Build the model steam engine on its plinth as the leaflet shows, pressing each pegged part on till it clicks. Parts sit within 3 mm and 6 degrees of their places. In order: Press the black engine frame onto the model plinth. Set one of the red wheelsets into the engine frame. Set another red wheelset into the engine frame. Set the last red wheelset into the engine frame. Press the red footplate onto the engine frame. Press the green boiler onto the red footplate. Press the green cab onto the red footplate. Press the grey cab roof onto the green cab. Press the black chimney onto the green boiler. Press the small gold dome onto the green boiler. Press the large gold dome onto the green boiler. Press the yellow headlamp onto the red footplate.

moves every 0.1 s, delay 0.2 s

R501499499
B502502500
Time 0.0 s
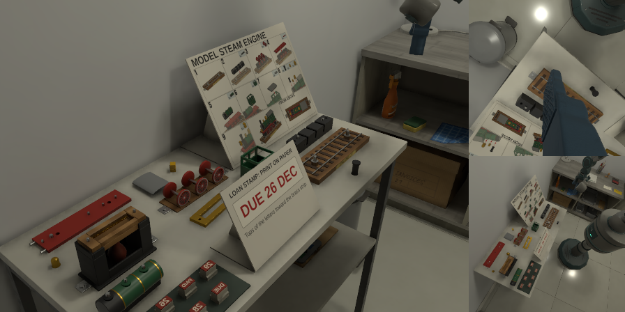C532 R619602528501600499471499404090e645464474

B507508500
B514517500
R498498497 B521526500
B527533500
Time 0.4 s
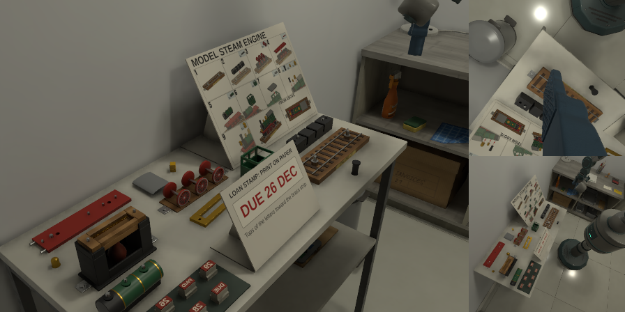C532 R617603527500600499471499404090e644464473

B532539500
B536544501
B540548501
B542551500
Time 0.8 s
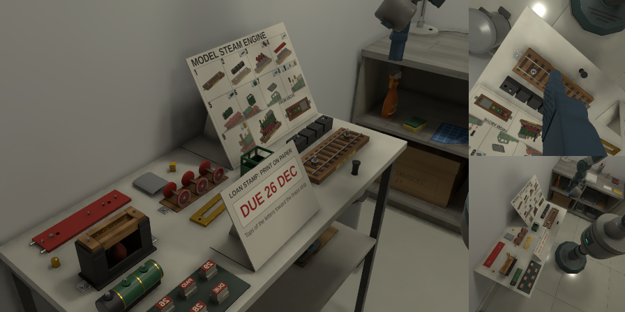C532 R597602514501600499471499404090e624464459

B543552500
B542552500
B541550501
B538547501
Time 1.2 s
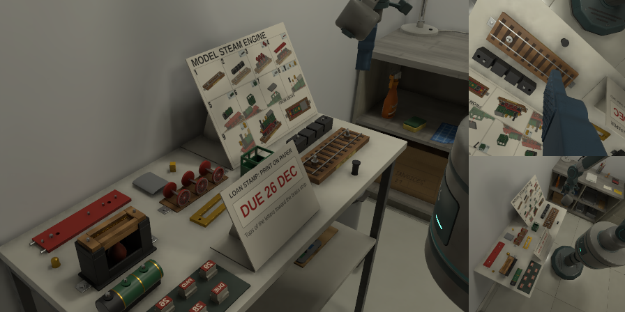C532 R576602500501600499471499404090e606464447

B534542500
B529535500
B524528500
B517521500
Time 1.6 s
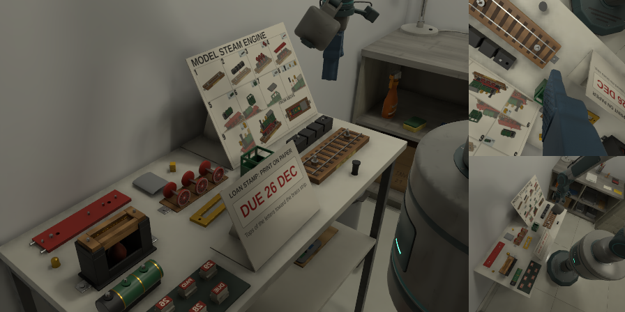C532 R555602486501600499471499404090e584464433

B510513500
hold
hold
hold
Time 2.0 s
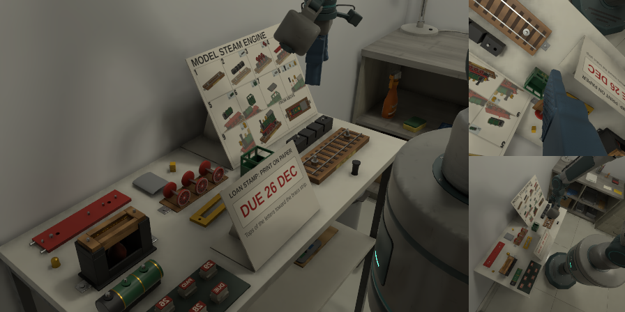C532 R547602480501600499471499404090e574464426

hold
hold
hold
hold
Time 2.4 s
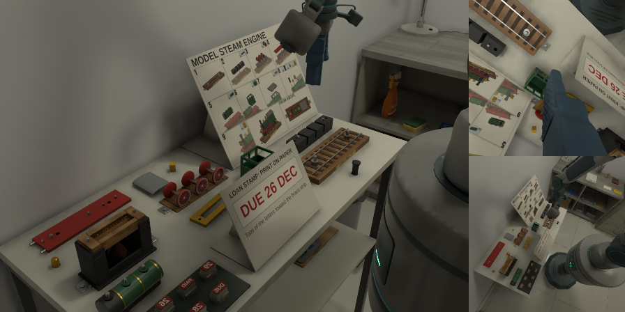C532 R547602480501600499472499404090e574464426

hold
R501501499
R500506499e499508501
R500512499e500515500
R501518498e500520500
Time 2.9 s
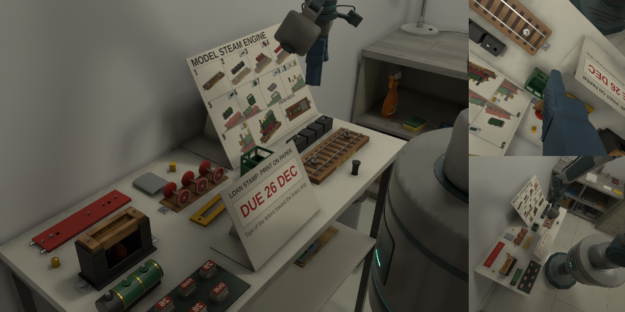C532 R547604480501600499471499404090e574465426

R501522498e499522502
R501525499e498524505
R500523499e498523503
R501520499e499522501
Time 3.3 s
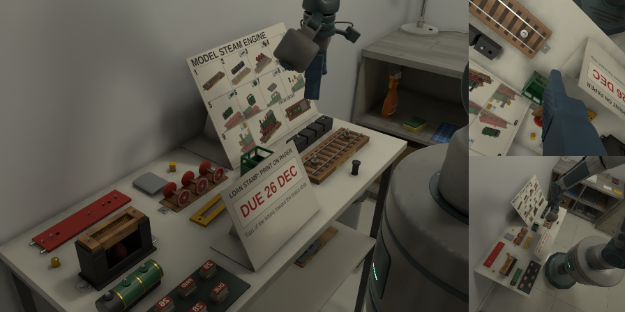C532 R547614480501600499472499404090e573475427

R501518498e500521500
R501519499e500521501
R500519499e499522501
R500519499e499522501
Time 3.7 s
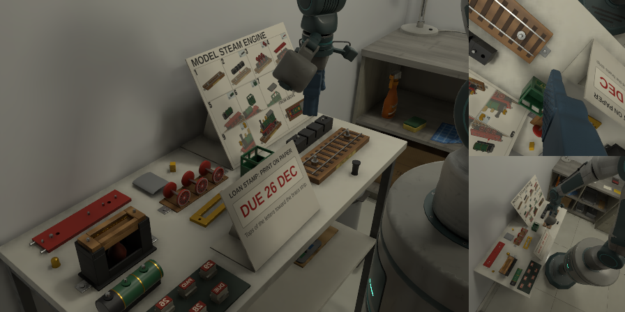C532 R547622480501600499471499404090e573482427

R501519499e500521501
R501518499e500521501
R501518499e500521500
R500520499e499522501
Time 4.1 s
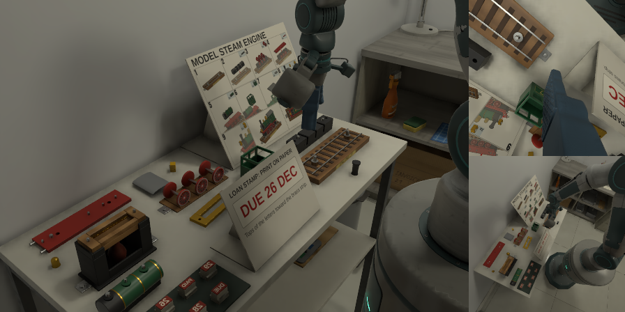C532 R547632480501600499471499404090e573493427

R500520499e499522501
R501517499e500520499
R501511499e502517497
R501505499e501510498
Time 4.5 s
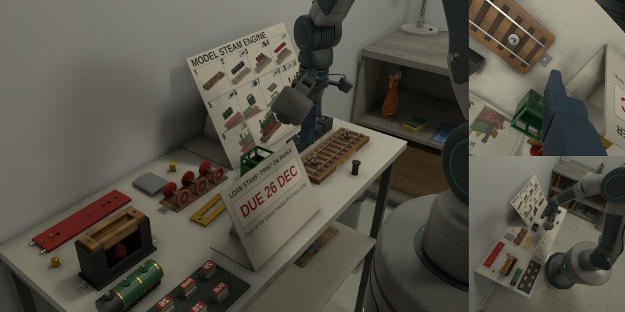C532 R547640480501600499472499404090e573500427

hold
hold
hold
hold
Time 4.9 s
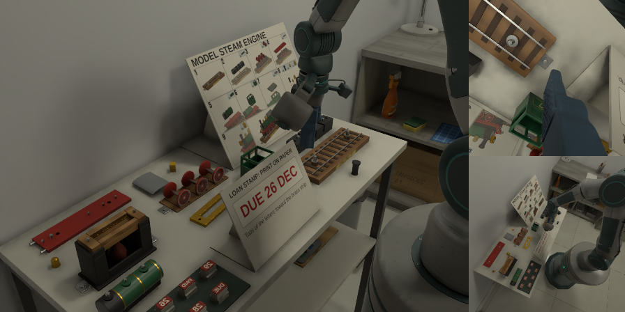C532 R547642480501600499472499404090e574504426

R501498499500500500461
R502495504500498500500
R505492511500495500500
R509496523500487500500
R511501533501478500500
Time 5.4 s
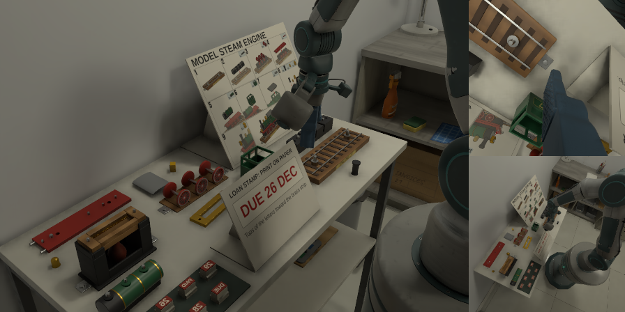C532 R548641482501600499474499404078e575504426

R513505539501471500500
R514505540501468500500
R514505540501467500500
R514506541501467499500
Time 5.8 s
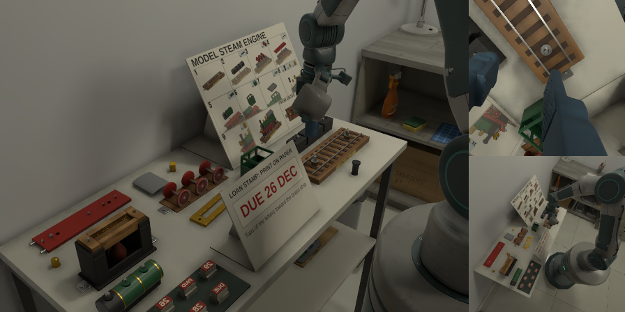C532 R552642497500600499509499400051e576510436

R514506541501467499500
R514506540501468500500
R513506537502472500500
R511507533502476500500
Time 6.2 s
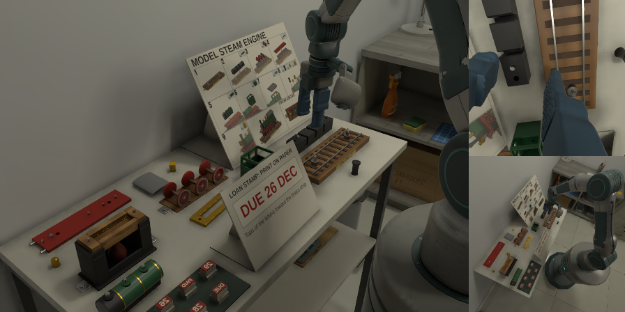C532 R558645515500600499556499417051e578519447

R508509523501485500500
R505510513501493500500
R503506505
hold
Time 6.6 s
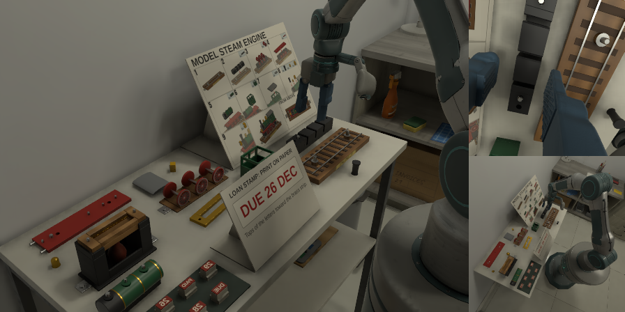C532 R562650528500600499578500437051e580527455

hold
hold
hold
hold
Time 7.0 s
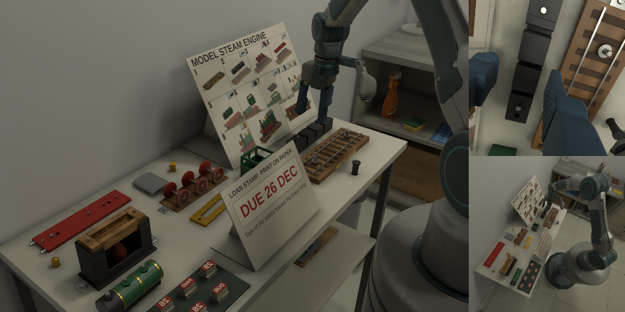C532 R562651529500600500578500438051e580527455

R501498498
R501497498
hold
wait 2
R499504500
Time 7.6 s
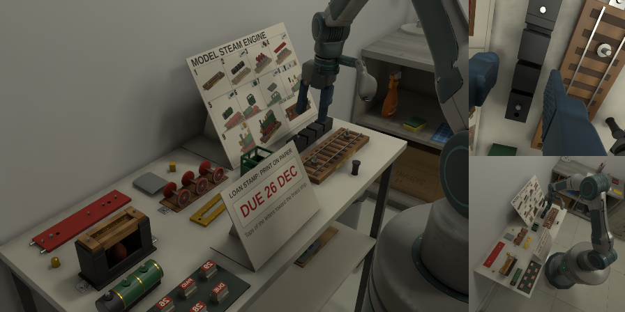C532 R563650528500600500578500438051e580527455

R498509500
R499512500
R500511500
R501513500
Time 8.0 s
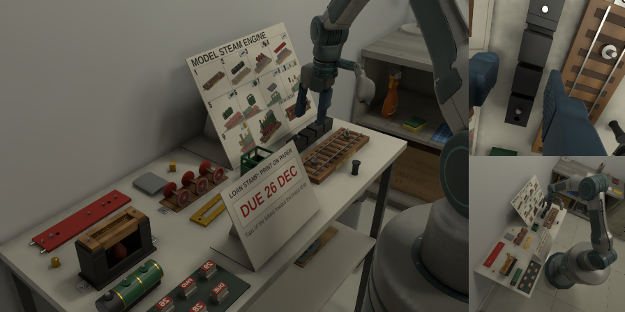C532 R562654529500600500578500438051e579529456

R501515499
R500516499
R500514499
R499510500
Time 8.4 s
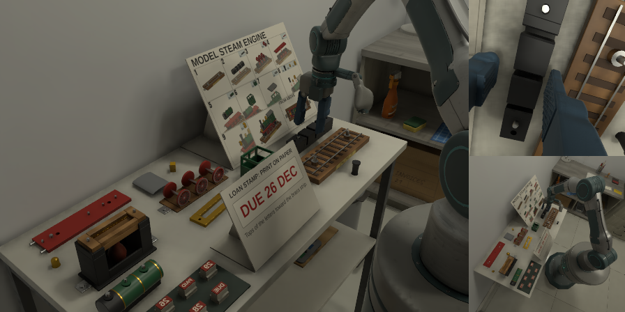C532 R562661529500600500578500438051e579533459

R498505501
hold
hold
R501499499500500500488
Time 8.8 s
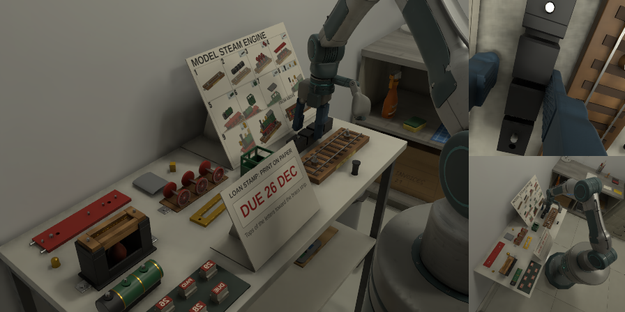C532 R561664530500600500578500438051e578535460

hold
hold
R500498499
R500498499500500500482
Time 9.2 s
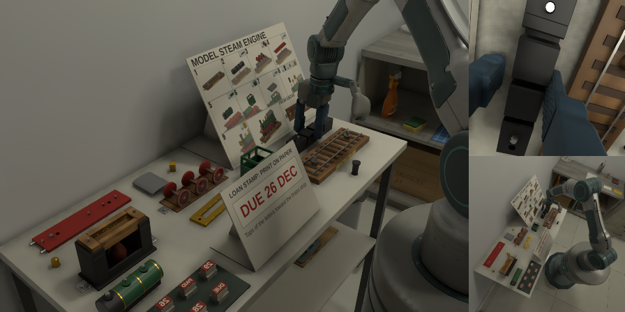C532 R561665530500600500578500438039e578535461

hold
hold
hold
hold
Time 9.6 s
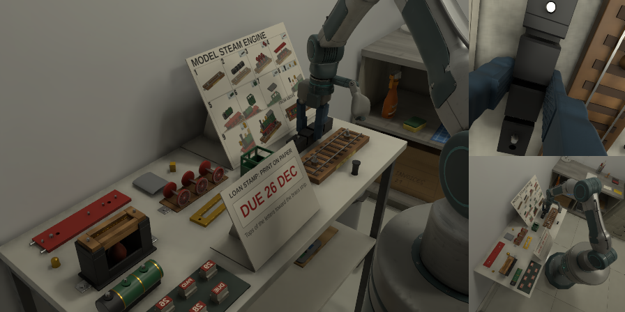C532 R561665530500600500578500438035e578535461

hold
R501490499
R501481499
R501470497
R502465493
R505468486
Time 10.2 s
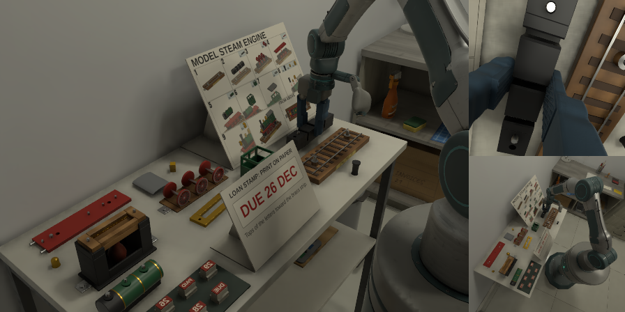C532 R561658529500600500578500438035e579531458

R509476477
R515483468500501500500
R519487462
R519495465
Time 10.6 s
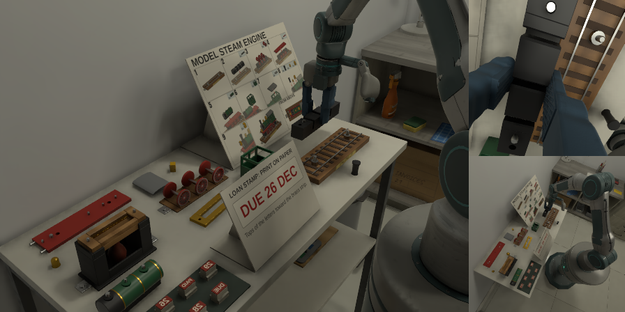C532 R565648521500600500578500437035e581520449

R516502472
R511508482
R507509490
R503506496
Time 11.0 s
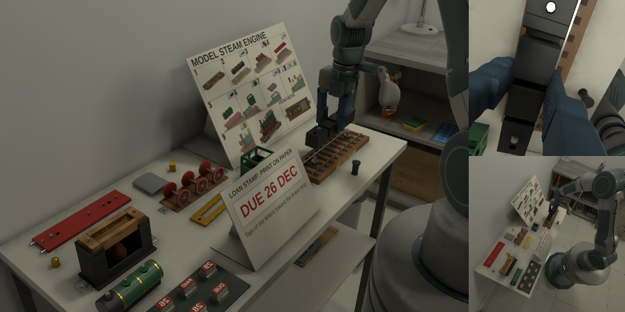C532 R572649509500600500578500437035e585514444

R501501498
hold
hold
hold
R500500499501501501500
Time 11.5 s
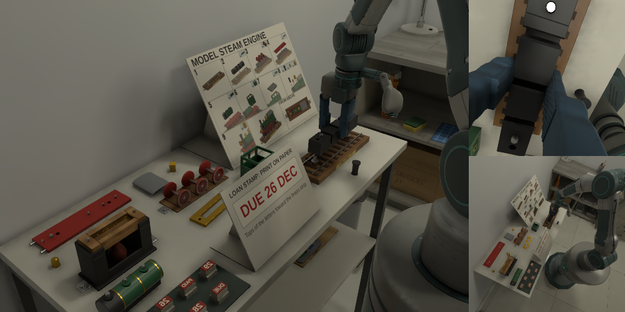C532 R572651508500600500578500437035e585515444

R500502499
R501503498
R501503499
R500504499
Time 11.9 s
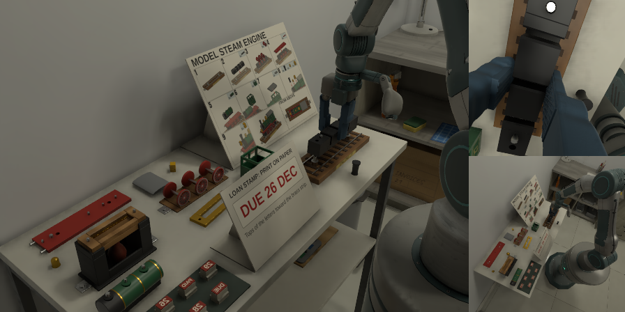C532 R572652508500600500577501436035e585515445

R500504499
R500503499
R501502499
R501503499
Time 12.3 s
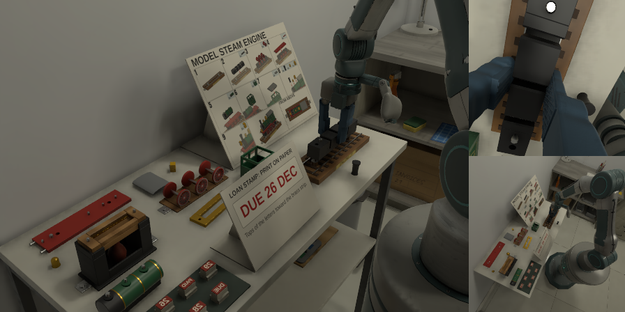C532 R572655508500600501577501437035e584517446

R501503499
R501503499
R500503499
R500504499
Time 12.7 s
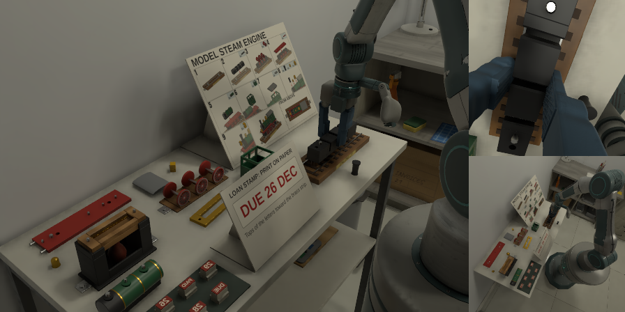C532 R572657508499600501577501437035e584518447

R500505499
R501507499
R501509499
R501511499
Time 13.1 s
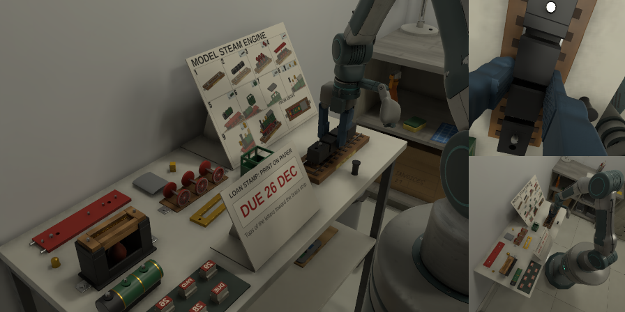C532 R572657508500600500577501437035e584519448

hold
R500498500
R500498499
hold
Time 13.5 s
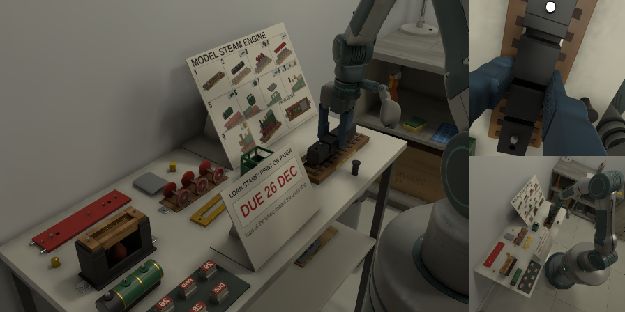C532 R572657508499600500577501437035e584519448

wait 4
R501497499
hold
hold
R500498499500500500511
R500499499
hold
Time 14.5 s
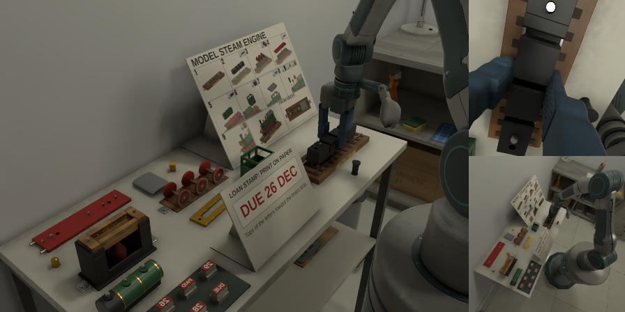C532 R572657508499600500577501437035e584518448

hold
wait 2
R502499498
R503498497
R503490497
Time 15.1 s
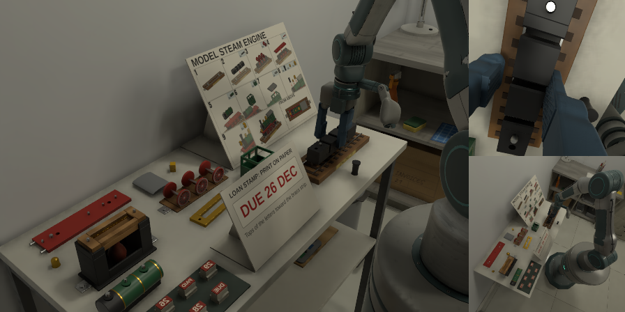C532 R572657508500600500577500437046e584518448

R501480497
R499474497
R495473495
R481477487
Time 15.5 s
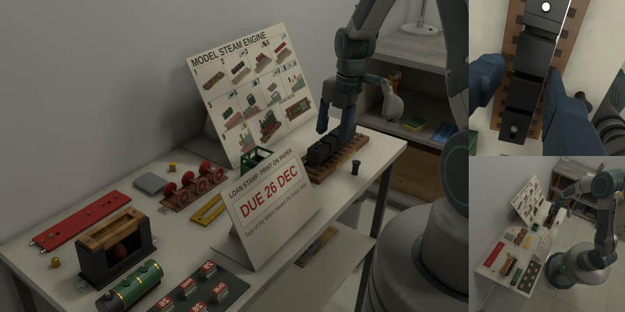C532 R573652507499600500577501437046e585516445

R467482477500500500519
R456486471
R451490468
R449493467498500499500
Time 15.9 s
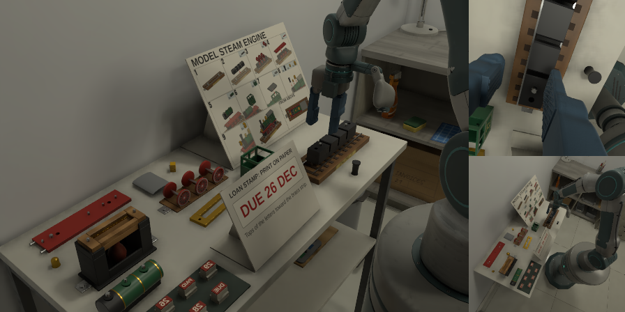C532 R562643500500600501577501437049e582510437

R448495467
R448496468497500498500
R447497468497500498500
R445500473497500498500
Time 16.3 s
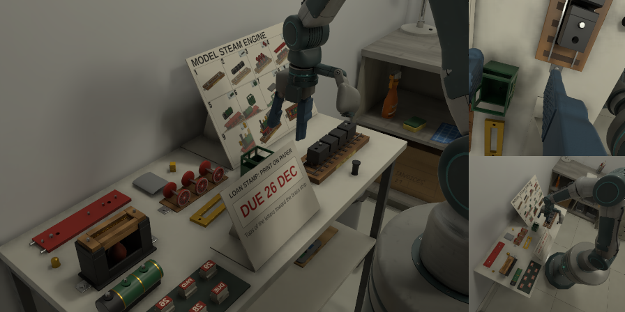C532 R537641485503600499577497437065e568507428

R444504478497500498500
R444508488497500499500
R447511497
R456513503
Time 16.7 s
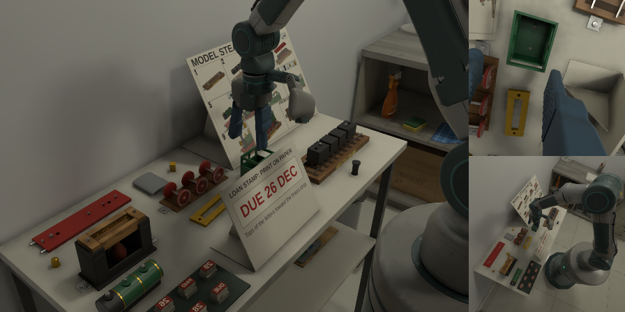C532 R513642476507600495577491437065e555512427

R465514505
R476514505
R486513503
R495507500
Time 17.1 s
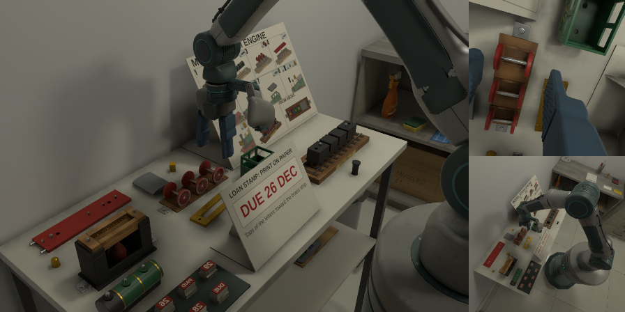C532 R498648478507600494577491437065e546519429

hold
hold
R500499500
R500500500
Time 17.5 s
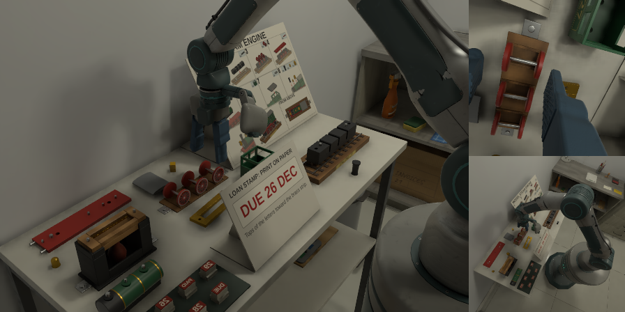C532 R496651478507600495577491437065e543523431

R501504499
R502508499
R502510499
R501510499
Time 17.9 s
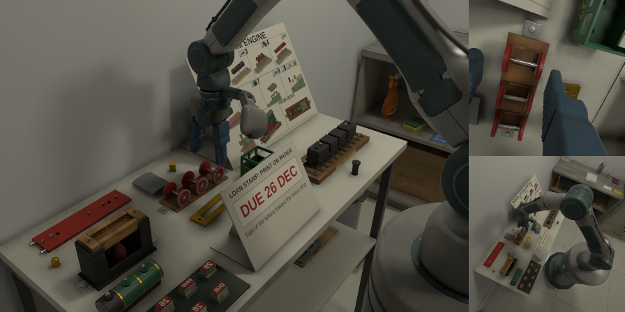C532 R496653478507600495577491437065e543524432

R501513499
R500515499
R500515499
R500514499
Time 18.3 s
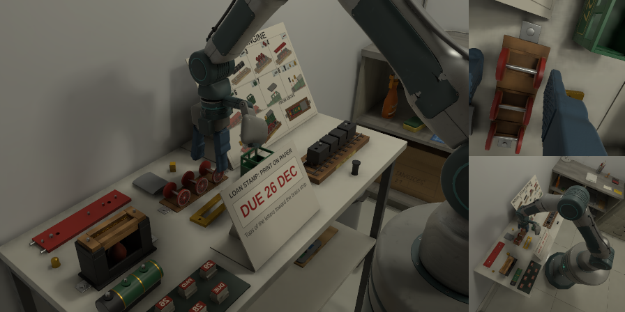C532 R496658478507600494577491437065e541526433

R500510501
R499505501
R499502500
hold
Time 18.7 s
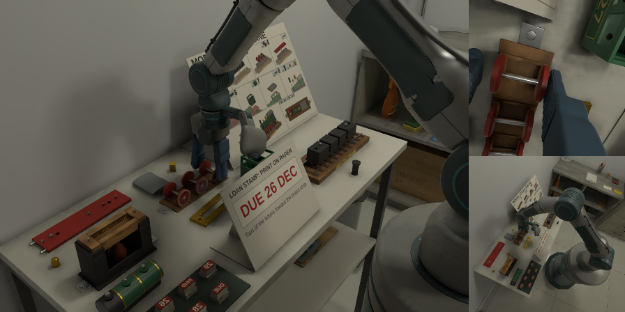C532 R496664479507600494577491437065e539530436

hold
R500498500500500500488
hold
hold
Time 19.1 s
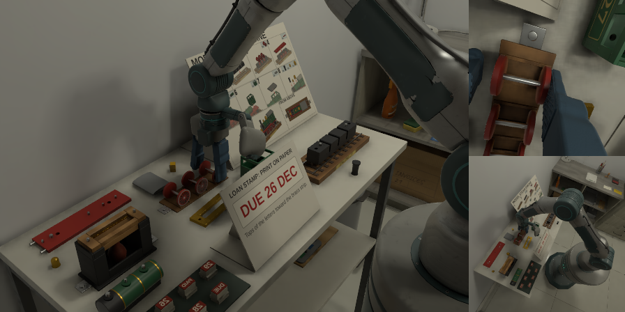C532 R496665479507600494577491437065e539531436

hold
hold
hold
R501498499500500500482
hold
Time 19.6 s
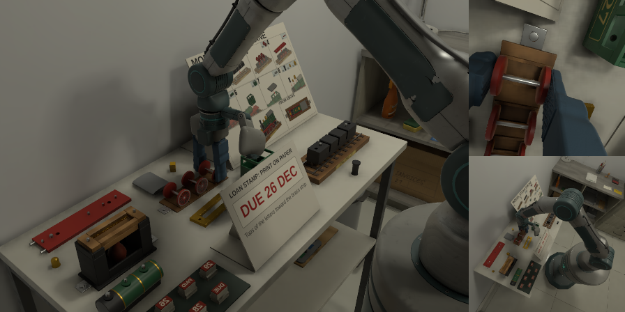C532 R495665479507600494577491437053e539531436

hold
hold
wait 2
R501488498
R502476498
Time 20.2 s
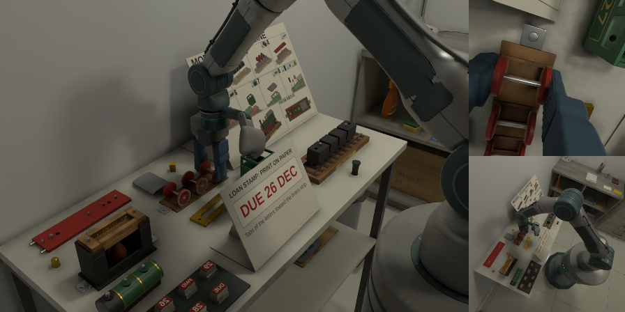C532 R496664479507600494577491437049e539531436

R505463498
R509456499
R517458499
R526467498
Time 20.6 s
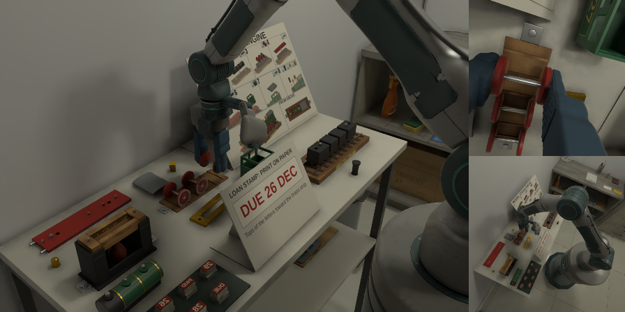C532 R496656479507600495577491437049e542525433

R541479500
R555487504
R562495511
R562500517
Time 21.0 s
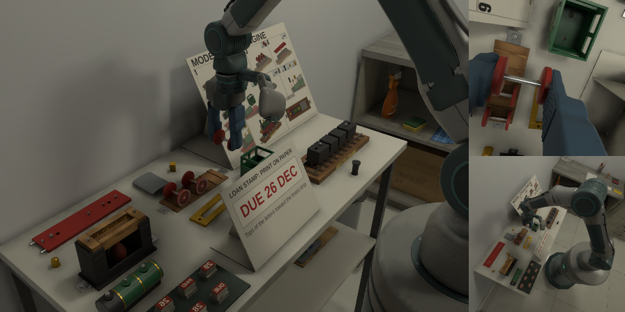C532 R511641479506600494577492437049e556512428

R561504520
R561505521
R561505521
R558505520
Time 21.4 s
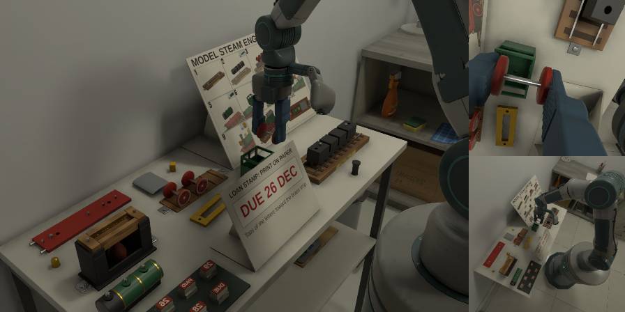C532 R534641486506600494577492437049e566510431

R550505518
R541507514
R529508510
R518509506
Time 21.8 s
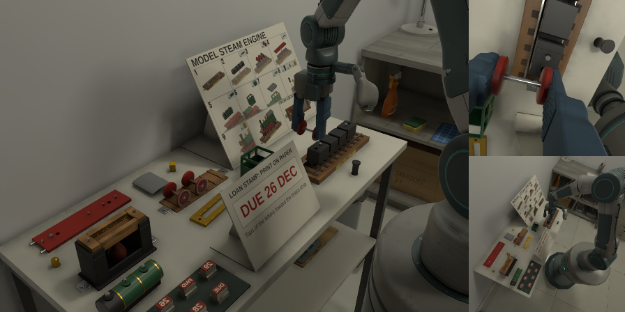C532 R560644495506600493577492437049e578511437

R509506503501500499500
hold
R500498499
hold
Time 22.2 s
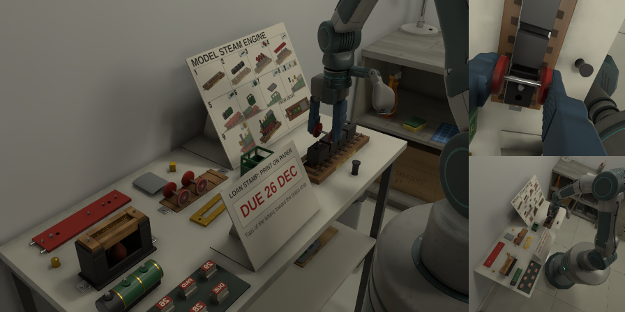C532 R567648498506600494577491437049e580512440

hold
R501499498
R501500498500499500500
R501502498
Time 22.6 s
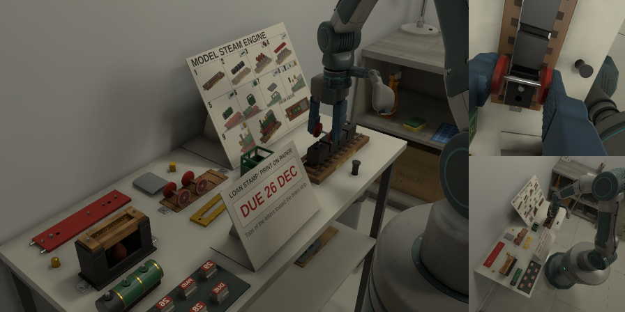C532 R567648498507600494577491437049e580512440

R501504499
R500504499
R500504499
R501504499
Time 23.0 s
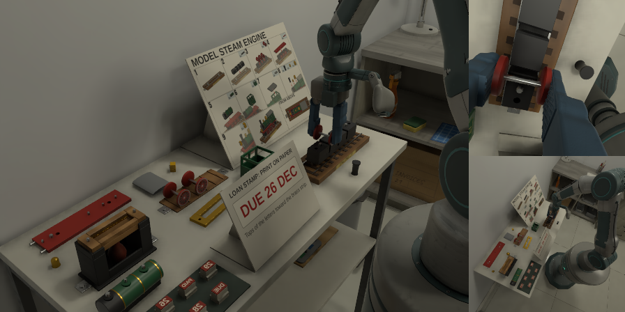C532 R567649498507600494578491437049e580513441

R501504499
R501504499
R500504498
R500504499
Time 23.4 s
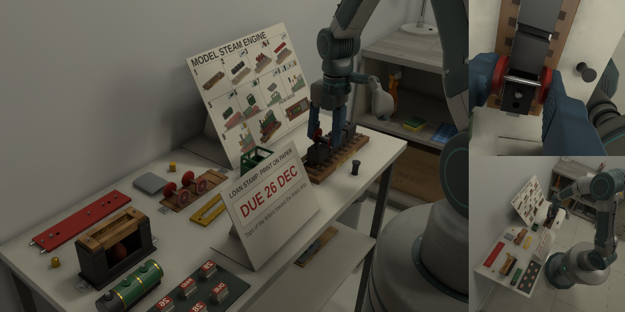C532 R567652498507600494578491437049e579514442

R500504499
R501504499
R501504499
R501504499
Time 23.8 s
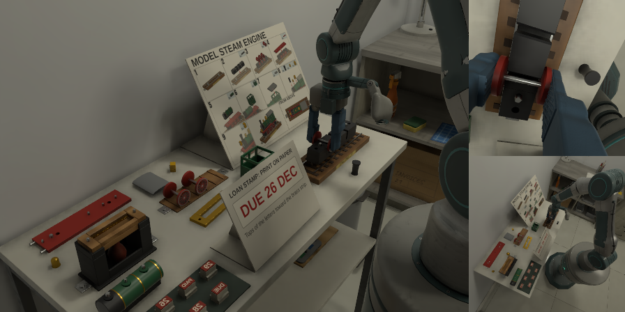C532 R567654498507600494578491437049e579515443

R500504499
R500504499
R501503499
R501503498
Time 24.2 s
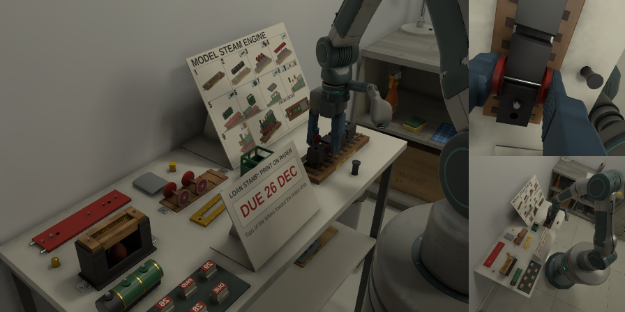C532 R567657498507600494577491437049e579517445

R501504498
R500504499
R500504499
R500502499
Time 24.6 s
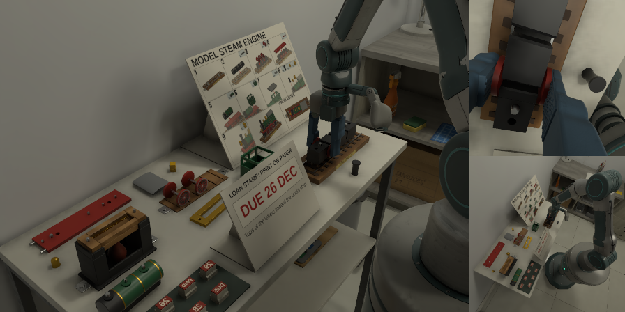C532 R567659497507600494577491437049e578518446

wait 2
R501498499500500500510
R501499499
hold
R500499499
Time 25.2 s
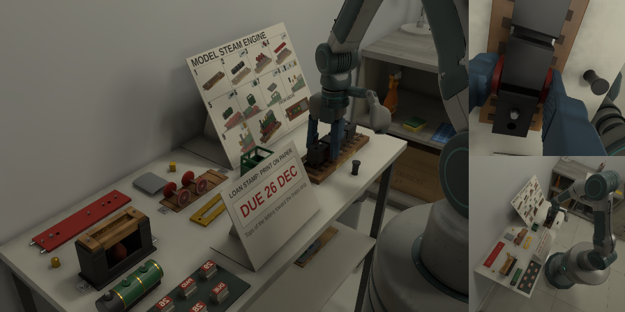C532 R567660497507600494577491437049e578518446

hold
hold
hold
hold
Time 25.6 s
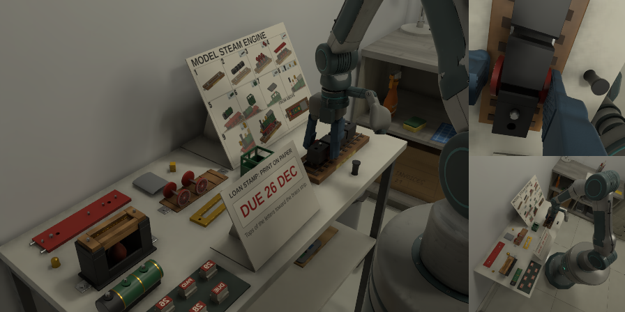C532 R567660497507600494577491437059e578518446

hold
hold
hold
hold
hold
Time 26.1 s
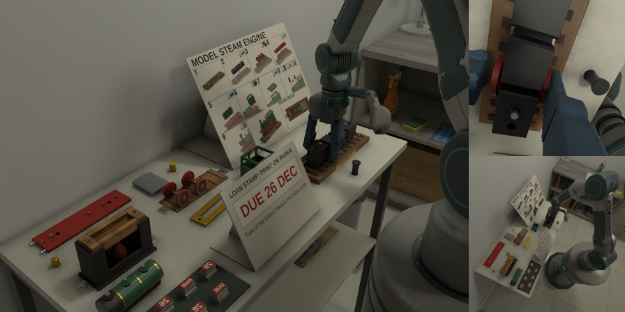C532 R567660497507600494577491437059e578518446

R502499498
R503497497
R503488497
R501478498
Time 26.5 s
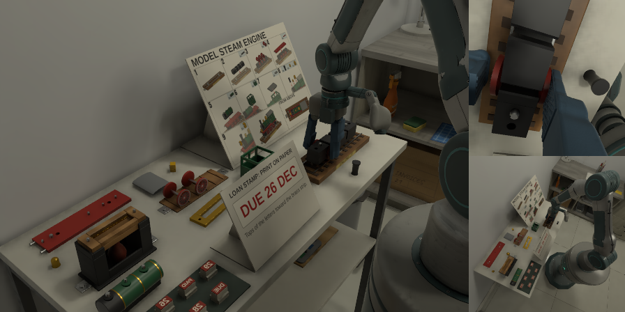C532 R567660497507600494577491437059e578518446

R499470498
R495467496
R486473491
R475481485500500500505
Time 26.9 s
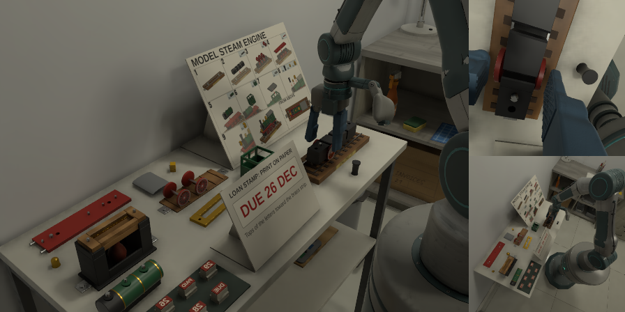C532 R567650497507600494577491437059e580512439

R461490479
R450496474
R444500472
R442501473
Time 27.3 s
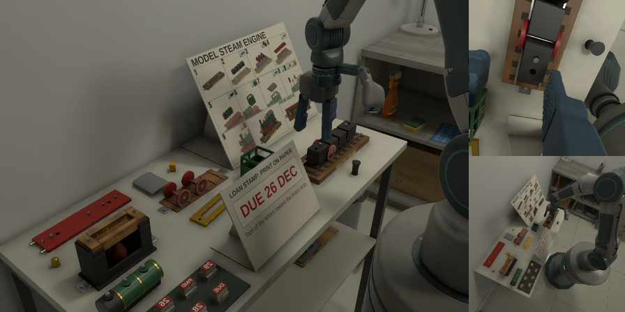C532 R554644490507600495577491437064e573509433

R442502476
R441502478
R440502479
R440503480500501502500
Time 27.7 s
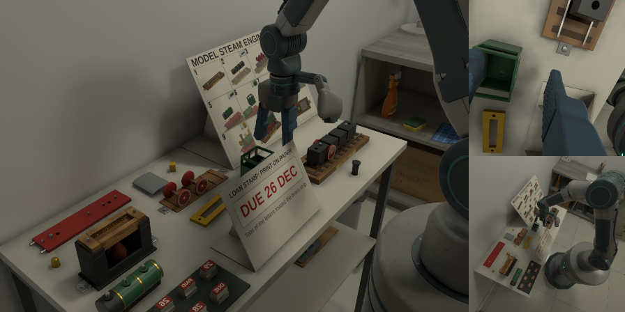C532 R529644479508600495577490437064e560511428

R442504482
R445504484
R452505486
R460506488
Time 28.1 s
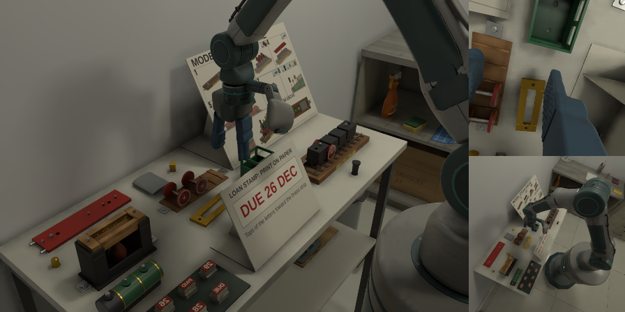C532 R503646471508600495577491437064e546517426

R473508491
R483508495
R492505497
hold
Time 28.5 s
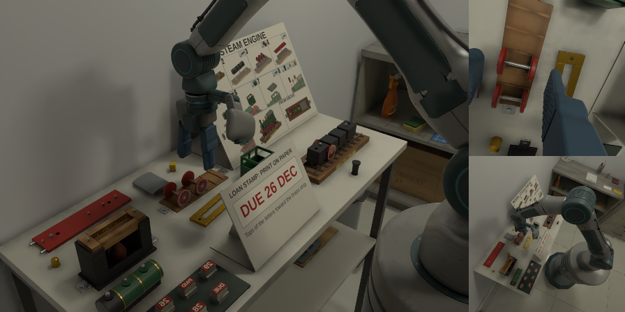C532 R489649467508600495577491437064e540521425

hold
hold
R501504500
R502509500
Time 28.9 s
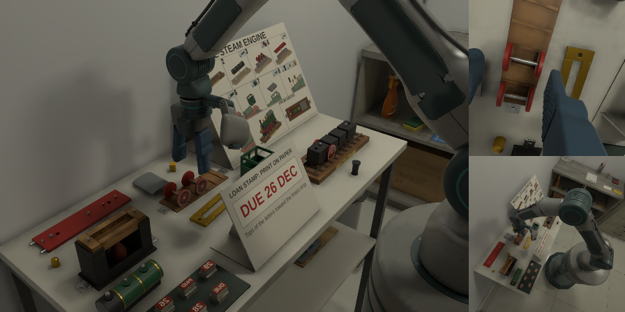C532 R486651466507600495577492437064e538522425

R502511499
R501510499
R501512499
R501515499
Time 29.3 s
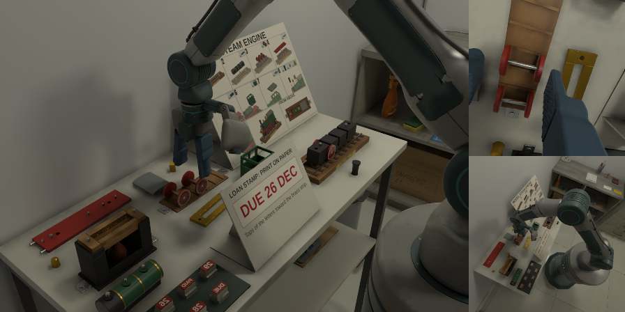C532 R487655466507600495577492437064e537525426

R501516499
R500514500
R499510500
R498505501
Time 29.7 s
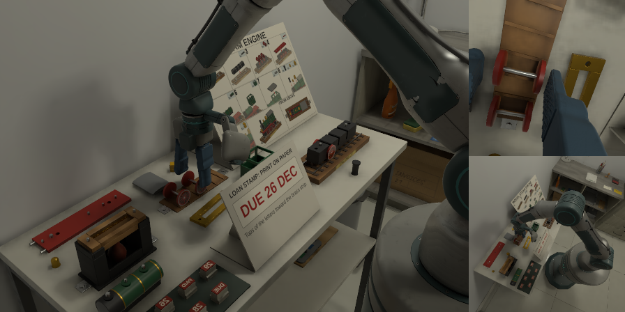C532 R487661466507600495577492437064e535528428

hold
R500499500
R500499499500500500488
R501499499
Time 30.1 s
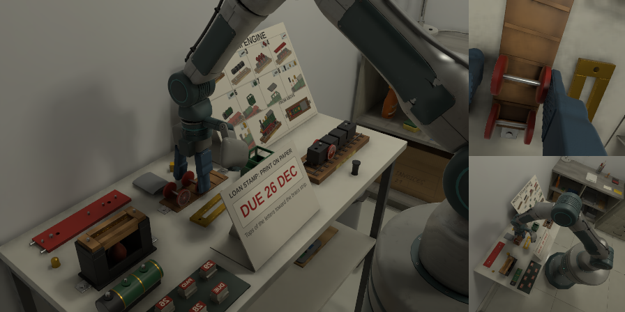C532 R486664467507600495577492437064e534530429

hold
R501498499
R500498499500500500482
hold
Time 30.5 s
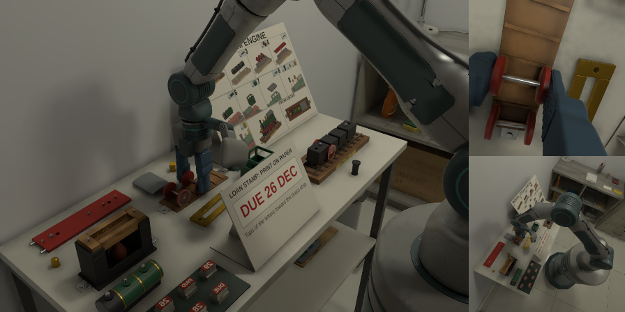C532 R486664467507600495577491437052e534530429

hold
hold
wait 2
R502489499
R505478500
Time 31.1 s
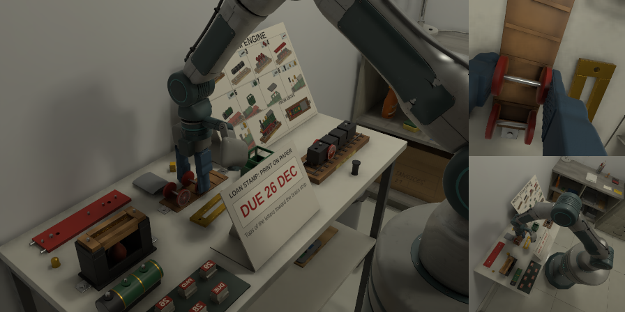C532 R486664467507600494577491437049e533530429

R513468505
R523463510
R535462516
R545466520
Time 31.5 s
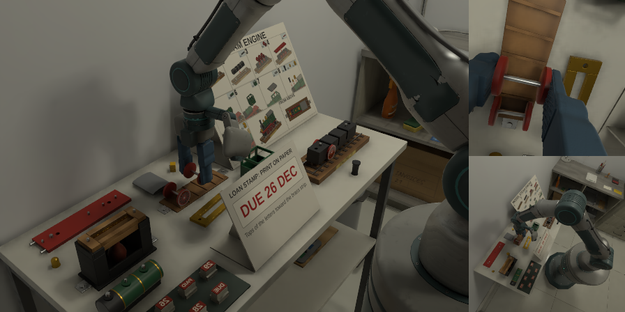C532 R490655469506600495577492437049e540522427

R551473523
R555480525
R556488527
R557493527
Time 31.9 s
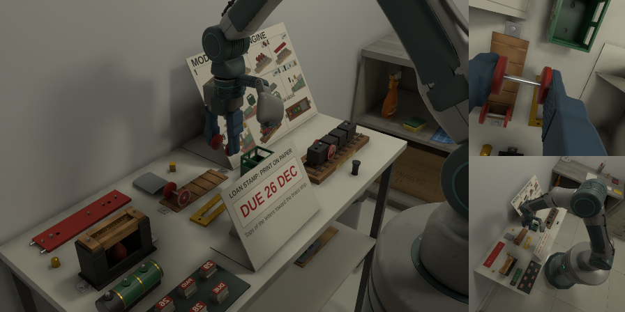C532 R509641478506600494577492437049e555513428

R558497527
R558500527501499498500
R559502526
R559504524
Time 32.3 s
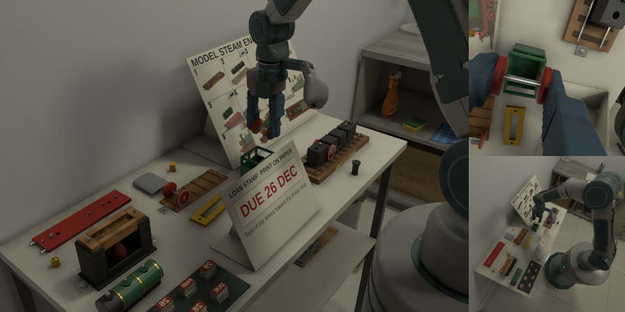C532 R531639489506600494577492437049e564511432

R558505522
R555507520
R547508516
R538509512
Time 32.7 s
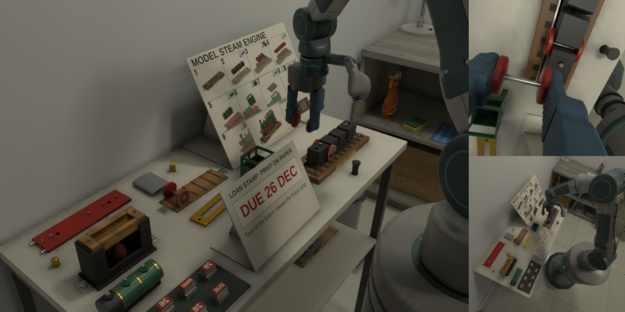C532 R558641501506600494577491437049e578512439

R527510509
R517511505
R508507502
hold
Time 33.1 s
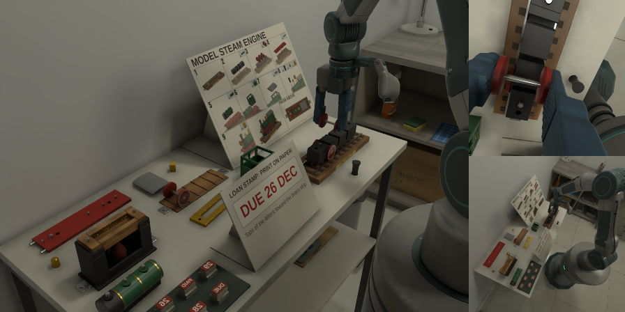C532 R573646506507600494577491437049e583515444

hold
hold
hold
R501500499
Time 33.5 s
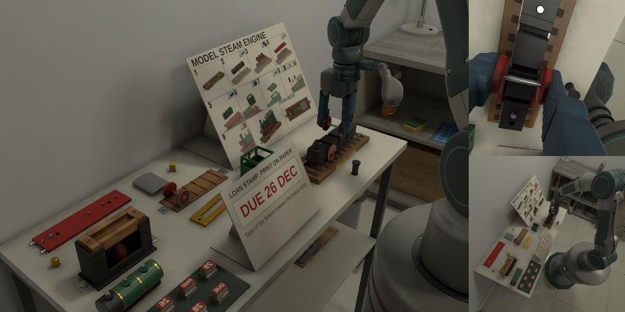C532 R574647507507600495577491437049e584515444

R501501498
R501502498
R501503499
R501504499
R500505499
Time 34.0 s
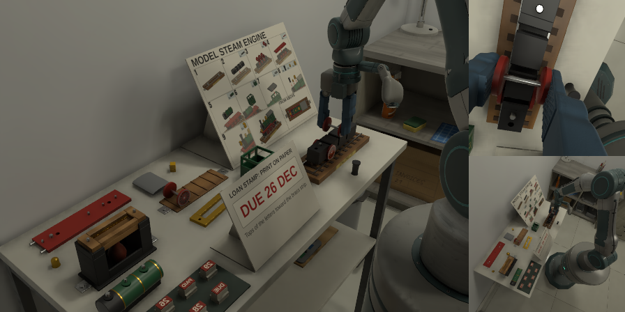C532 R574648506507600495577491437049e584515444

R500504499
R501504499
R501504499
R501504499
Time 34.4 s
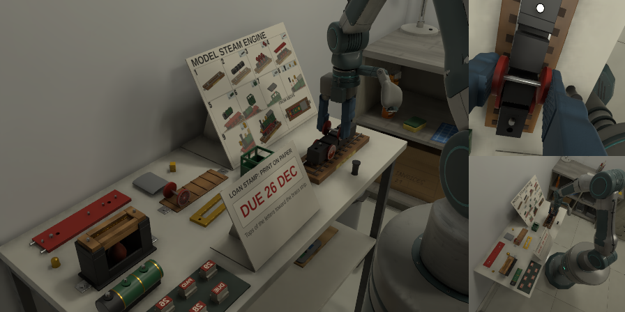C532 R574651507507600494577491437049e583517446

R500503499
R500504499
R500504499
R501504499
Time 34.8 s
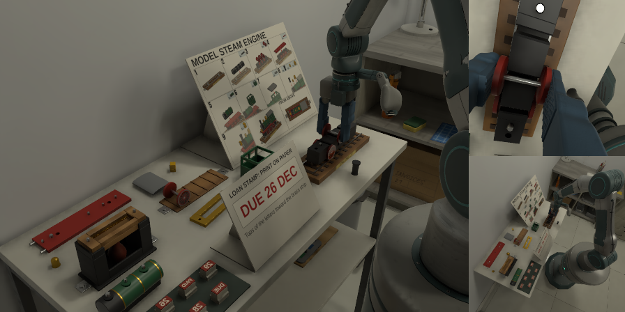C532 R574653507507600494577491437049e583518447

R501504499
R501504499
R501504499
R501504499
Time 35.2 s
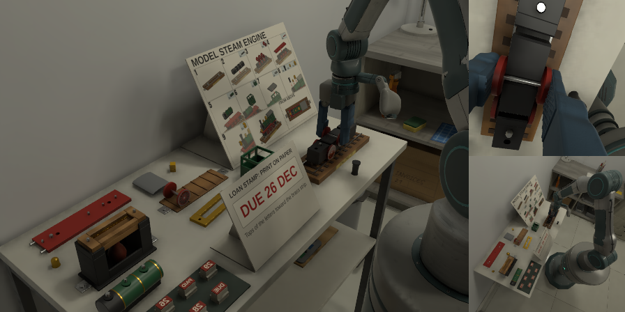C532 R574655507507600494577491437049e583519448

R500504499
R500504499
R501504499
R501503499
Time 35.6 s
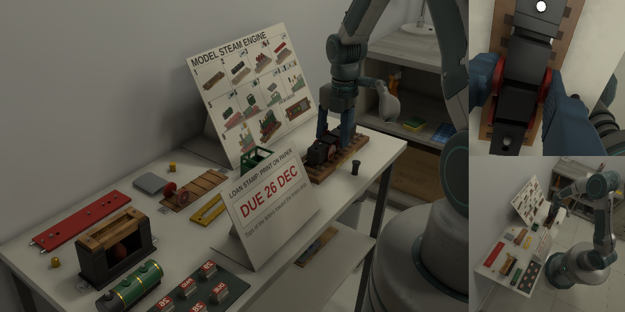C532 R574658507507600494577491437049e582521450

R501501499
hold
hold
R500499499501500500510
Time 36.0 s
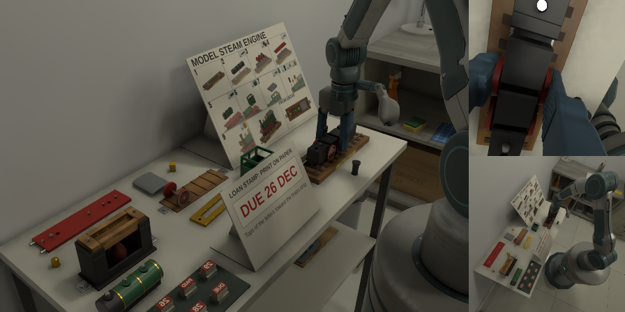C532 R574659507507600494577491437049e582521450

hold
hold
hold
hold
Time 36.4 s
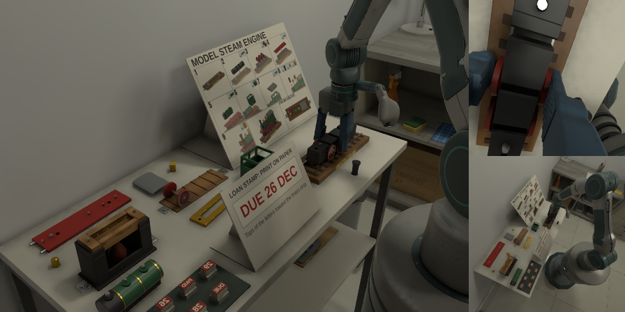C532 R574660507507600495577491437059e582521450

hold
hold
hold
hold
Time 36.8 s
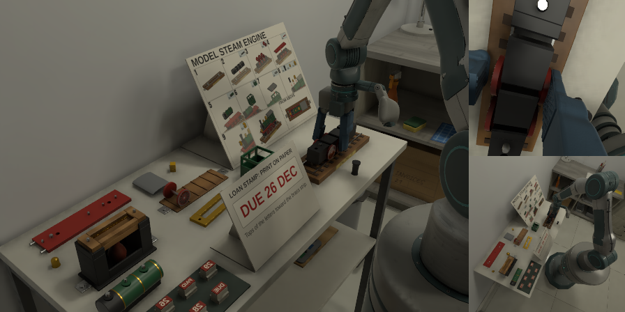C532 R574660507507600495577491437059e582521450

hold
hold
R502499498
R503497497
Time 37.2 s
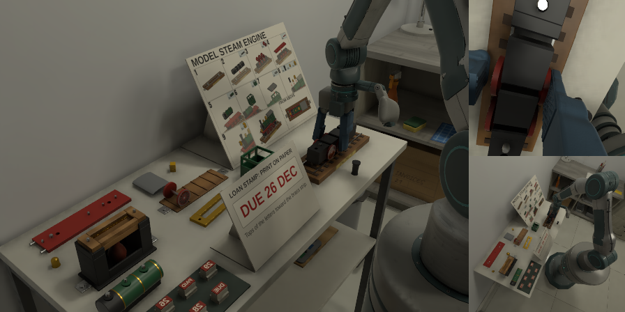C532 R574660507507600495577491437059e582521450

R503489497
R501479498
R499471498
R496468496499500500500
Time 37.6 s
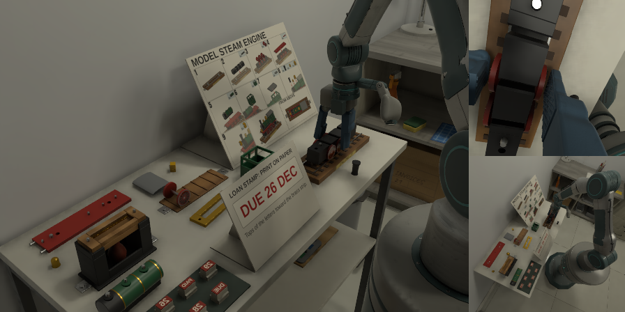C532 R575657506507600495577491437059e583520449

R486470490
R474475483500500500505
R461481476
R453487471
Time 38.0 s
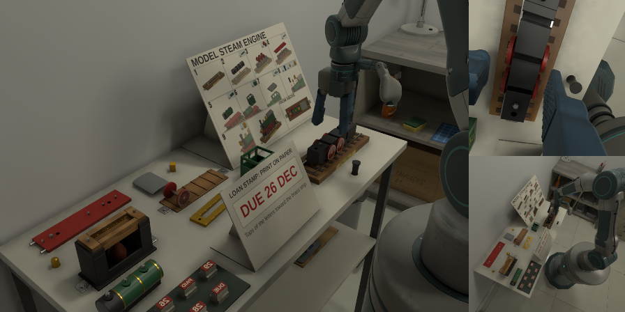C532 R570644503507600495577491437059e583513442

R448493470
R447499469499500501500
R447503471
R447506472
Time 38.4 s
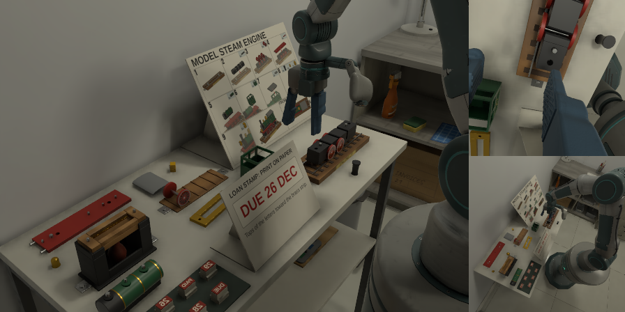C532 R547640490508600495577491437064e571508432

R446507472
R445508472
R445507472
R446506472
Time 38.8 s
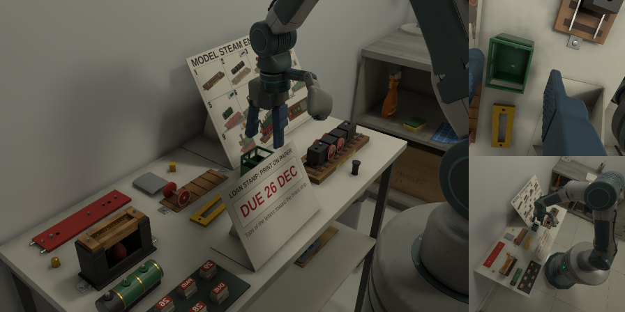C532 R526643479508600495577491437064e562510429

R446505472
R446504472
R447504473499501502500
R450504475
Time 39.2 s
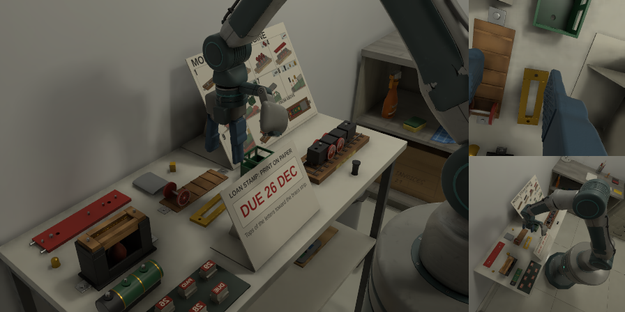C532 R500646466508600495577490437064e546515423

R458505479
R466506482
R476507487
R485507491
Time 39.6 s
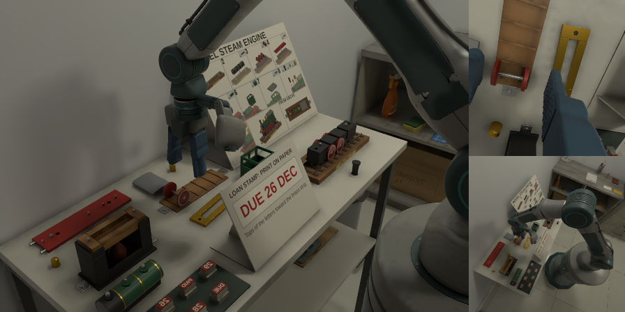C532 R483648458508600495577491436064e538519420

R493504496
hold
hold
hold
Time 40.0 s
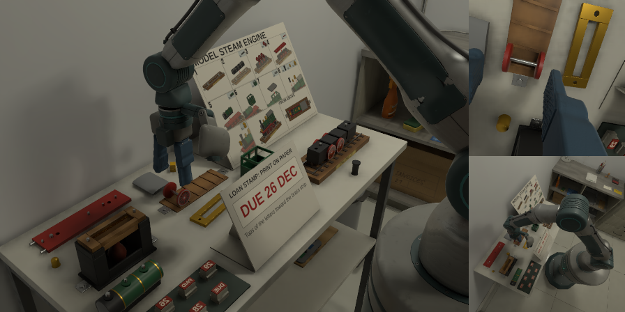C532 R477651455507600494577491436064e533523419

R501503499
R502508499
R502511499
R501511499
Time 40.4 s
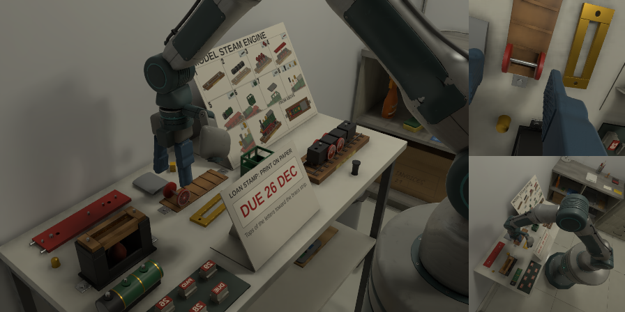C532 R477653455507600494577491437064e533524420

R501513499
R500515499
R501515499
R501514499
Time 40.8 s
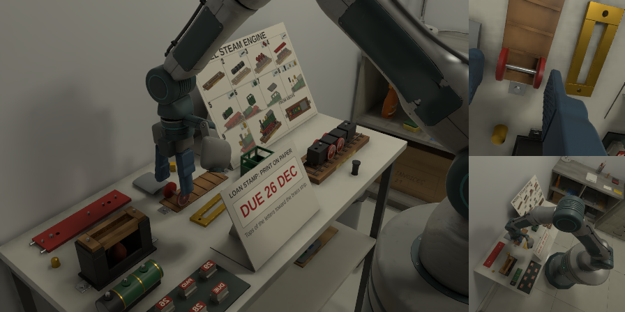C532 R477659455507600494577491437064e531527421

R499510500
R498505501
R499502500
hold
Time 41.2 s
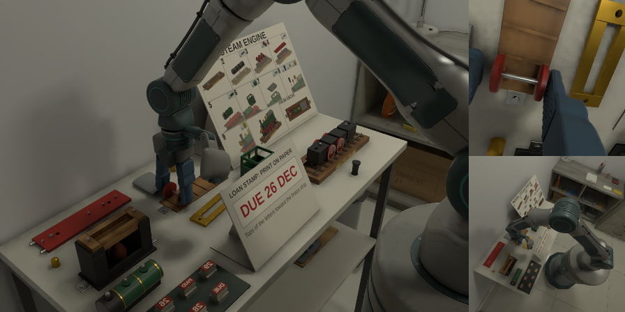C532 R477664455507600494577491437064e528530423

hold
R500498499500499500488
hold
hold
hold
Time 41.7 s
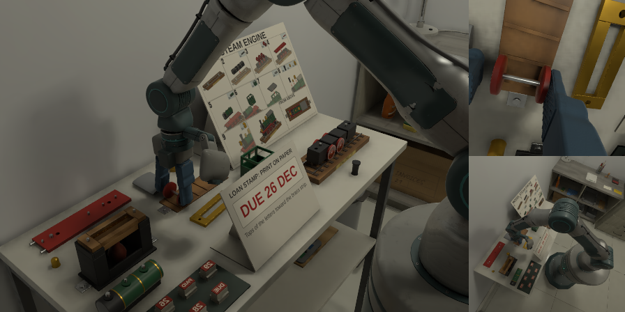C532 R477664455507600494577491437064e528531423

R501498499501501500482
hold
R501499499500500500500
hold
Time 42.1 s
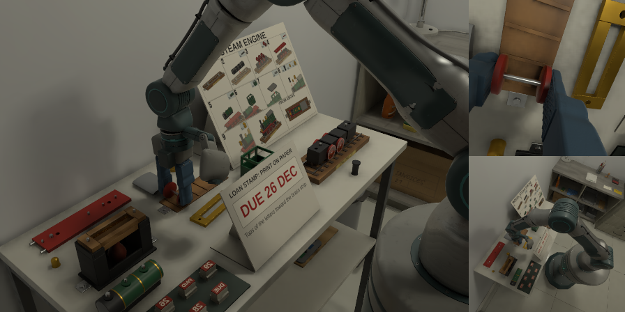C532 R477664455507600495577491437050e528531423

hold
hold
R502490501
R505481504
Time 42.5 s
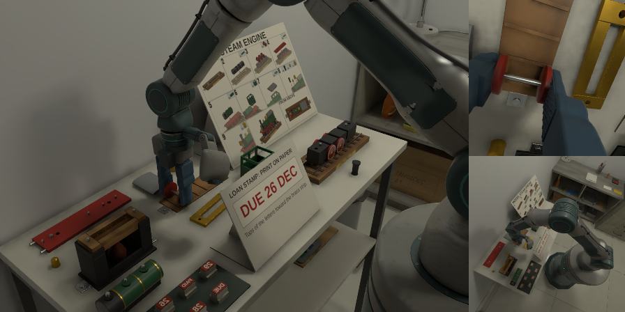C532 R477664455507600494577491437049e528531423

R514474511
R523473519
R532471526
R539472531
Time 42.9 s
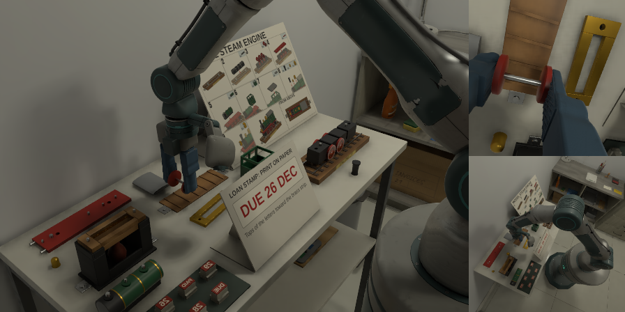C532 R482655460507600494577491437049e535524423

R545475533
R547479532
R549483530
R551486529
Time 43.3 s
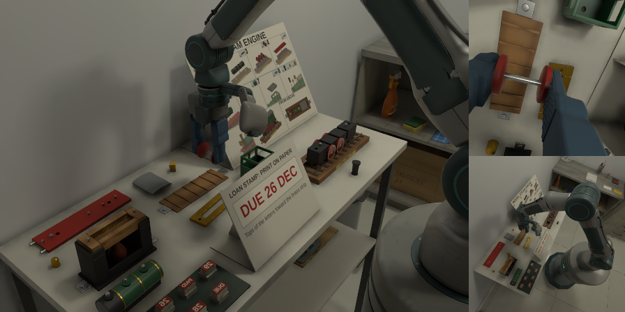C532 R498646473506600494577491437049e544518426

R553490528
R554494528
R555497527
R555499526
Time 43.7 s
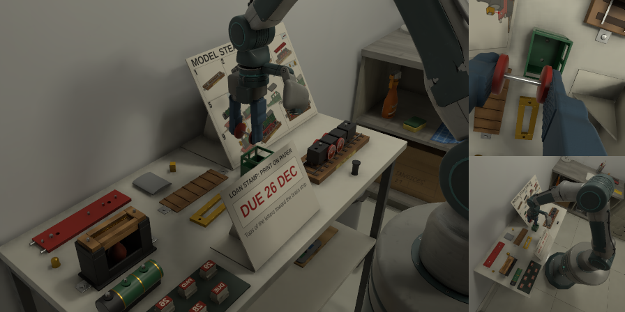C532 R520641486506600494577492437049e557514431

R555500525
R555502525
R555503525
R555504524501500498500
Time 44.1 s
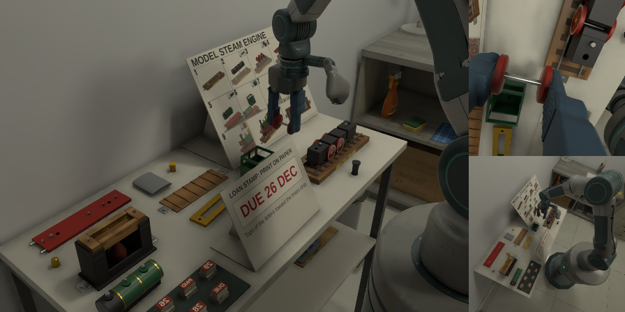C532 R543641498506600494577492437049e569512436

R553504523
R550505522
R543505519
R535506515
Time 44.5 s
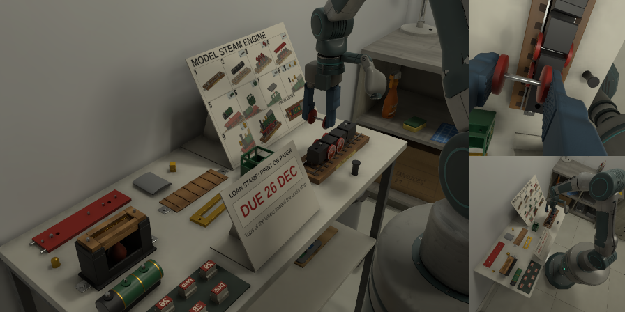C532 R567643508507600494577491437049e579514442

R524507511
R516506507
R508503503
R503500500
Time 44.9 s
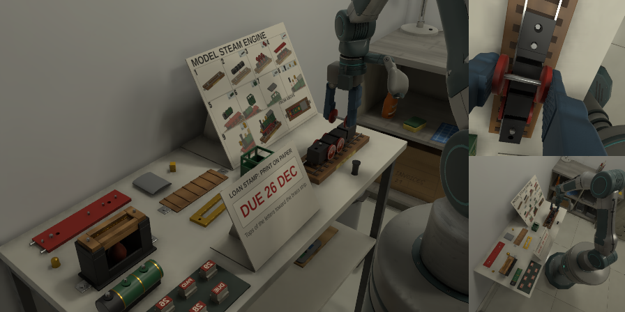C532 R580646515507600494577491437049e586518447

hold
hold
R500499499
R500500499500499501500
R500502499
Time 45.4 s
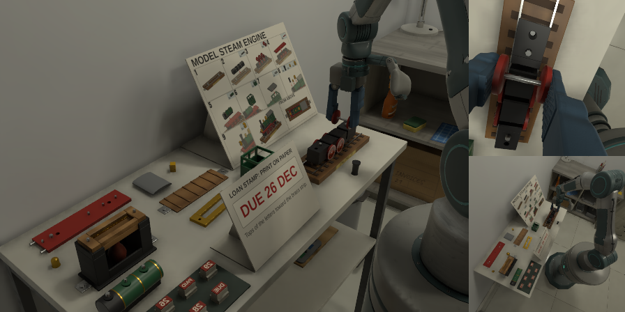C532 R581647515507600494577491437049e587518448

R501503499
R501503499
R500504499
R500504498
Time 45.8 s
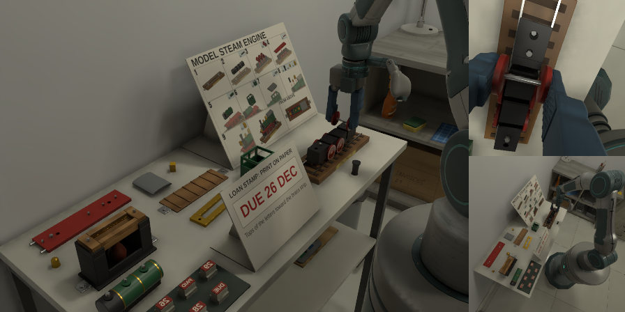C532 R581648515507600494578491438049e587519449

R501504498
R501504499
R501504499
R500504499
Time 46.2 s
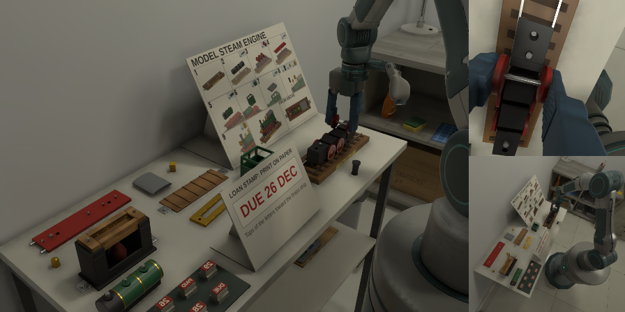C532 R581651515507600494578491438049e587520450

R500504499
R500504499
R501503499
R501503499
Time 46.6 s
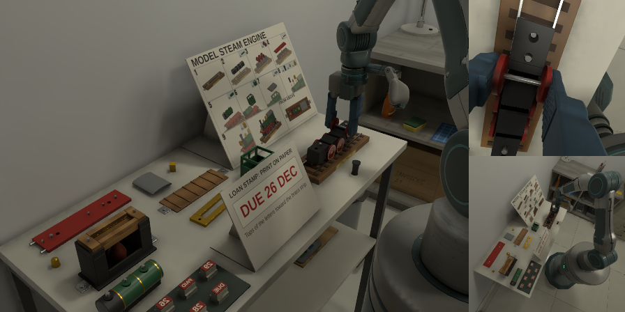C532 R581653515507600494578491438049e587522451

R501504499
R500505499
R500504499
R501503499
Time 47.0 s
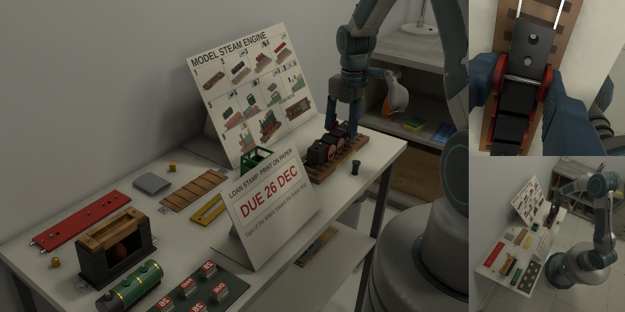C532 R581655515507600494578491438049e587522452

R501504499
R501504499
R500504499
R500503499
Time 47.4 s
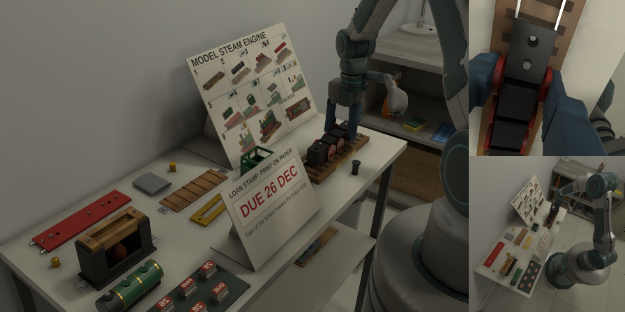C532 R581658515507600494578491438049e587524453

R500502499
hold
hold
hold
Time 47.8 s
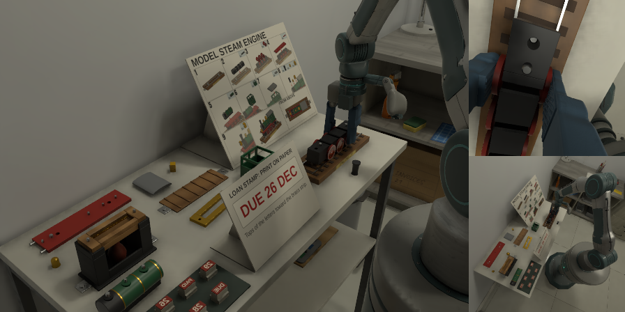C532 R581660515507600494578491438049e586525454

R501498499500500500510
hold
R501499499
hold
hold
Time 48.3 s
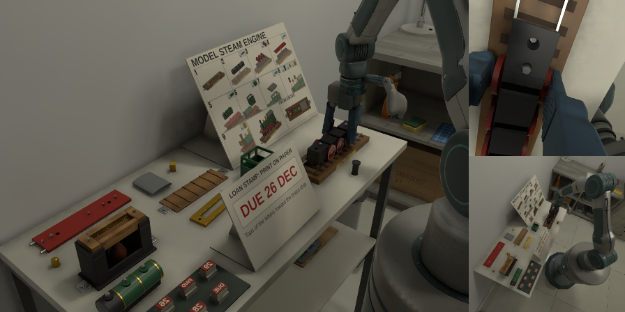C532 R581660515507600494578491438059e586525454

hold
hold
hold
R502498498
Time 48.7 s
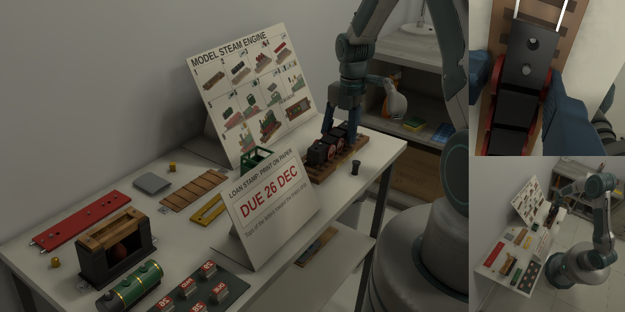C532 R581660515507600494578491438059e586525454

R503497497
R502489497
R501479498
R499470497
R495466495
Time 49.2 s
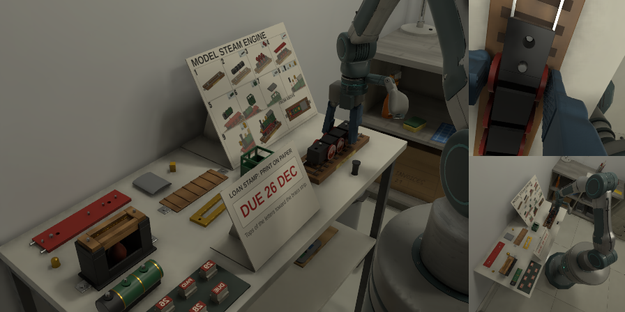C532 R582658515507600494578491438059e587524453

R484470488
R473476481500500500507
R460484473
R451491468
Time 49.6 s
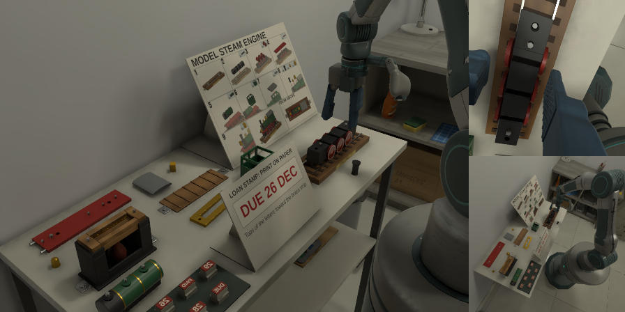C532 R577644511507600495578491438059e584515444

R447497467
R446499467499500500500
R445501468
R444502469
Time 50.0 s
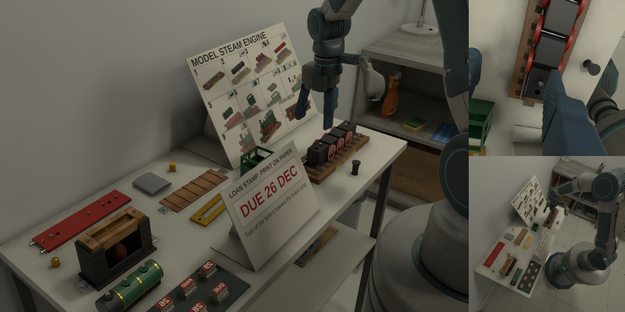C532 R559641500508600495577491437066e577511437

R444502470
R444503471499499501500
R443504471
R443505471
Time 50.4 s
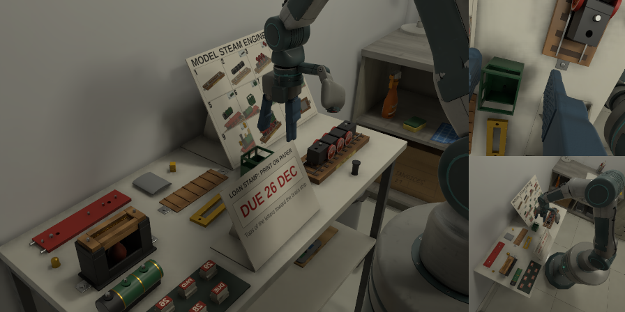C532 R532642485509599495578490438066e562511431

R443504472499500501500
R443504472
R443504473499500500500
R442504473
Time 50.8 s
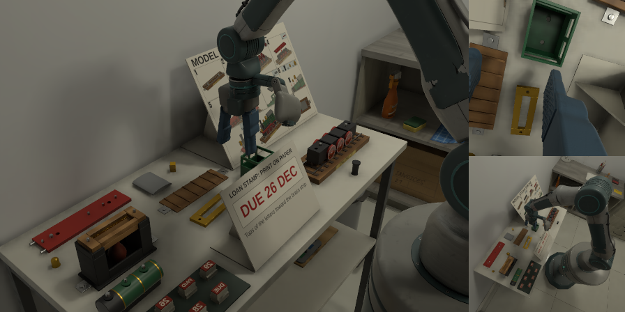C532 R507645473509599494578489438066e548516426

R442504472499499501500
R443504472
R443504473
R442504473
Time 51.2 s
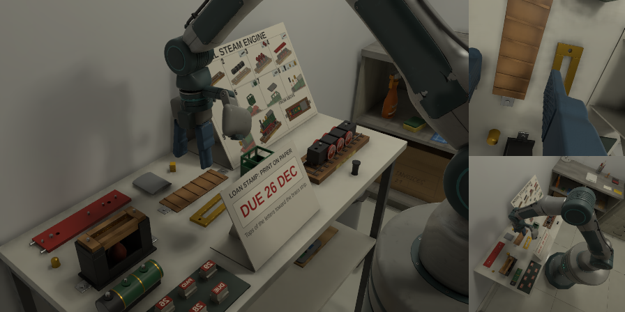C532 R482647462510599493578488439066e535523422

R442504473
R443504473
R445504474499499501500
R448505475
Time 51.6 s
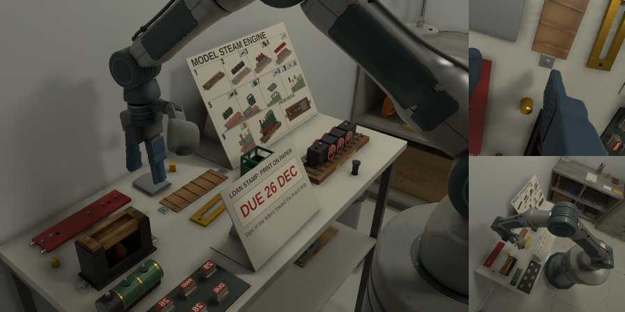C532 R457649450510599493578488439066e521535416

R455506479500500501500
R463506483
R474506488
R484507492
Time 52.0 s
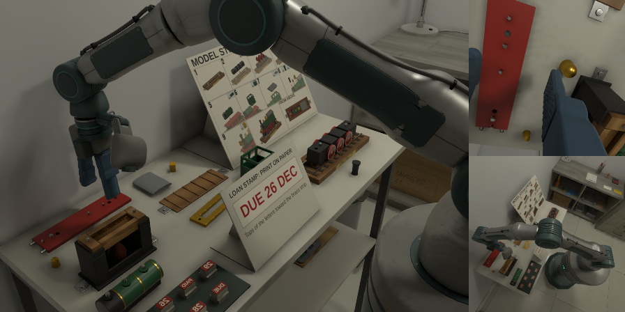C532 R436651440511599493578487439066e510551412

R493504496
hold
hold
hold
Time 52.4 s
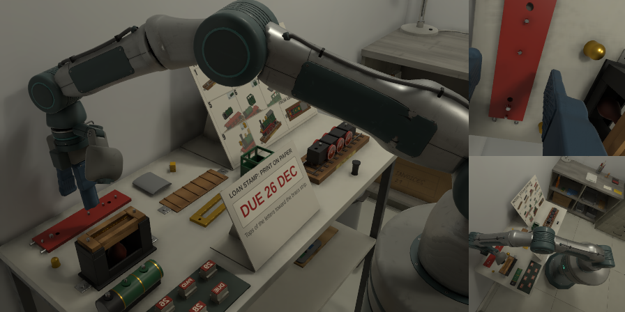C532 R429654438510599493578488439066e507556411

hold
hold
R501499500
hold
R502499500
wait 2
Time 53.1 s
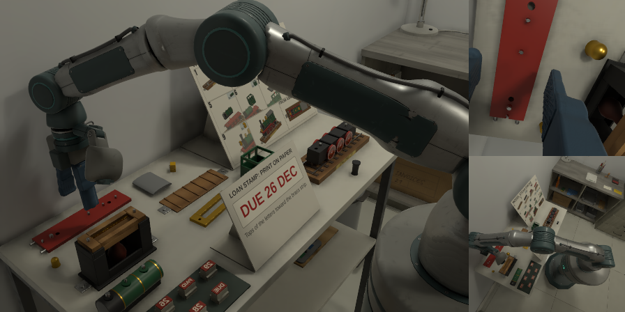C532 R429654438510599493579488439066e507556411

hold
R500507500
R500516500
R501521500
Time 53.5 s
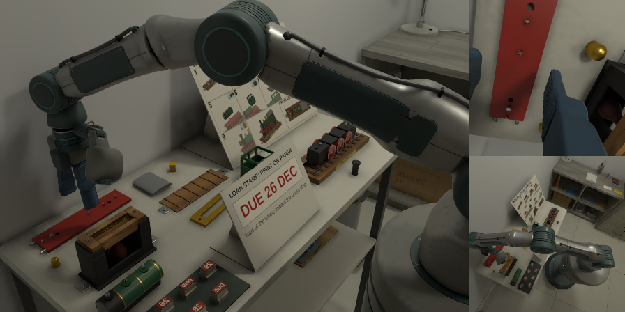C532 R429655438509599493579488439066e507557412

R501519500
R501517500
R501515500
R500510500
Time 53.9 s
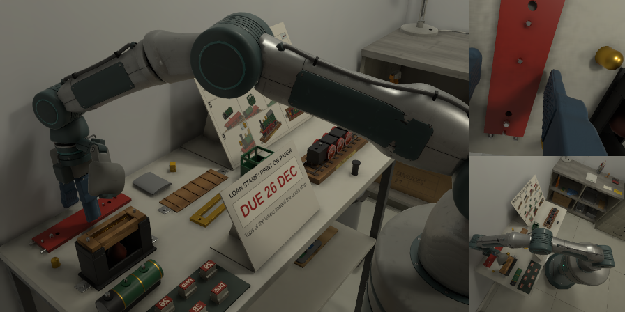C532 R429664438510599493579488439066e506562412

R498505501
hold
hold
R501498500500500500495
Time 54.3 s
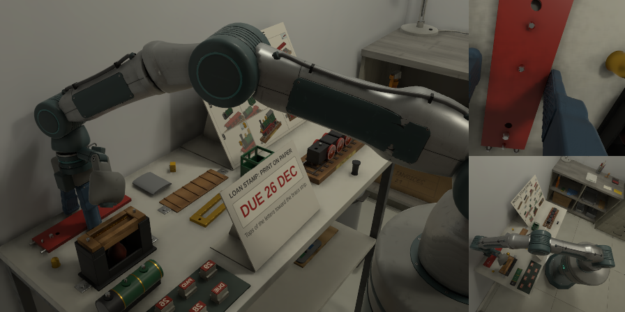C532 R428668439510599493579488439066e505565413

hold
hold
R502499499
R502499499500500500481
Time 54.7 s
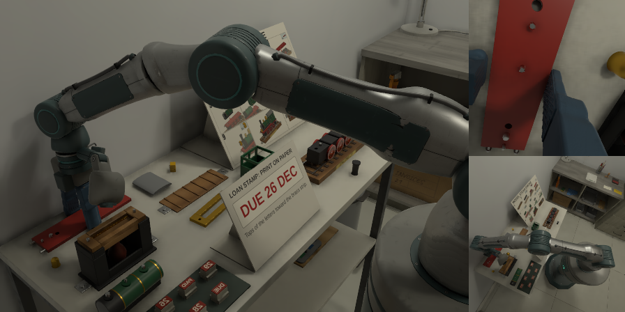C532 R428668439510599493579488439061e505566413

hold
hold
hold
hold
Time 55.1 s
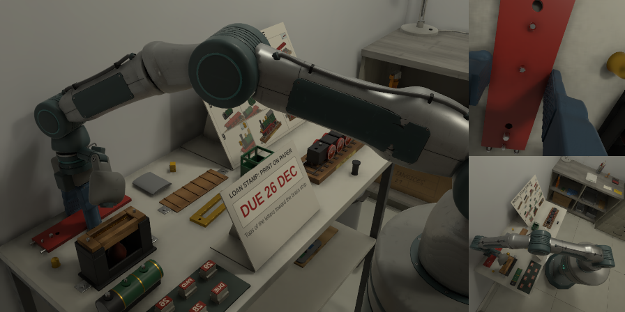C532 R428668439509599493579488439057e505565413

hold
R502489499
R504477500
R510464503
R519458507
R531457513
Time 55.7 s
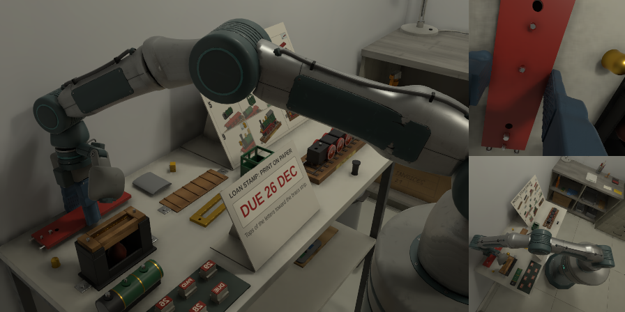C532 R429663439510599493579488439057e506562412

R543461517
R551468521
R555475523
R558481524
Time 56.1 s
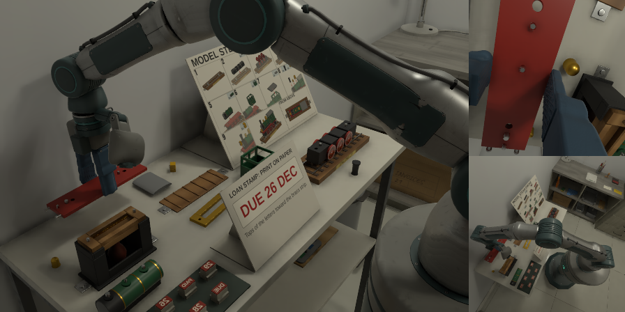C532 R444645445509599493579489439057e519536415

R559484524500501499500
R559486525
R558488526
R558490526
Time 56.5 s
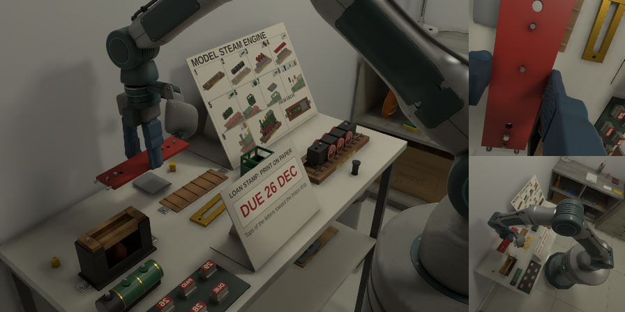C532 R468637456508599492578489439057e535521418

R559491527
R559492528
R559493528501501499500
R558495528
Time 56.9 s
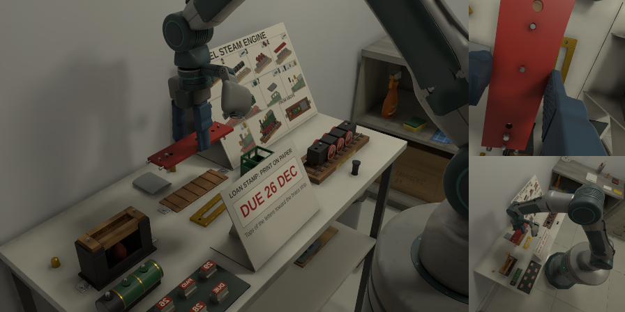C532 R493634468509599492578488439057e549513422

R558497529
R558499529
R558499529
R558500528
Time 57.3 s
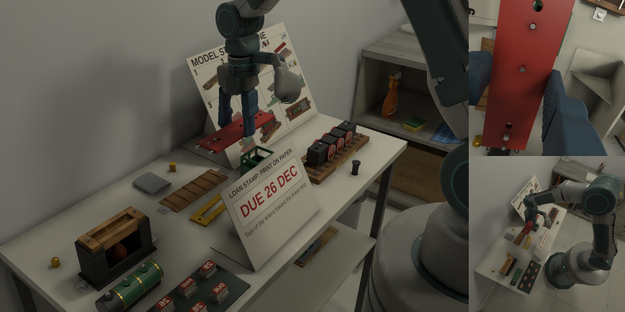C532 R518632480508599492578489438057e561509426

R559502527501501499500
R559503527
R559504526
R558508524
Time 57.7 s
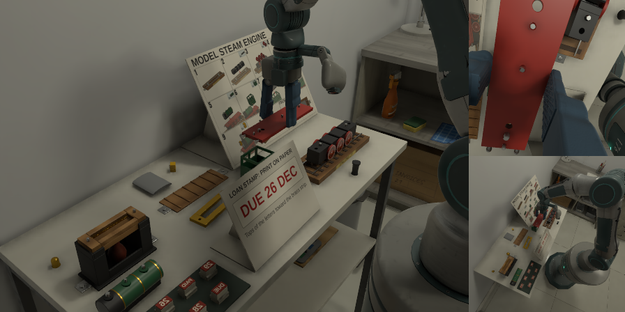C532 R543633492508599492577489437057e572508432

R554511523
R545515519
R534519514
R521519509
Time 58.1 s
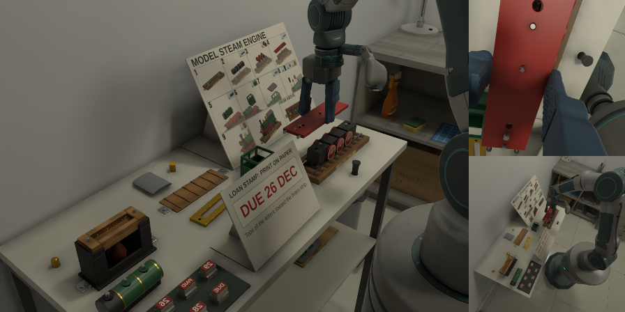C532 R567638503508599492577489437057e582511439

R511517505
R504509501
hold
hold
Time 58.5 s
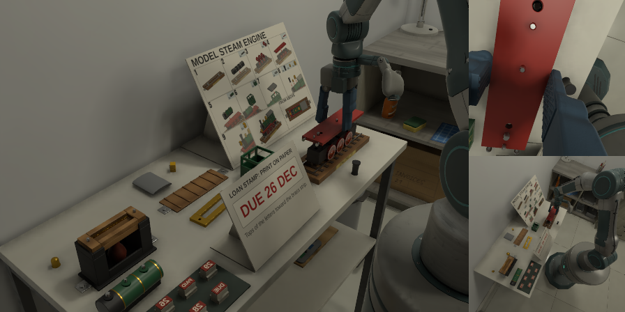C532 R575645506509599492577488437057e583514443

hold
R500499499
R500501499
R500503499
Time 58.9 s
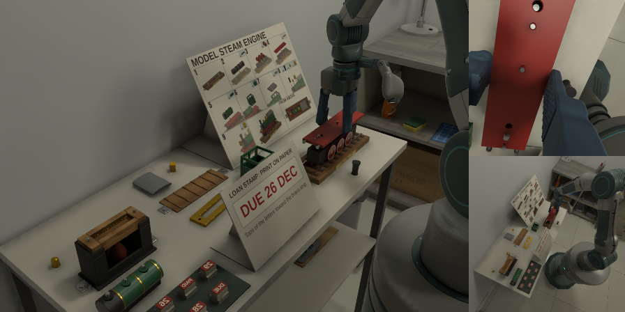C532 R575646506509599493577488437057e583515444

R501504499
R501504499
R500504499
R500503499
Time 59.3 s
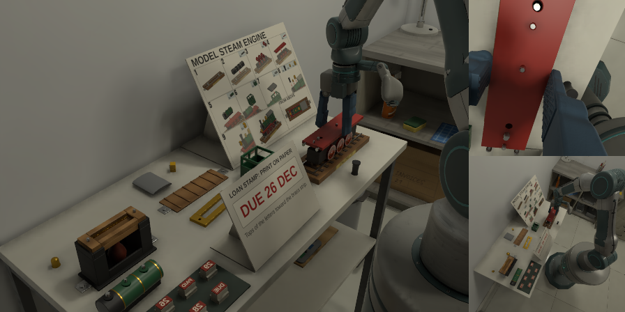C532 R575648506509599492577488437057e583516445

R500503499
R501503499
R501503499
R501503499
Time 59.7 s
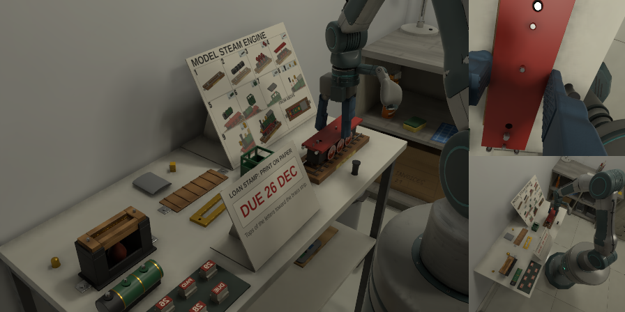C532 R574650506509599493577488437057e583517446

R500503499
R501505499
R500507499
R501509499
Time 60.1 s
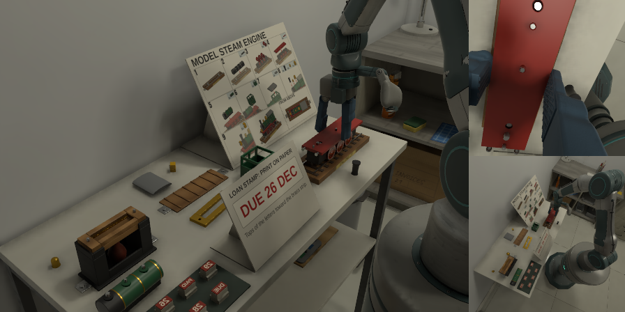C532 R575651506509599492577488437057e583517447

R501510499
R500511499
R500512499
R500499500
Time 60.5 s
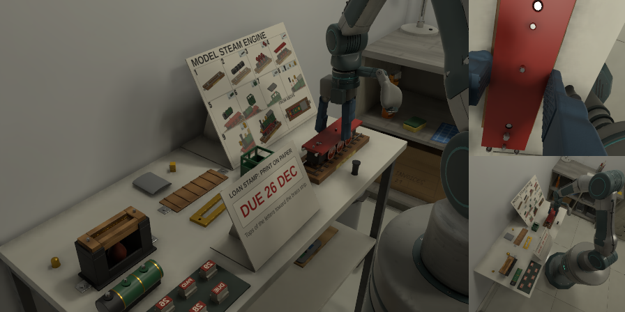C532 R575651506509599493577489437057e583518447

hold
hold
hold
hold
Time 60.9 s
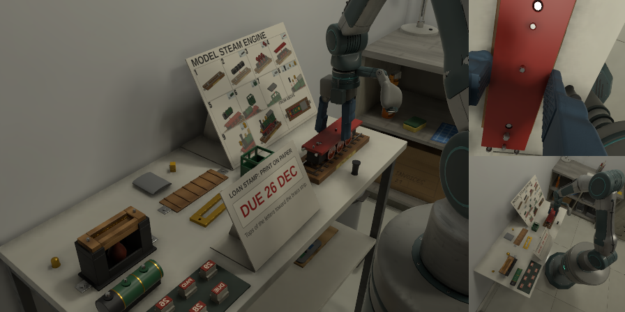C532 R575651506509599493577489437057e583517447

hold
R500498500
R500497500
hold
hold
R500498500500500499511
R500499500
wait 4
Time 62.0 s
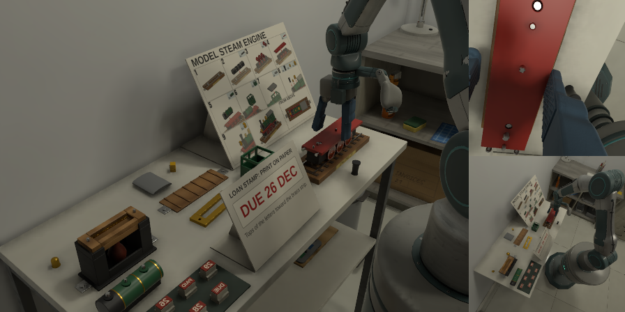C532 R575651506509599492577488437068e583518447

hold
R501499499
R502497498
R502489498
R500480497
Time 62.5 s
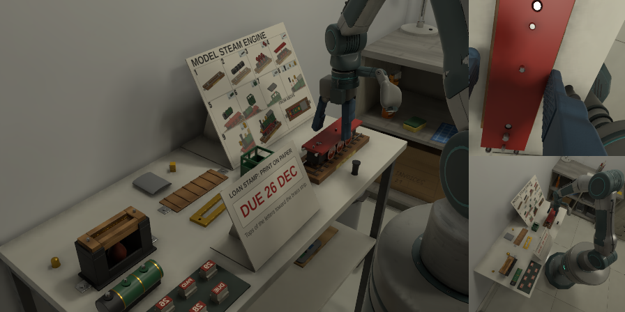C532 R575651506509599492577488437068e583518447

R490478492
R477480485
R462482477
R451483472500500501487
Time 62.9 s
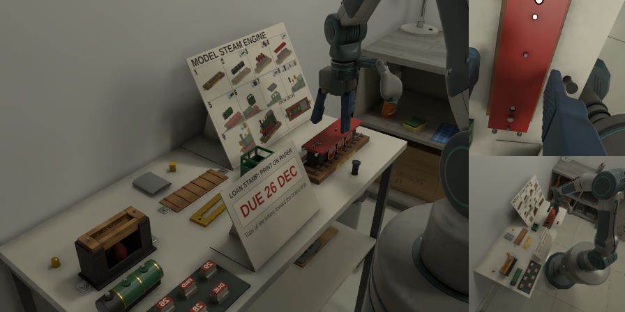C532 R570643503509599493577488437068e581512441

R446485468
R446486466500500502500
R447489463
R448491460500500502500
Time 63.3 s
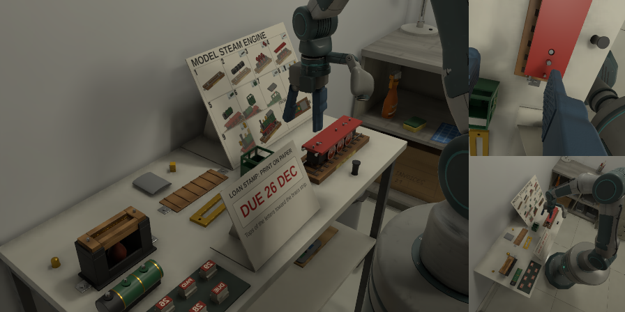C532 R551638492509599493577489437062e574509433

R450493458501500502500
R452495456501499503500
R453497454
R455499452500500502500
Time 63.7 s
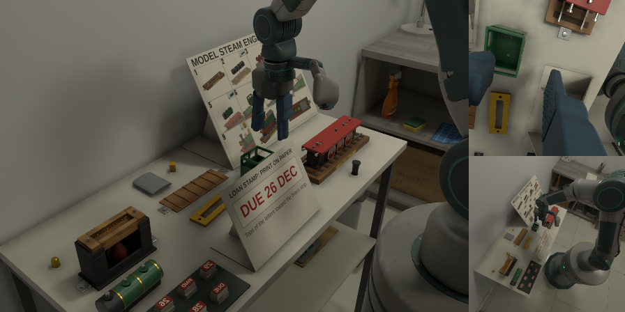C532 R529634475508600495577491437055e566505423

R456500450500500502500
R458500449500499503500
R459500448500499503500
R461501447500500503500
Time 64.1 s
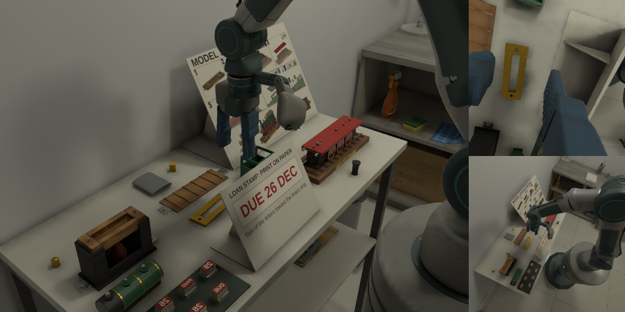C532 R509634454506600497578493438055e558503413

R462502445
R463502445500499502500
R464502444500499502500
R465502444500500502500
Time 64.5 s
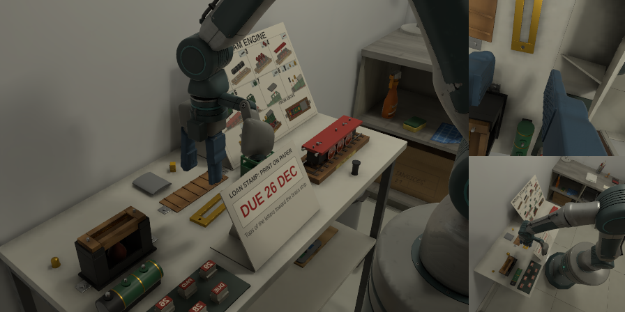C532 R492635432504600499579496438055e552503403

R466503444500500503500
R467505443
R468508445
R470512449499499502500
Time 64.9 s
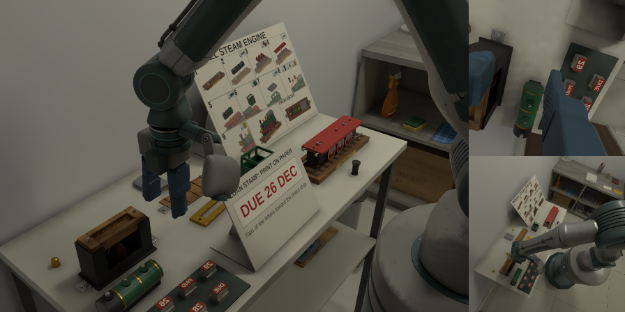C532 R477637408502600500579499439055e544505392

R475517458
R482520468
R489520481
R495517491
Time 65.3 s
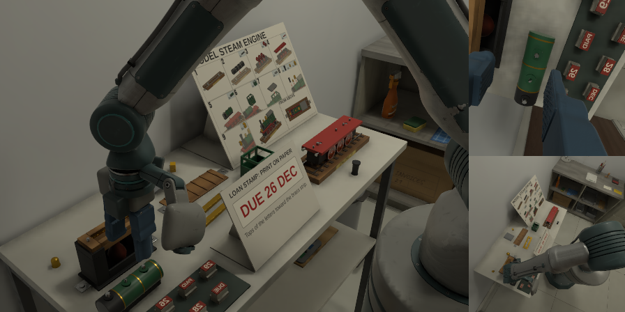C532 R465644386500600501579500439055e532512382

R499510497
R500503499500500500500
hold
hold
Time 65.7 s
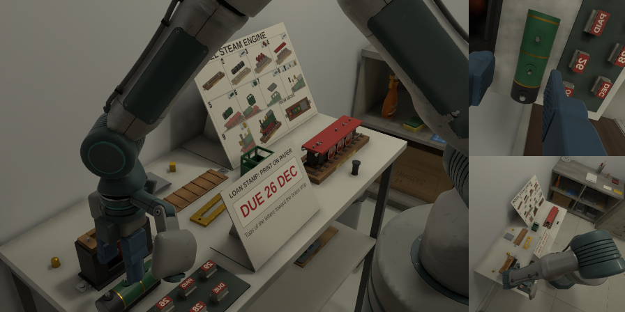C532 R463649383500600500579500439055e529515381

hold
hold
R501499501
hold
R501499501
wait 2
R504503501
R506508501
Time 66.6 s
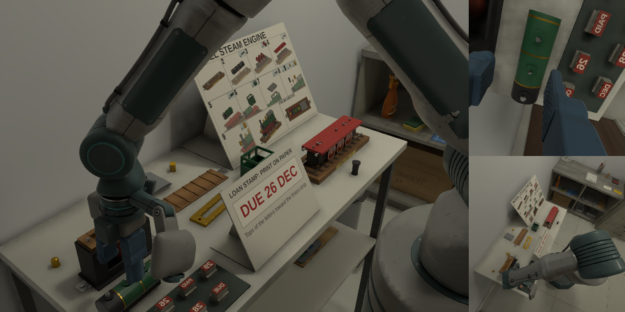C532 R463649384500600500579500439055e529515381

R505510500
R503511500
R501515500
R501520501
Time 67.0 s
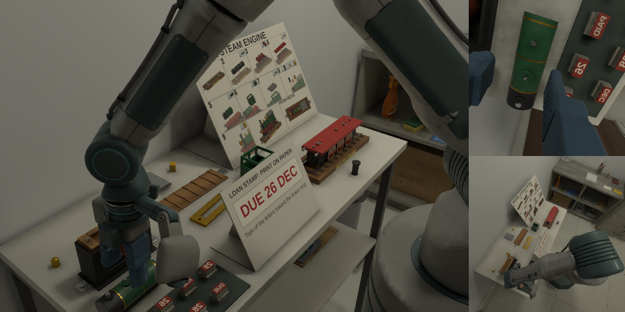C532 R464653384500600500579500439055e528516381

R501522501
R500520501
R499514501
R498506502
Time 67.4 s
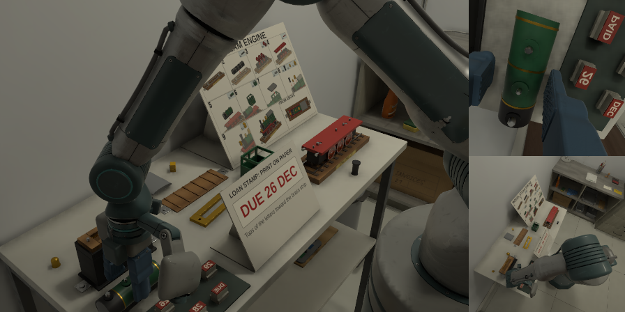C532 R465661384500600500579500439055e523521381

R499501502
hold
hold
R501499501500500501488
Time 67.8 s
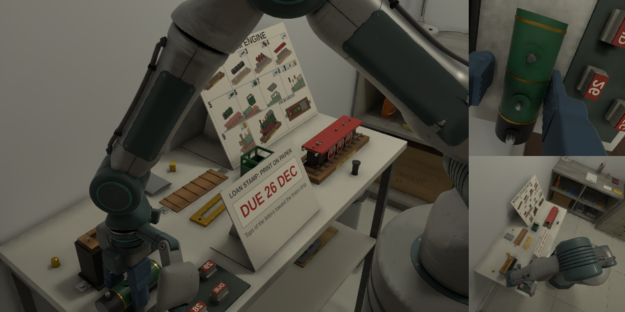C532 R464665384500600500579500439055e520524382

hold
hold
hold
hold
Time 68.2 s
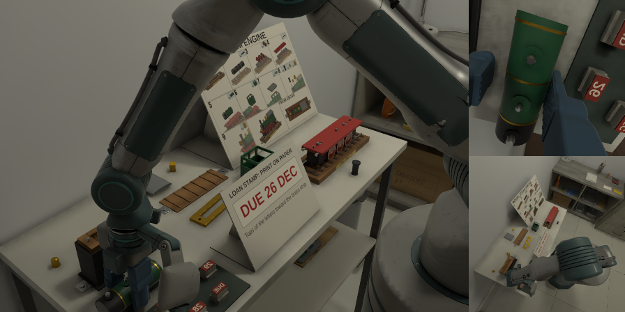C532 R464666385500600500579500439050e520523382

hold
R501498500500500500482
hold
hold
hold
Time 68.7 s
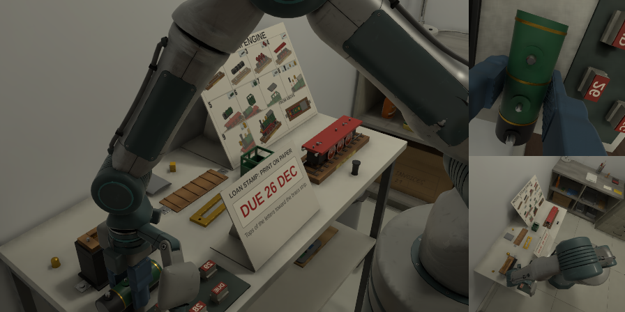C532 R464665385500600500579500439039e520523382

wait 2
R501489501
R502478503
R507467510
R513461519
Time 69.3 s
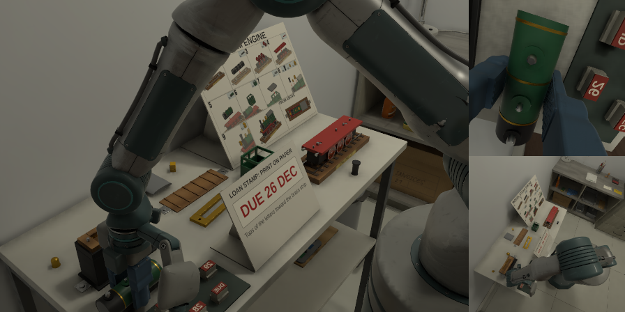C532 R463663385500600500579500439039e523521382

R520461532
R526465542
R530471548
R531476550
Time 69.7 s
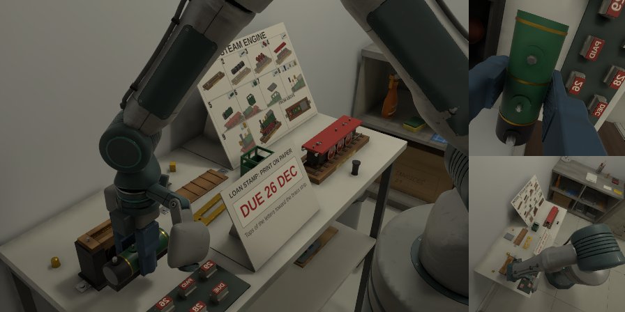C532 R468649393499600500580501439039e532513385

R531481552
R531484554501501499500
R530487555
R530489555
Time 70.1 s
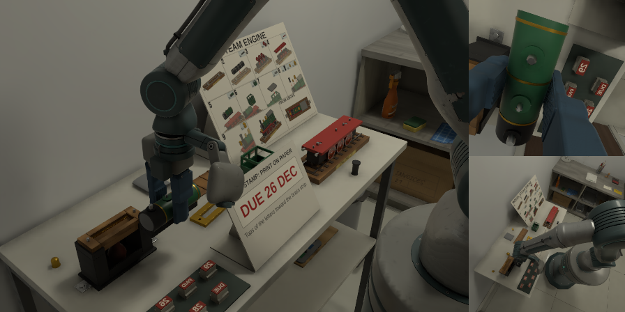C532 R483638417499600499579500439039e547504397

R530492555
R530494556501501500500
R531496555
R534497553
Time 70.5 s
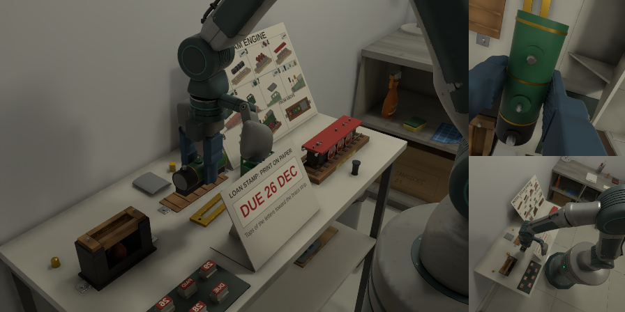C532 R494635438499600499579500439039e553503404

R538499550502501499500
R542500547
R545501544
R548501541501501500500
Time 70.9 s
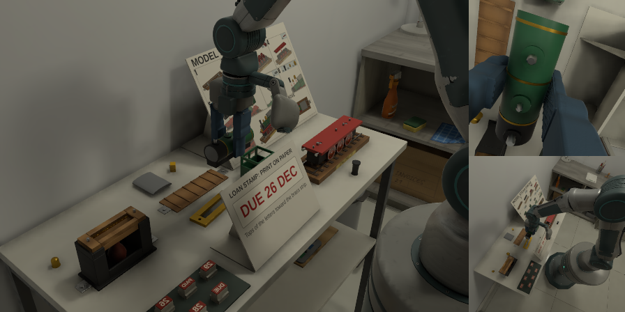C532 R508634461499600499578500438039e559503414

R551502537
R553503534
R554504532
R555504531
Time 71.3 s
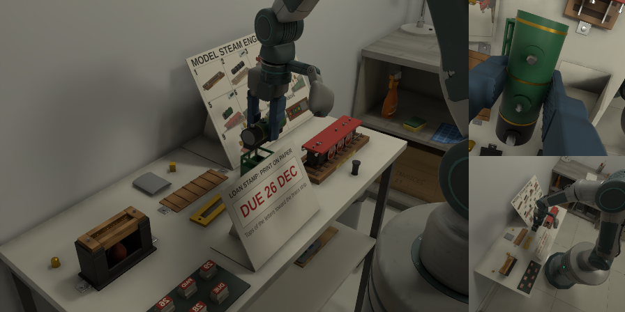C532 R531635481498600499578500437039e570504424

R554505529
R550506527501501499500
R543506523
R535507519
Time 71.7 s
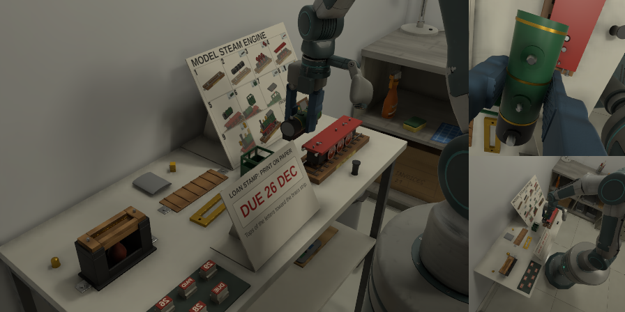C532 R554638494498600499577501437039e579506431

R525508514
R516508509501500499500
R508504503
R503501500
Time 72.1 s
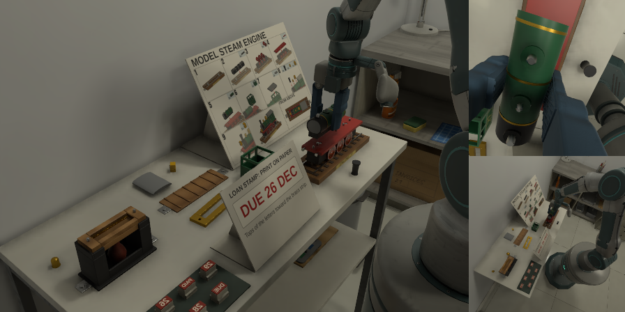C532 R567642502499600499577500436039e584509437

hold
R501498499
hold
hold
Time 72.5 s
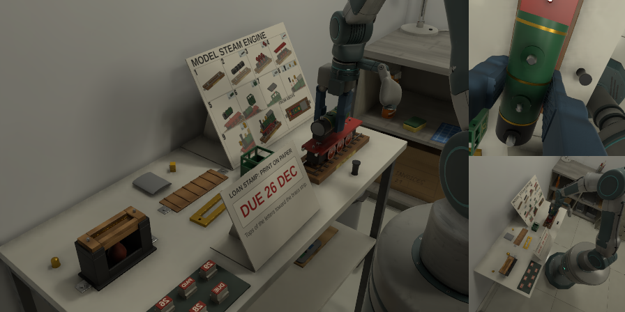C532 R568643502500600500577500436039e584509437

R500498498
R500498497
hold
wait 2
R500499499
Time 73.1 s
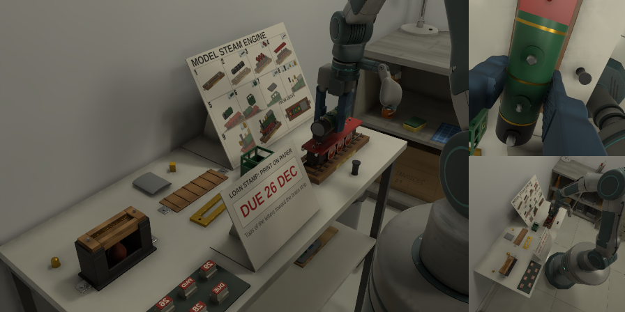C532 R568643502500600500577500436039e584509437

R500501499
R500503499500499501500
R500503499
R500502499
R500502499
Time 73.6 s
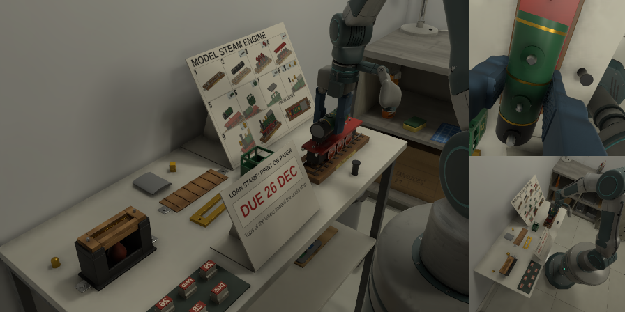C532 R568645502499600499578500437039e584510438

R501503499
R501503499
R500503499
R500502499
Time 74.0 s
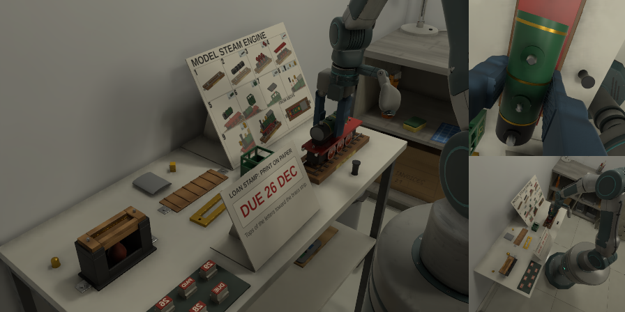C532 R568647502499600499578501437039e583511439

R500503499
R500505499
R500508499
R500510499500500500500
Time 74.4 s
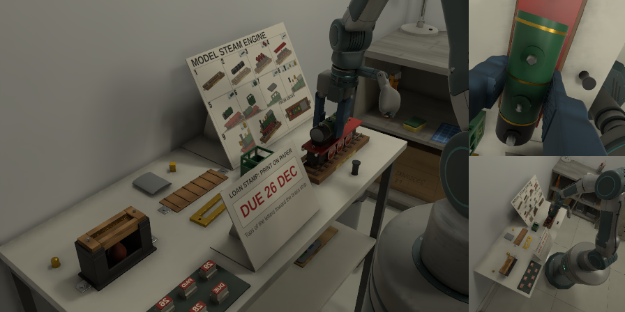C532 R568647502499600500578501437039e583511440

R500511499
R500510499
R500498500500500500500
R500498499
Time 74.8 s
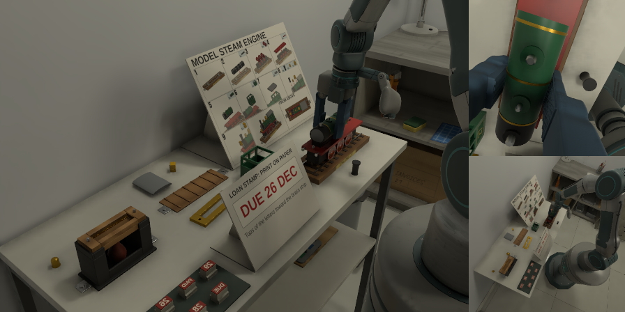C532 R568648502498600501578502437039e583512440

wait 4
R500498499499500499500
R500497499
hold
hold
R500498499499500499511
R500499499
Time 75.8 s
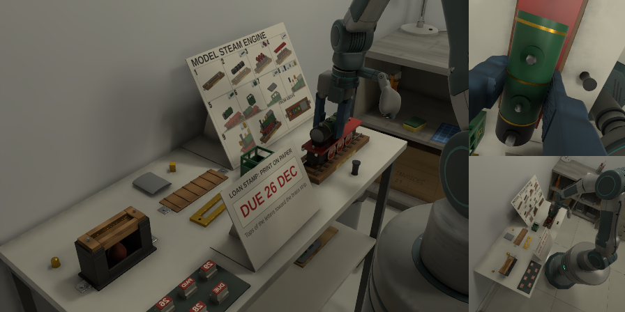C532 R568648502498600500578502437039e584511440

hold
hold
hold
hold
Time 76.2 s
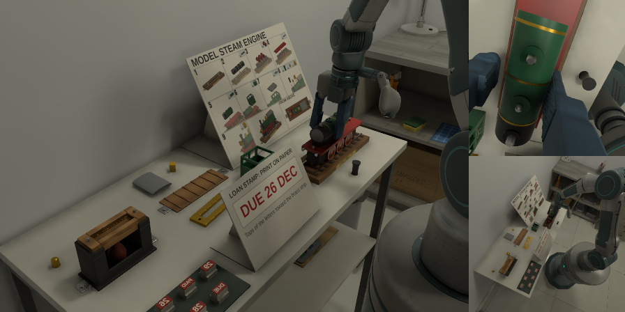C532 R568648502499600500578501437050e583511440

R501499498
R502498497500501500500
R503490497
R502480498
R501472498
R498469498
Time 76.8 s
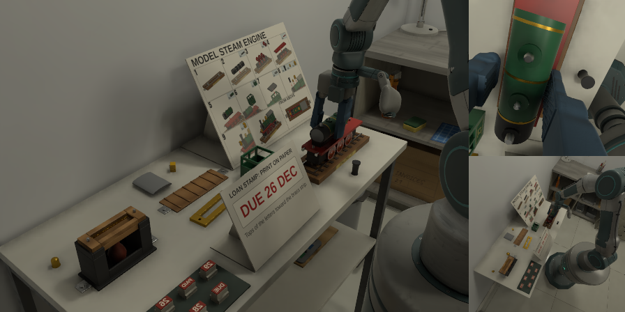C532 R569646501499600499577501436050e584511439

R487472494
R474479488
R460486482
R452490478500499500524
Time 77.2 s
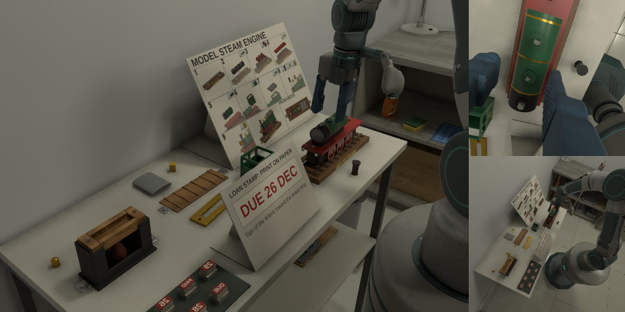C532 R565633500499600500577501436050e583505430

R449497476500499500500
R449505476
R452513478
R458519480
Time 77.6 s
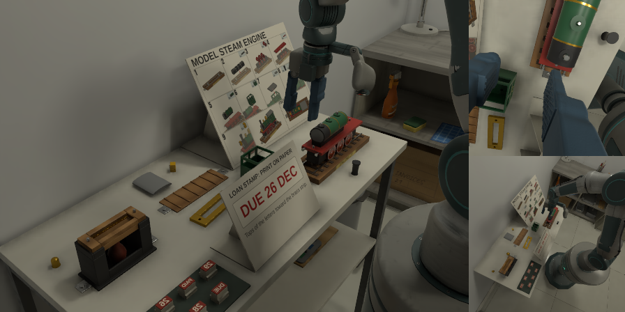C532 R544631491500600500578500437056e574504425

R467522483
R476522486
R486519491
R493515495
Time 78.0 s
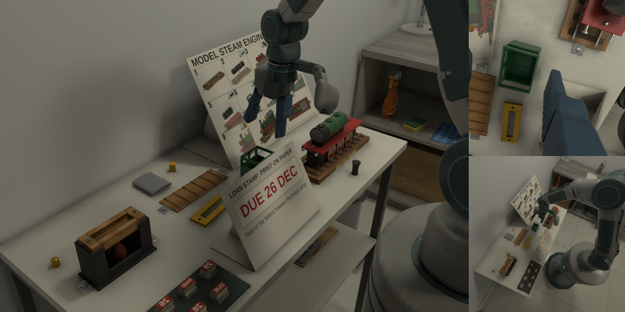C532 R527640483500600500578500437074e564508427

R498508498
hold
hold
hold
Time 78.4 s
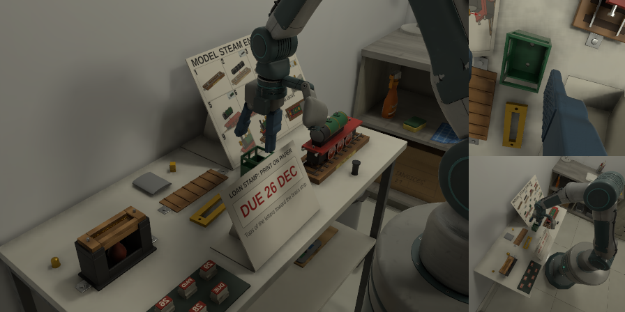C532 R524645481500600500578500437074e562510429

R501503499500499500500
R502507499
R502509499500499500500
R501510499
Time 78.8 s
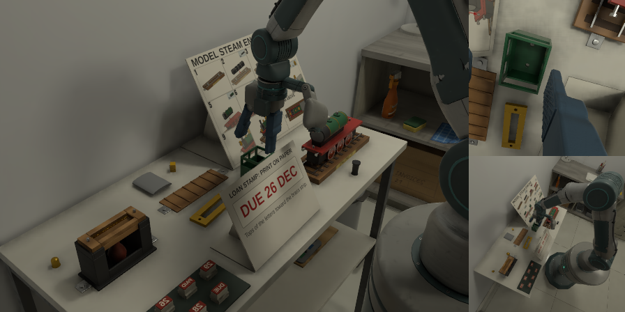C532 R524647481500600500578500438074e562510429

R501513498
R501515498
R500516499
R500516499
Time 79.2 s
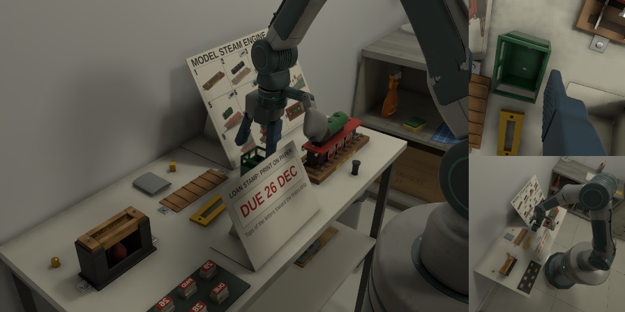C532 R525653481500600500578500438074e559514432

R499510500
R498505501
hold
hold
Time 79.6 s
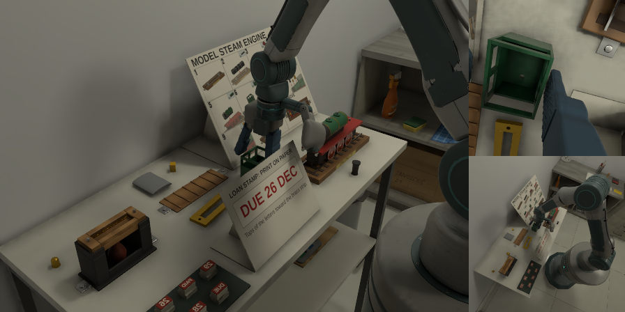C532 R524658481500600500578500438074e558516435

R501498499501500500486
hold
R500499499
hold
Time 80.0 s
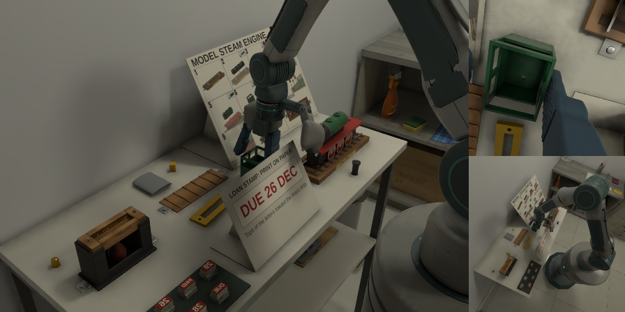C532 R524659482500600500579500438074e557517435

R500499499500500500482
hold
hold
hold
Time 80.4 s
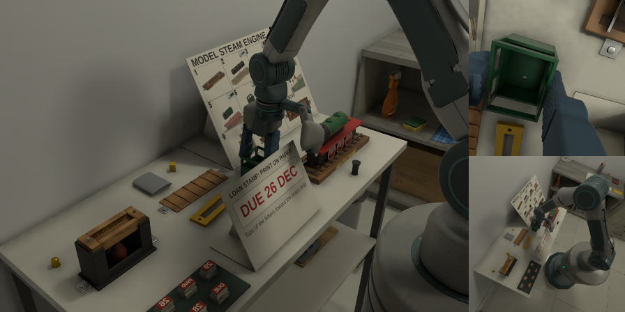C532 R524659482500600500579500438055e557517435

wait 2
R502490500
R504480503
R511471509
R517466516
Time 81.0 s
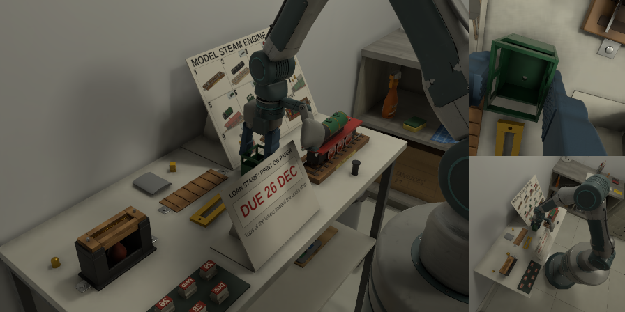C532 R525655482500600500579500438054e559515434

R524462524
R529460529
R533461532
R535463532
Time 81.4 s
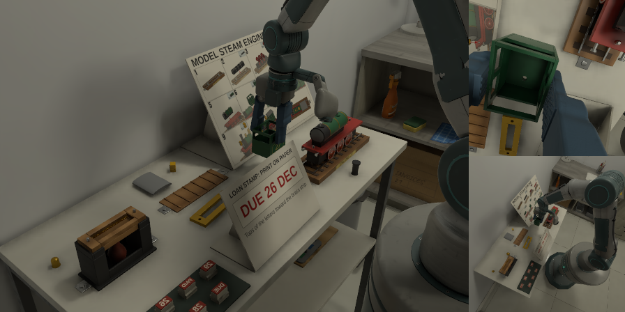C532 R532642491499600500579500438054e565510432

R539467530
R543470528501501499500
R547474527
R550477525
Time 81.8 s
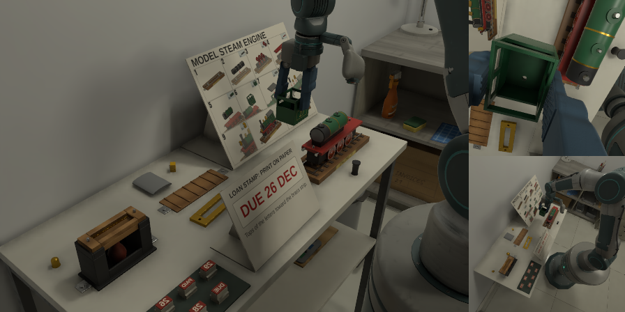C532 R548627505499600500578500438054e576507432

R553482522
R554485520
R551489517500501499500
R544495514
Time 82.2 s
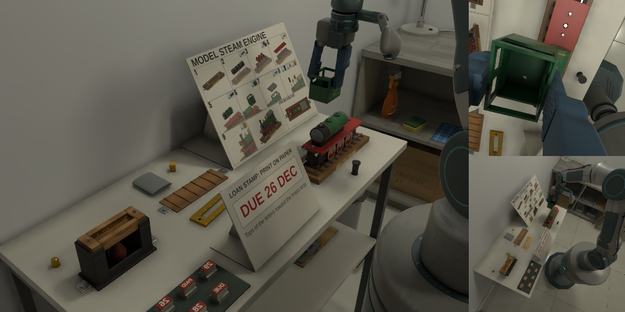C532 R570618516499600500578501438054e585506433

R527512507
R512529501
R503536498
R501534498
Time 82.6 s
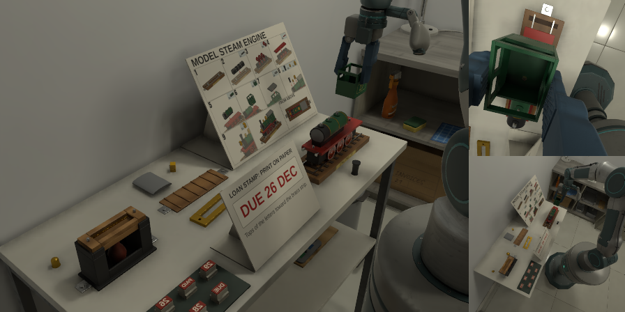C532 R585621521499600499578500437054e592508437

R500527499
R500519498
R500509498
hold
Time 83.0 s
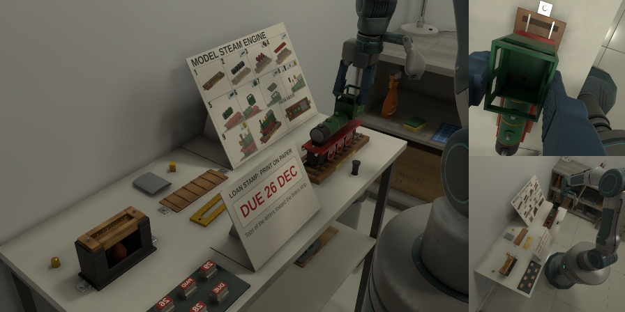C532 R586635521500600500578500437054e592514444

hold
hold
R500499499
R499501498
R498503497
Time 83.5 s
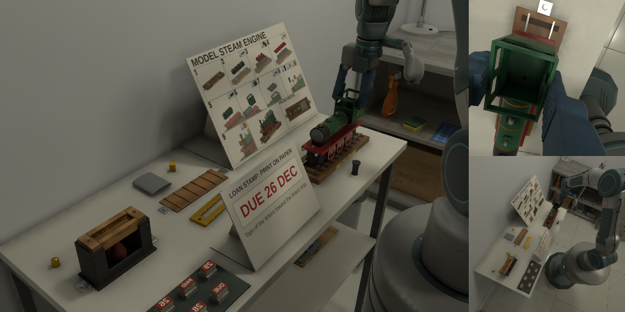C532 R586636520500600500578500437054e592514444

R499503498
R500503498
R501503499
R501504499
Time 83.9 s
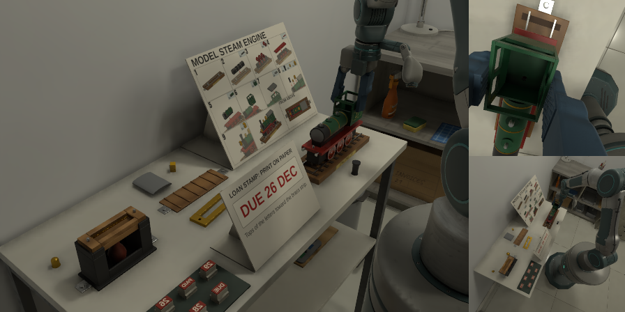C532 R585638520500600500578500437054e592515445

R501504499
R501504499
R501504499
R501504499
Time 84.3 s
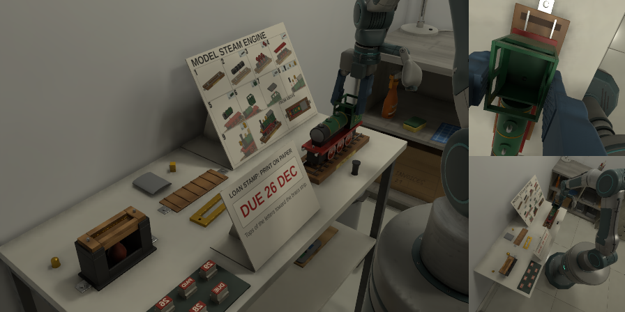C532 R585640520500600500578500437054e592515446

R501506499
R500508499
R500509499
hold
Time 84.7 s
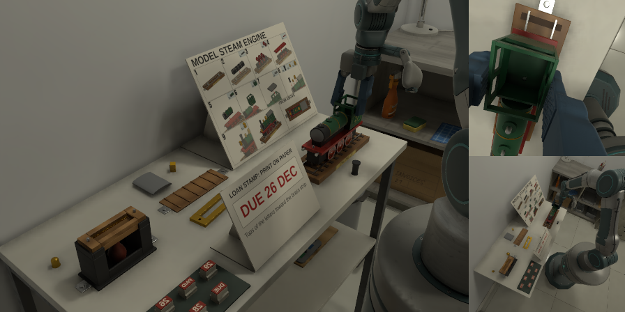C532 R585641520499600500578501437054e592516446

R500499500500500500500
R501499499
hold
hold
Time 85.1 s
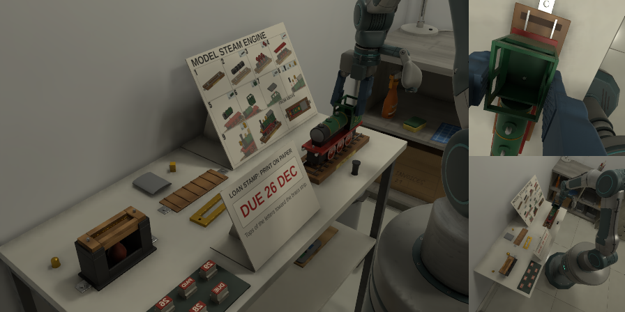C532 R585641520500600500578500437054e592516446

hold
hold
R501498499501500499500
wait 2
R501498499500500500512
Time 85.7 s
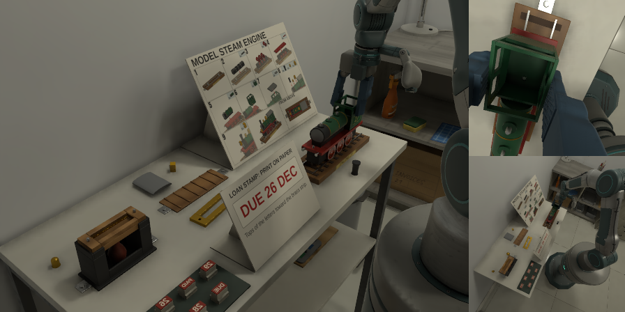C532 R585641520500600500578500437054e592516446

hold
hold
hold
hold
R500499499
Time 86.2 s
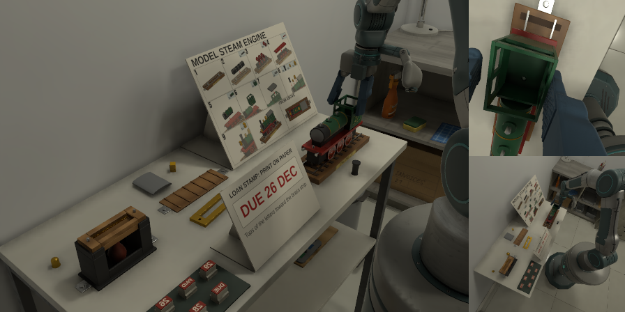C532 R585641520500600500578500437067e592516446

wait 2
R501499498
R503497497
R503488497
R501479497
R497474497
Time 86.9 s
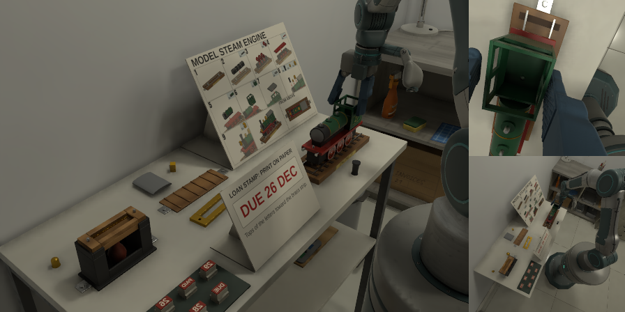C532 R586639519500600500578500437067e592514445

R490476495
R472482487
R453488479500502500509
R443492475500508500500
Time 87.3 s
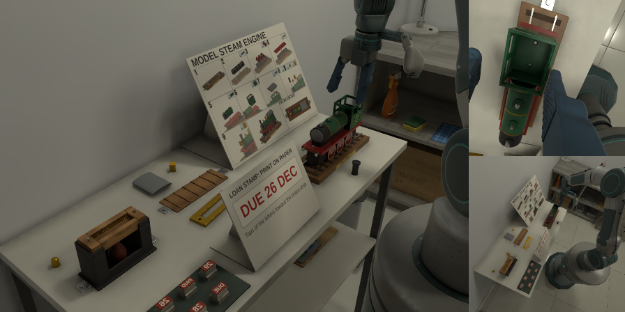C532 R580630517500600500578500437067e590510439

R442495474499516500500
R443497474498523500500
R443498473497528500500
R442499473497531500500
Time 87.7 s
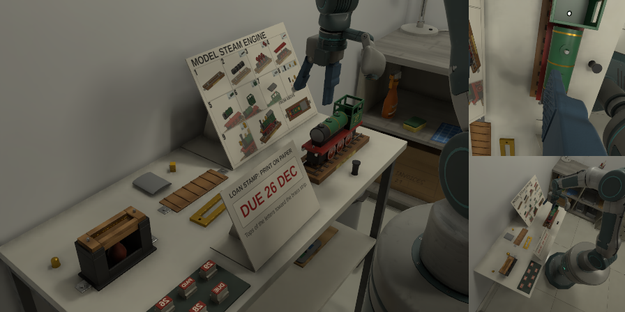C532 R555628506501600499562499421076e579507433

R442500472498531500500
R443502470498531501500
R443503469498531502500
R444505468497531502500
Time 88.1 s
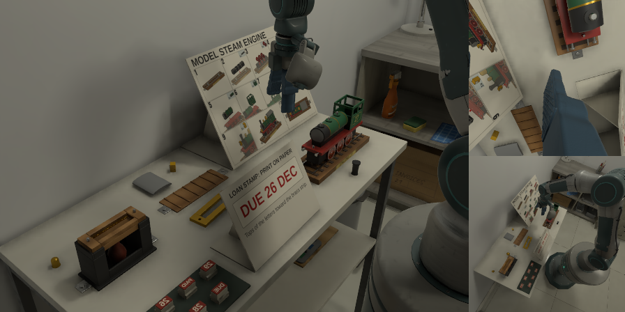C532 R530628494502600496520496402076e568508429

R445507468497531502500
R444509469497531502500
R443511472498531502500
R441514477498530502500
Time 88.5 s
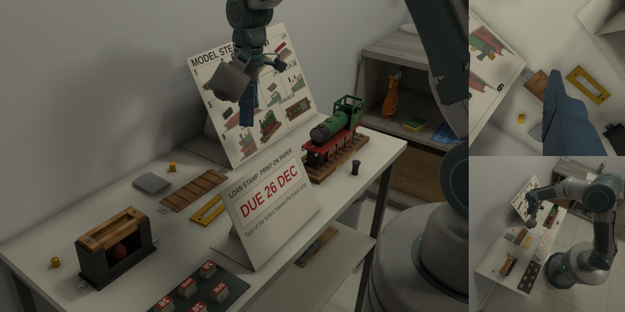C532 R505631481499600493474493404076e557511426

R441516481498527503500
R440517486499518503500
R440518490499510502500
R442520493
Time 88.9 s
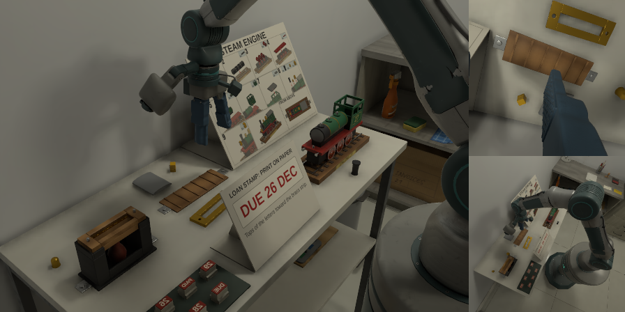C532 R483637473495600492442491419076e546517426

R445521495
R453519496
R463518497
R475516498
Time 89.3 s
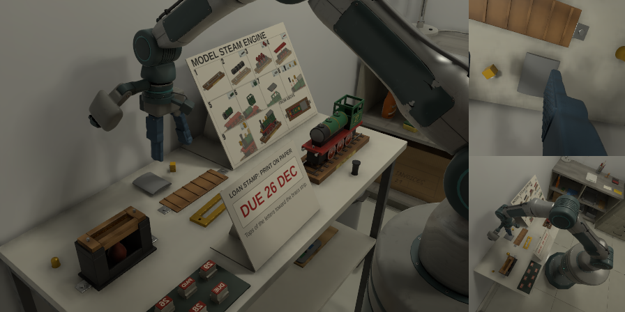C532 R456647470495599491437490423076e528535427

R485514499
R494507499
R499501499
hold
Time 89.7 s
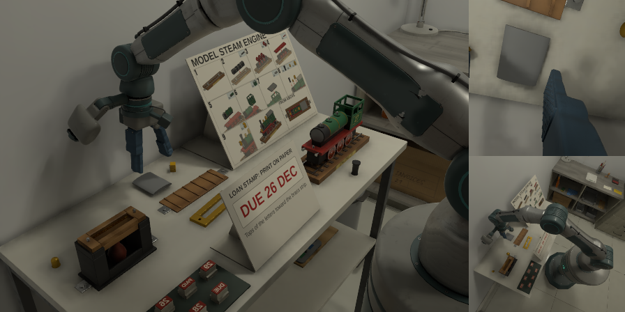C532 R449653470494599491438490423076e523543428

hold
R501509499
R501518497500501500500
R501522497
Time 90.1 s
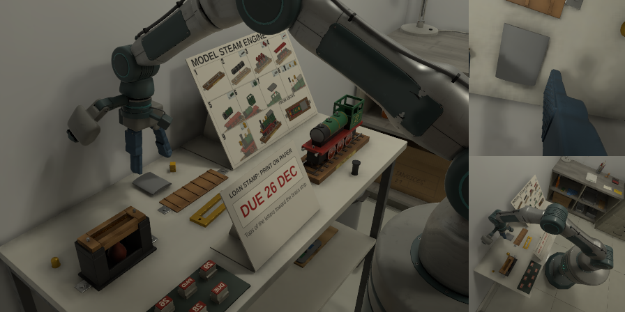C532 R449654470493599492438489423076e523543428

R501520498
R501518499
R501515499
R502509501
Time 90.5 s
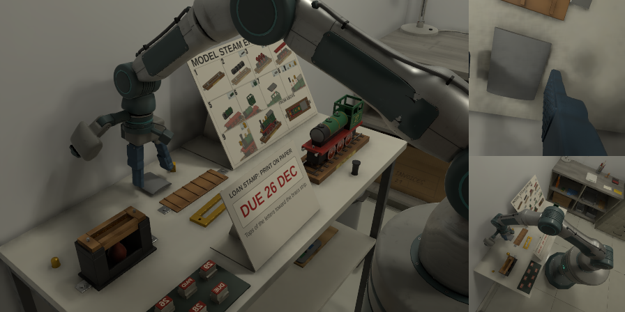C532 R449663469494599491437489423076e521547429

R503505502
hold
hold
R501498499501501500488
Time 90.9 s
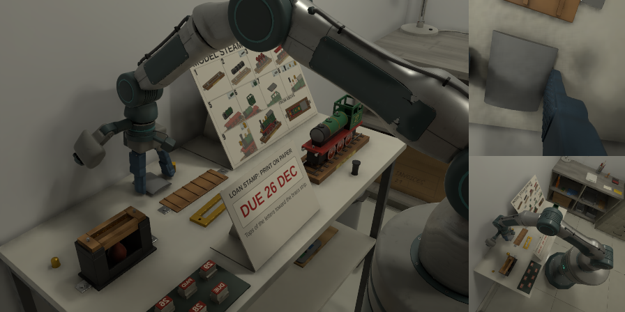C532 R449668470493599491437489423076e520550430

hold
hold
hold
R501499498500500500482
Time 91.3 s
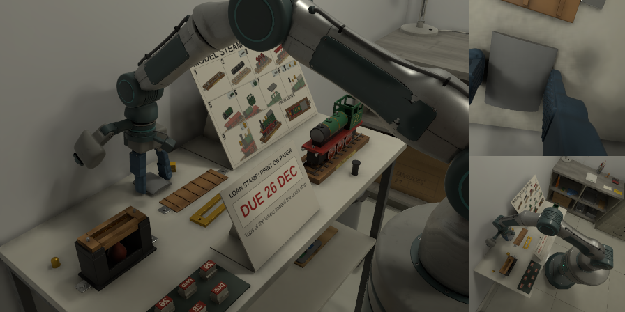C532 R450668470493599492436490424064e520550430

hold
hold
hold
hold
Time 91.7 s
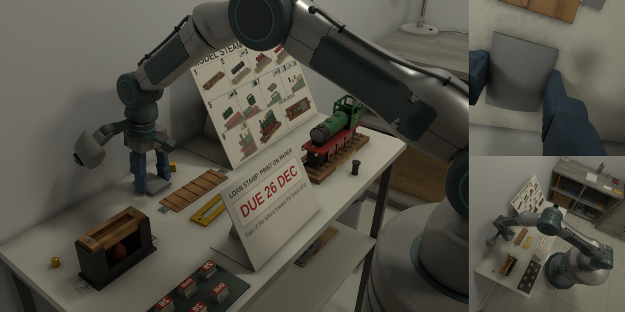C532 R450668470493599492436490424059e520550430

hold
R501488499
R504477500
R513466502
R524461504500501500500
R538460507500507500500
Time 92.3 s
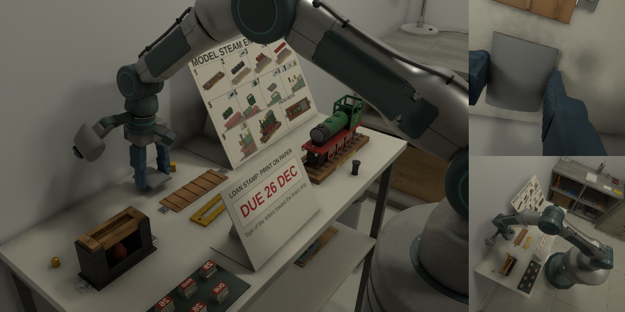C532 R452660470493599492436490424059e523543429

R549464510500514500500
R555469514499521499500
R557473518499525499500
R558476520500527499500
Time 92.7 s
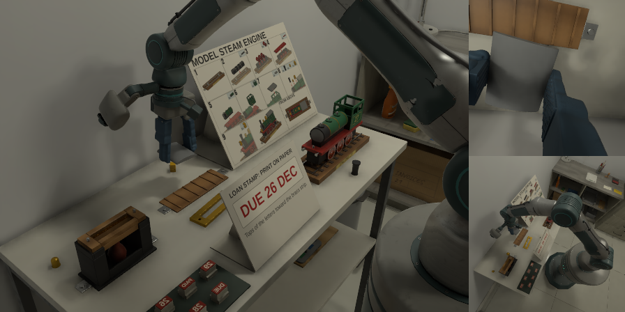C532 R471644475491599494423489438059e537526428

R557478522500528499500
R557479523500528499500
R558481525500527499500
R558483526500527499500
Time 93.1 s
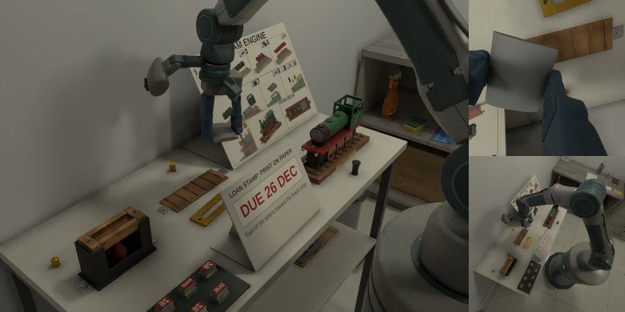C532 R495635485489599497404489474059e553514428

R558485527500528498500
R558487529501528498500
R558489530501527499500
R558492531500527499500
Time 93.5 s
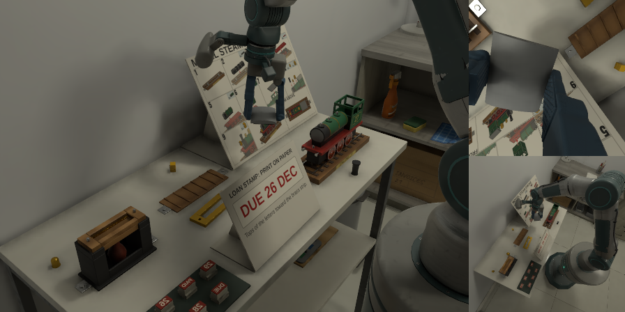C532 R517629495489599501401489510059e564509429

R557494532500527499500
R557496533500526499500
R557498533501522499500
R555499533501515499500
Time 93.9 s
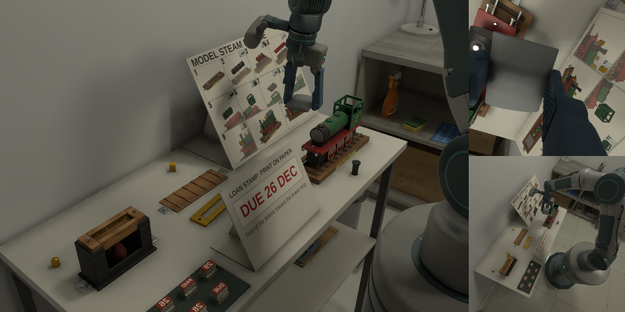C532 R544627511491599505415490552059e577508433

R552500531501507499500
R545502527
R537504522500501499500
R526507515
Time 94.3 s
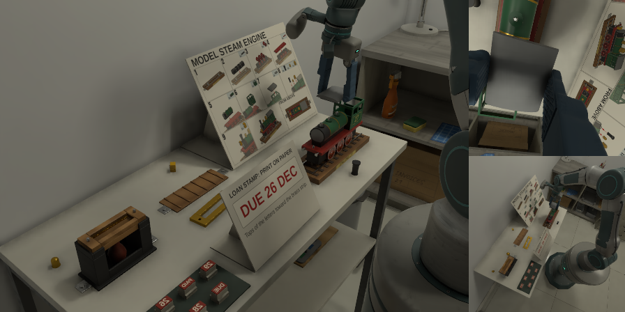C532 R564627523492599506423490563059e584510438

R517508509
R508505504
R503500501
hold
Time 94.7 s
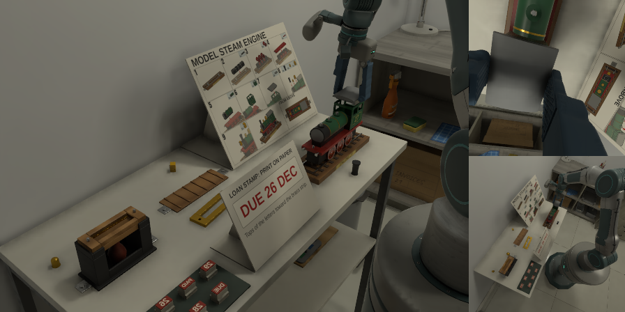C532 R574631529493600506423491563059e589515445

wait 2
R500500499501500499500
R500501499
R500502499
R501504498
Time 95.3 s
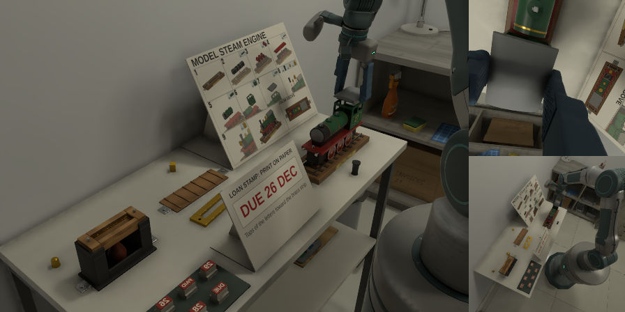C532 R574631529493600507423491563059e589515445

R501504498
R501504499
R501503499
R501503499
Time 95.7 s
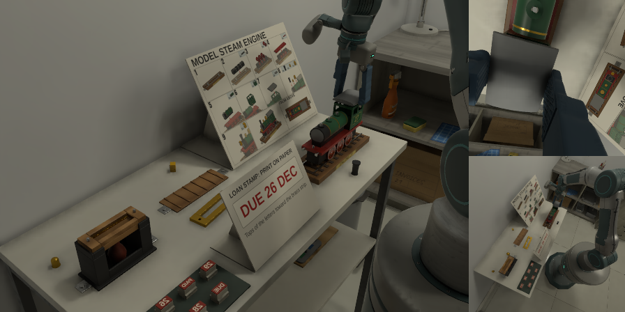C532 R574633529494600507423491563059e589515445

R500503499
R500504499
R500506499
R500508499
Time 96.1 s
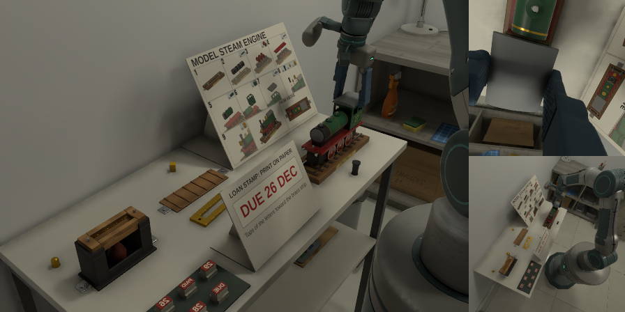C532 R574634529494600507423491563059e589516446

R500508498
R500508498
R500509498
R500499499500500500500
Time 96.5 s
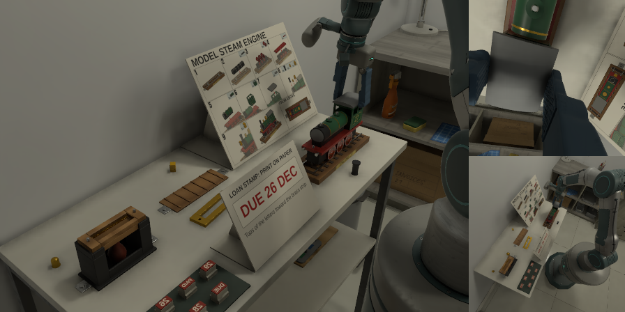C532 R574635529494600506423491563059e588517447

hold
hold
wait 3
R500498498501500501500
R500497498
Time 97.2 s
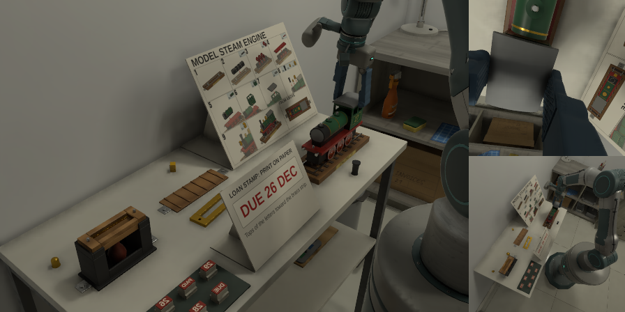C532 R574635529494600506423491563059e588516446

hold
hold
R500498498500500500512
hold
hold
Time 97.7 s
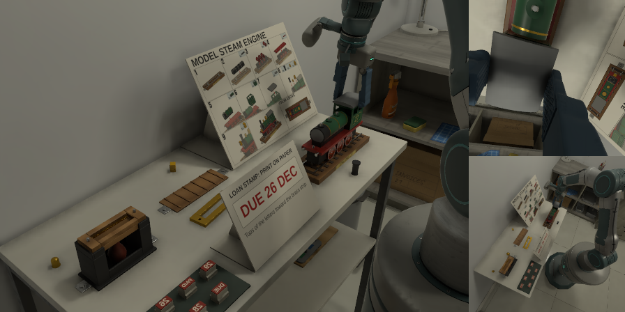C532 R574634529494600507423491563059e589516446

hold
hold
hold
R500499500
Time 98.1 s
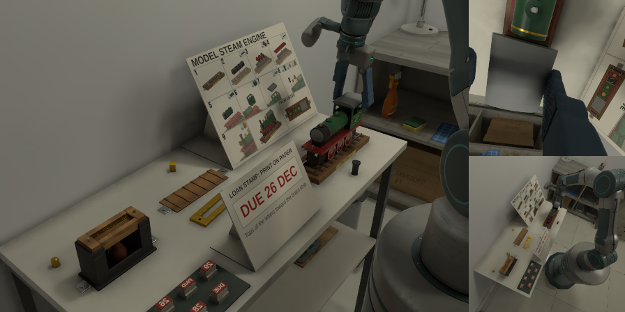C532 R574634529494600507423491563071e588516446

R499497501500500501500
R498489501
R500481498
R501478491
R503480483
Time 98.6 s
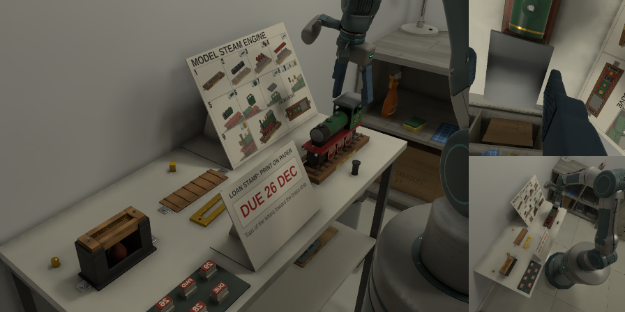C532 R573631529493600507423490563071e589515445

R504483470499500499500
R504487457498500497466
R502497449496500496500
R501507447495500495500
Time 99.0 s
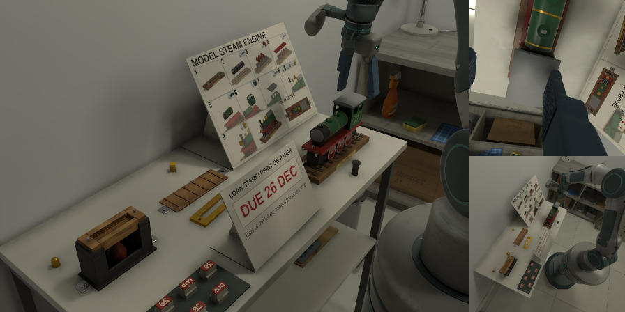C532 R574624520494600506423492563071e589509438

R501517454494500495500
R503525463495500495500
R505535472495500495500
R506541479495500496500
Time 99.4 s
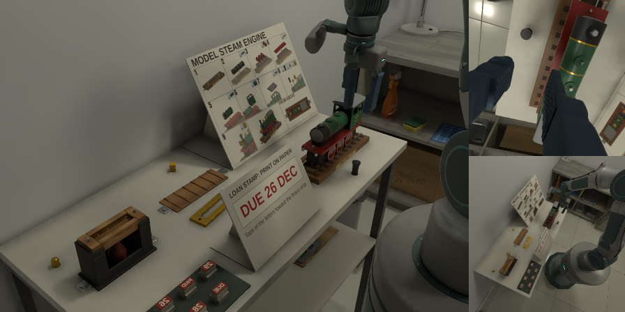C532 R575630498502600499423502564037e588503428

R506539486497500497500
R505533491
R503524494
R501517497
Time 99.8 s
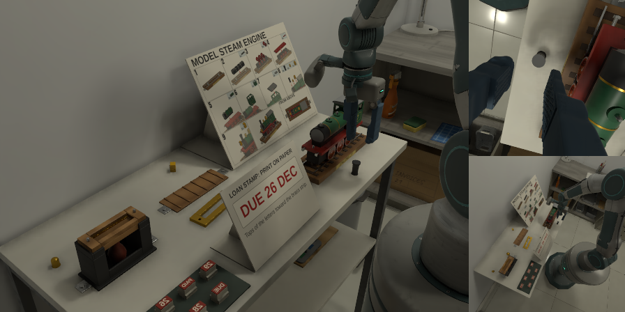C532 R577647492507600494423509563037e585508436

R501509498
hold
hold
R500498499
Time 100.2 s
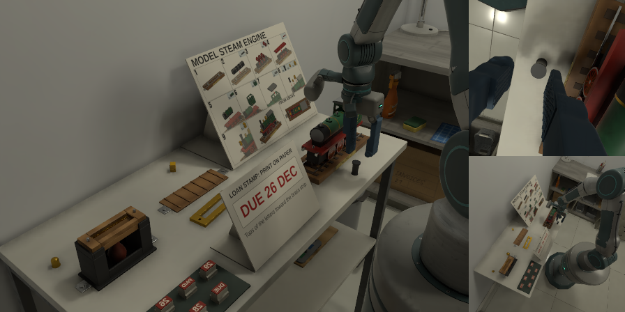C532 R578653491507600495423509563037e585511439

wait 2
R501504500
R501509501
R501511501
R500510500
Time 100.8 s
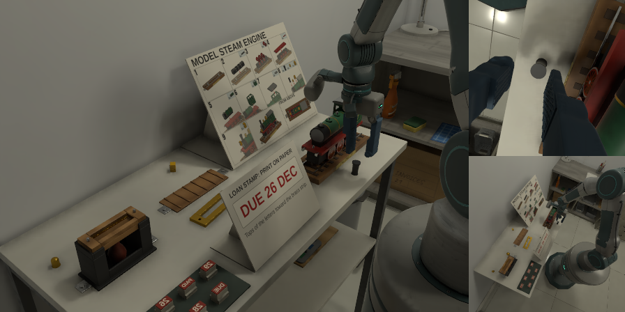C532 R578653491507600495423509563037e585511440

R500513499
R500516499
R501517500
R501516499
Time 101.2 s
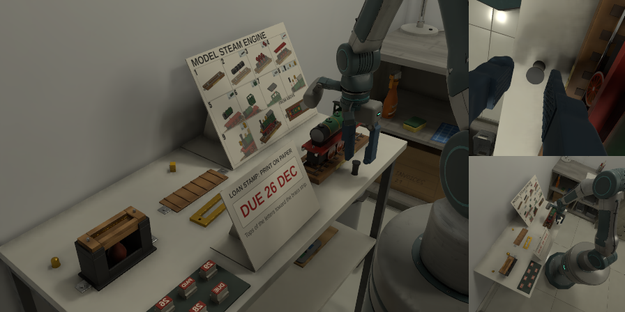C532 R578659492507600494423509563037e584514444

R503511497
R505506495
R504501496
hold
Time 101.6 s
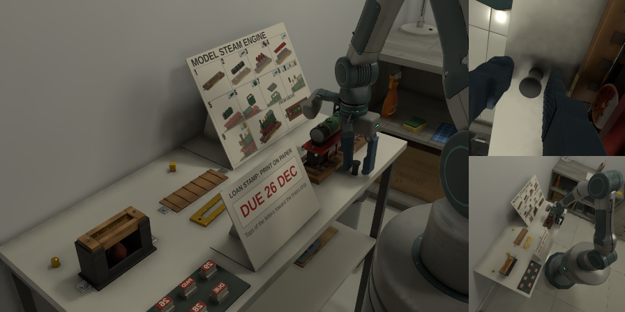C532 R578666491507600494423509563037e584519448

hold
R500499499500500500483
hold
hold
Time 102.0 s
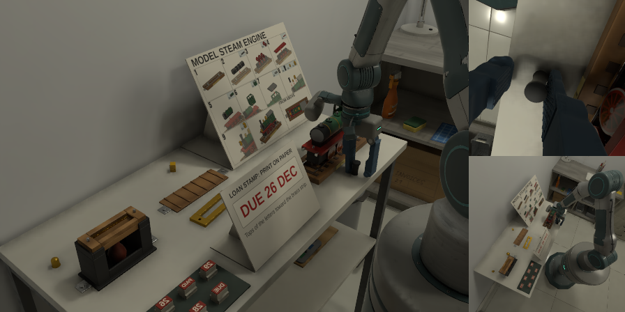C532 R579667491507600495423509563037e584519448

hold
R501498499500500500480
hold
hold
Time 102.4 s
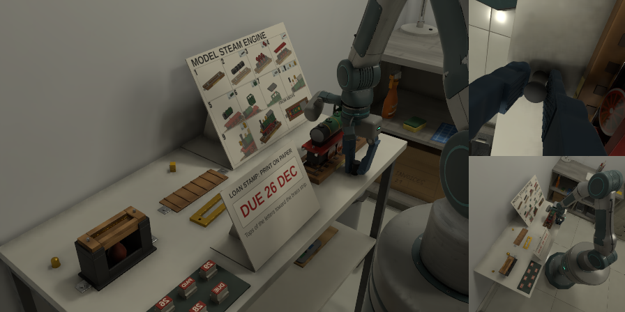C532 R579667491507600495423509563017e584519448

hold
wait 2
R500490499
R500480498
R498469497
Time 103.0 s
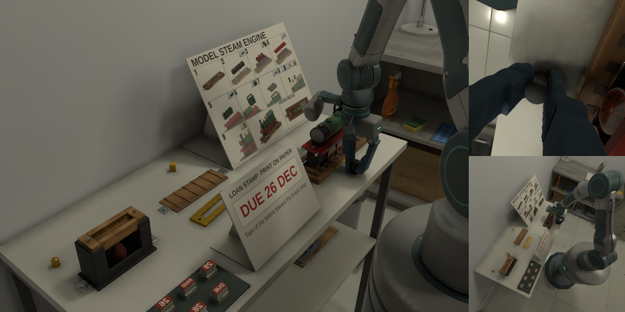C532 R579666491507600494423509563016e584518447

R496461497
R493451496
R490446496500500501500
R485449498
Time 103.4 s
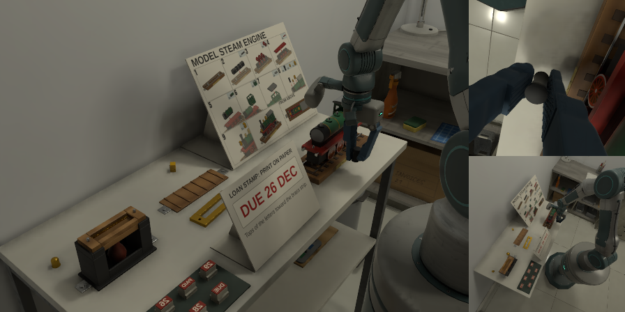C532 R577652490507600495423509563016e585508436

R479456502500500501500
R473467507
R468478511500500501500
R469491514
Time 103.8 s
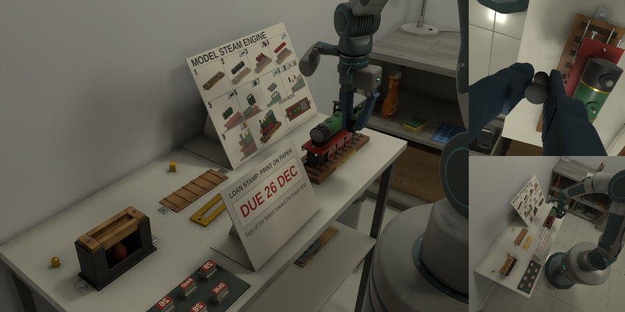C532 R571633490506600496423507563016e585502426

R473499514
R482506510
R491510505
hold
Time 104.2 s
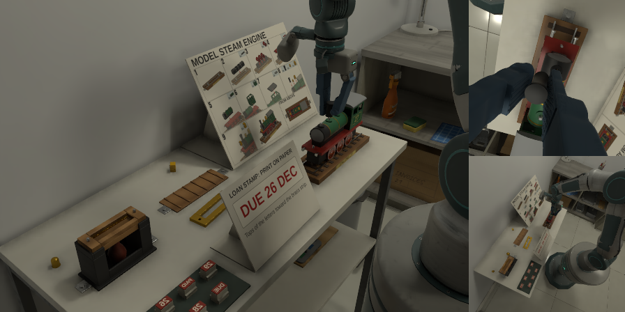C532 R557629496506600495423508563016e578505429

R500501499
hold
hold
hold
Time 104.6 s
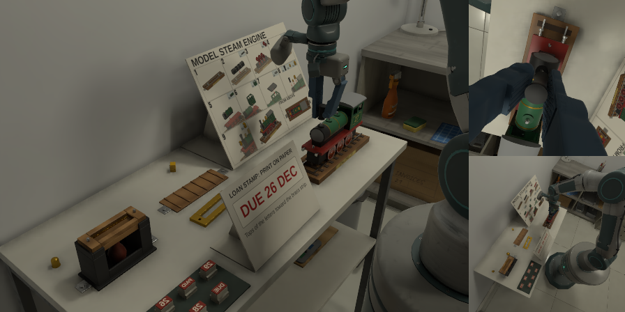C532 R556631497505600496423507563016e578506431

R501501499
R501504499
R501504499500499499500
R501503499
R501503499
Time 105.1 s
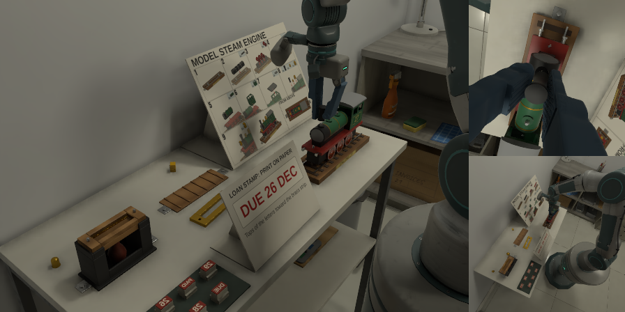C532 R556632497505600495423507563016e578506431

R501504498
R501504498
R501505498
R501507498
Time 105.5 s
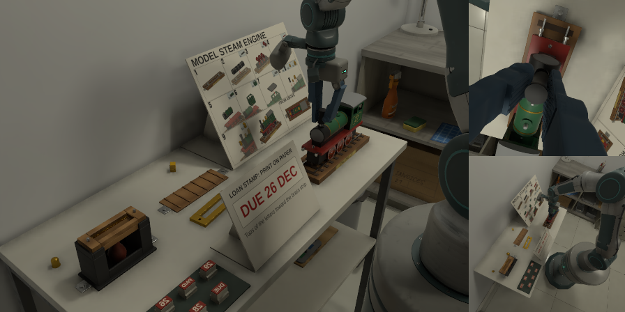C532 R556634497506600496422508563016e577507432

R501509499
R500499499
R501499499
hold
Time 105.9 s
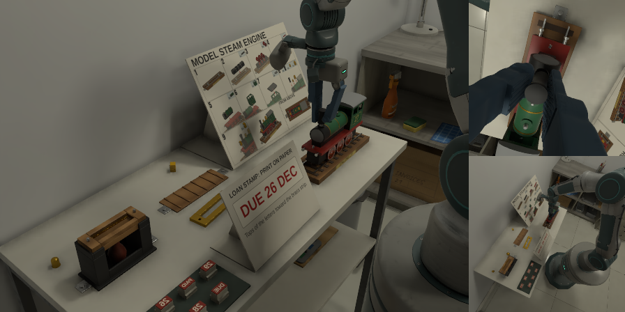C532 R556634497507600495423508563016e577508433

hold
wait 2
R501498498
hold
hold
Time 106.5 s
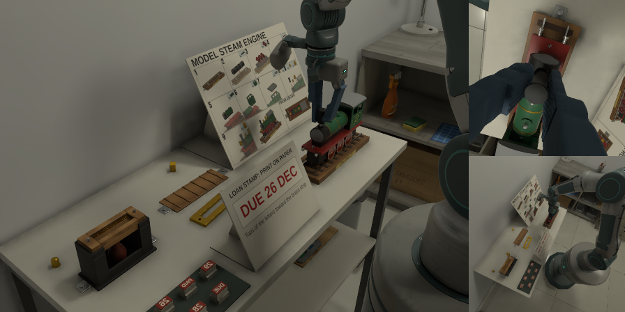C532 R556634498506600496422508563016e577507432

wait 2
R500500499
R500501499
R501502499
R501502499
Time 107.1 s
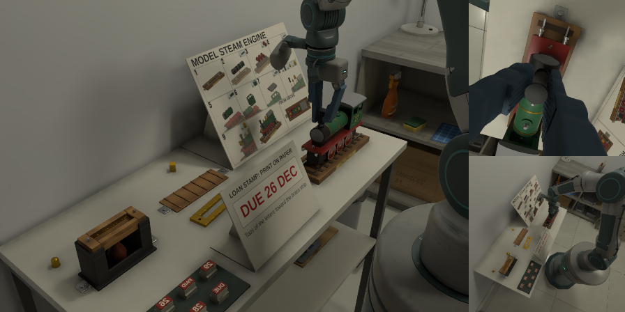C532 R556634497506600495423508563016e577507432

hold
hold
R501500499
R500501499
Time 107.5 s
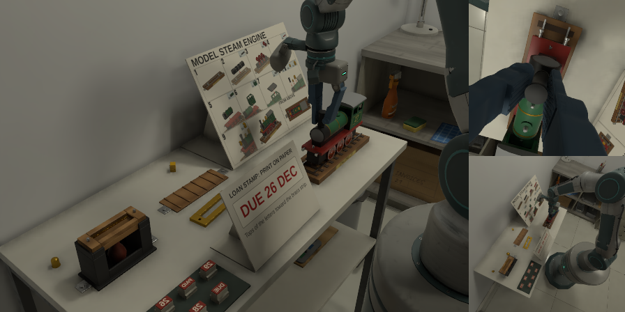C532 R556635497506600495423508563016e577508433

R500502499
hold
R501502499
hold
R500502499
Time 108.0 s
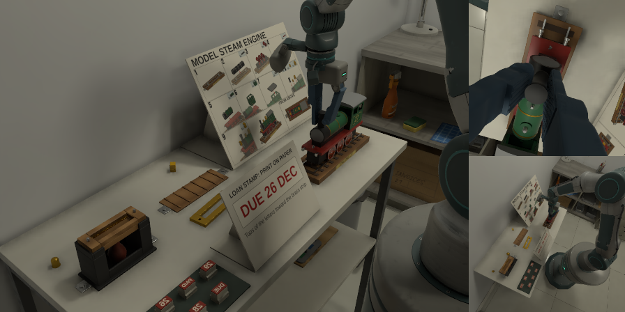C532 R556636497507600495423508563016e577508433

hold
R500501499
R500501500
R501502500
hold
R502501499
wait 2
R501502498
R501502497
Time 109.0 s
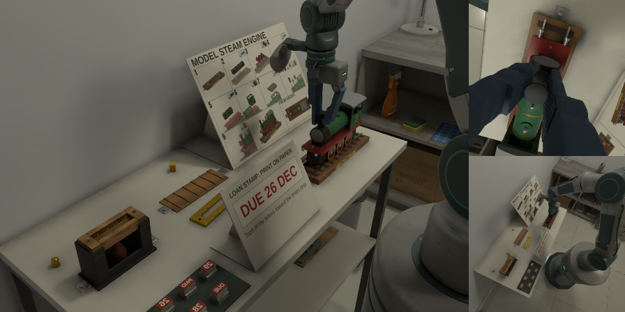C532 R556636497506600495423508563016e577508433

R500501497
R500501498
R499502498
R498502499
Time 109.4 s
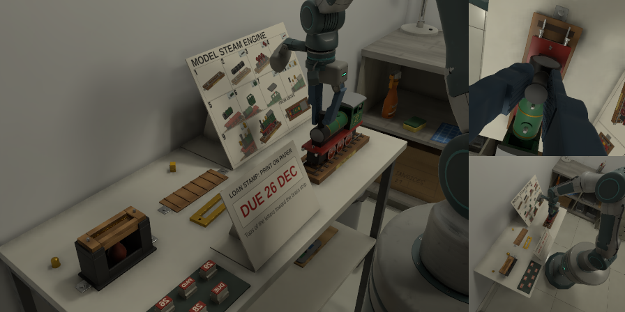C532 R556636497506600496422508563016e577508433

hold
R499501500
R499501501
R499502502
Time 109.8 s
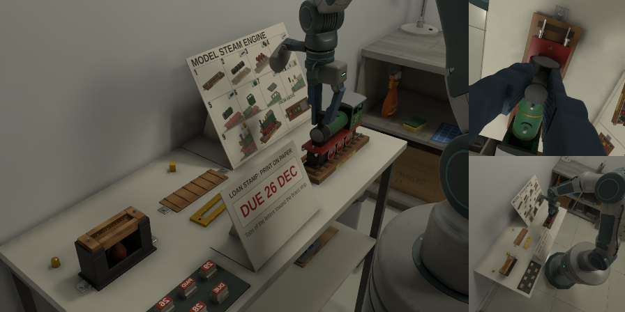C532 R556636497507600495423508563016e576508433

hold
R500501502
R501501503
hold
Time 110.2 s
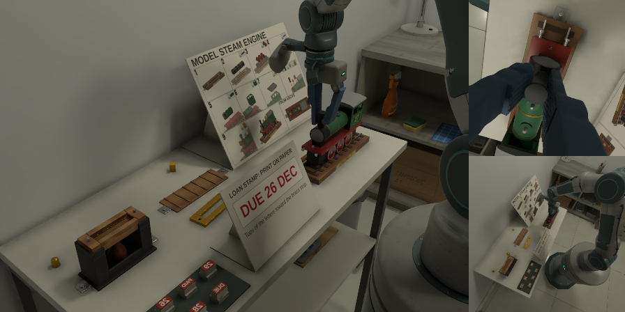C532 R556636497507600495423509563016e576508434

R502501503
R502501502
R502501500502501501500
R502501499
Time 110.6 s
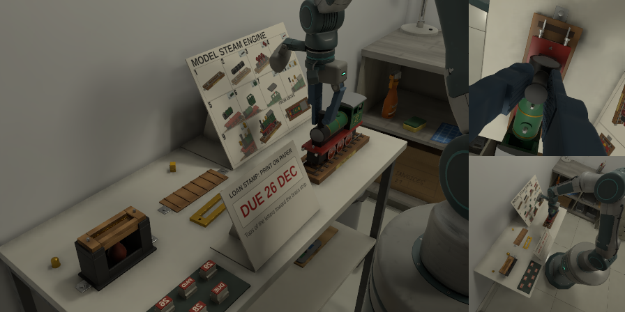C532 R556636497506600494423508563016e577508434

R501501497501501500500
R501501496500501500500
hold
R500501497
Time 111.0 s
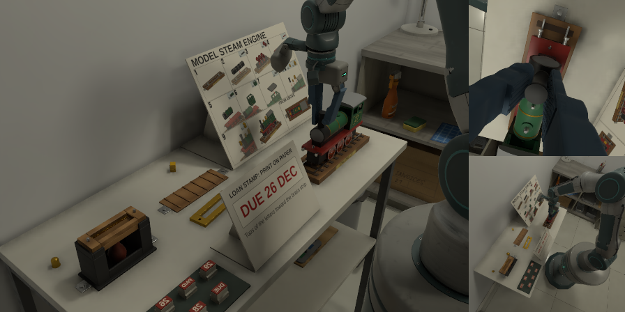C532 R556636497506600496424507564016e577508433

hold
R500502497
R501502497
R502502496
R501502495
hold
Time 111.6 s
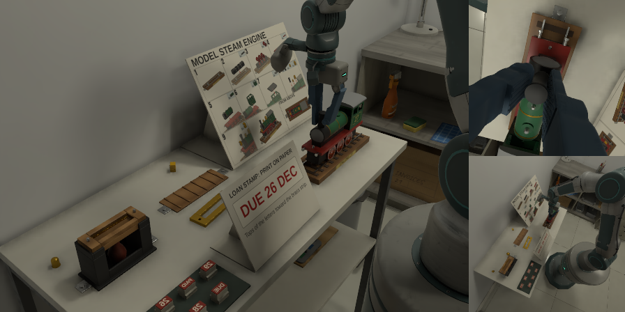C532 R556636497506600496424507564016e577507432

R502502493
R501502492
R500502492
R499503494
R499503497499501500500
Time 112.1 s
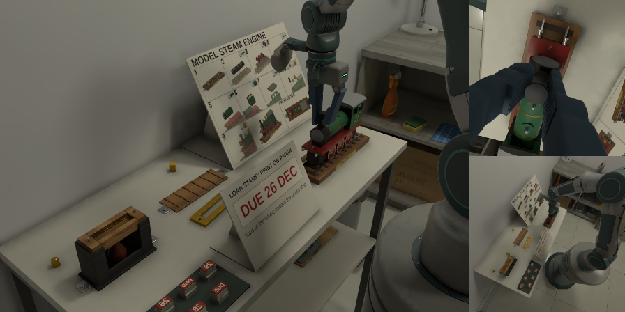C532 R556636497506600497424507564016e577507432

R499504498500500500500
R500504498
R501505498500500499500
R501505498500500499500
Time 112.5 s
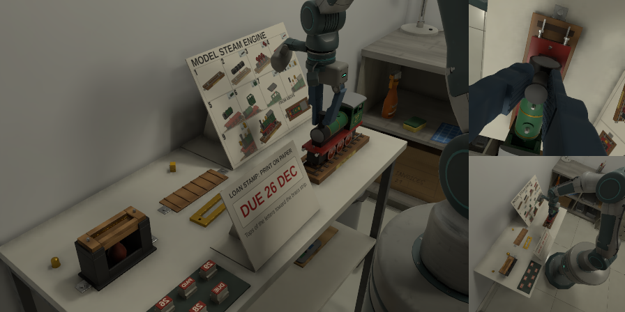C532 R556636497507600497424507564016e577507432

R501498499500500501500
hold
hold
hold
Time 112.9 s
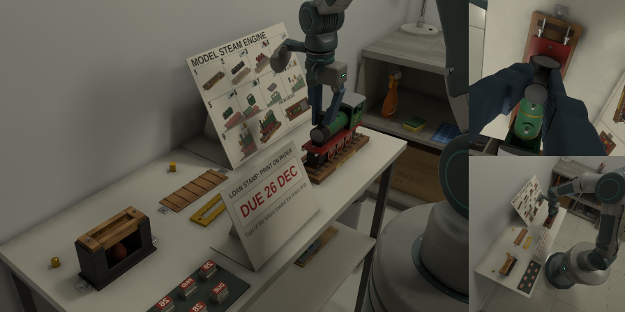C532 R556636497507600497424507564016e577507432

hold
R500498499501500500511
R500499499
hold
R501499498500500501500
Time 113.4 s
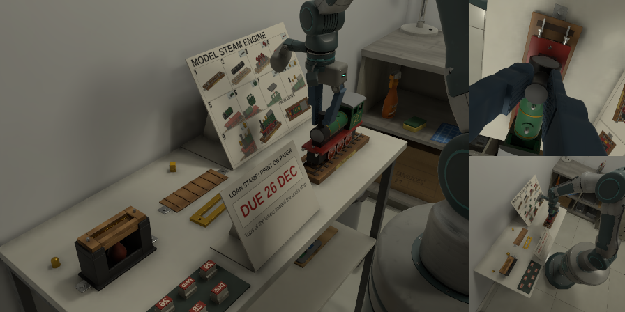C532 R556636497507600497424507564017e577507432

hold
hold
R500499499
R499497500
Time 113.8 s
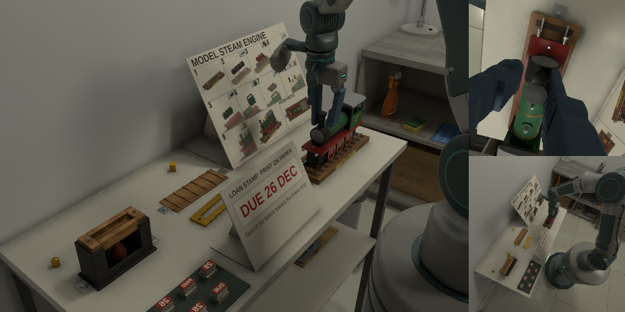C532 R556636497506600497424507564027e577507432

R499489500
R499479499
R498474498
R493474495500499500500
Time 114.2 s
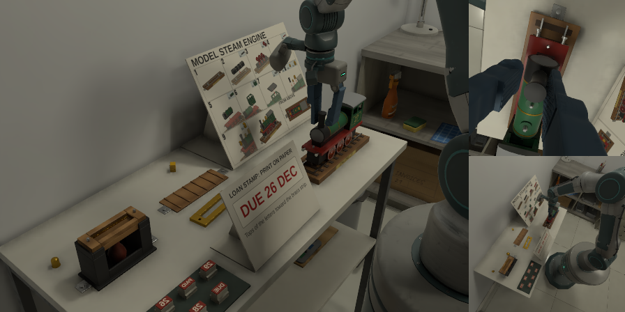C532 R555633497506600497424507564027e577506430

R475481488500495500500
R456489480500490500500
R445496475501482501500
R444498474501474502500
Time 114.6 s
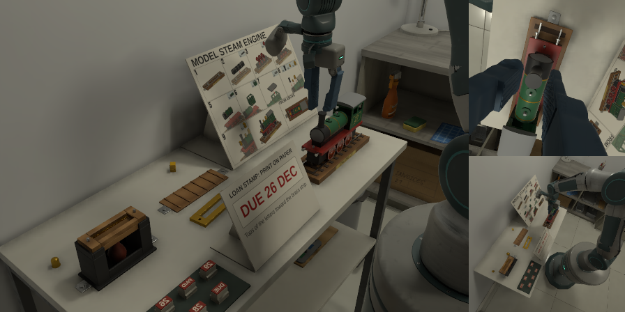C532 R548624494507600498420507560027e574503424

R445500474500469502500
R445501474500466502500
R445502474500465503500
R446502473500466503500
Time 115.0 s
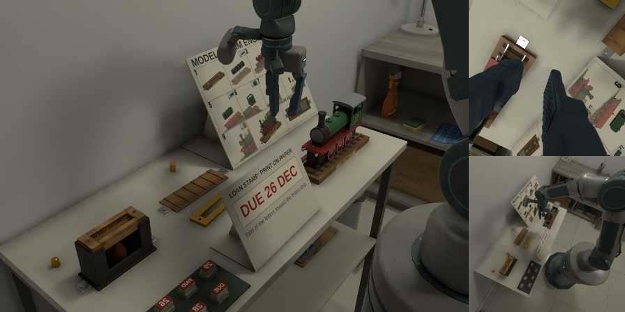C532 R526624485506600501405505531027e567503420

R447503473499466503500
R447503472499465502500
R447504471499465502500
R447505470499466503500
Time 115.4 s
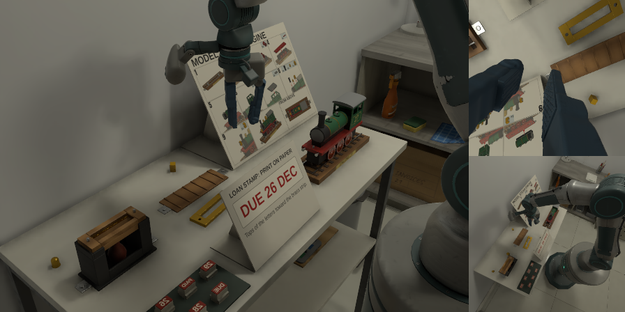C532 R500626472502600502404502473027e554507416

R448506470498466503500
R449507469498465502500
R451509467498465502500
R452510465498466502500
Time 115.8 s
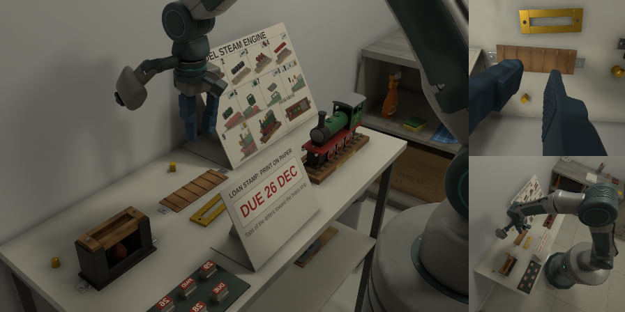C532 R477628459499600501430500429027e543512413

R454512463498466501500
R455513462498466501500
R457515461498466501500
R459515460498466500500
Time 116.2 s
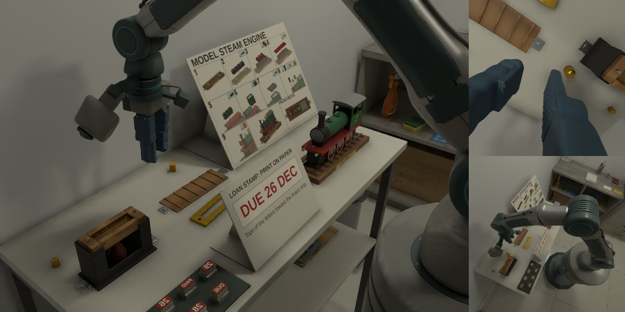C532 R456634444499600497475497403027e530521409

R460517459498466500500
R461518459498466500500
R463519459499470500500
R464519460499475500500
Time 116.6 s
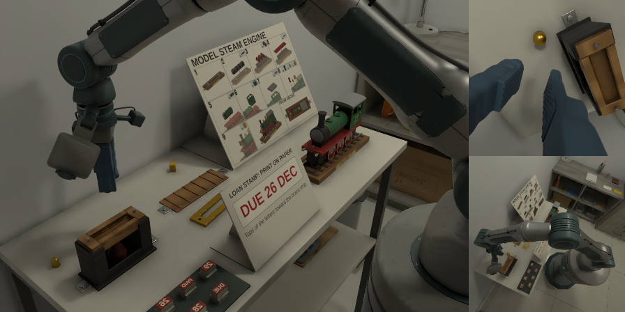C532 R440640429501600494520494402027e520530405

R469518465499483500500
R475516473499490501500
R483513481499496501500
R490511488
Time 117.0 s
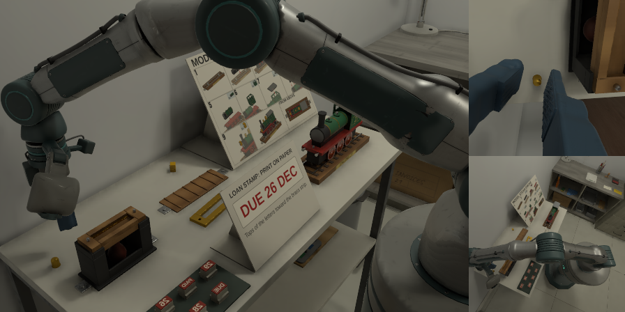C532 R423650411505600494556492418027e506549396

R495507495500500501500
hold
hold
R502498500
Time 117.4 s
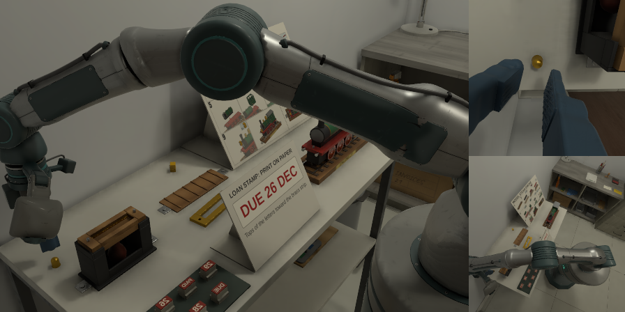C532 R419654406505600494558492419027e504554395

hold
R501499500
R503506501
R504514501
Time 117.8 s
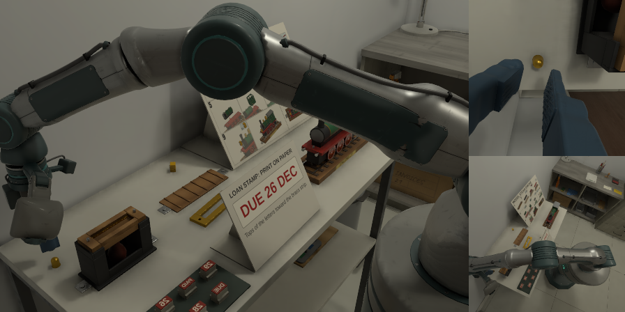C532 R419654406505600494558492419027e504553395

R504518500499500499500
R503517500
R502518500
R501518500
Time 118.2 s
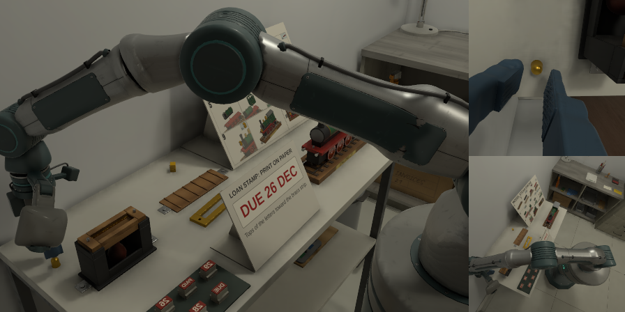C532 R420659406505600493558491419027e503556395

R500514501
R499507503
hold
hold
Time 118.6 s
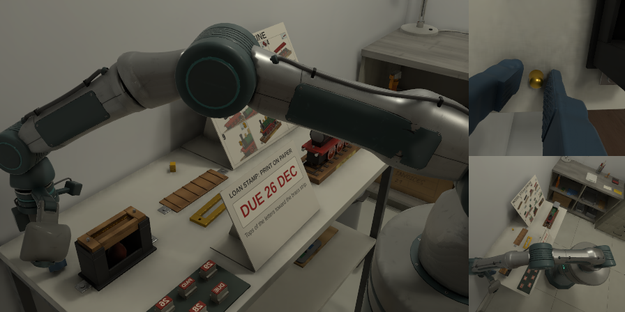C532 R420667407506600493558491419027e501561396

hold
R501498500500500500491
hold
hold
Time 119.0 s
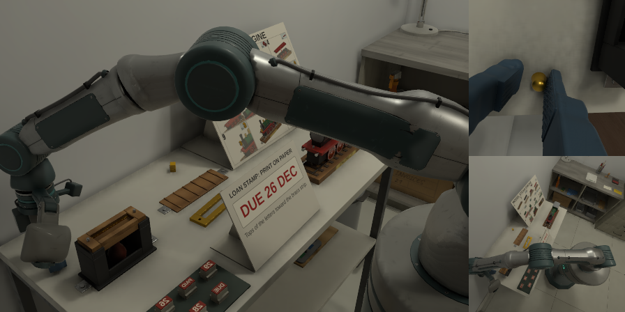C532 R419668407505600493558491419027e501562396

hold
hold
hold
R501499500500500501482
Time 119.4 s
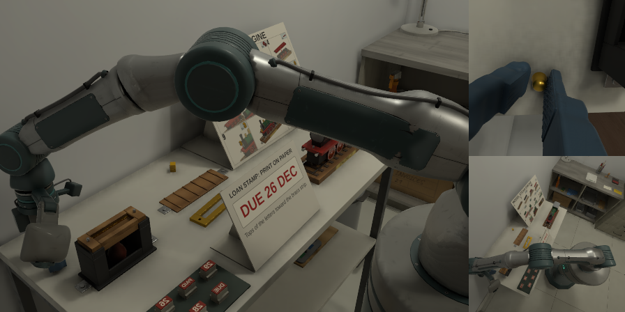C532 R419668407506600493558491419018e501562396

hold
hold
hold
hold
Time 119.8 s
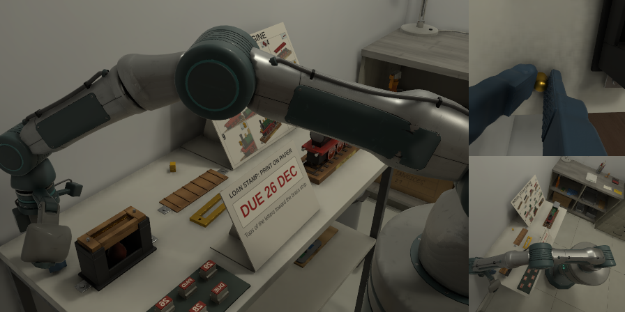C532 R419668407505600493558491419013e501561396

hold
hold
hold
R502499501
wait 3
R503492502
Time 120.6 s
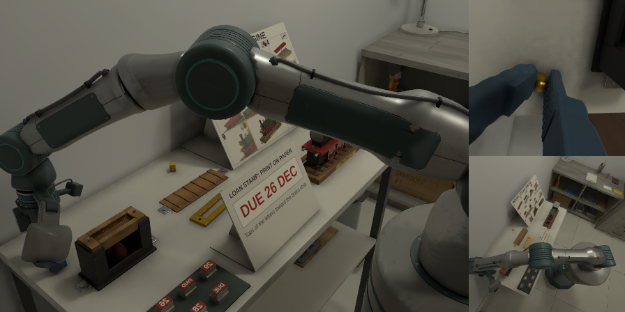C532 R419668407505600493558491419013e501561396

R507484506
R515477515
R524475524
R532473533
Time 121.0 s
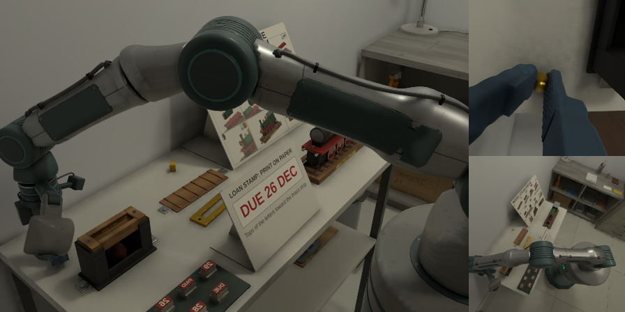C532 R421664409505600493558491419013e502558397

R537472539
R540472541
R542474540501499499500
R544477539501497498500
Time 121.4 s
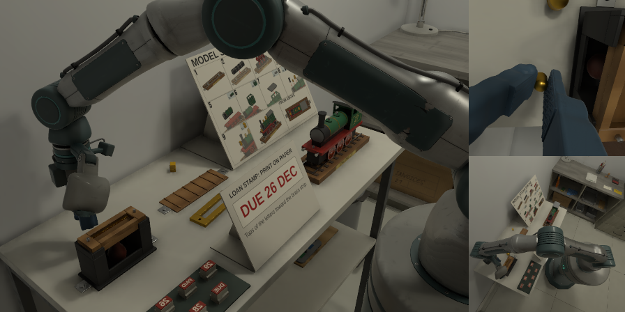C532 R435653424504600492558491419013e511543403

R546478538500496498500
R548480537499496499500
R550481535500496499500
R551483534500496498500
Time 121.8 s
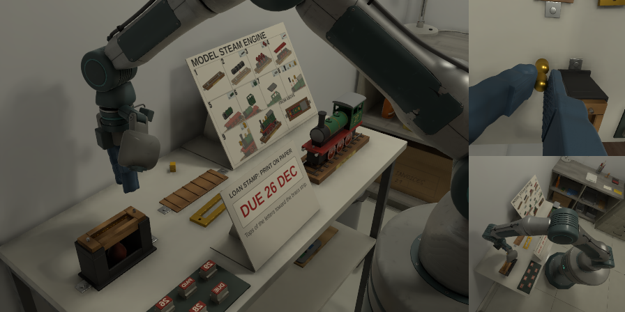C532 R456642443505600492562491422013e526526413

R551484533500495498500
R552485533500495499500
R553485532500496499500
R553485531500496498500
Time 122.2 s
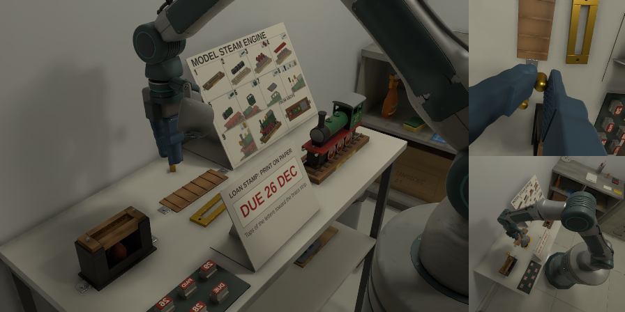C532 R478635458506600492568490427013e540517418

R553486531500496498500
R554487530500496499500
R554487530500496499500
R554487530500496498500
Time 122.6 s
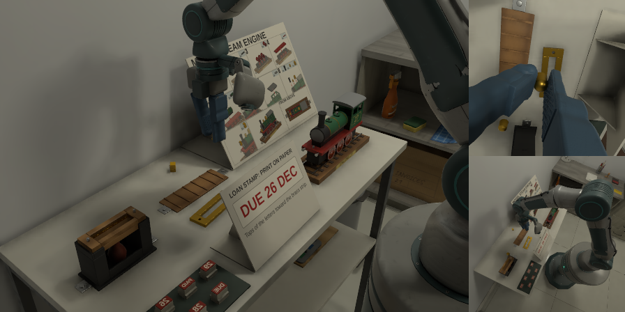C532 R498631470507599491571489431013e549512421

R554488530500495498500
R555488529500496498500
R555488529500497499500
R555489529
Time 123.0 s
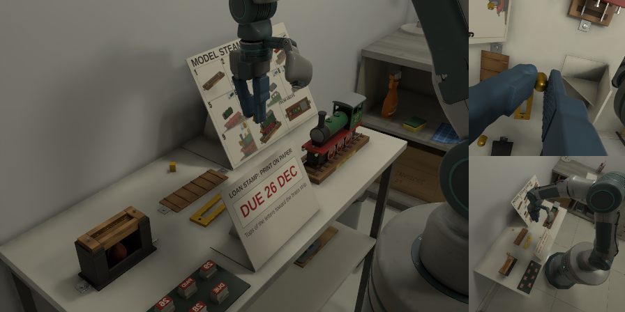C532 R521626483508599491576488436013e561508425

R555489529
R556490529
R554492527501500498500
R546497519
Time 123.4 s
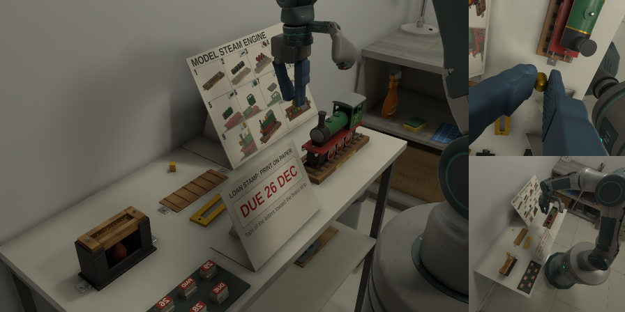C532 R548621498508599491577488437013e575506429

R534503510
R522515502
R513525498
R507525497
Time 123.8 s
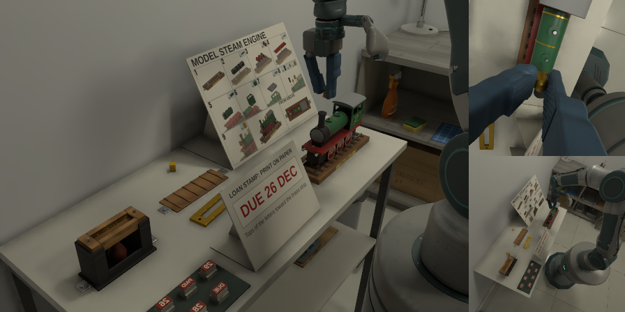C532 R563623503509599491577487437013e581507432

R504518498
R502509499
hold
hold
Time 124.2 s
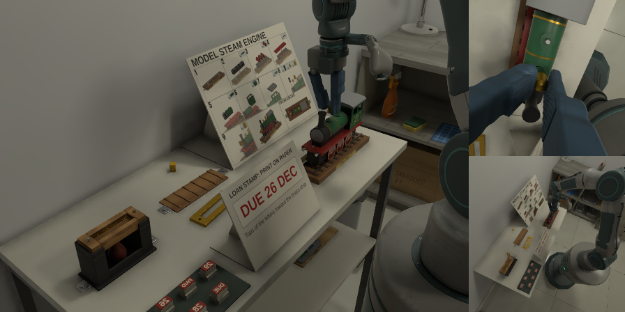C532 R565632503510599491577487437013e580509435

hold
hold
R500499498
hold
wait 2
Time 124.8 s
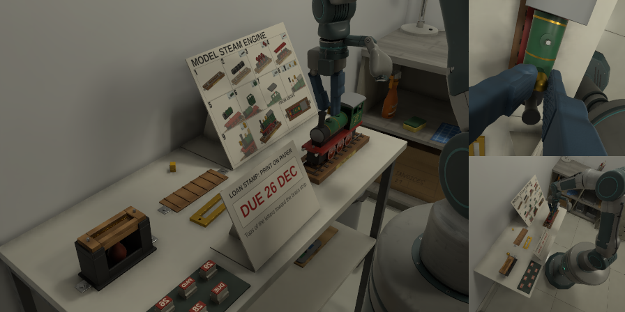C532 R565632503509599491577487437013e580509436

R500499498
R500501498500499500500
R500503498
R500504498
R500504499
R500504499
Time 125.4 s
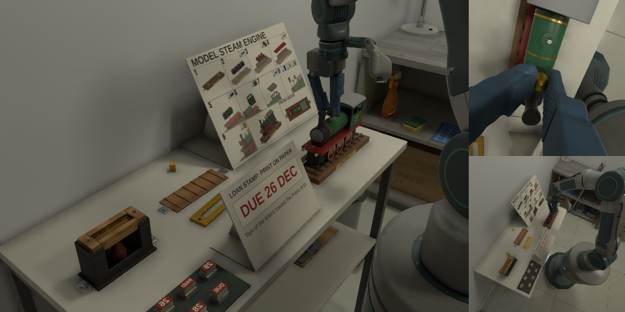C532 R565633502510599491577487438013e580509436

R501504499
R501503499
R500504499
R500504499
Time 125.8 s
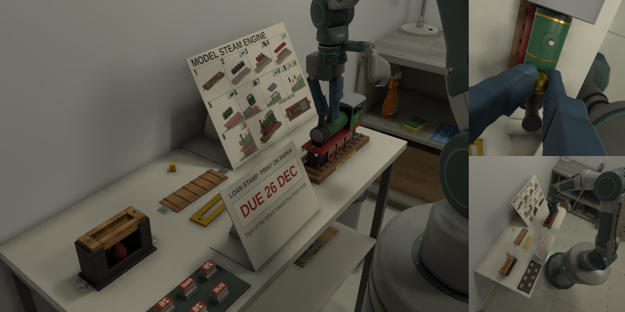C532 R565635502510599491577487438013e580510437

R500504499
R500506499
R500508499
hold
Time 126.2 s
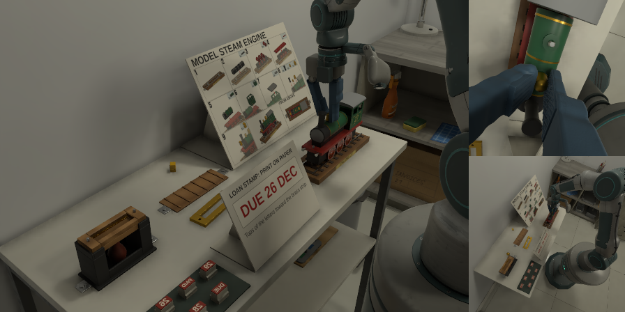C532 R565636502510599491577487438013e579511438

R500499499
hold
hold
hold
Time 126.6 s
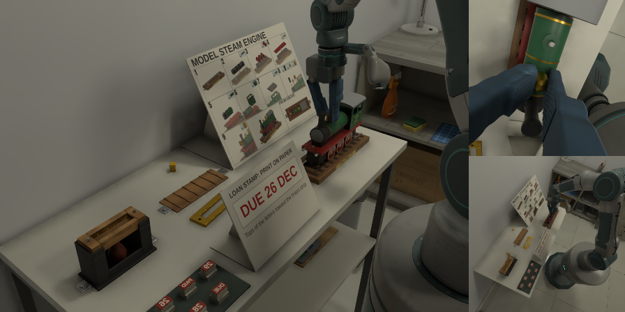C532 R565636502510599491577486438013e579511438

hold
hold
R500498499
hold
hold
R500498499500500501512
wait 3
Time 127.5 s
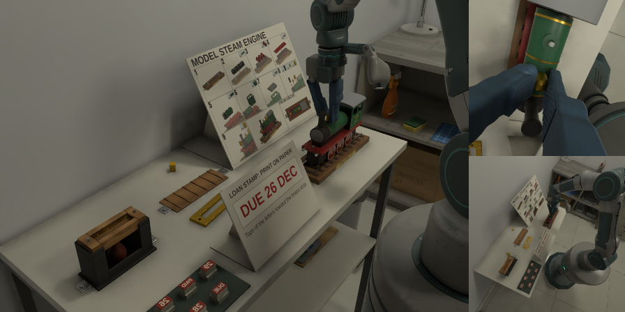C532 R565636502510599491577487438013e580511438

hold
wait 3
R501498498
R502497497
R502489497
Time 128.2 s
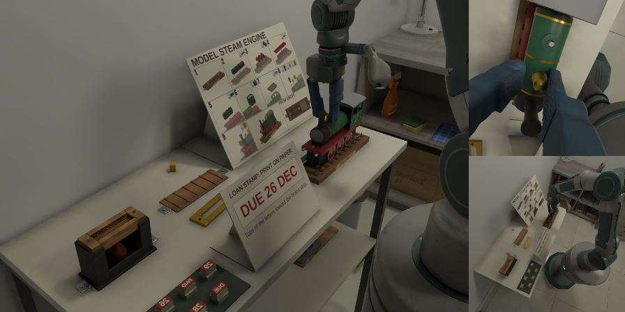C532 R565636502509599491577487438025e580511438

R501479498
R499469497
R495464495500500499513
R488468491500499499500
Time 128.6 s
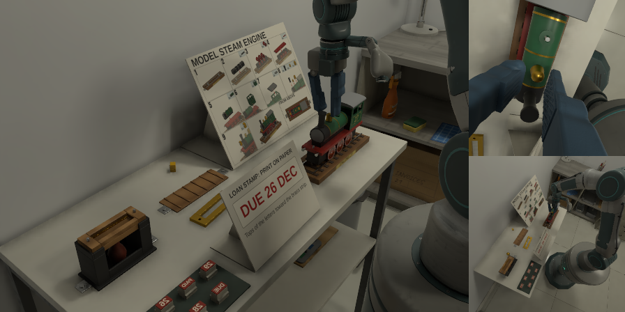C532 R565629501509599491577487438025e581507433

R480478487500497500500
R468491480500494501500
R459500474501490501500
R452506471501486502500
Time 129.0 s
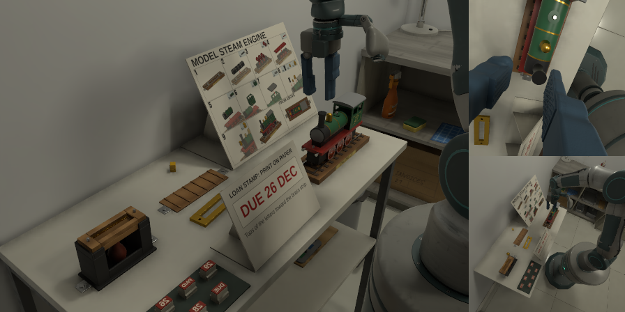C532 R556619496510599492580487442038e578503426

R450509470501484502500
R449512469501484502500
R448513469501484503500
R449513469500483503500
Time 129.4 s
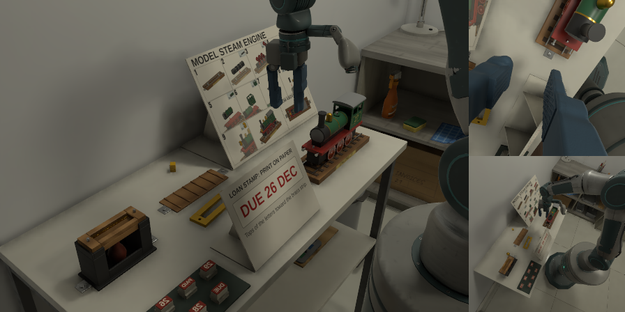C532 R537622485510599496590489458038e572502422

R449513470500483503500
R448513470500483503500
R448514470500484503500
R448515470500484504500
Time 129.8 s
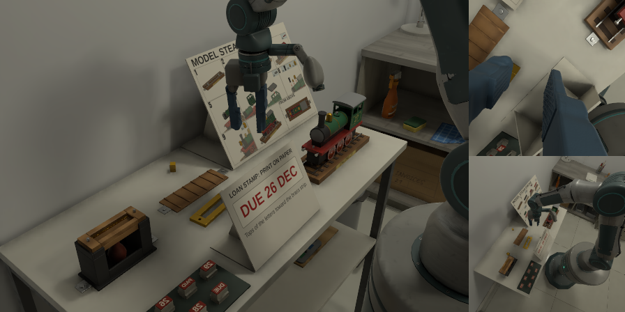C532 R512629471508600499599492485038e559505418

R448516470500483504500
R448516471500483503500
R448517471500484503500
R448517471500484503500
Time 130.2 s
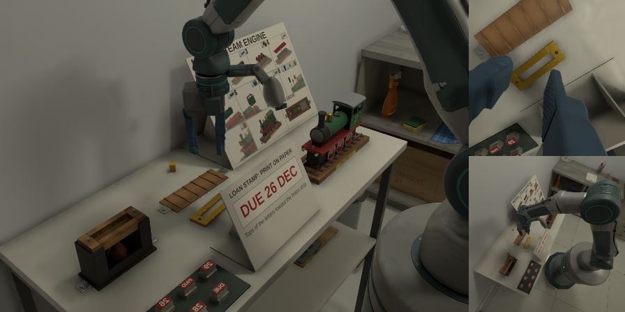C532 R492636460504600500600496507038e550509415

R449517471499484503500
R451518472499488503500
R454518475500492503500
R461517479500496502500
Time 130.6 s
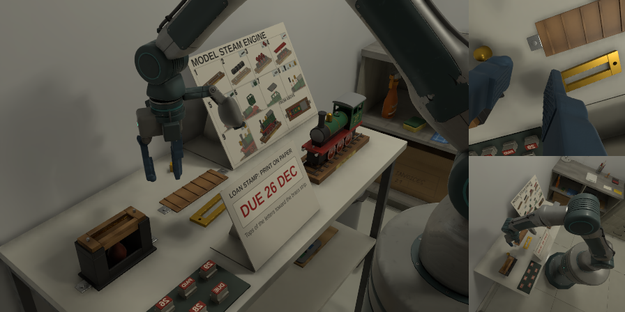C532 R467645446502600500595498531038e533519411

R469515483
R478513488
R486511492
R494506496
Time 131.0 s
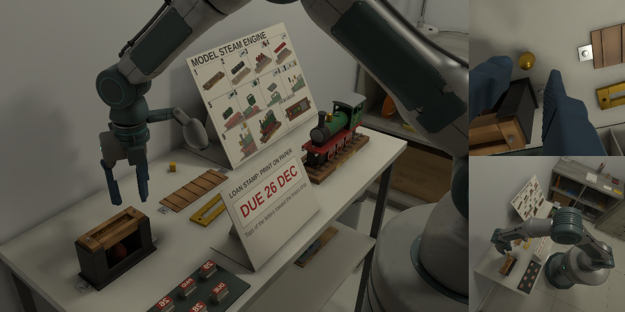C532 R454651439501600500594499535038e525526409

R499501499500499501500
hold
hold
hold
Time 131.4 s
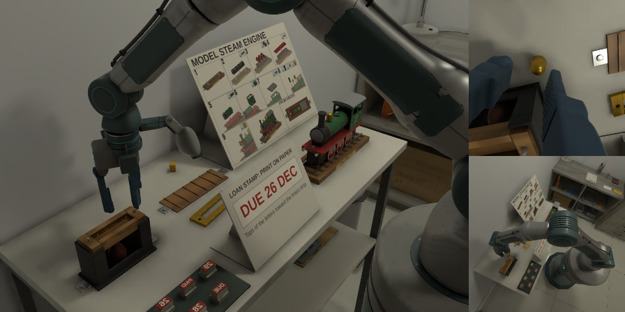C532 R452654437500600500593500535038e522530409

hold
hold
R501499500
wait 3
R502504499
R502510499
R502514499
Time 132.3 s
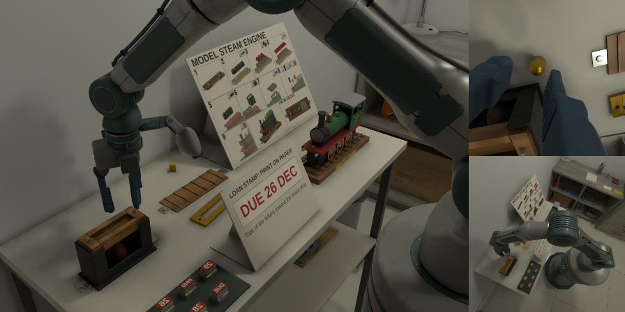C532 R452654438500600500594500535038e522530409

R502513499
R501513499
R501514499
R501514499
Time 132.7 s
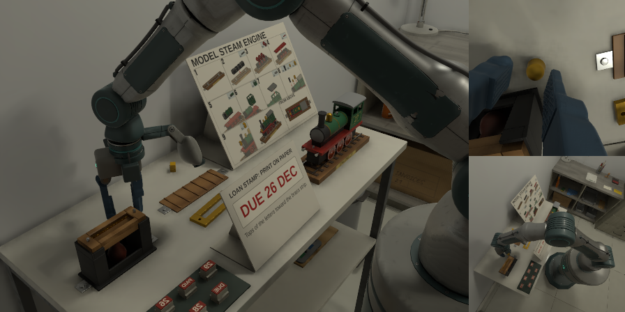C532 R452660437500600500594500535038e519533410

R500513499
R499509499
R498505499
hold
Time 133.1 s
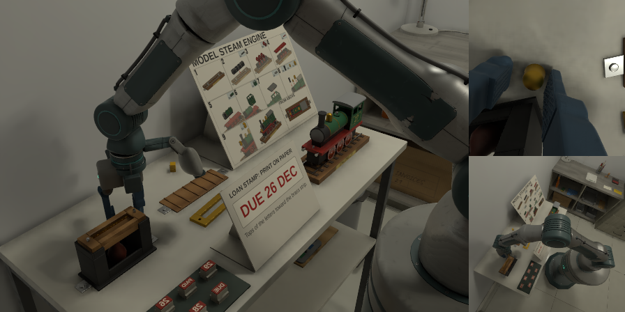C532 R452667437500600500594500535038e517537411

R500499499
R500499499500500500488
R501499499
hold
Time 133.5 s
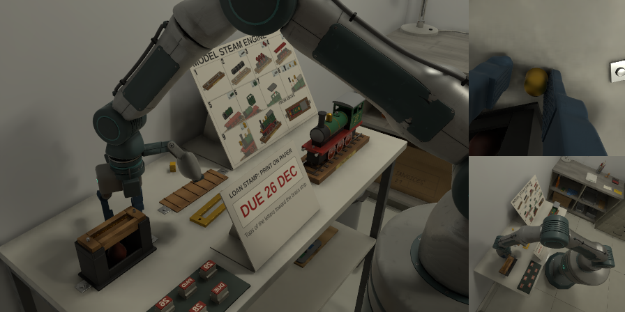C532 R451667437500600500594500535038e517537411

hold
hold
R500498499500500500483
hold
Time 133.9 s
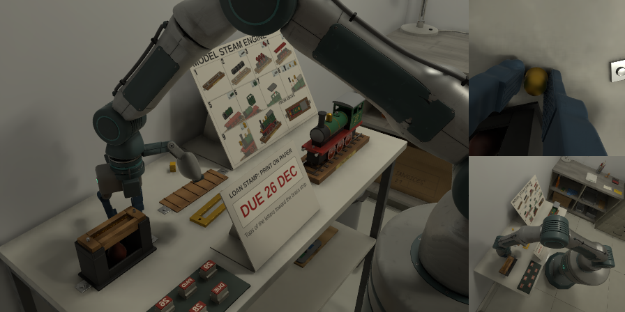C532 R451668437500600500594500535026e517537411

R501499500
hold
hold
hold
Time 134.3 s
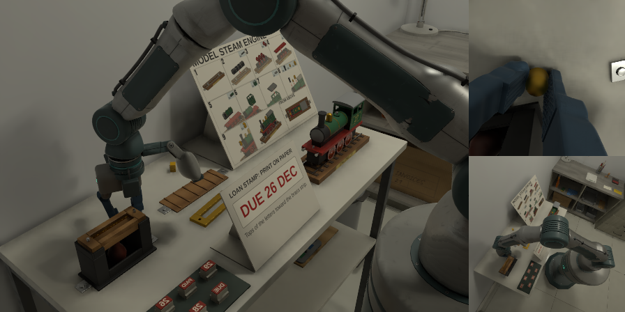C532 R451668437500600500594500535021e517538411

R503491501
R507484503
R517478510
R527477518
R537475526
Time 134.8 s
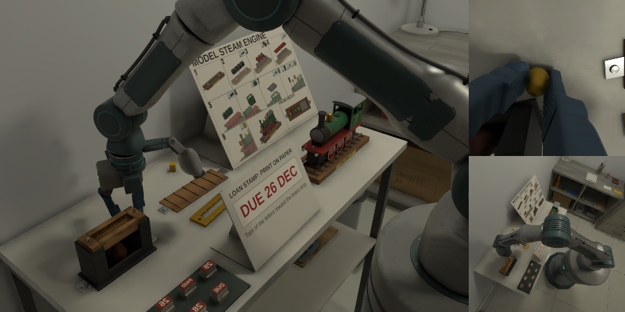C532 R453663438500600500593500536021e520533411

R543474529500501500500
R547474530500503499500
R548474530500505499500
R548474530500510499500
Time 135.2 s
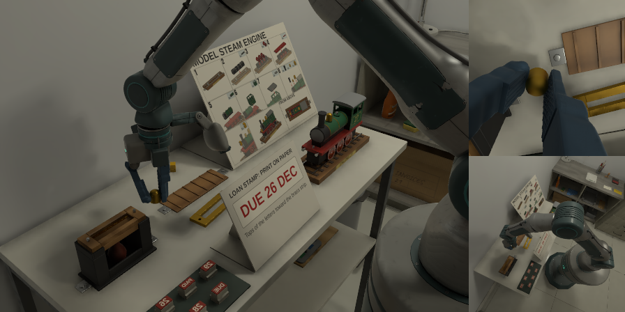C532 R469653450499600500594501534021e533521416

R549474530501515498500
R549475529501517498500
R549475528500518498500
R550474528500518498500
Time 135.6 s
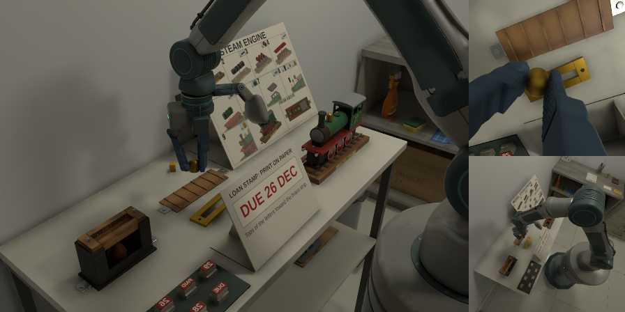C532 R490642463500600500598500518021e548512419

R550474527500518498500
R550475527500518498500
R550475527500518498500
R550475528500519498500
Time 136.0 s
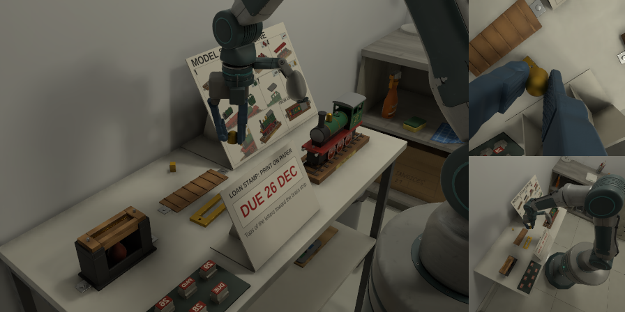C532 R509633474501600499600499495021e558507420

R550474528500519498500
R550475527500518498500
R551476527500518499500
R551478528500518499500
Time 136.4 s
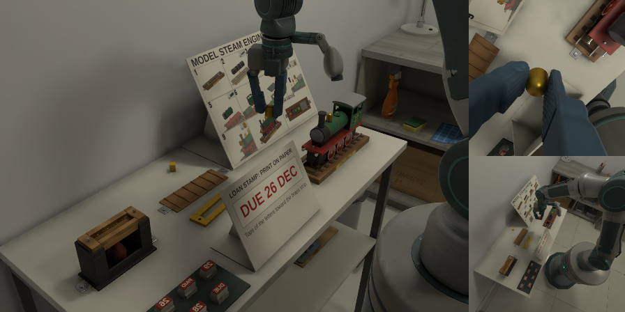C532 R530623486502600498595497468021e570503421

R552482529500517498500
R550491528500514498500
R547501525500509499500
R539512521500505499500
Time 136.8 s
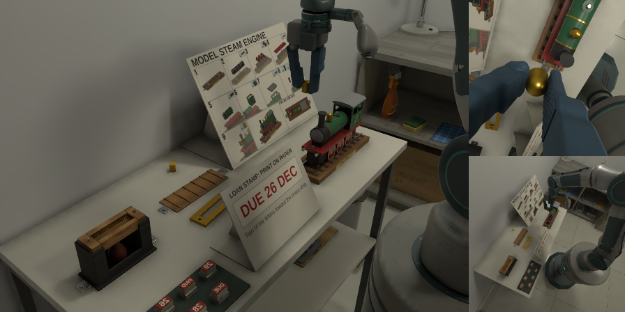C532 R555613500503600497581496442021e582502425

R530522516
R519530511
R512532506
R506527502
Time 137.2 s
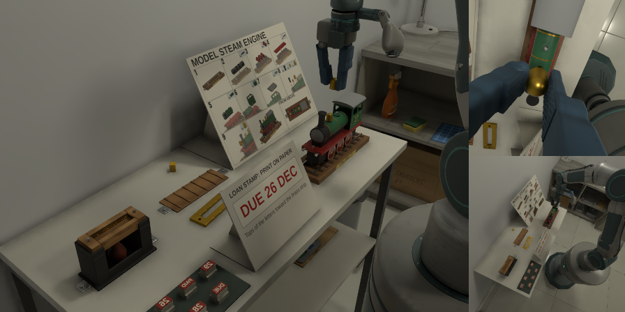C532 R569619508503600496577495437021e585505431

R503519500
R501510499
hold
hold
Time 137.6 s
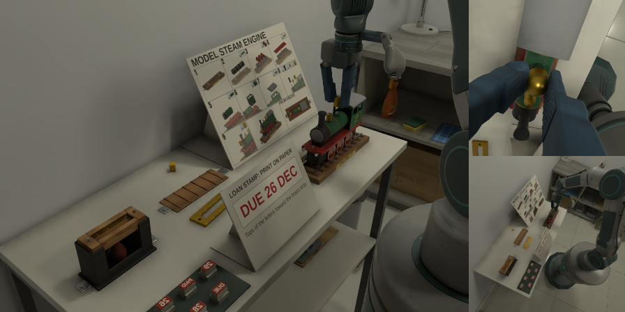C532 R572631510503600496577495437021e585509437

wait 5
R500500498
R500502498
R500504499
R501504499
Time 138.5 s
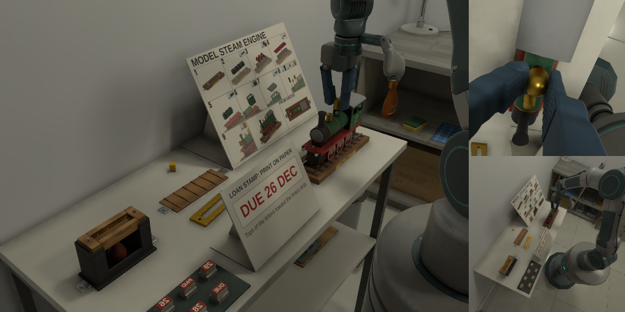C532 R572632510503600496577495437021e585509438

R501503499
R501503499
R500503499
R500503499
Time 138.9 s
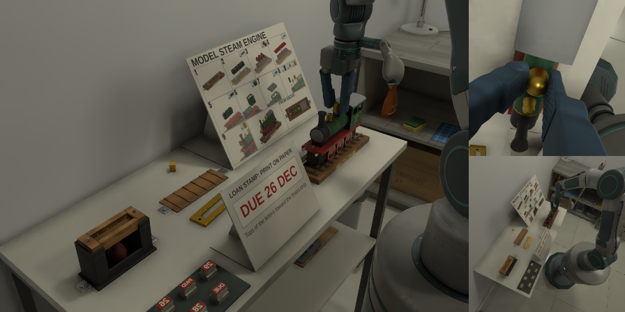C532 R572634510503600496577495437021e585510439

R501503499
R501504499
R501505499
R501507498500500500500
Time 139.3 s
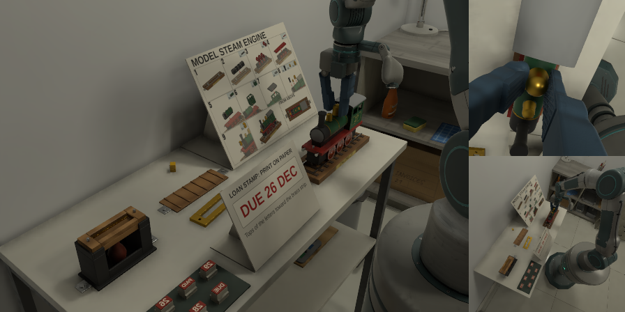C532 R572636510503600496577495437021e585511439

R501508498
hold
R501508498
hold
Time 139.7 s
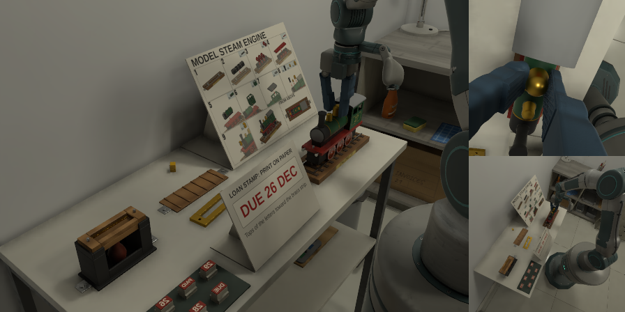C532 R572636510503600498577496437021e585511439

R501499499500500500500
hold
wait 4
R501498499
R501497499499500499500
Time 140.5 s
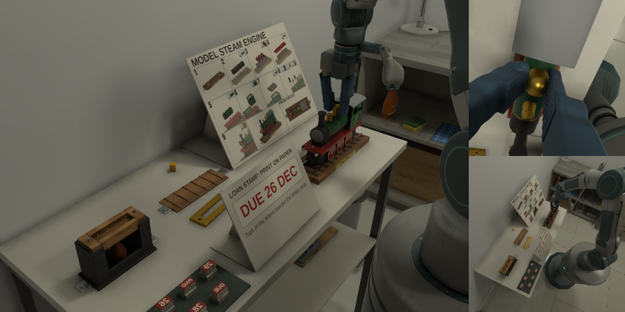C532 R572636510502600497577497437021e585511439

hold
hold
R501498499500500500512
hold
hold
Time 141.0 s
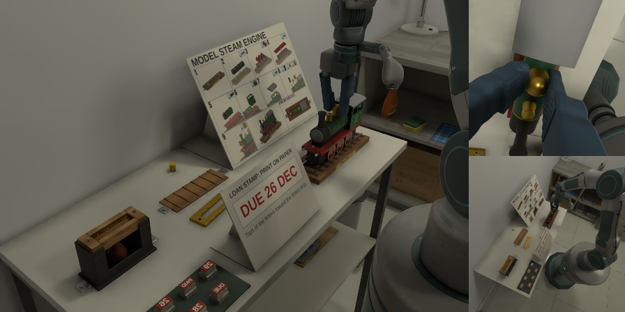C532 R572636510503600497577496437021e585511439

R500499499
hold
hold
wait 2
R501499498
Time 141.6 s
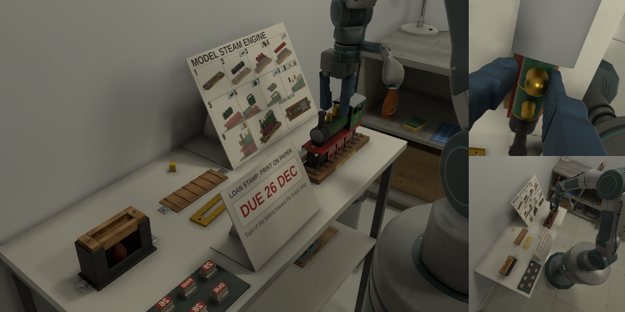C532 R572636510503600497577496437033e585511439

R502497497
R502489497
R502480497
R499473497
R494471496
R482472492500501500500
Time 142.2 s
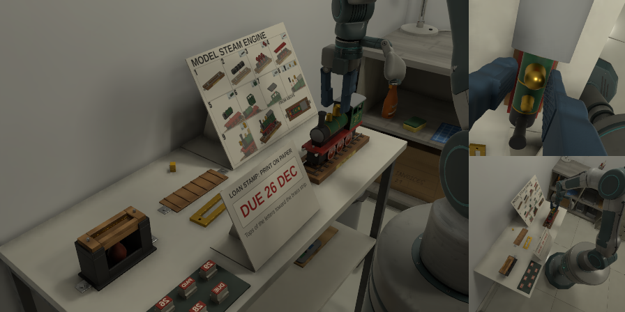C532 R572631509503600497577496437033e586508435

R469476487499503500497
R458485482500507500497
R452495479500512501497
R448503477500515501500
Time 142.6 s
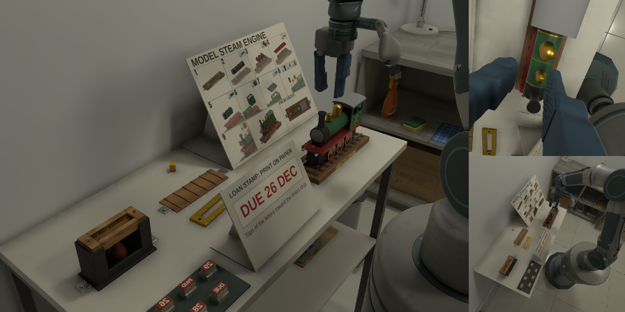C532 R562620505503600496575495434032e581504429

R446508477500516501500
R445512477501516502500
R446514477501517502500
R446515477501517502500
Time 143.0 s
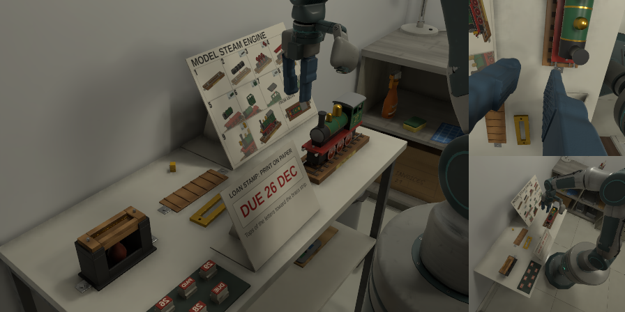C532 R539622496502600497559496419030e572505426

R446516478501517502500
R446516480500517501500
R445516483500517501500
R443517486501516502500
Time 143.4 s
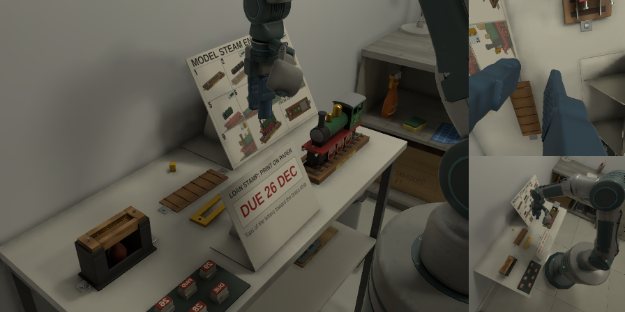C532 R519628488501600499539498408030e563507425

R443518490501516502500
R444518497501513501500
R444518504501510501500
R447518511
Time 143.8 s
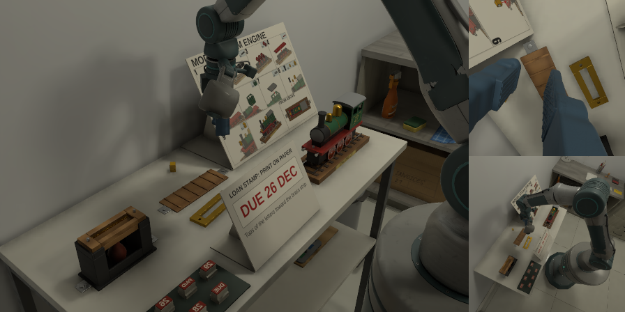C532 R494636482501600499515499401030e549516427

R453519516500501502500
R463520516500500502500
R472521512
R483519507
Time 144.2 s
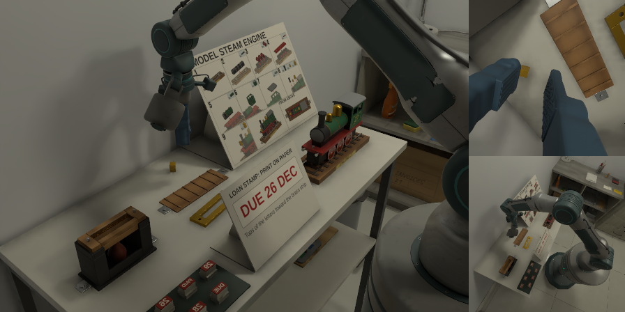C532 R469645487501600499506499400030e532536433

R492516504
R498508501
R500502500
hold
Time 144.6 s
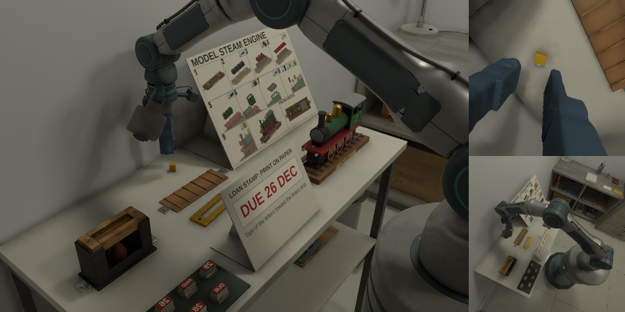C532 R463654489501600499505499400030e528544436

hold
R501506499500499500500
R502513498500498500500
R501517498500498500500
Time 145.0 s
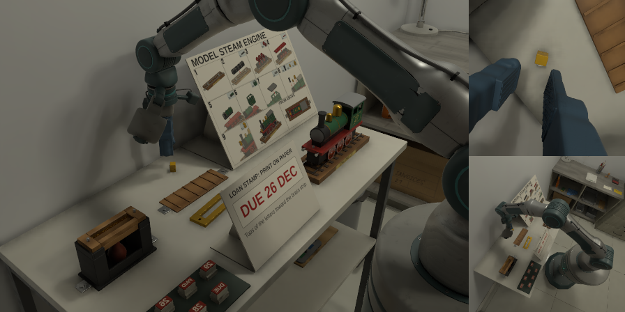C532 R463654490500600500506500400030e528544436

R501516499
R501519499
R501520499
R500514501
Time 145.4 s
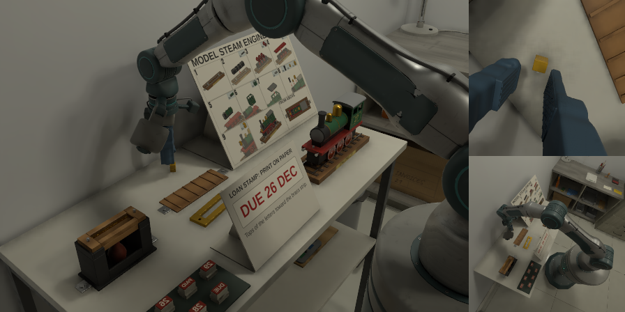C532 R463662489500600500508500400030e526549437

R500506502
R501501501
hold
hold
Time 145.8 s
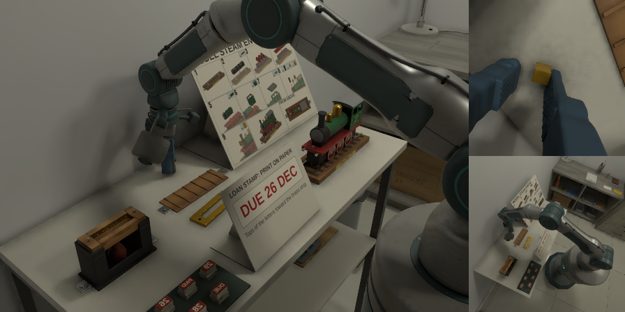C532 R463668490500600500508500400030e525552438

R501498499501500500489
hold
hold
hold
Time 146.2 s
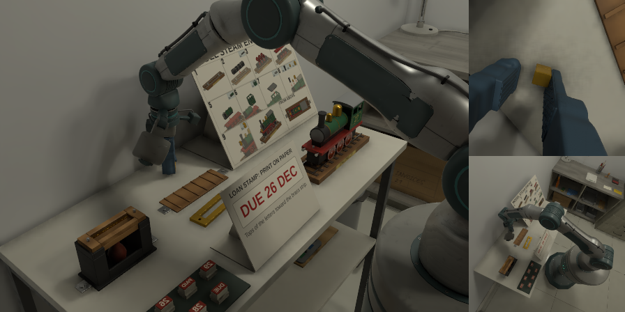C532 R463668490500600500508500400028e525551438

R500498499500500500481
hold
hold
hold
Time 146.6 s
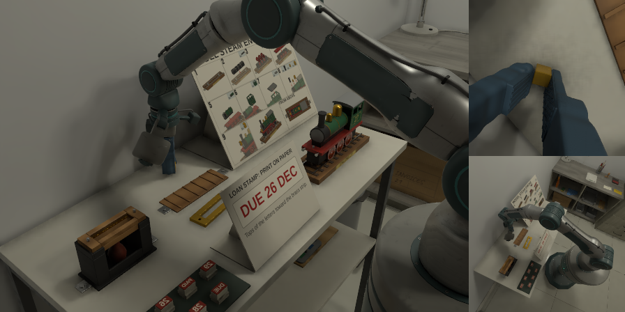C532 R463668490500600500508500400016e525552438

R501499499
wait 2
R502490497
R505482494
R513475486
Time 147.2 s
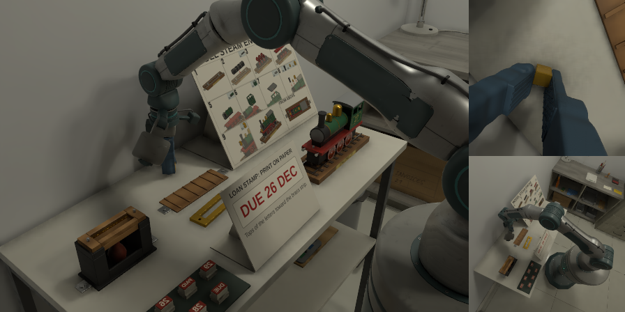C532 R463668490500600500508500400015e526551438

R522474478
R532474475
R541476477
R551480483499499500500
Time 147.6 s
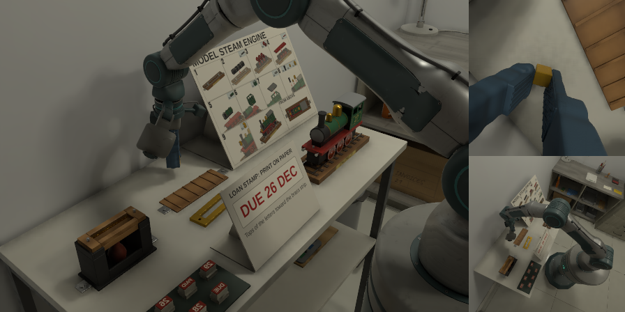C532 R468659485500600501508501400015e529540434

R557483490499496499500
R560486496499489499500
R560488500499482499500
R561490504500478498500
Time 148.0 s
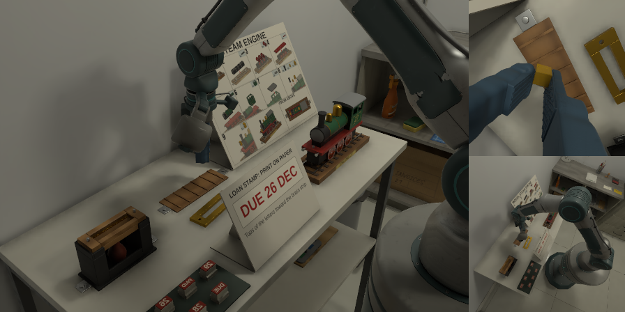C532 R489651478499600501511501401015e542522429

R561490506500476498500
R561491508500475498500
R561491510500475498500
R558493511500476498500
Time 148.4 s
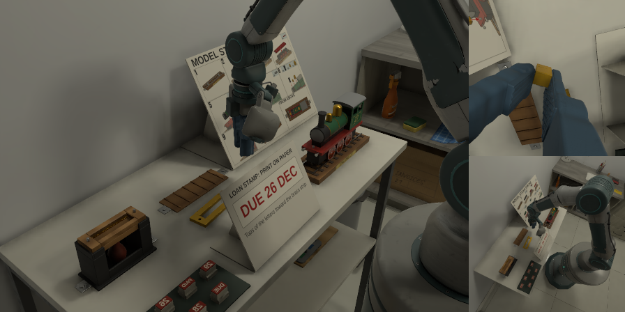C532 R514646479499600500541500409015e557512428

R554494510500478498500
R547496509501483499500
R539499507501489499500
R528503505500494499500
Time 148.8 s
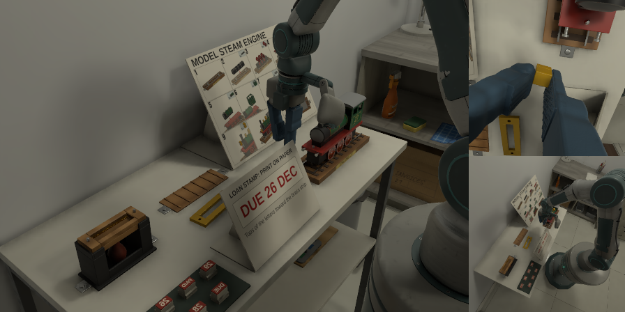C532 R539643484500600499570499429015e569507429

R518505503
R509503501
R503500500
R501499499501500499500
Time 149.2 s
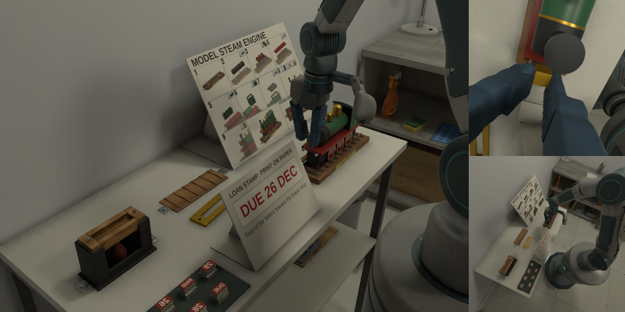C532 R552645486500600499578499437015e575507431

hold
hold
hold
R502500501
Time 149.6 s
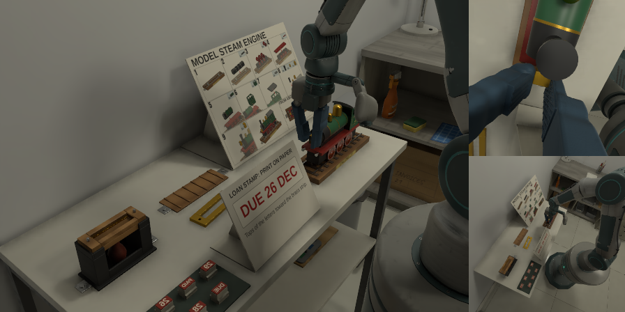C532 R552645486501600500578499437015e575507430

R503501502500500501500
R503502503
R502503501
R501503500
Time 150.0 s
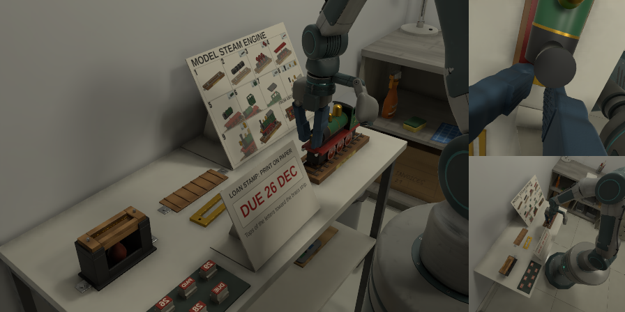C532 R553646487501600500578499437015e575507431

R501503499
R501503499
R501504499
R500504499
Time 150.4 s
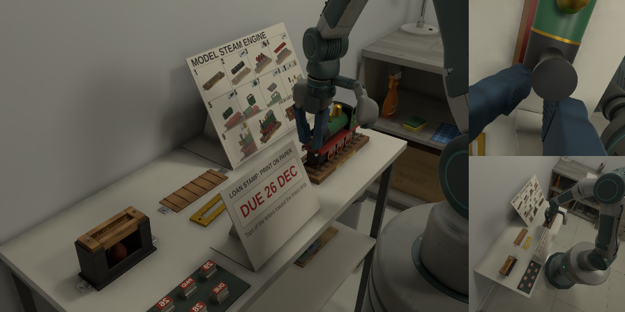C532 R553648488501600500578499437015e575508433

R501505499
R501503499
R501505499
R501507499
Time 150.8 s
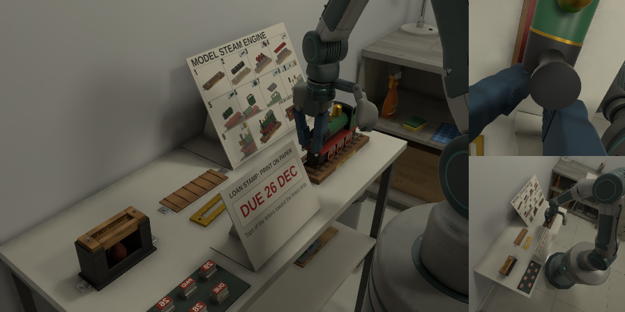C532 R553649488501600500578500437015e575509434

R501507499
R500499500
hold
hold
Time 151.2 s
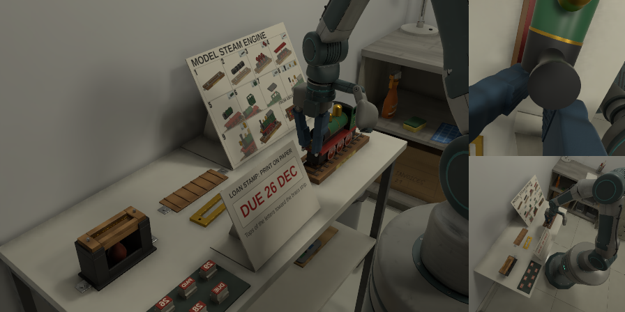C532 R553649487501600500578500437015e575509434

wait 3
R501498499
hold
hold
R501498499500500500511
hold
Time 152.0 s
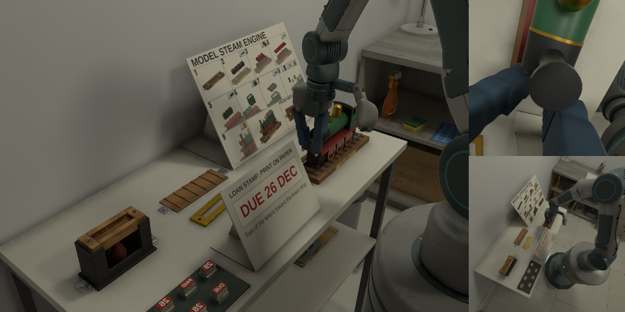C532 R553649487501600499578499437015e575509434

hold
hold
R500499499
hold
hold
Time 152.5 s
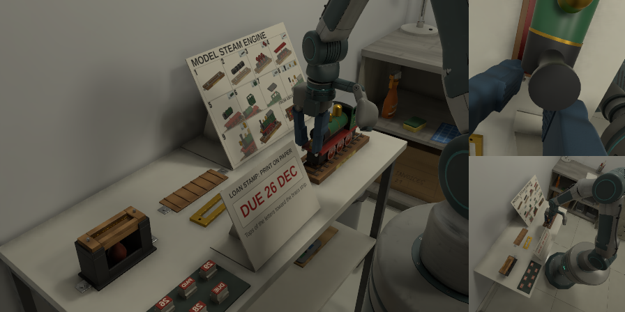C532 R553649488501600499578499437026e575509434

R502499498
R503497497
R502489497
R501480498
R502469496
R503461494500501500524
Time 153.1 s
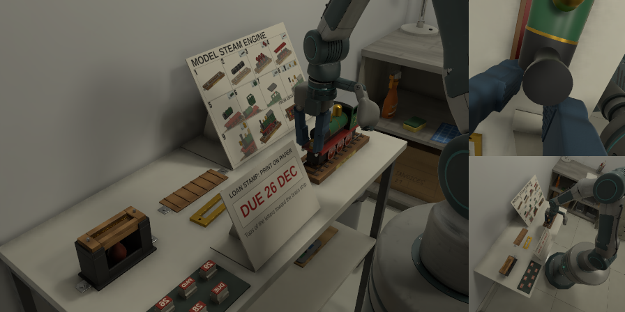C532 R554648487501600499578499437026e575508432

R504453489
R505448485
R506447483
R506451484
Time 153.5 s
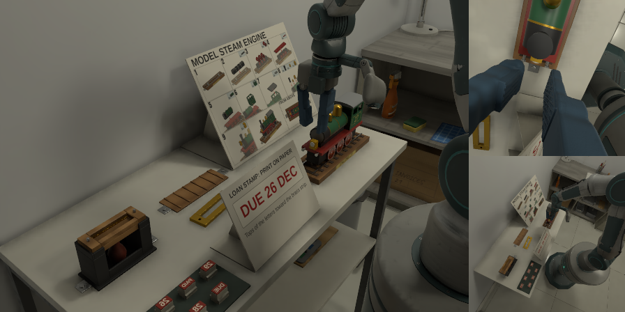C532 R555629484501600500577499436038e581498417

R505458487
R504466489
R503479492
R502490493
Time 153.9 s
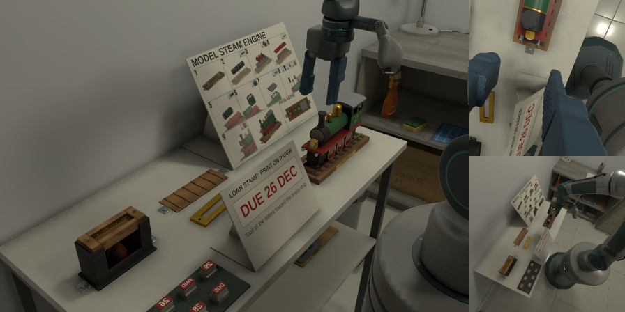C532 R557611478501600500577499436050e586493405

hold
hold
hold
hold
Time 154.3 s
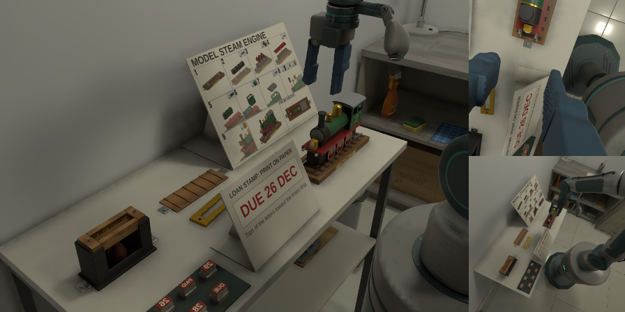C532 R557606476501600499577499436050e588492400

hold
hold
hold
hold
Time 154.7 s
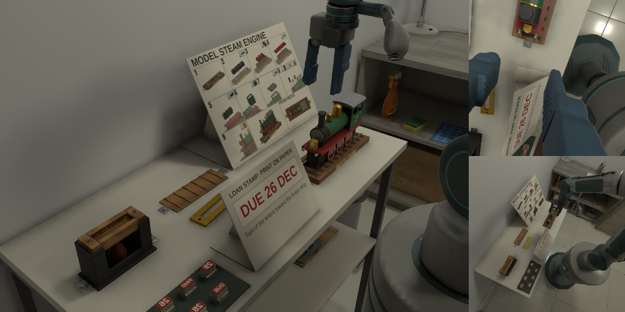C532 R557606476501600499577499436050e588492401

hold
hold
hold
hold
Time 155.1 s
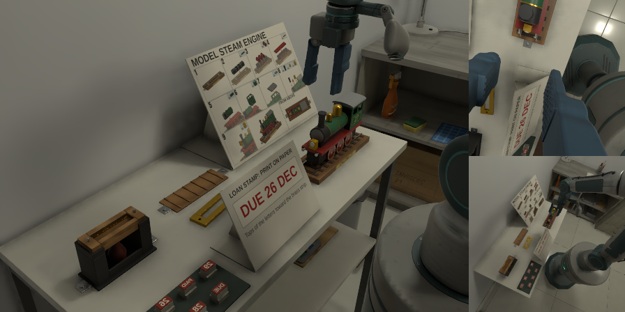C532 R557606476501600499577499436050e588492401

done
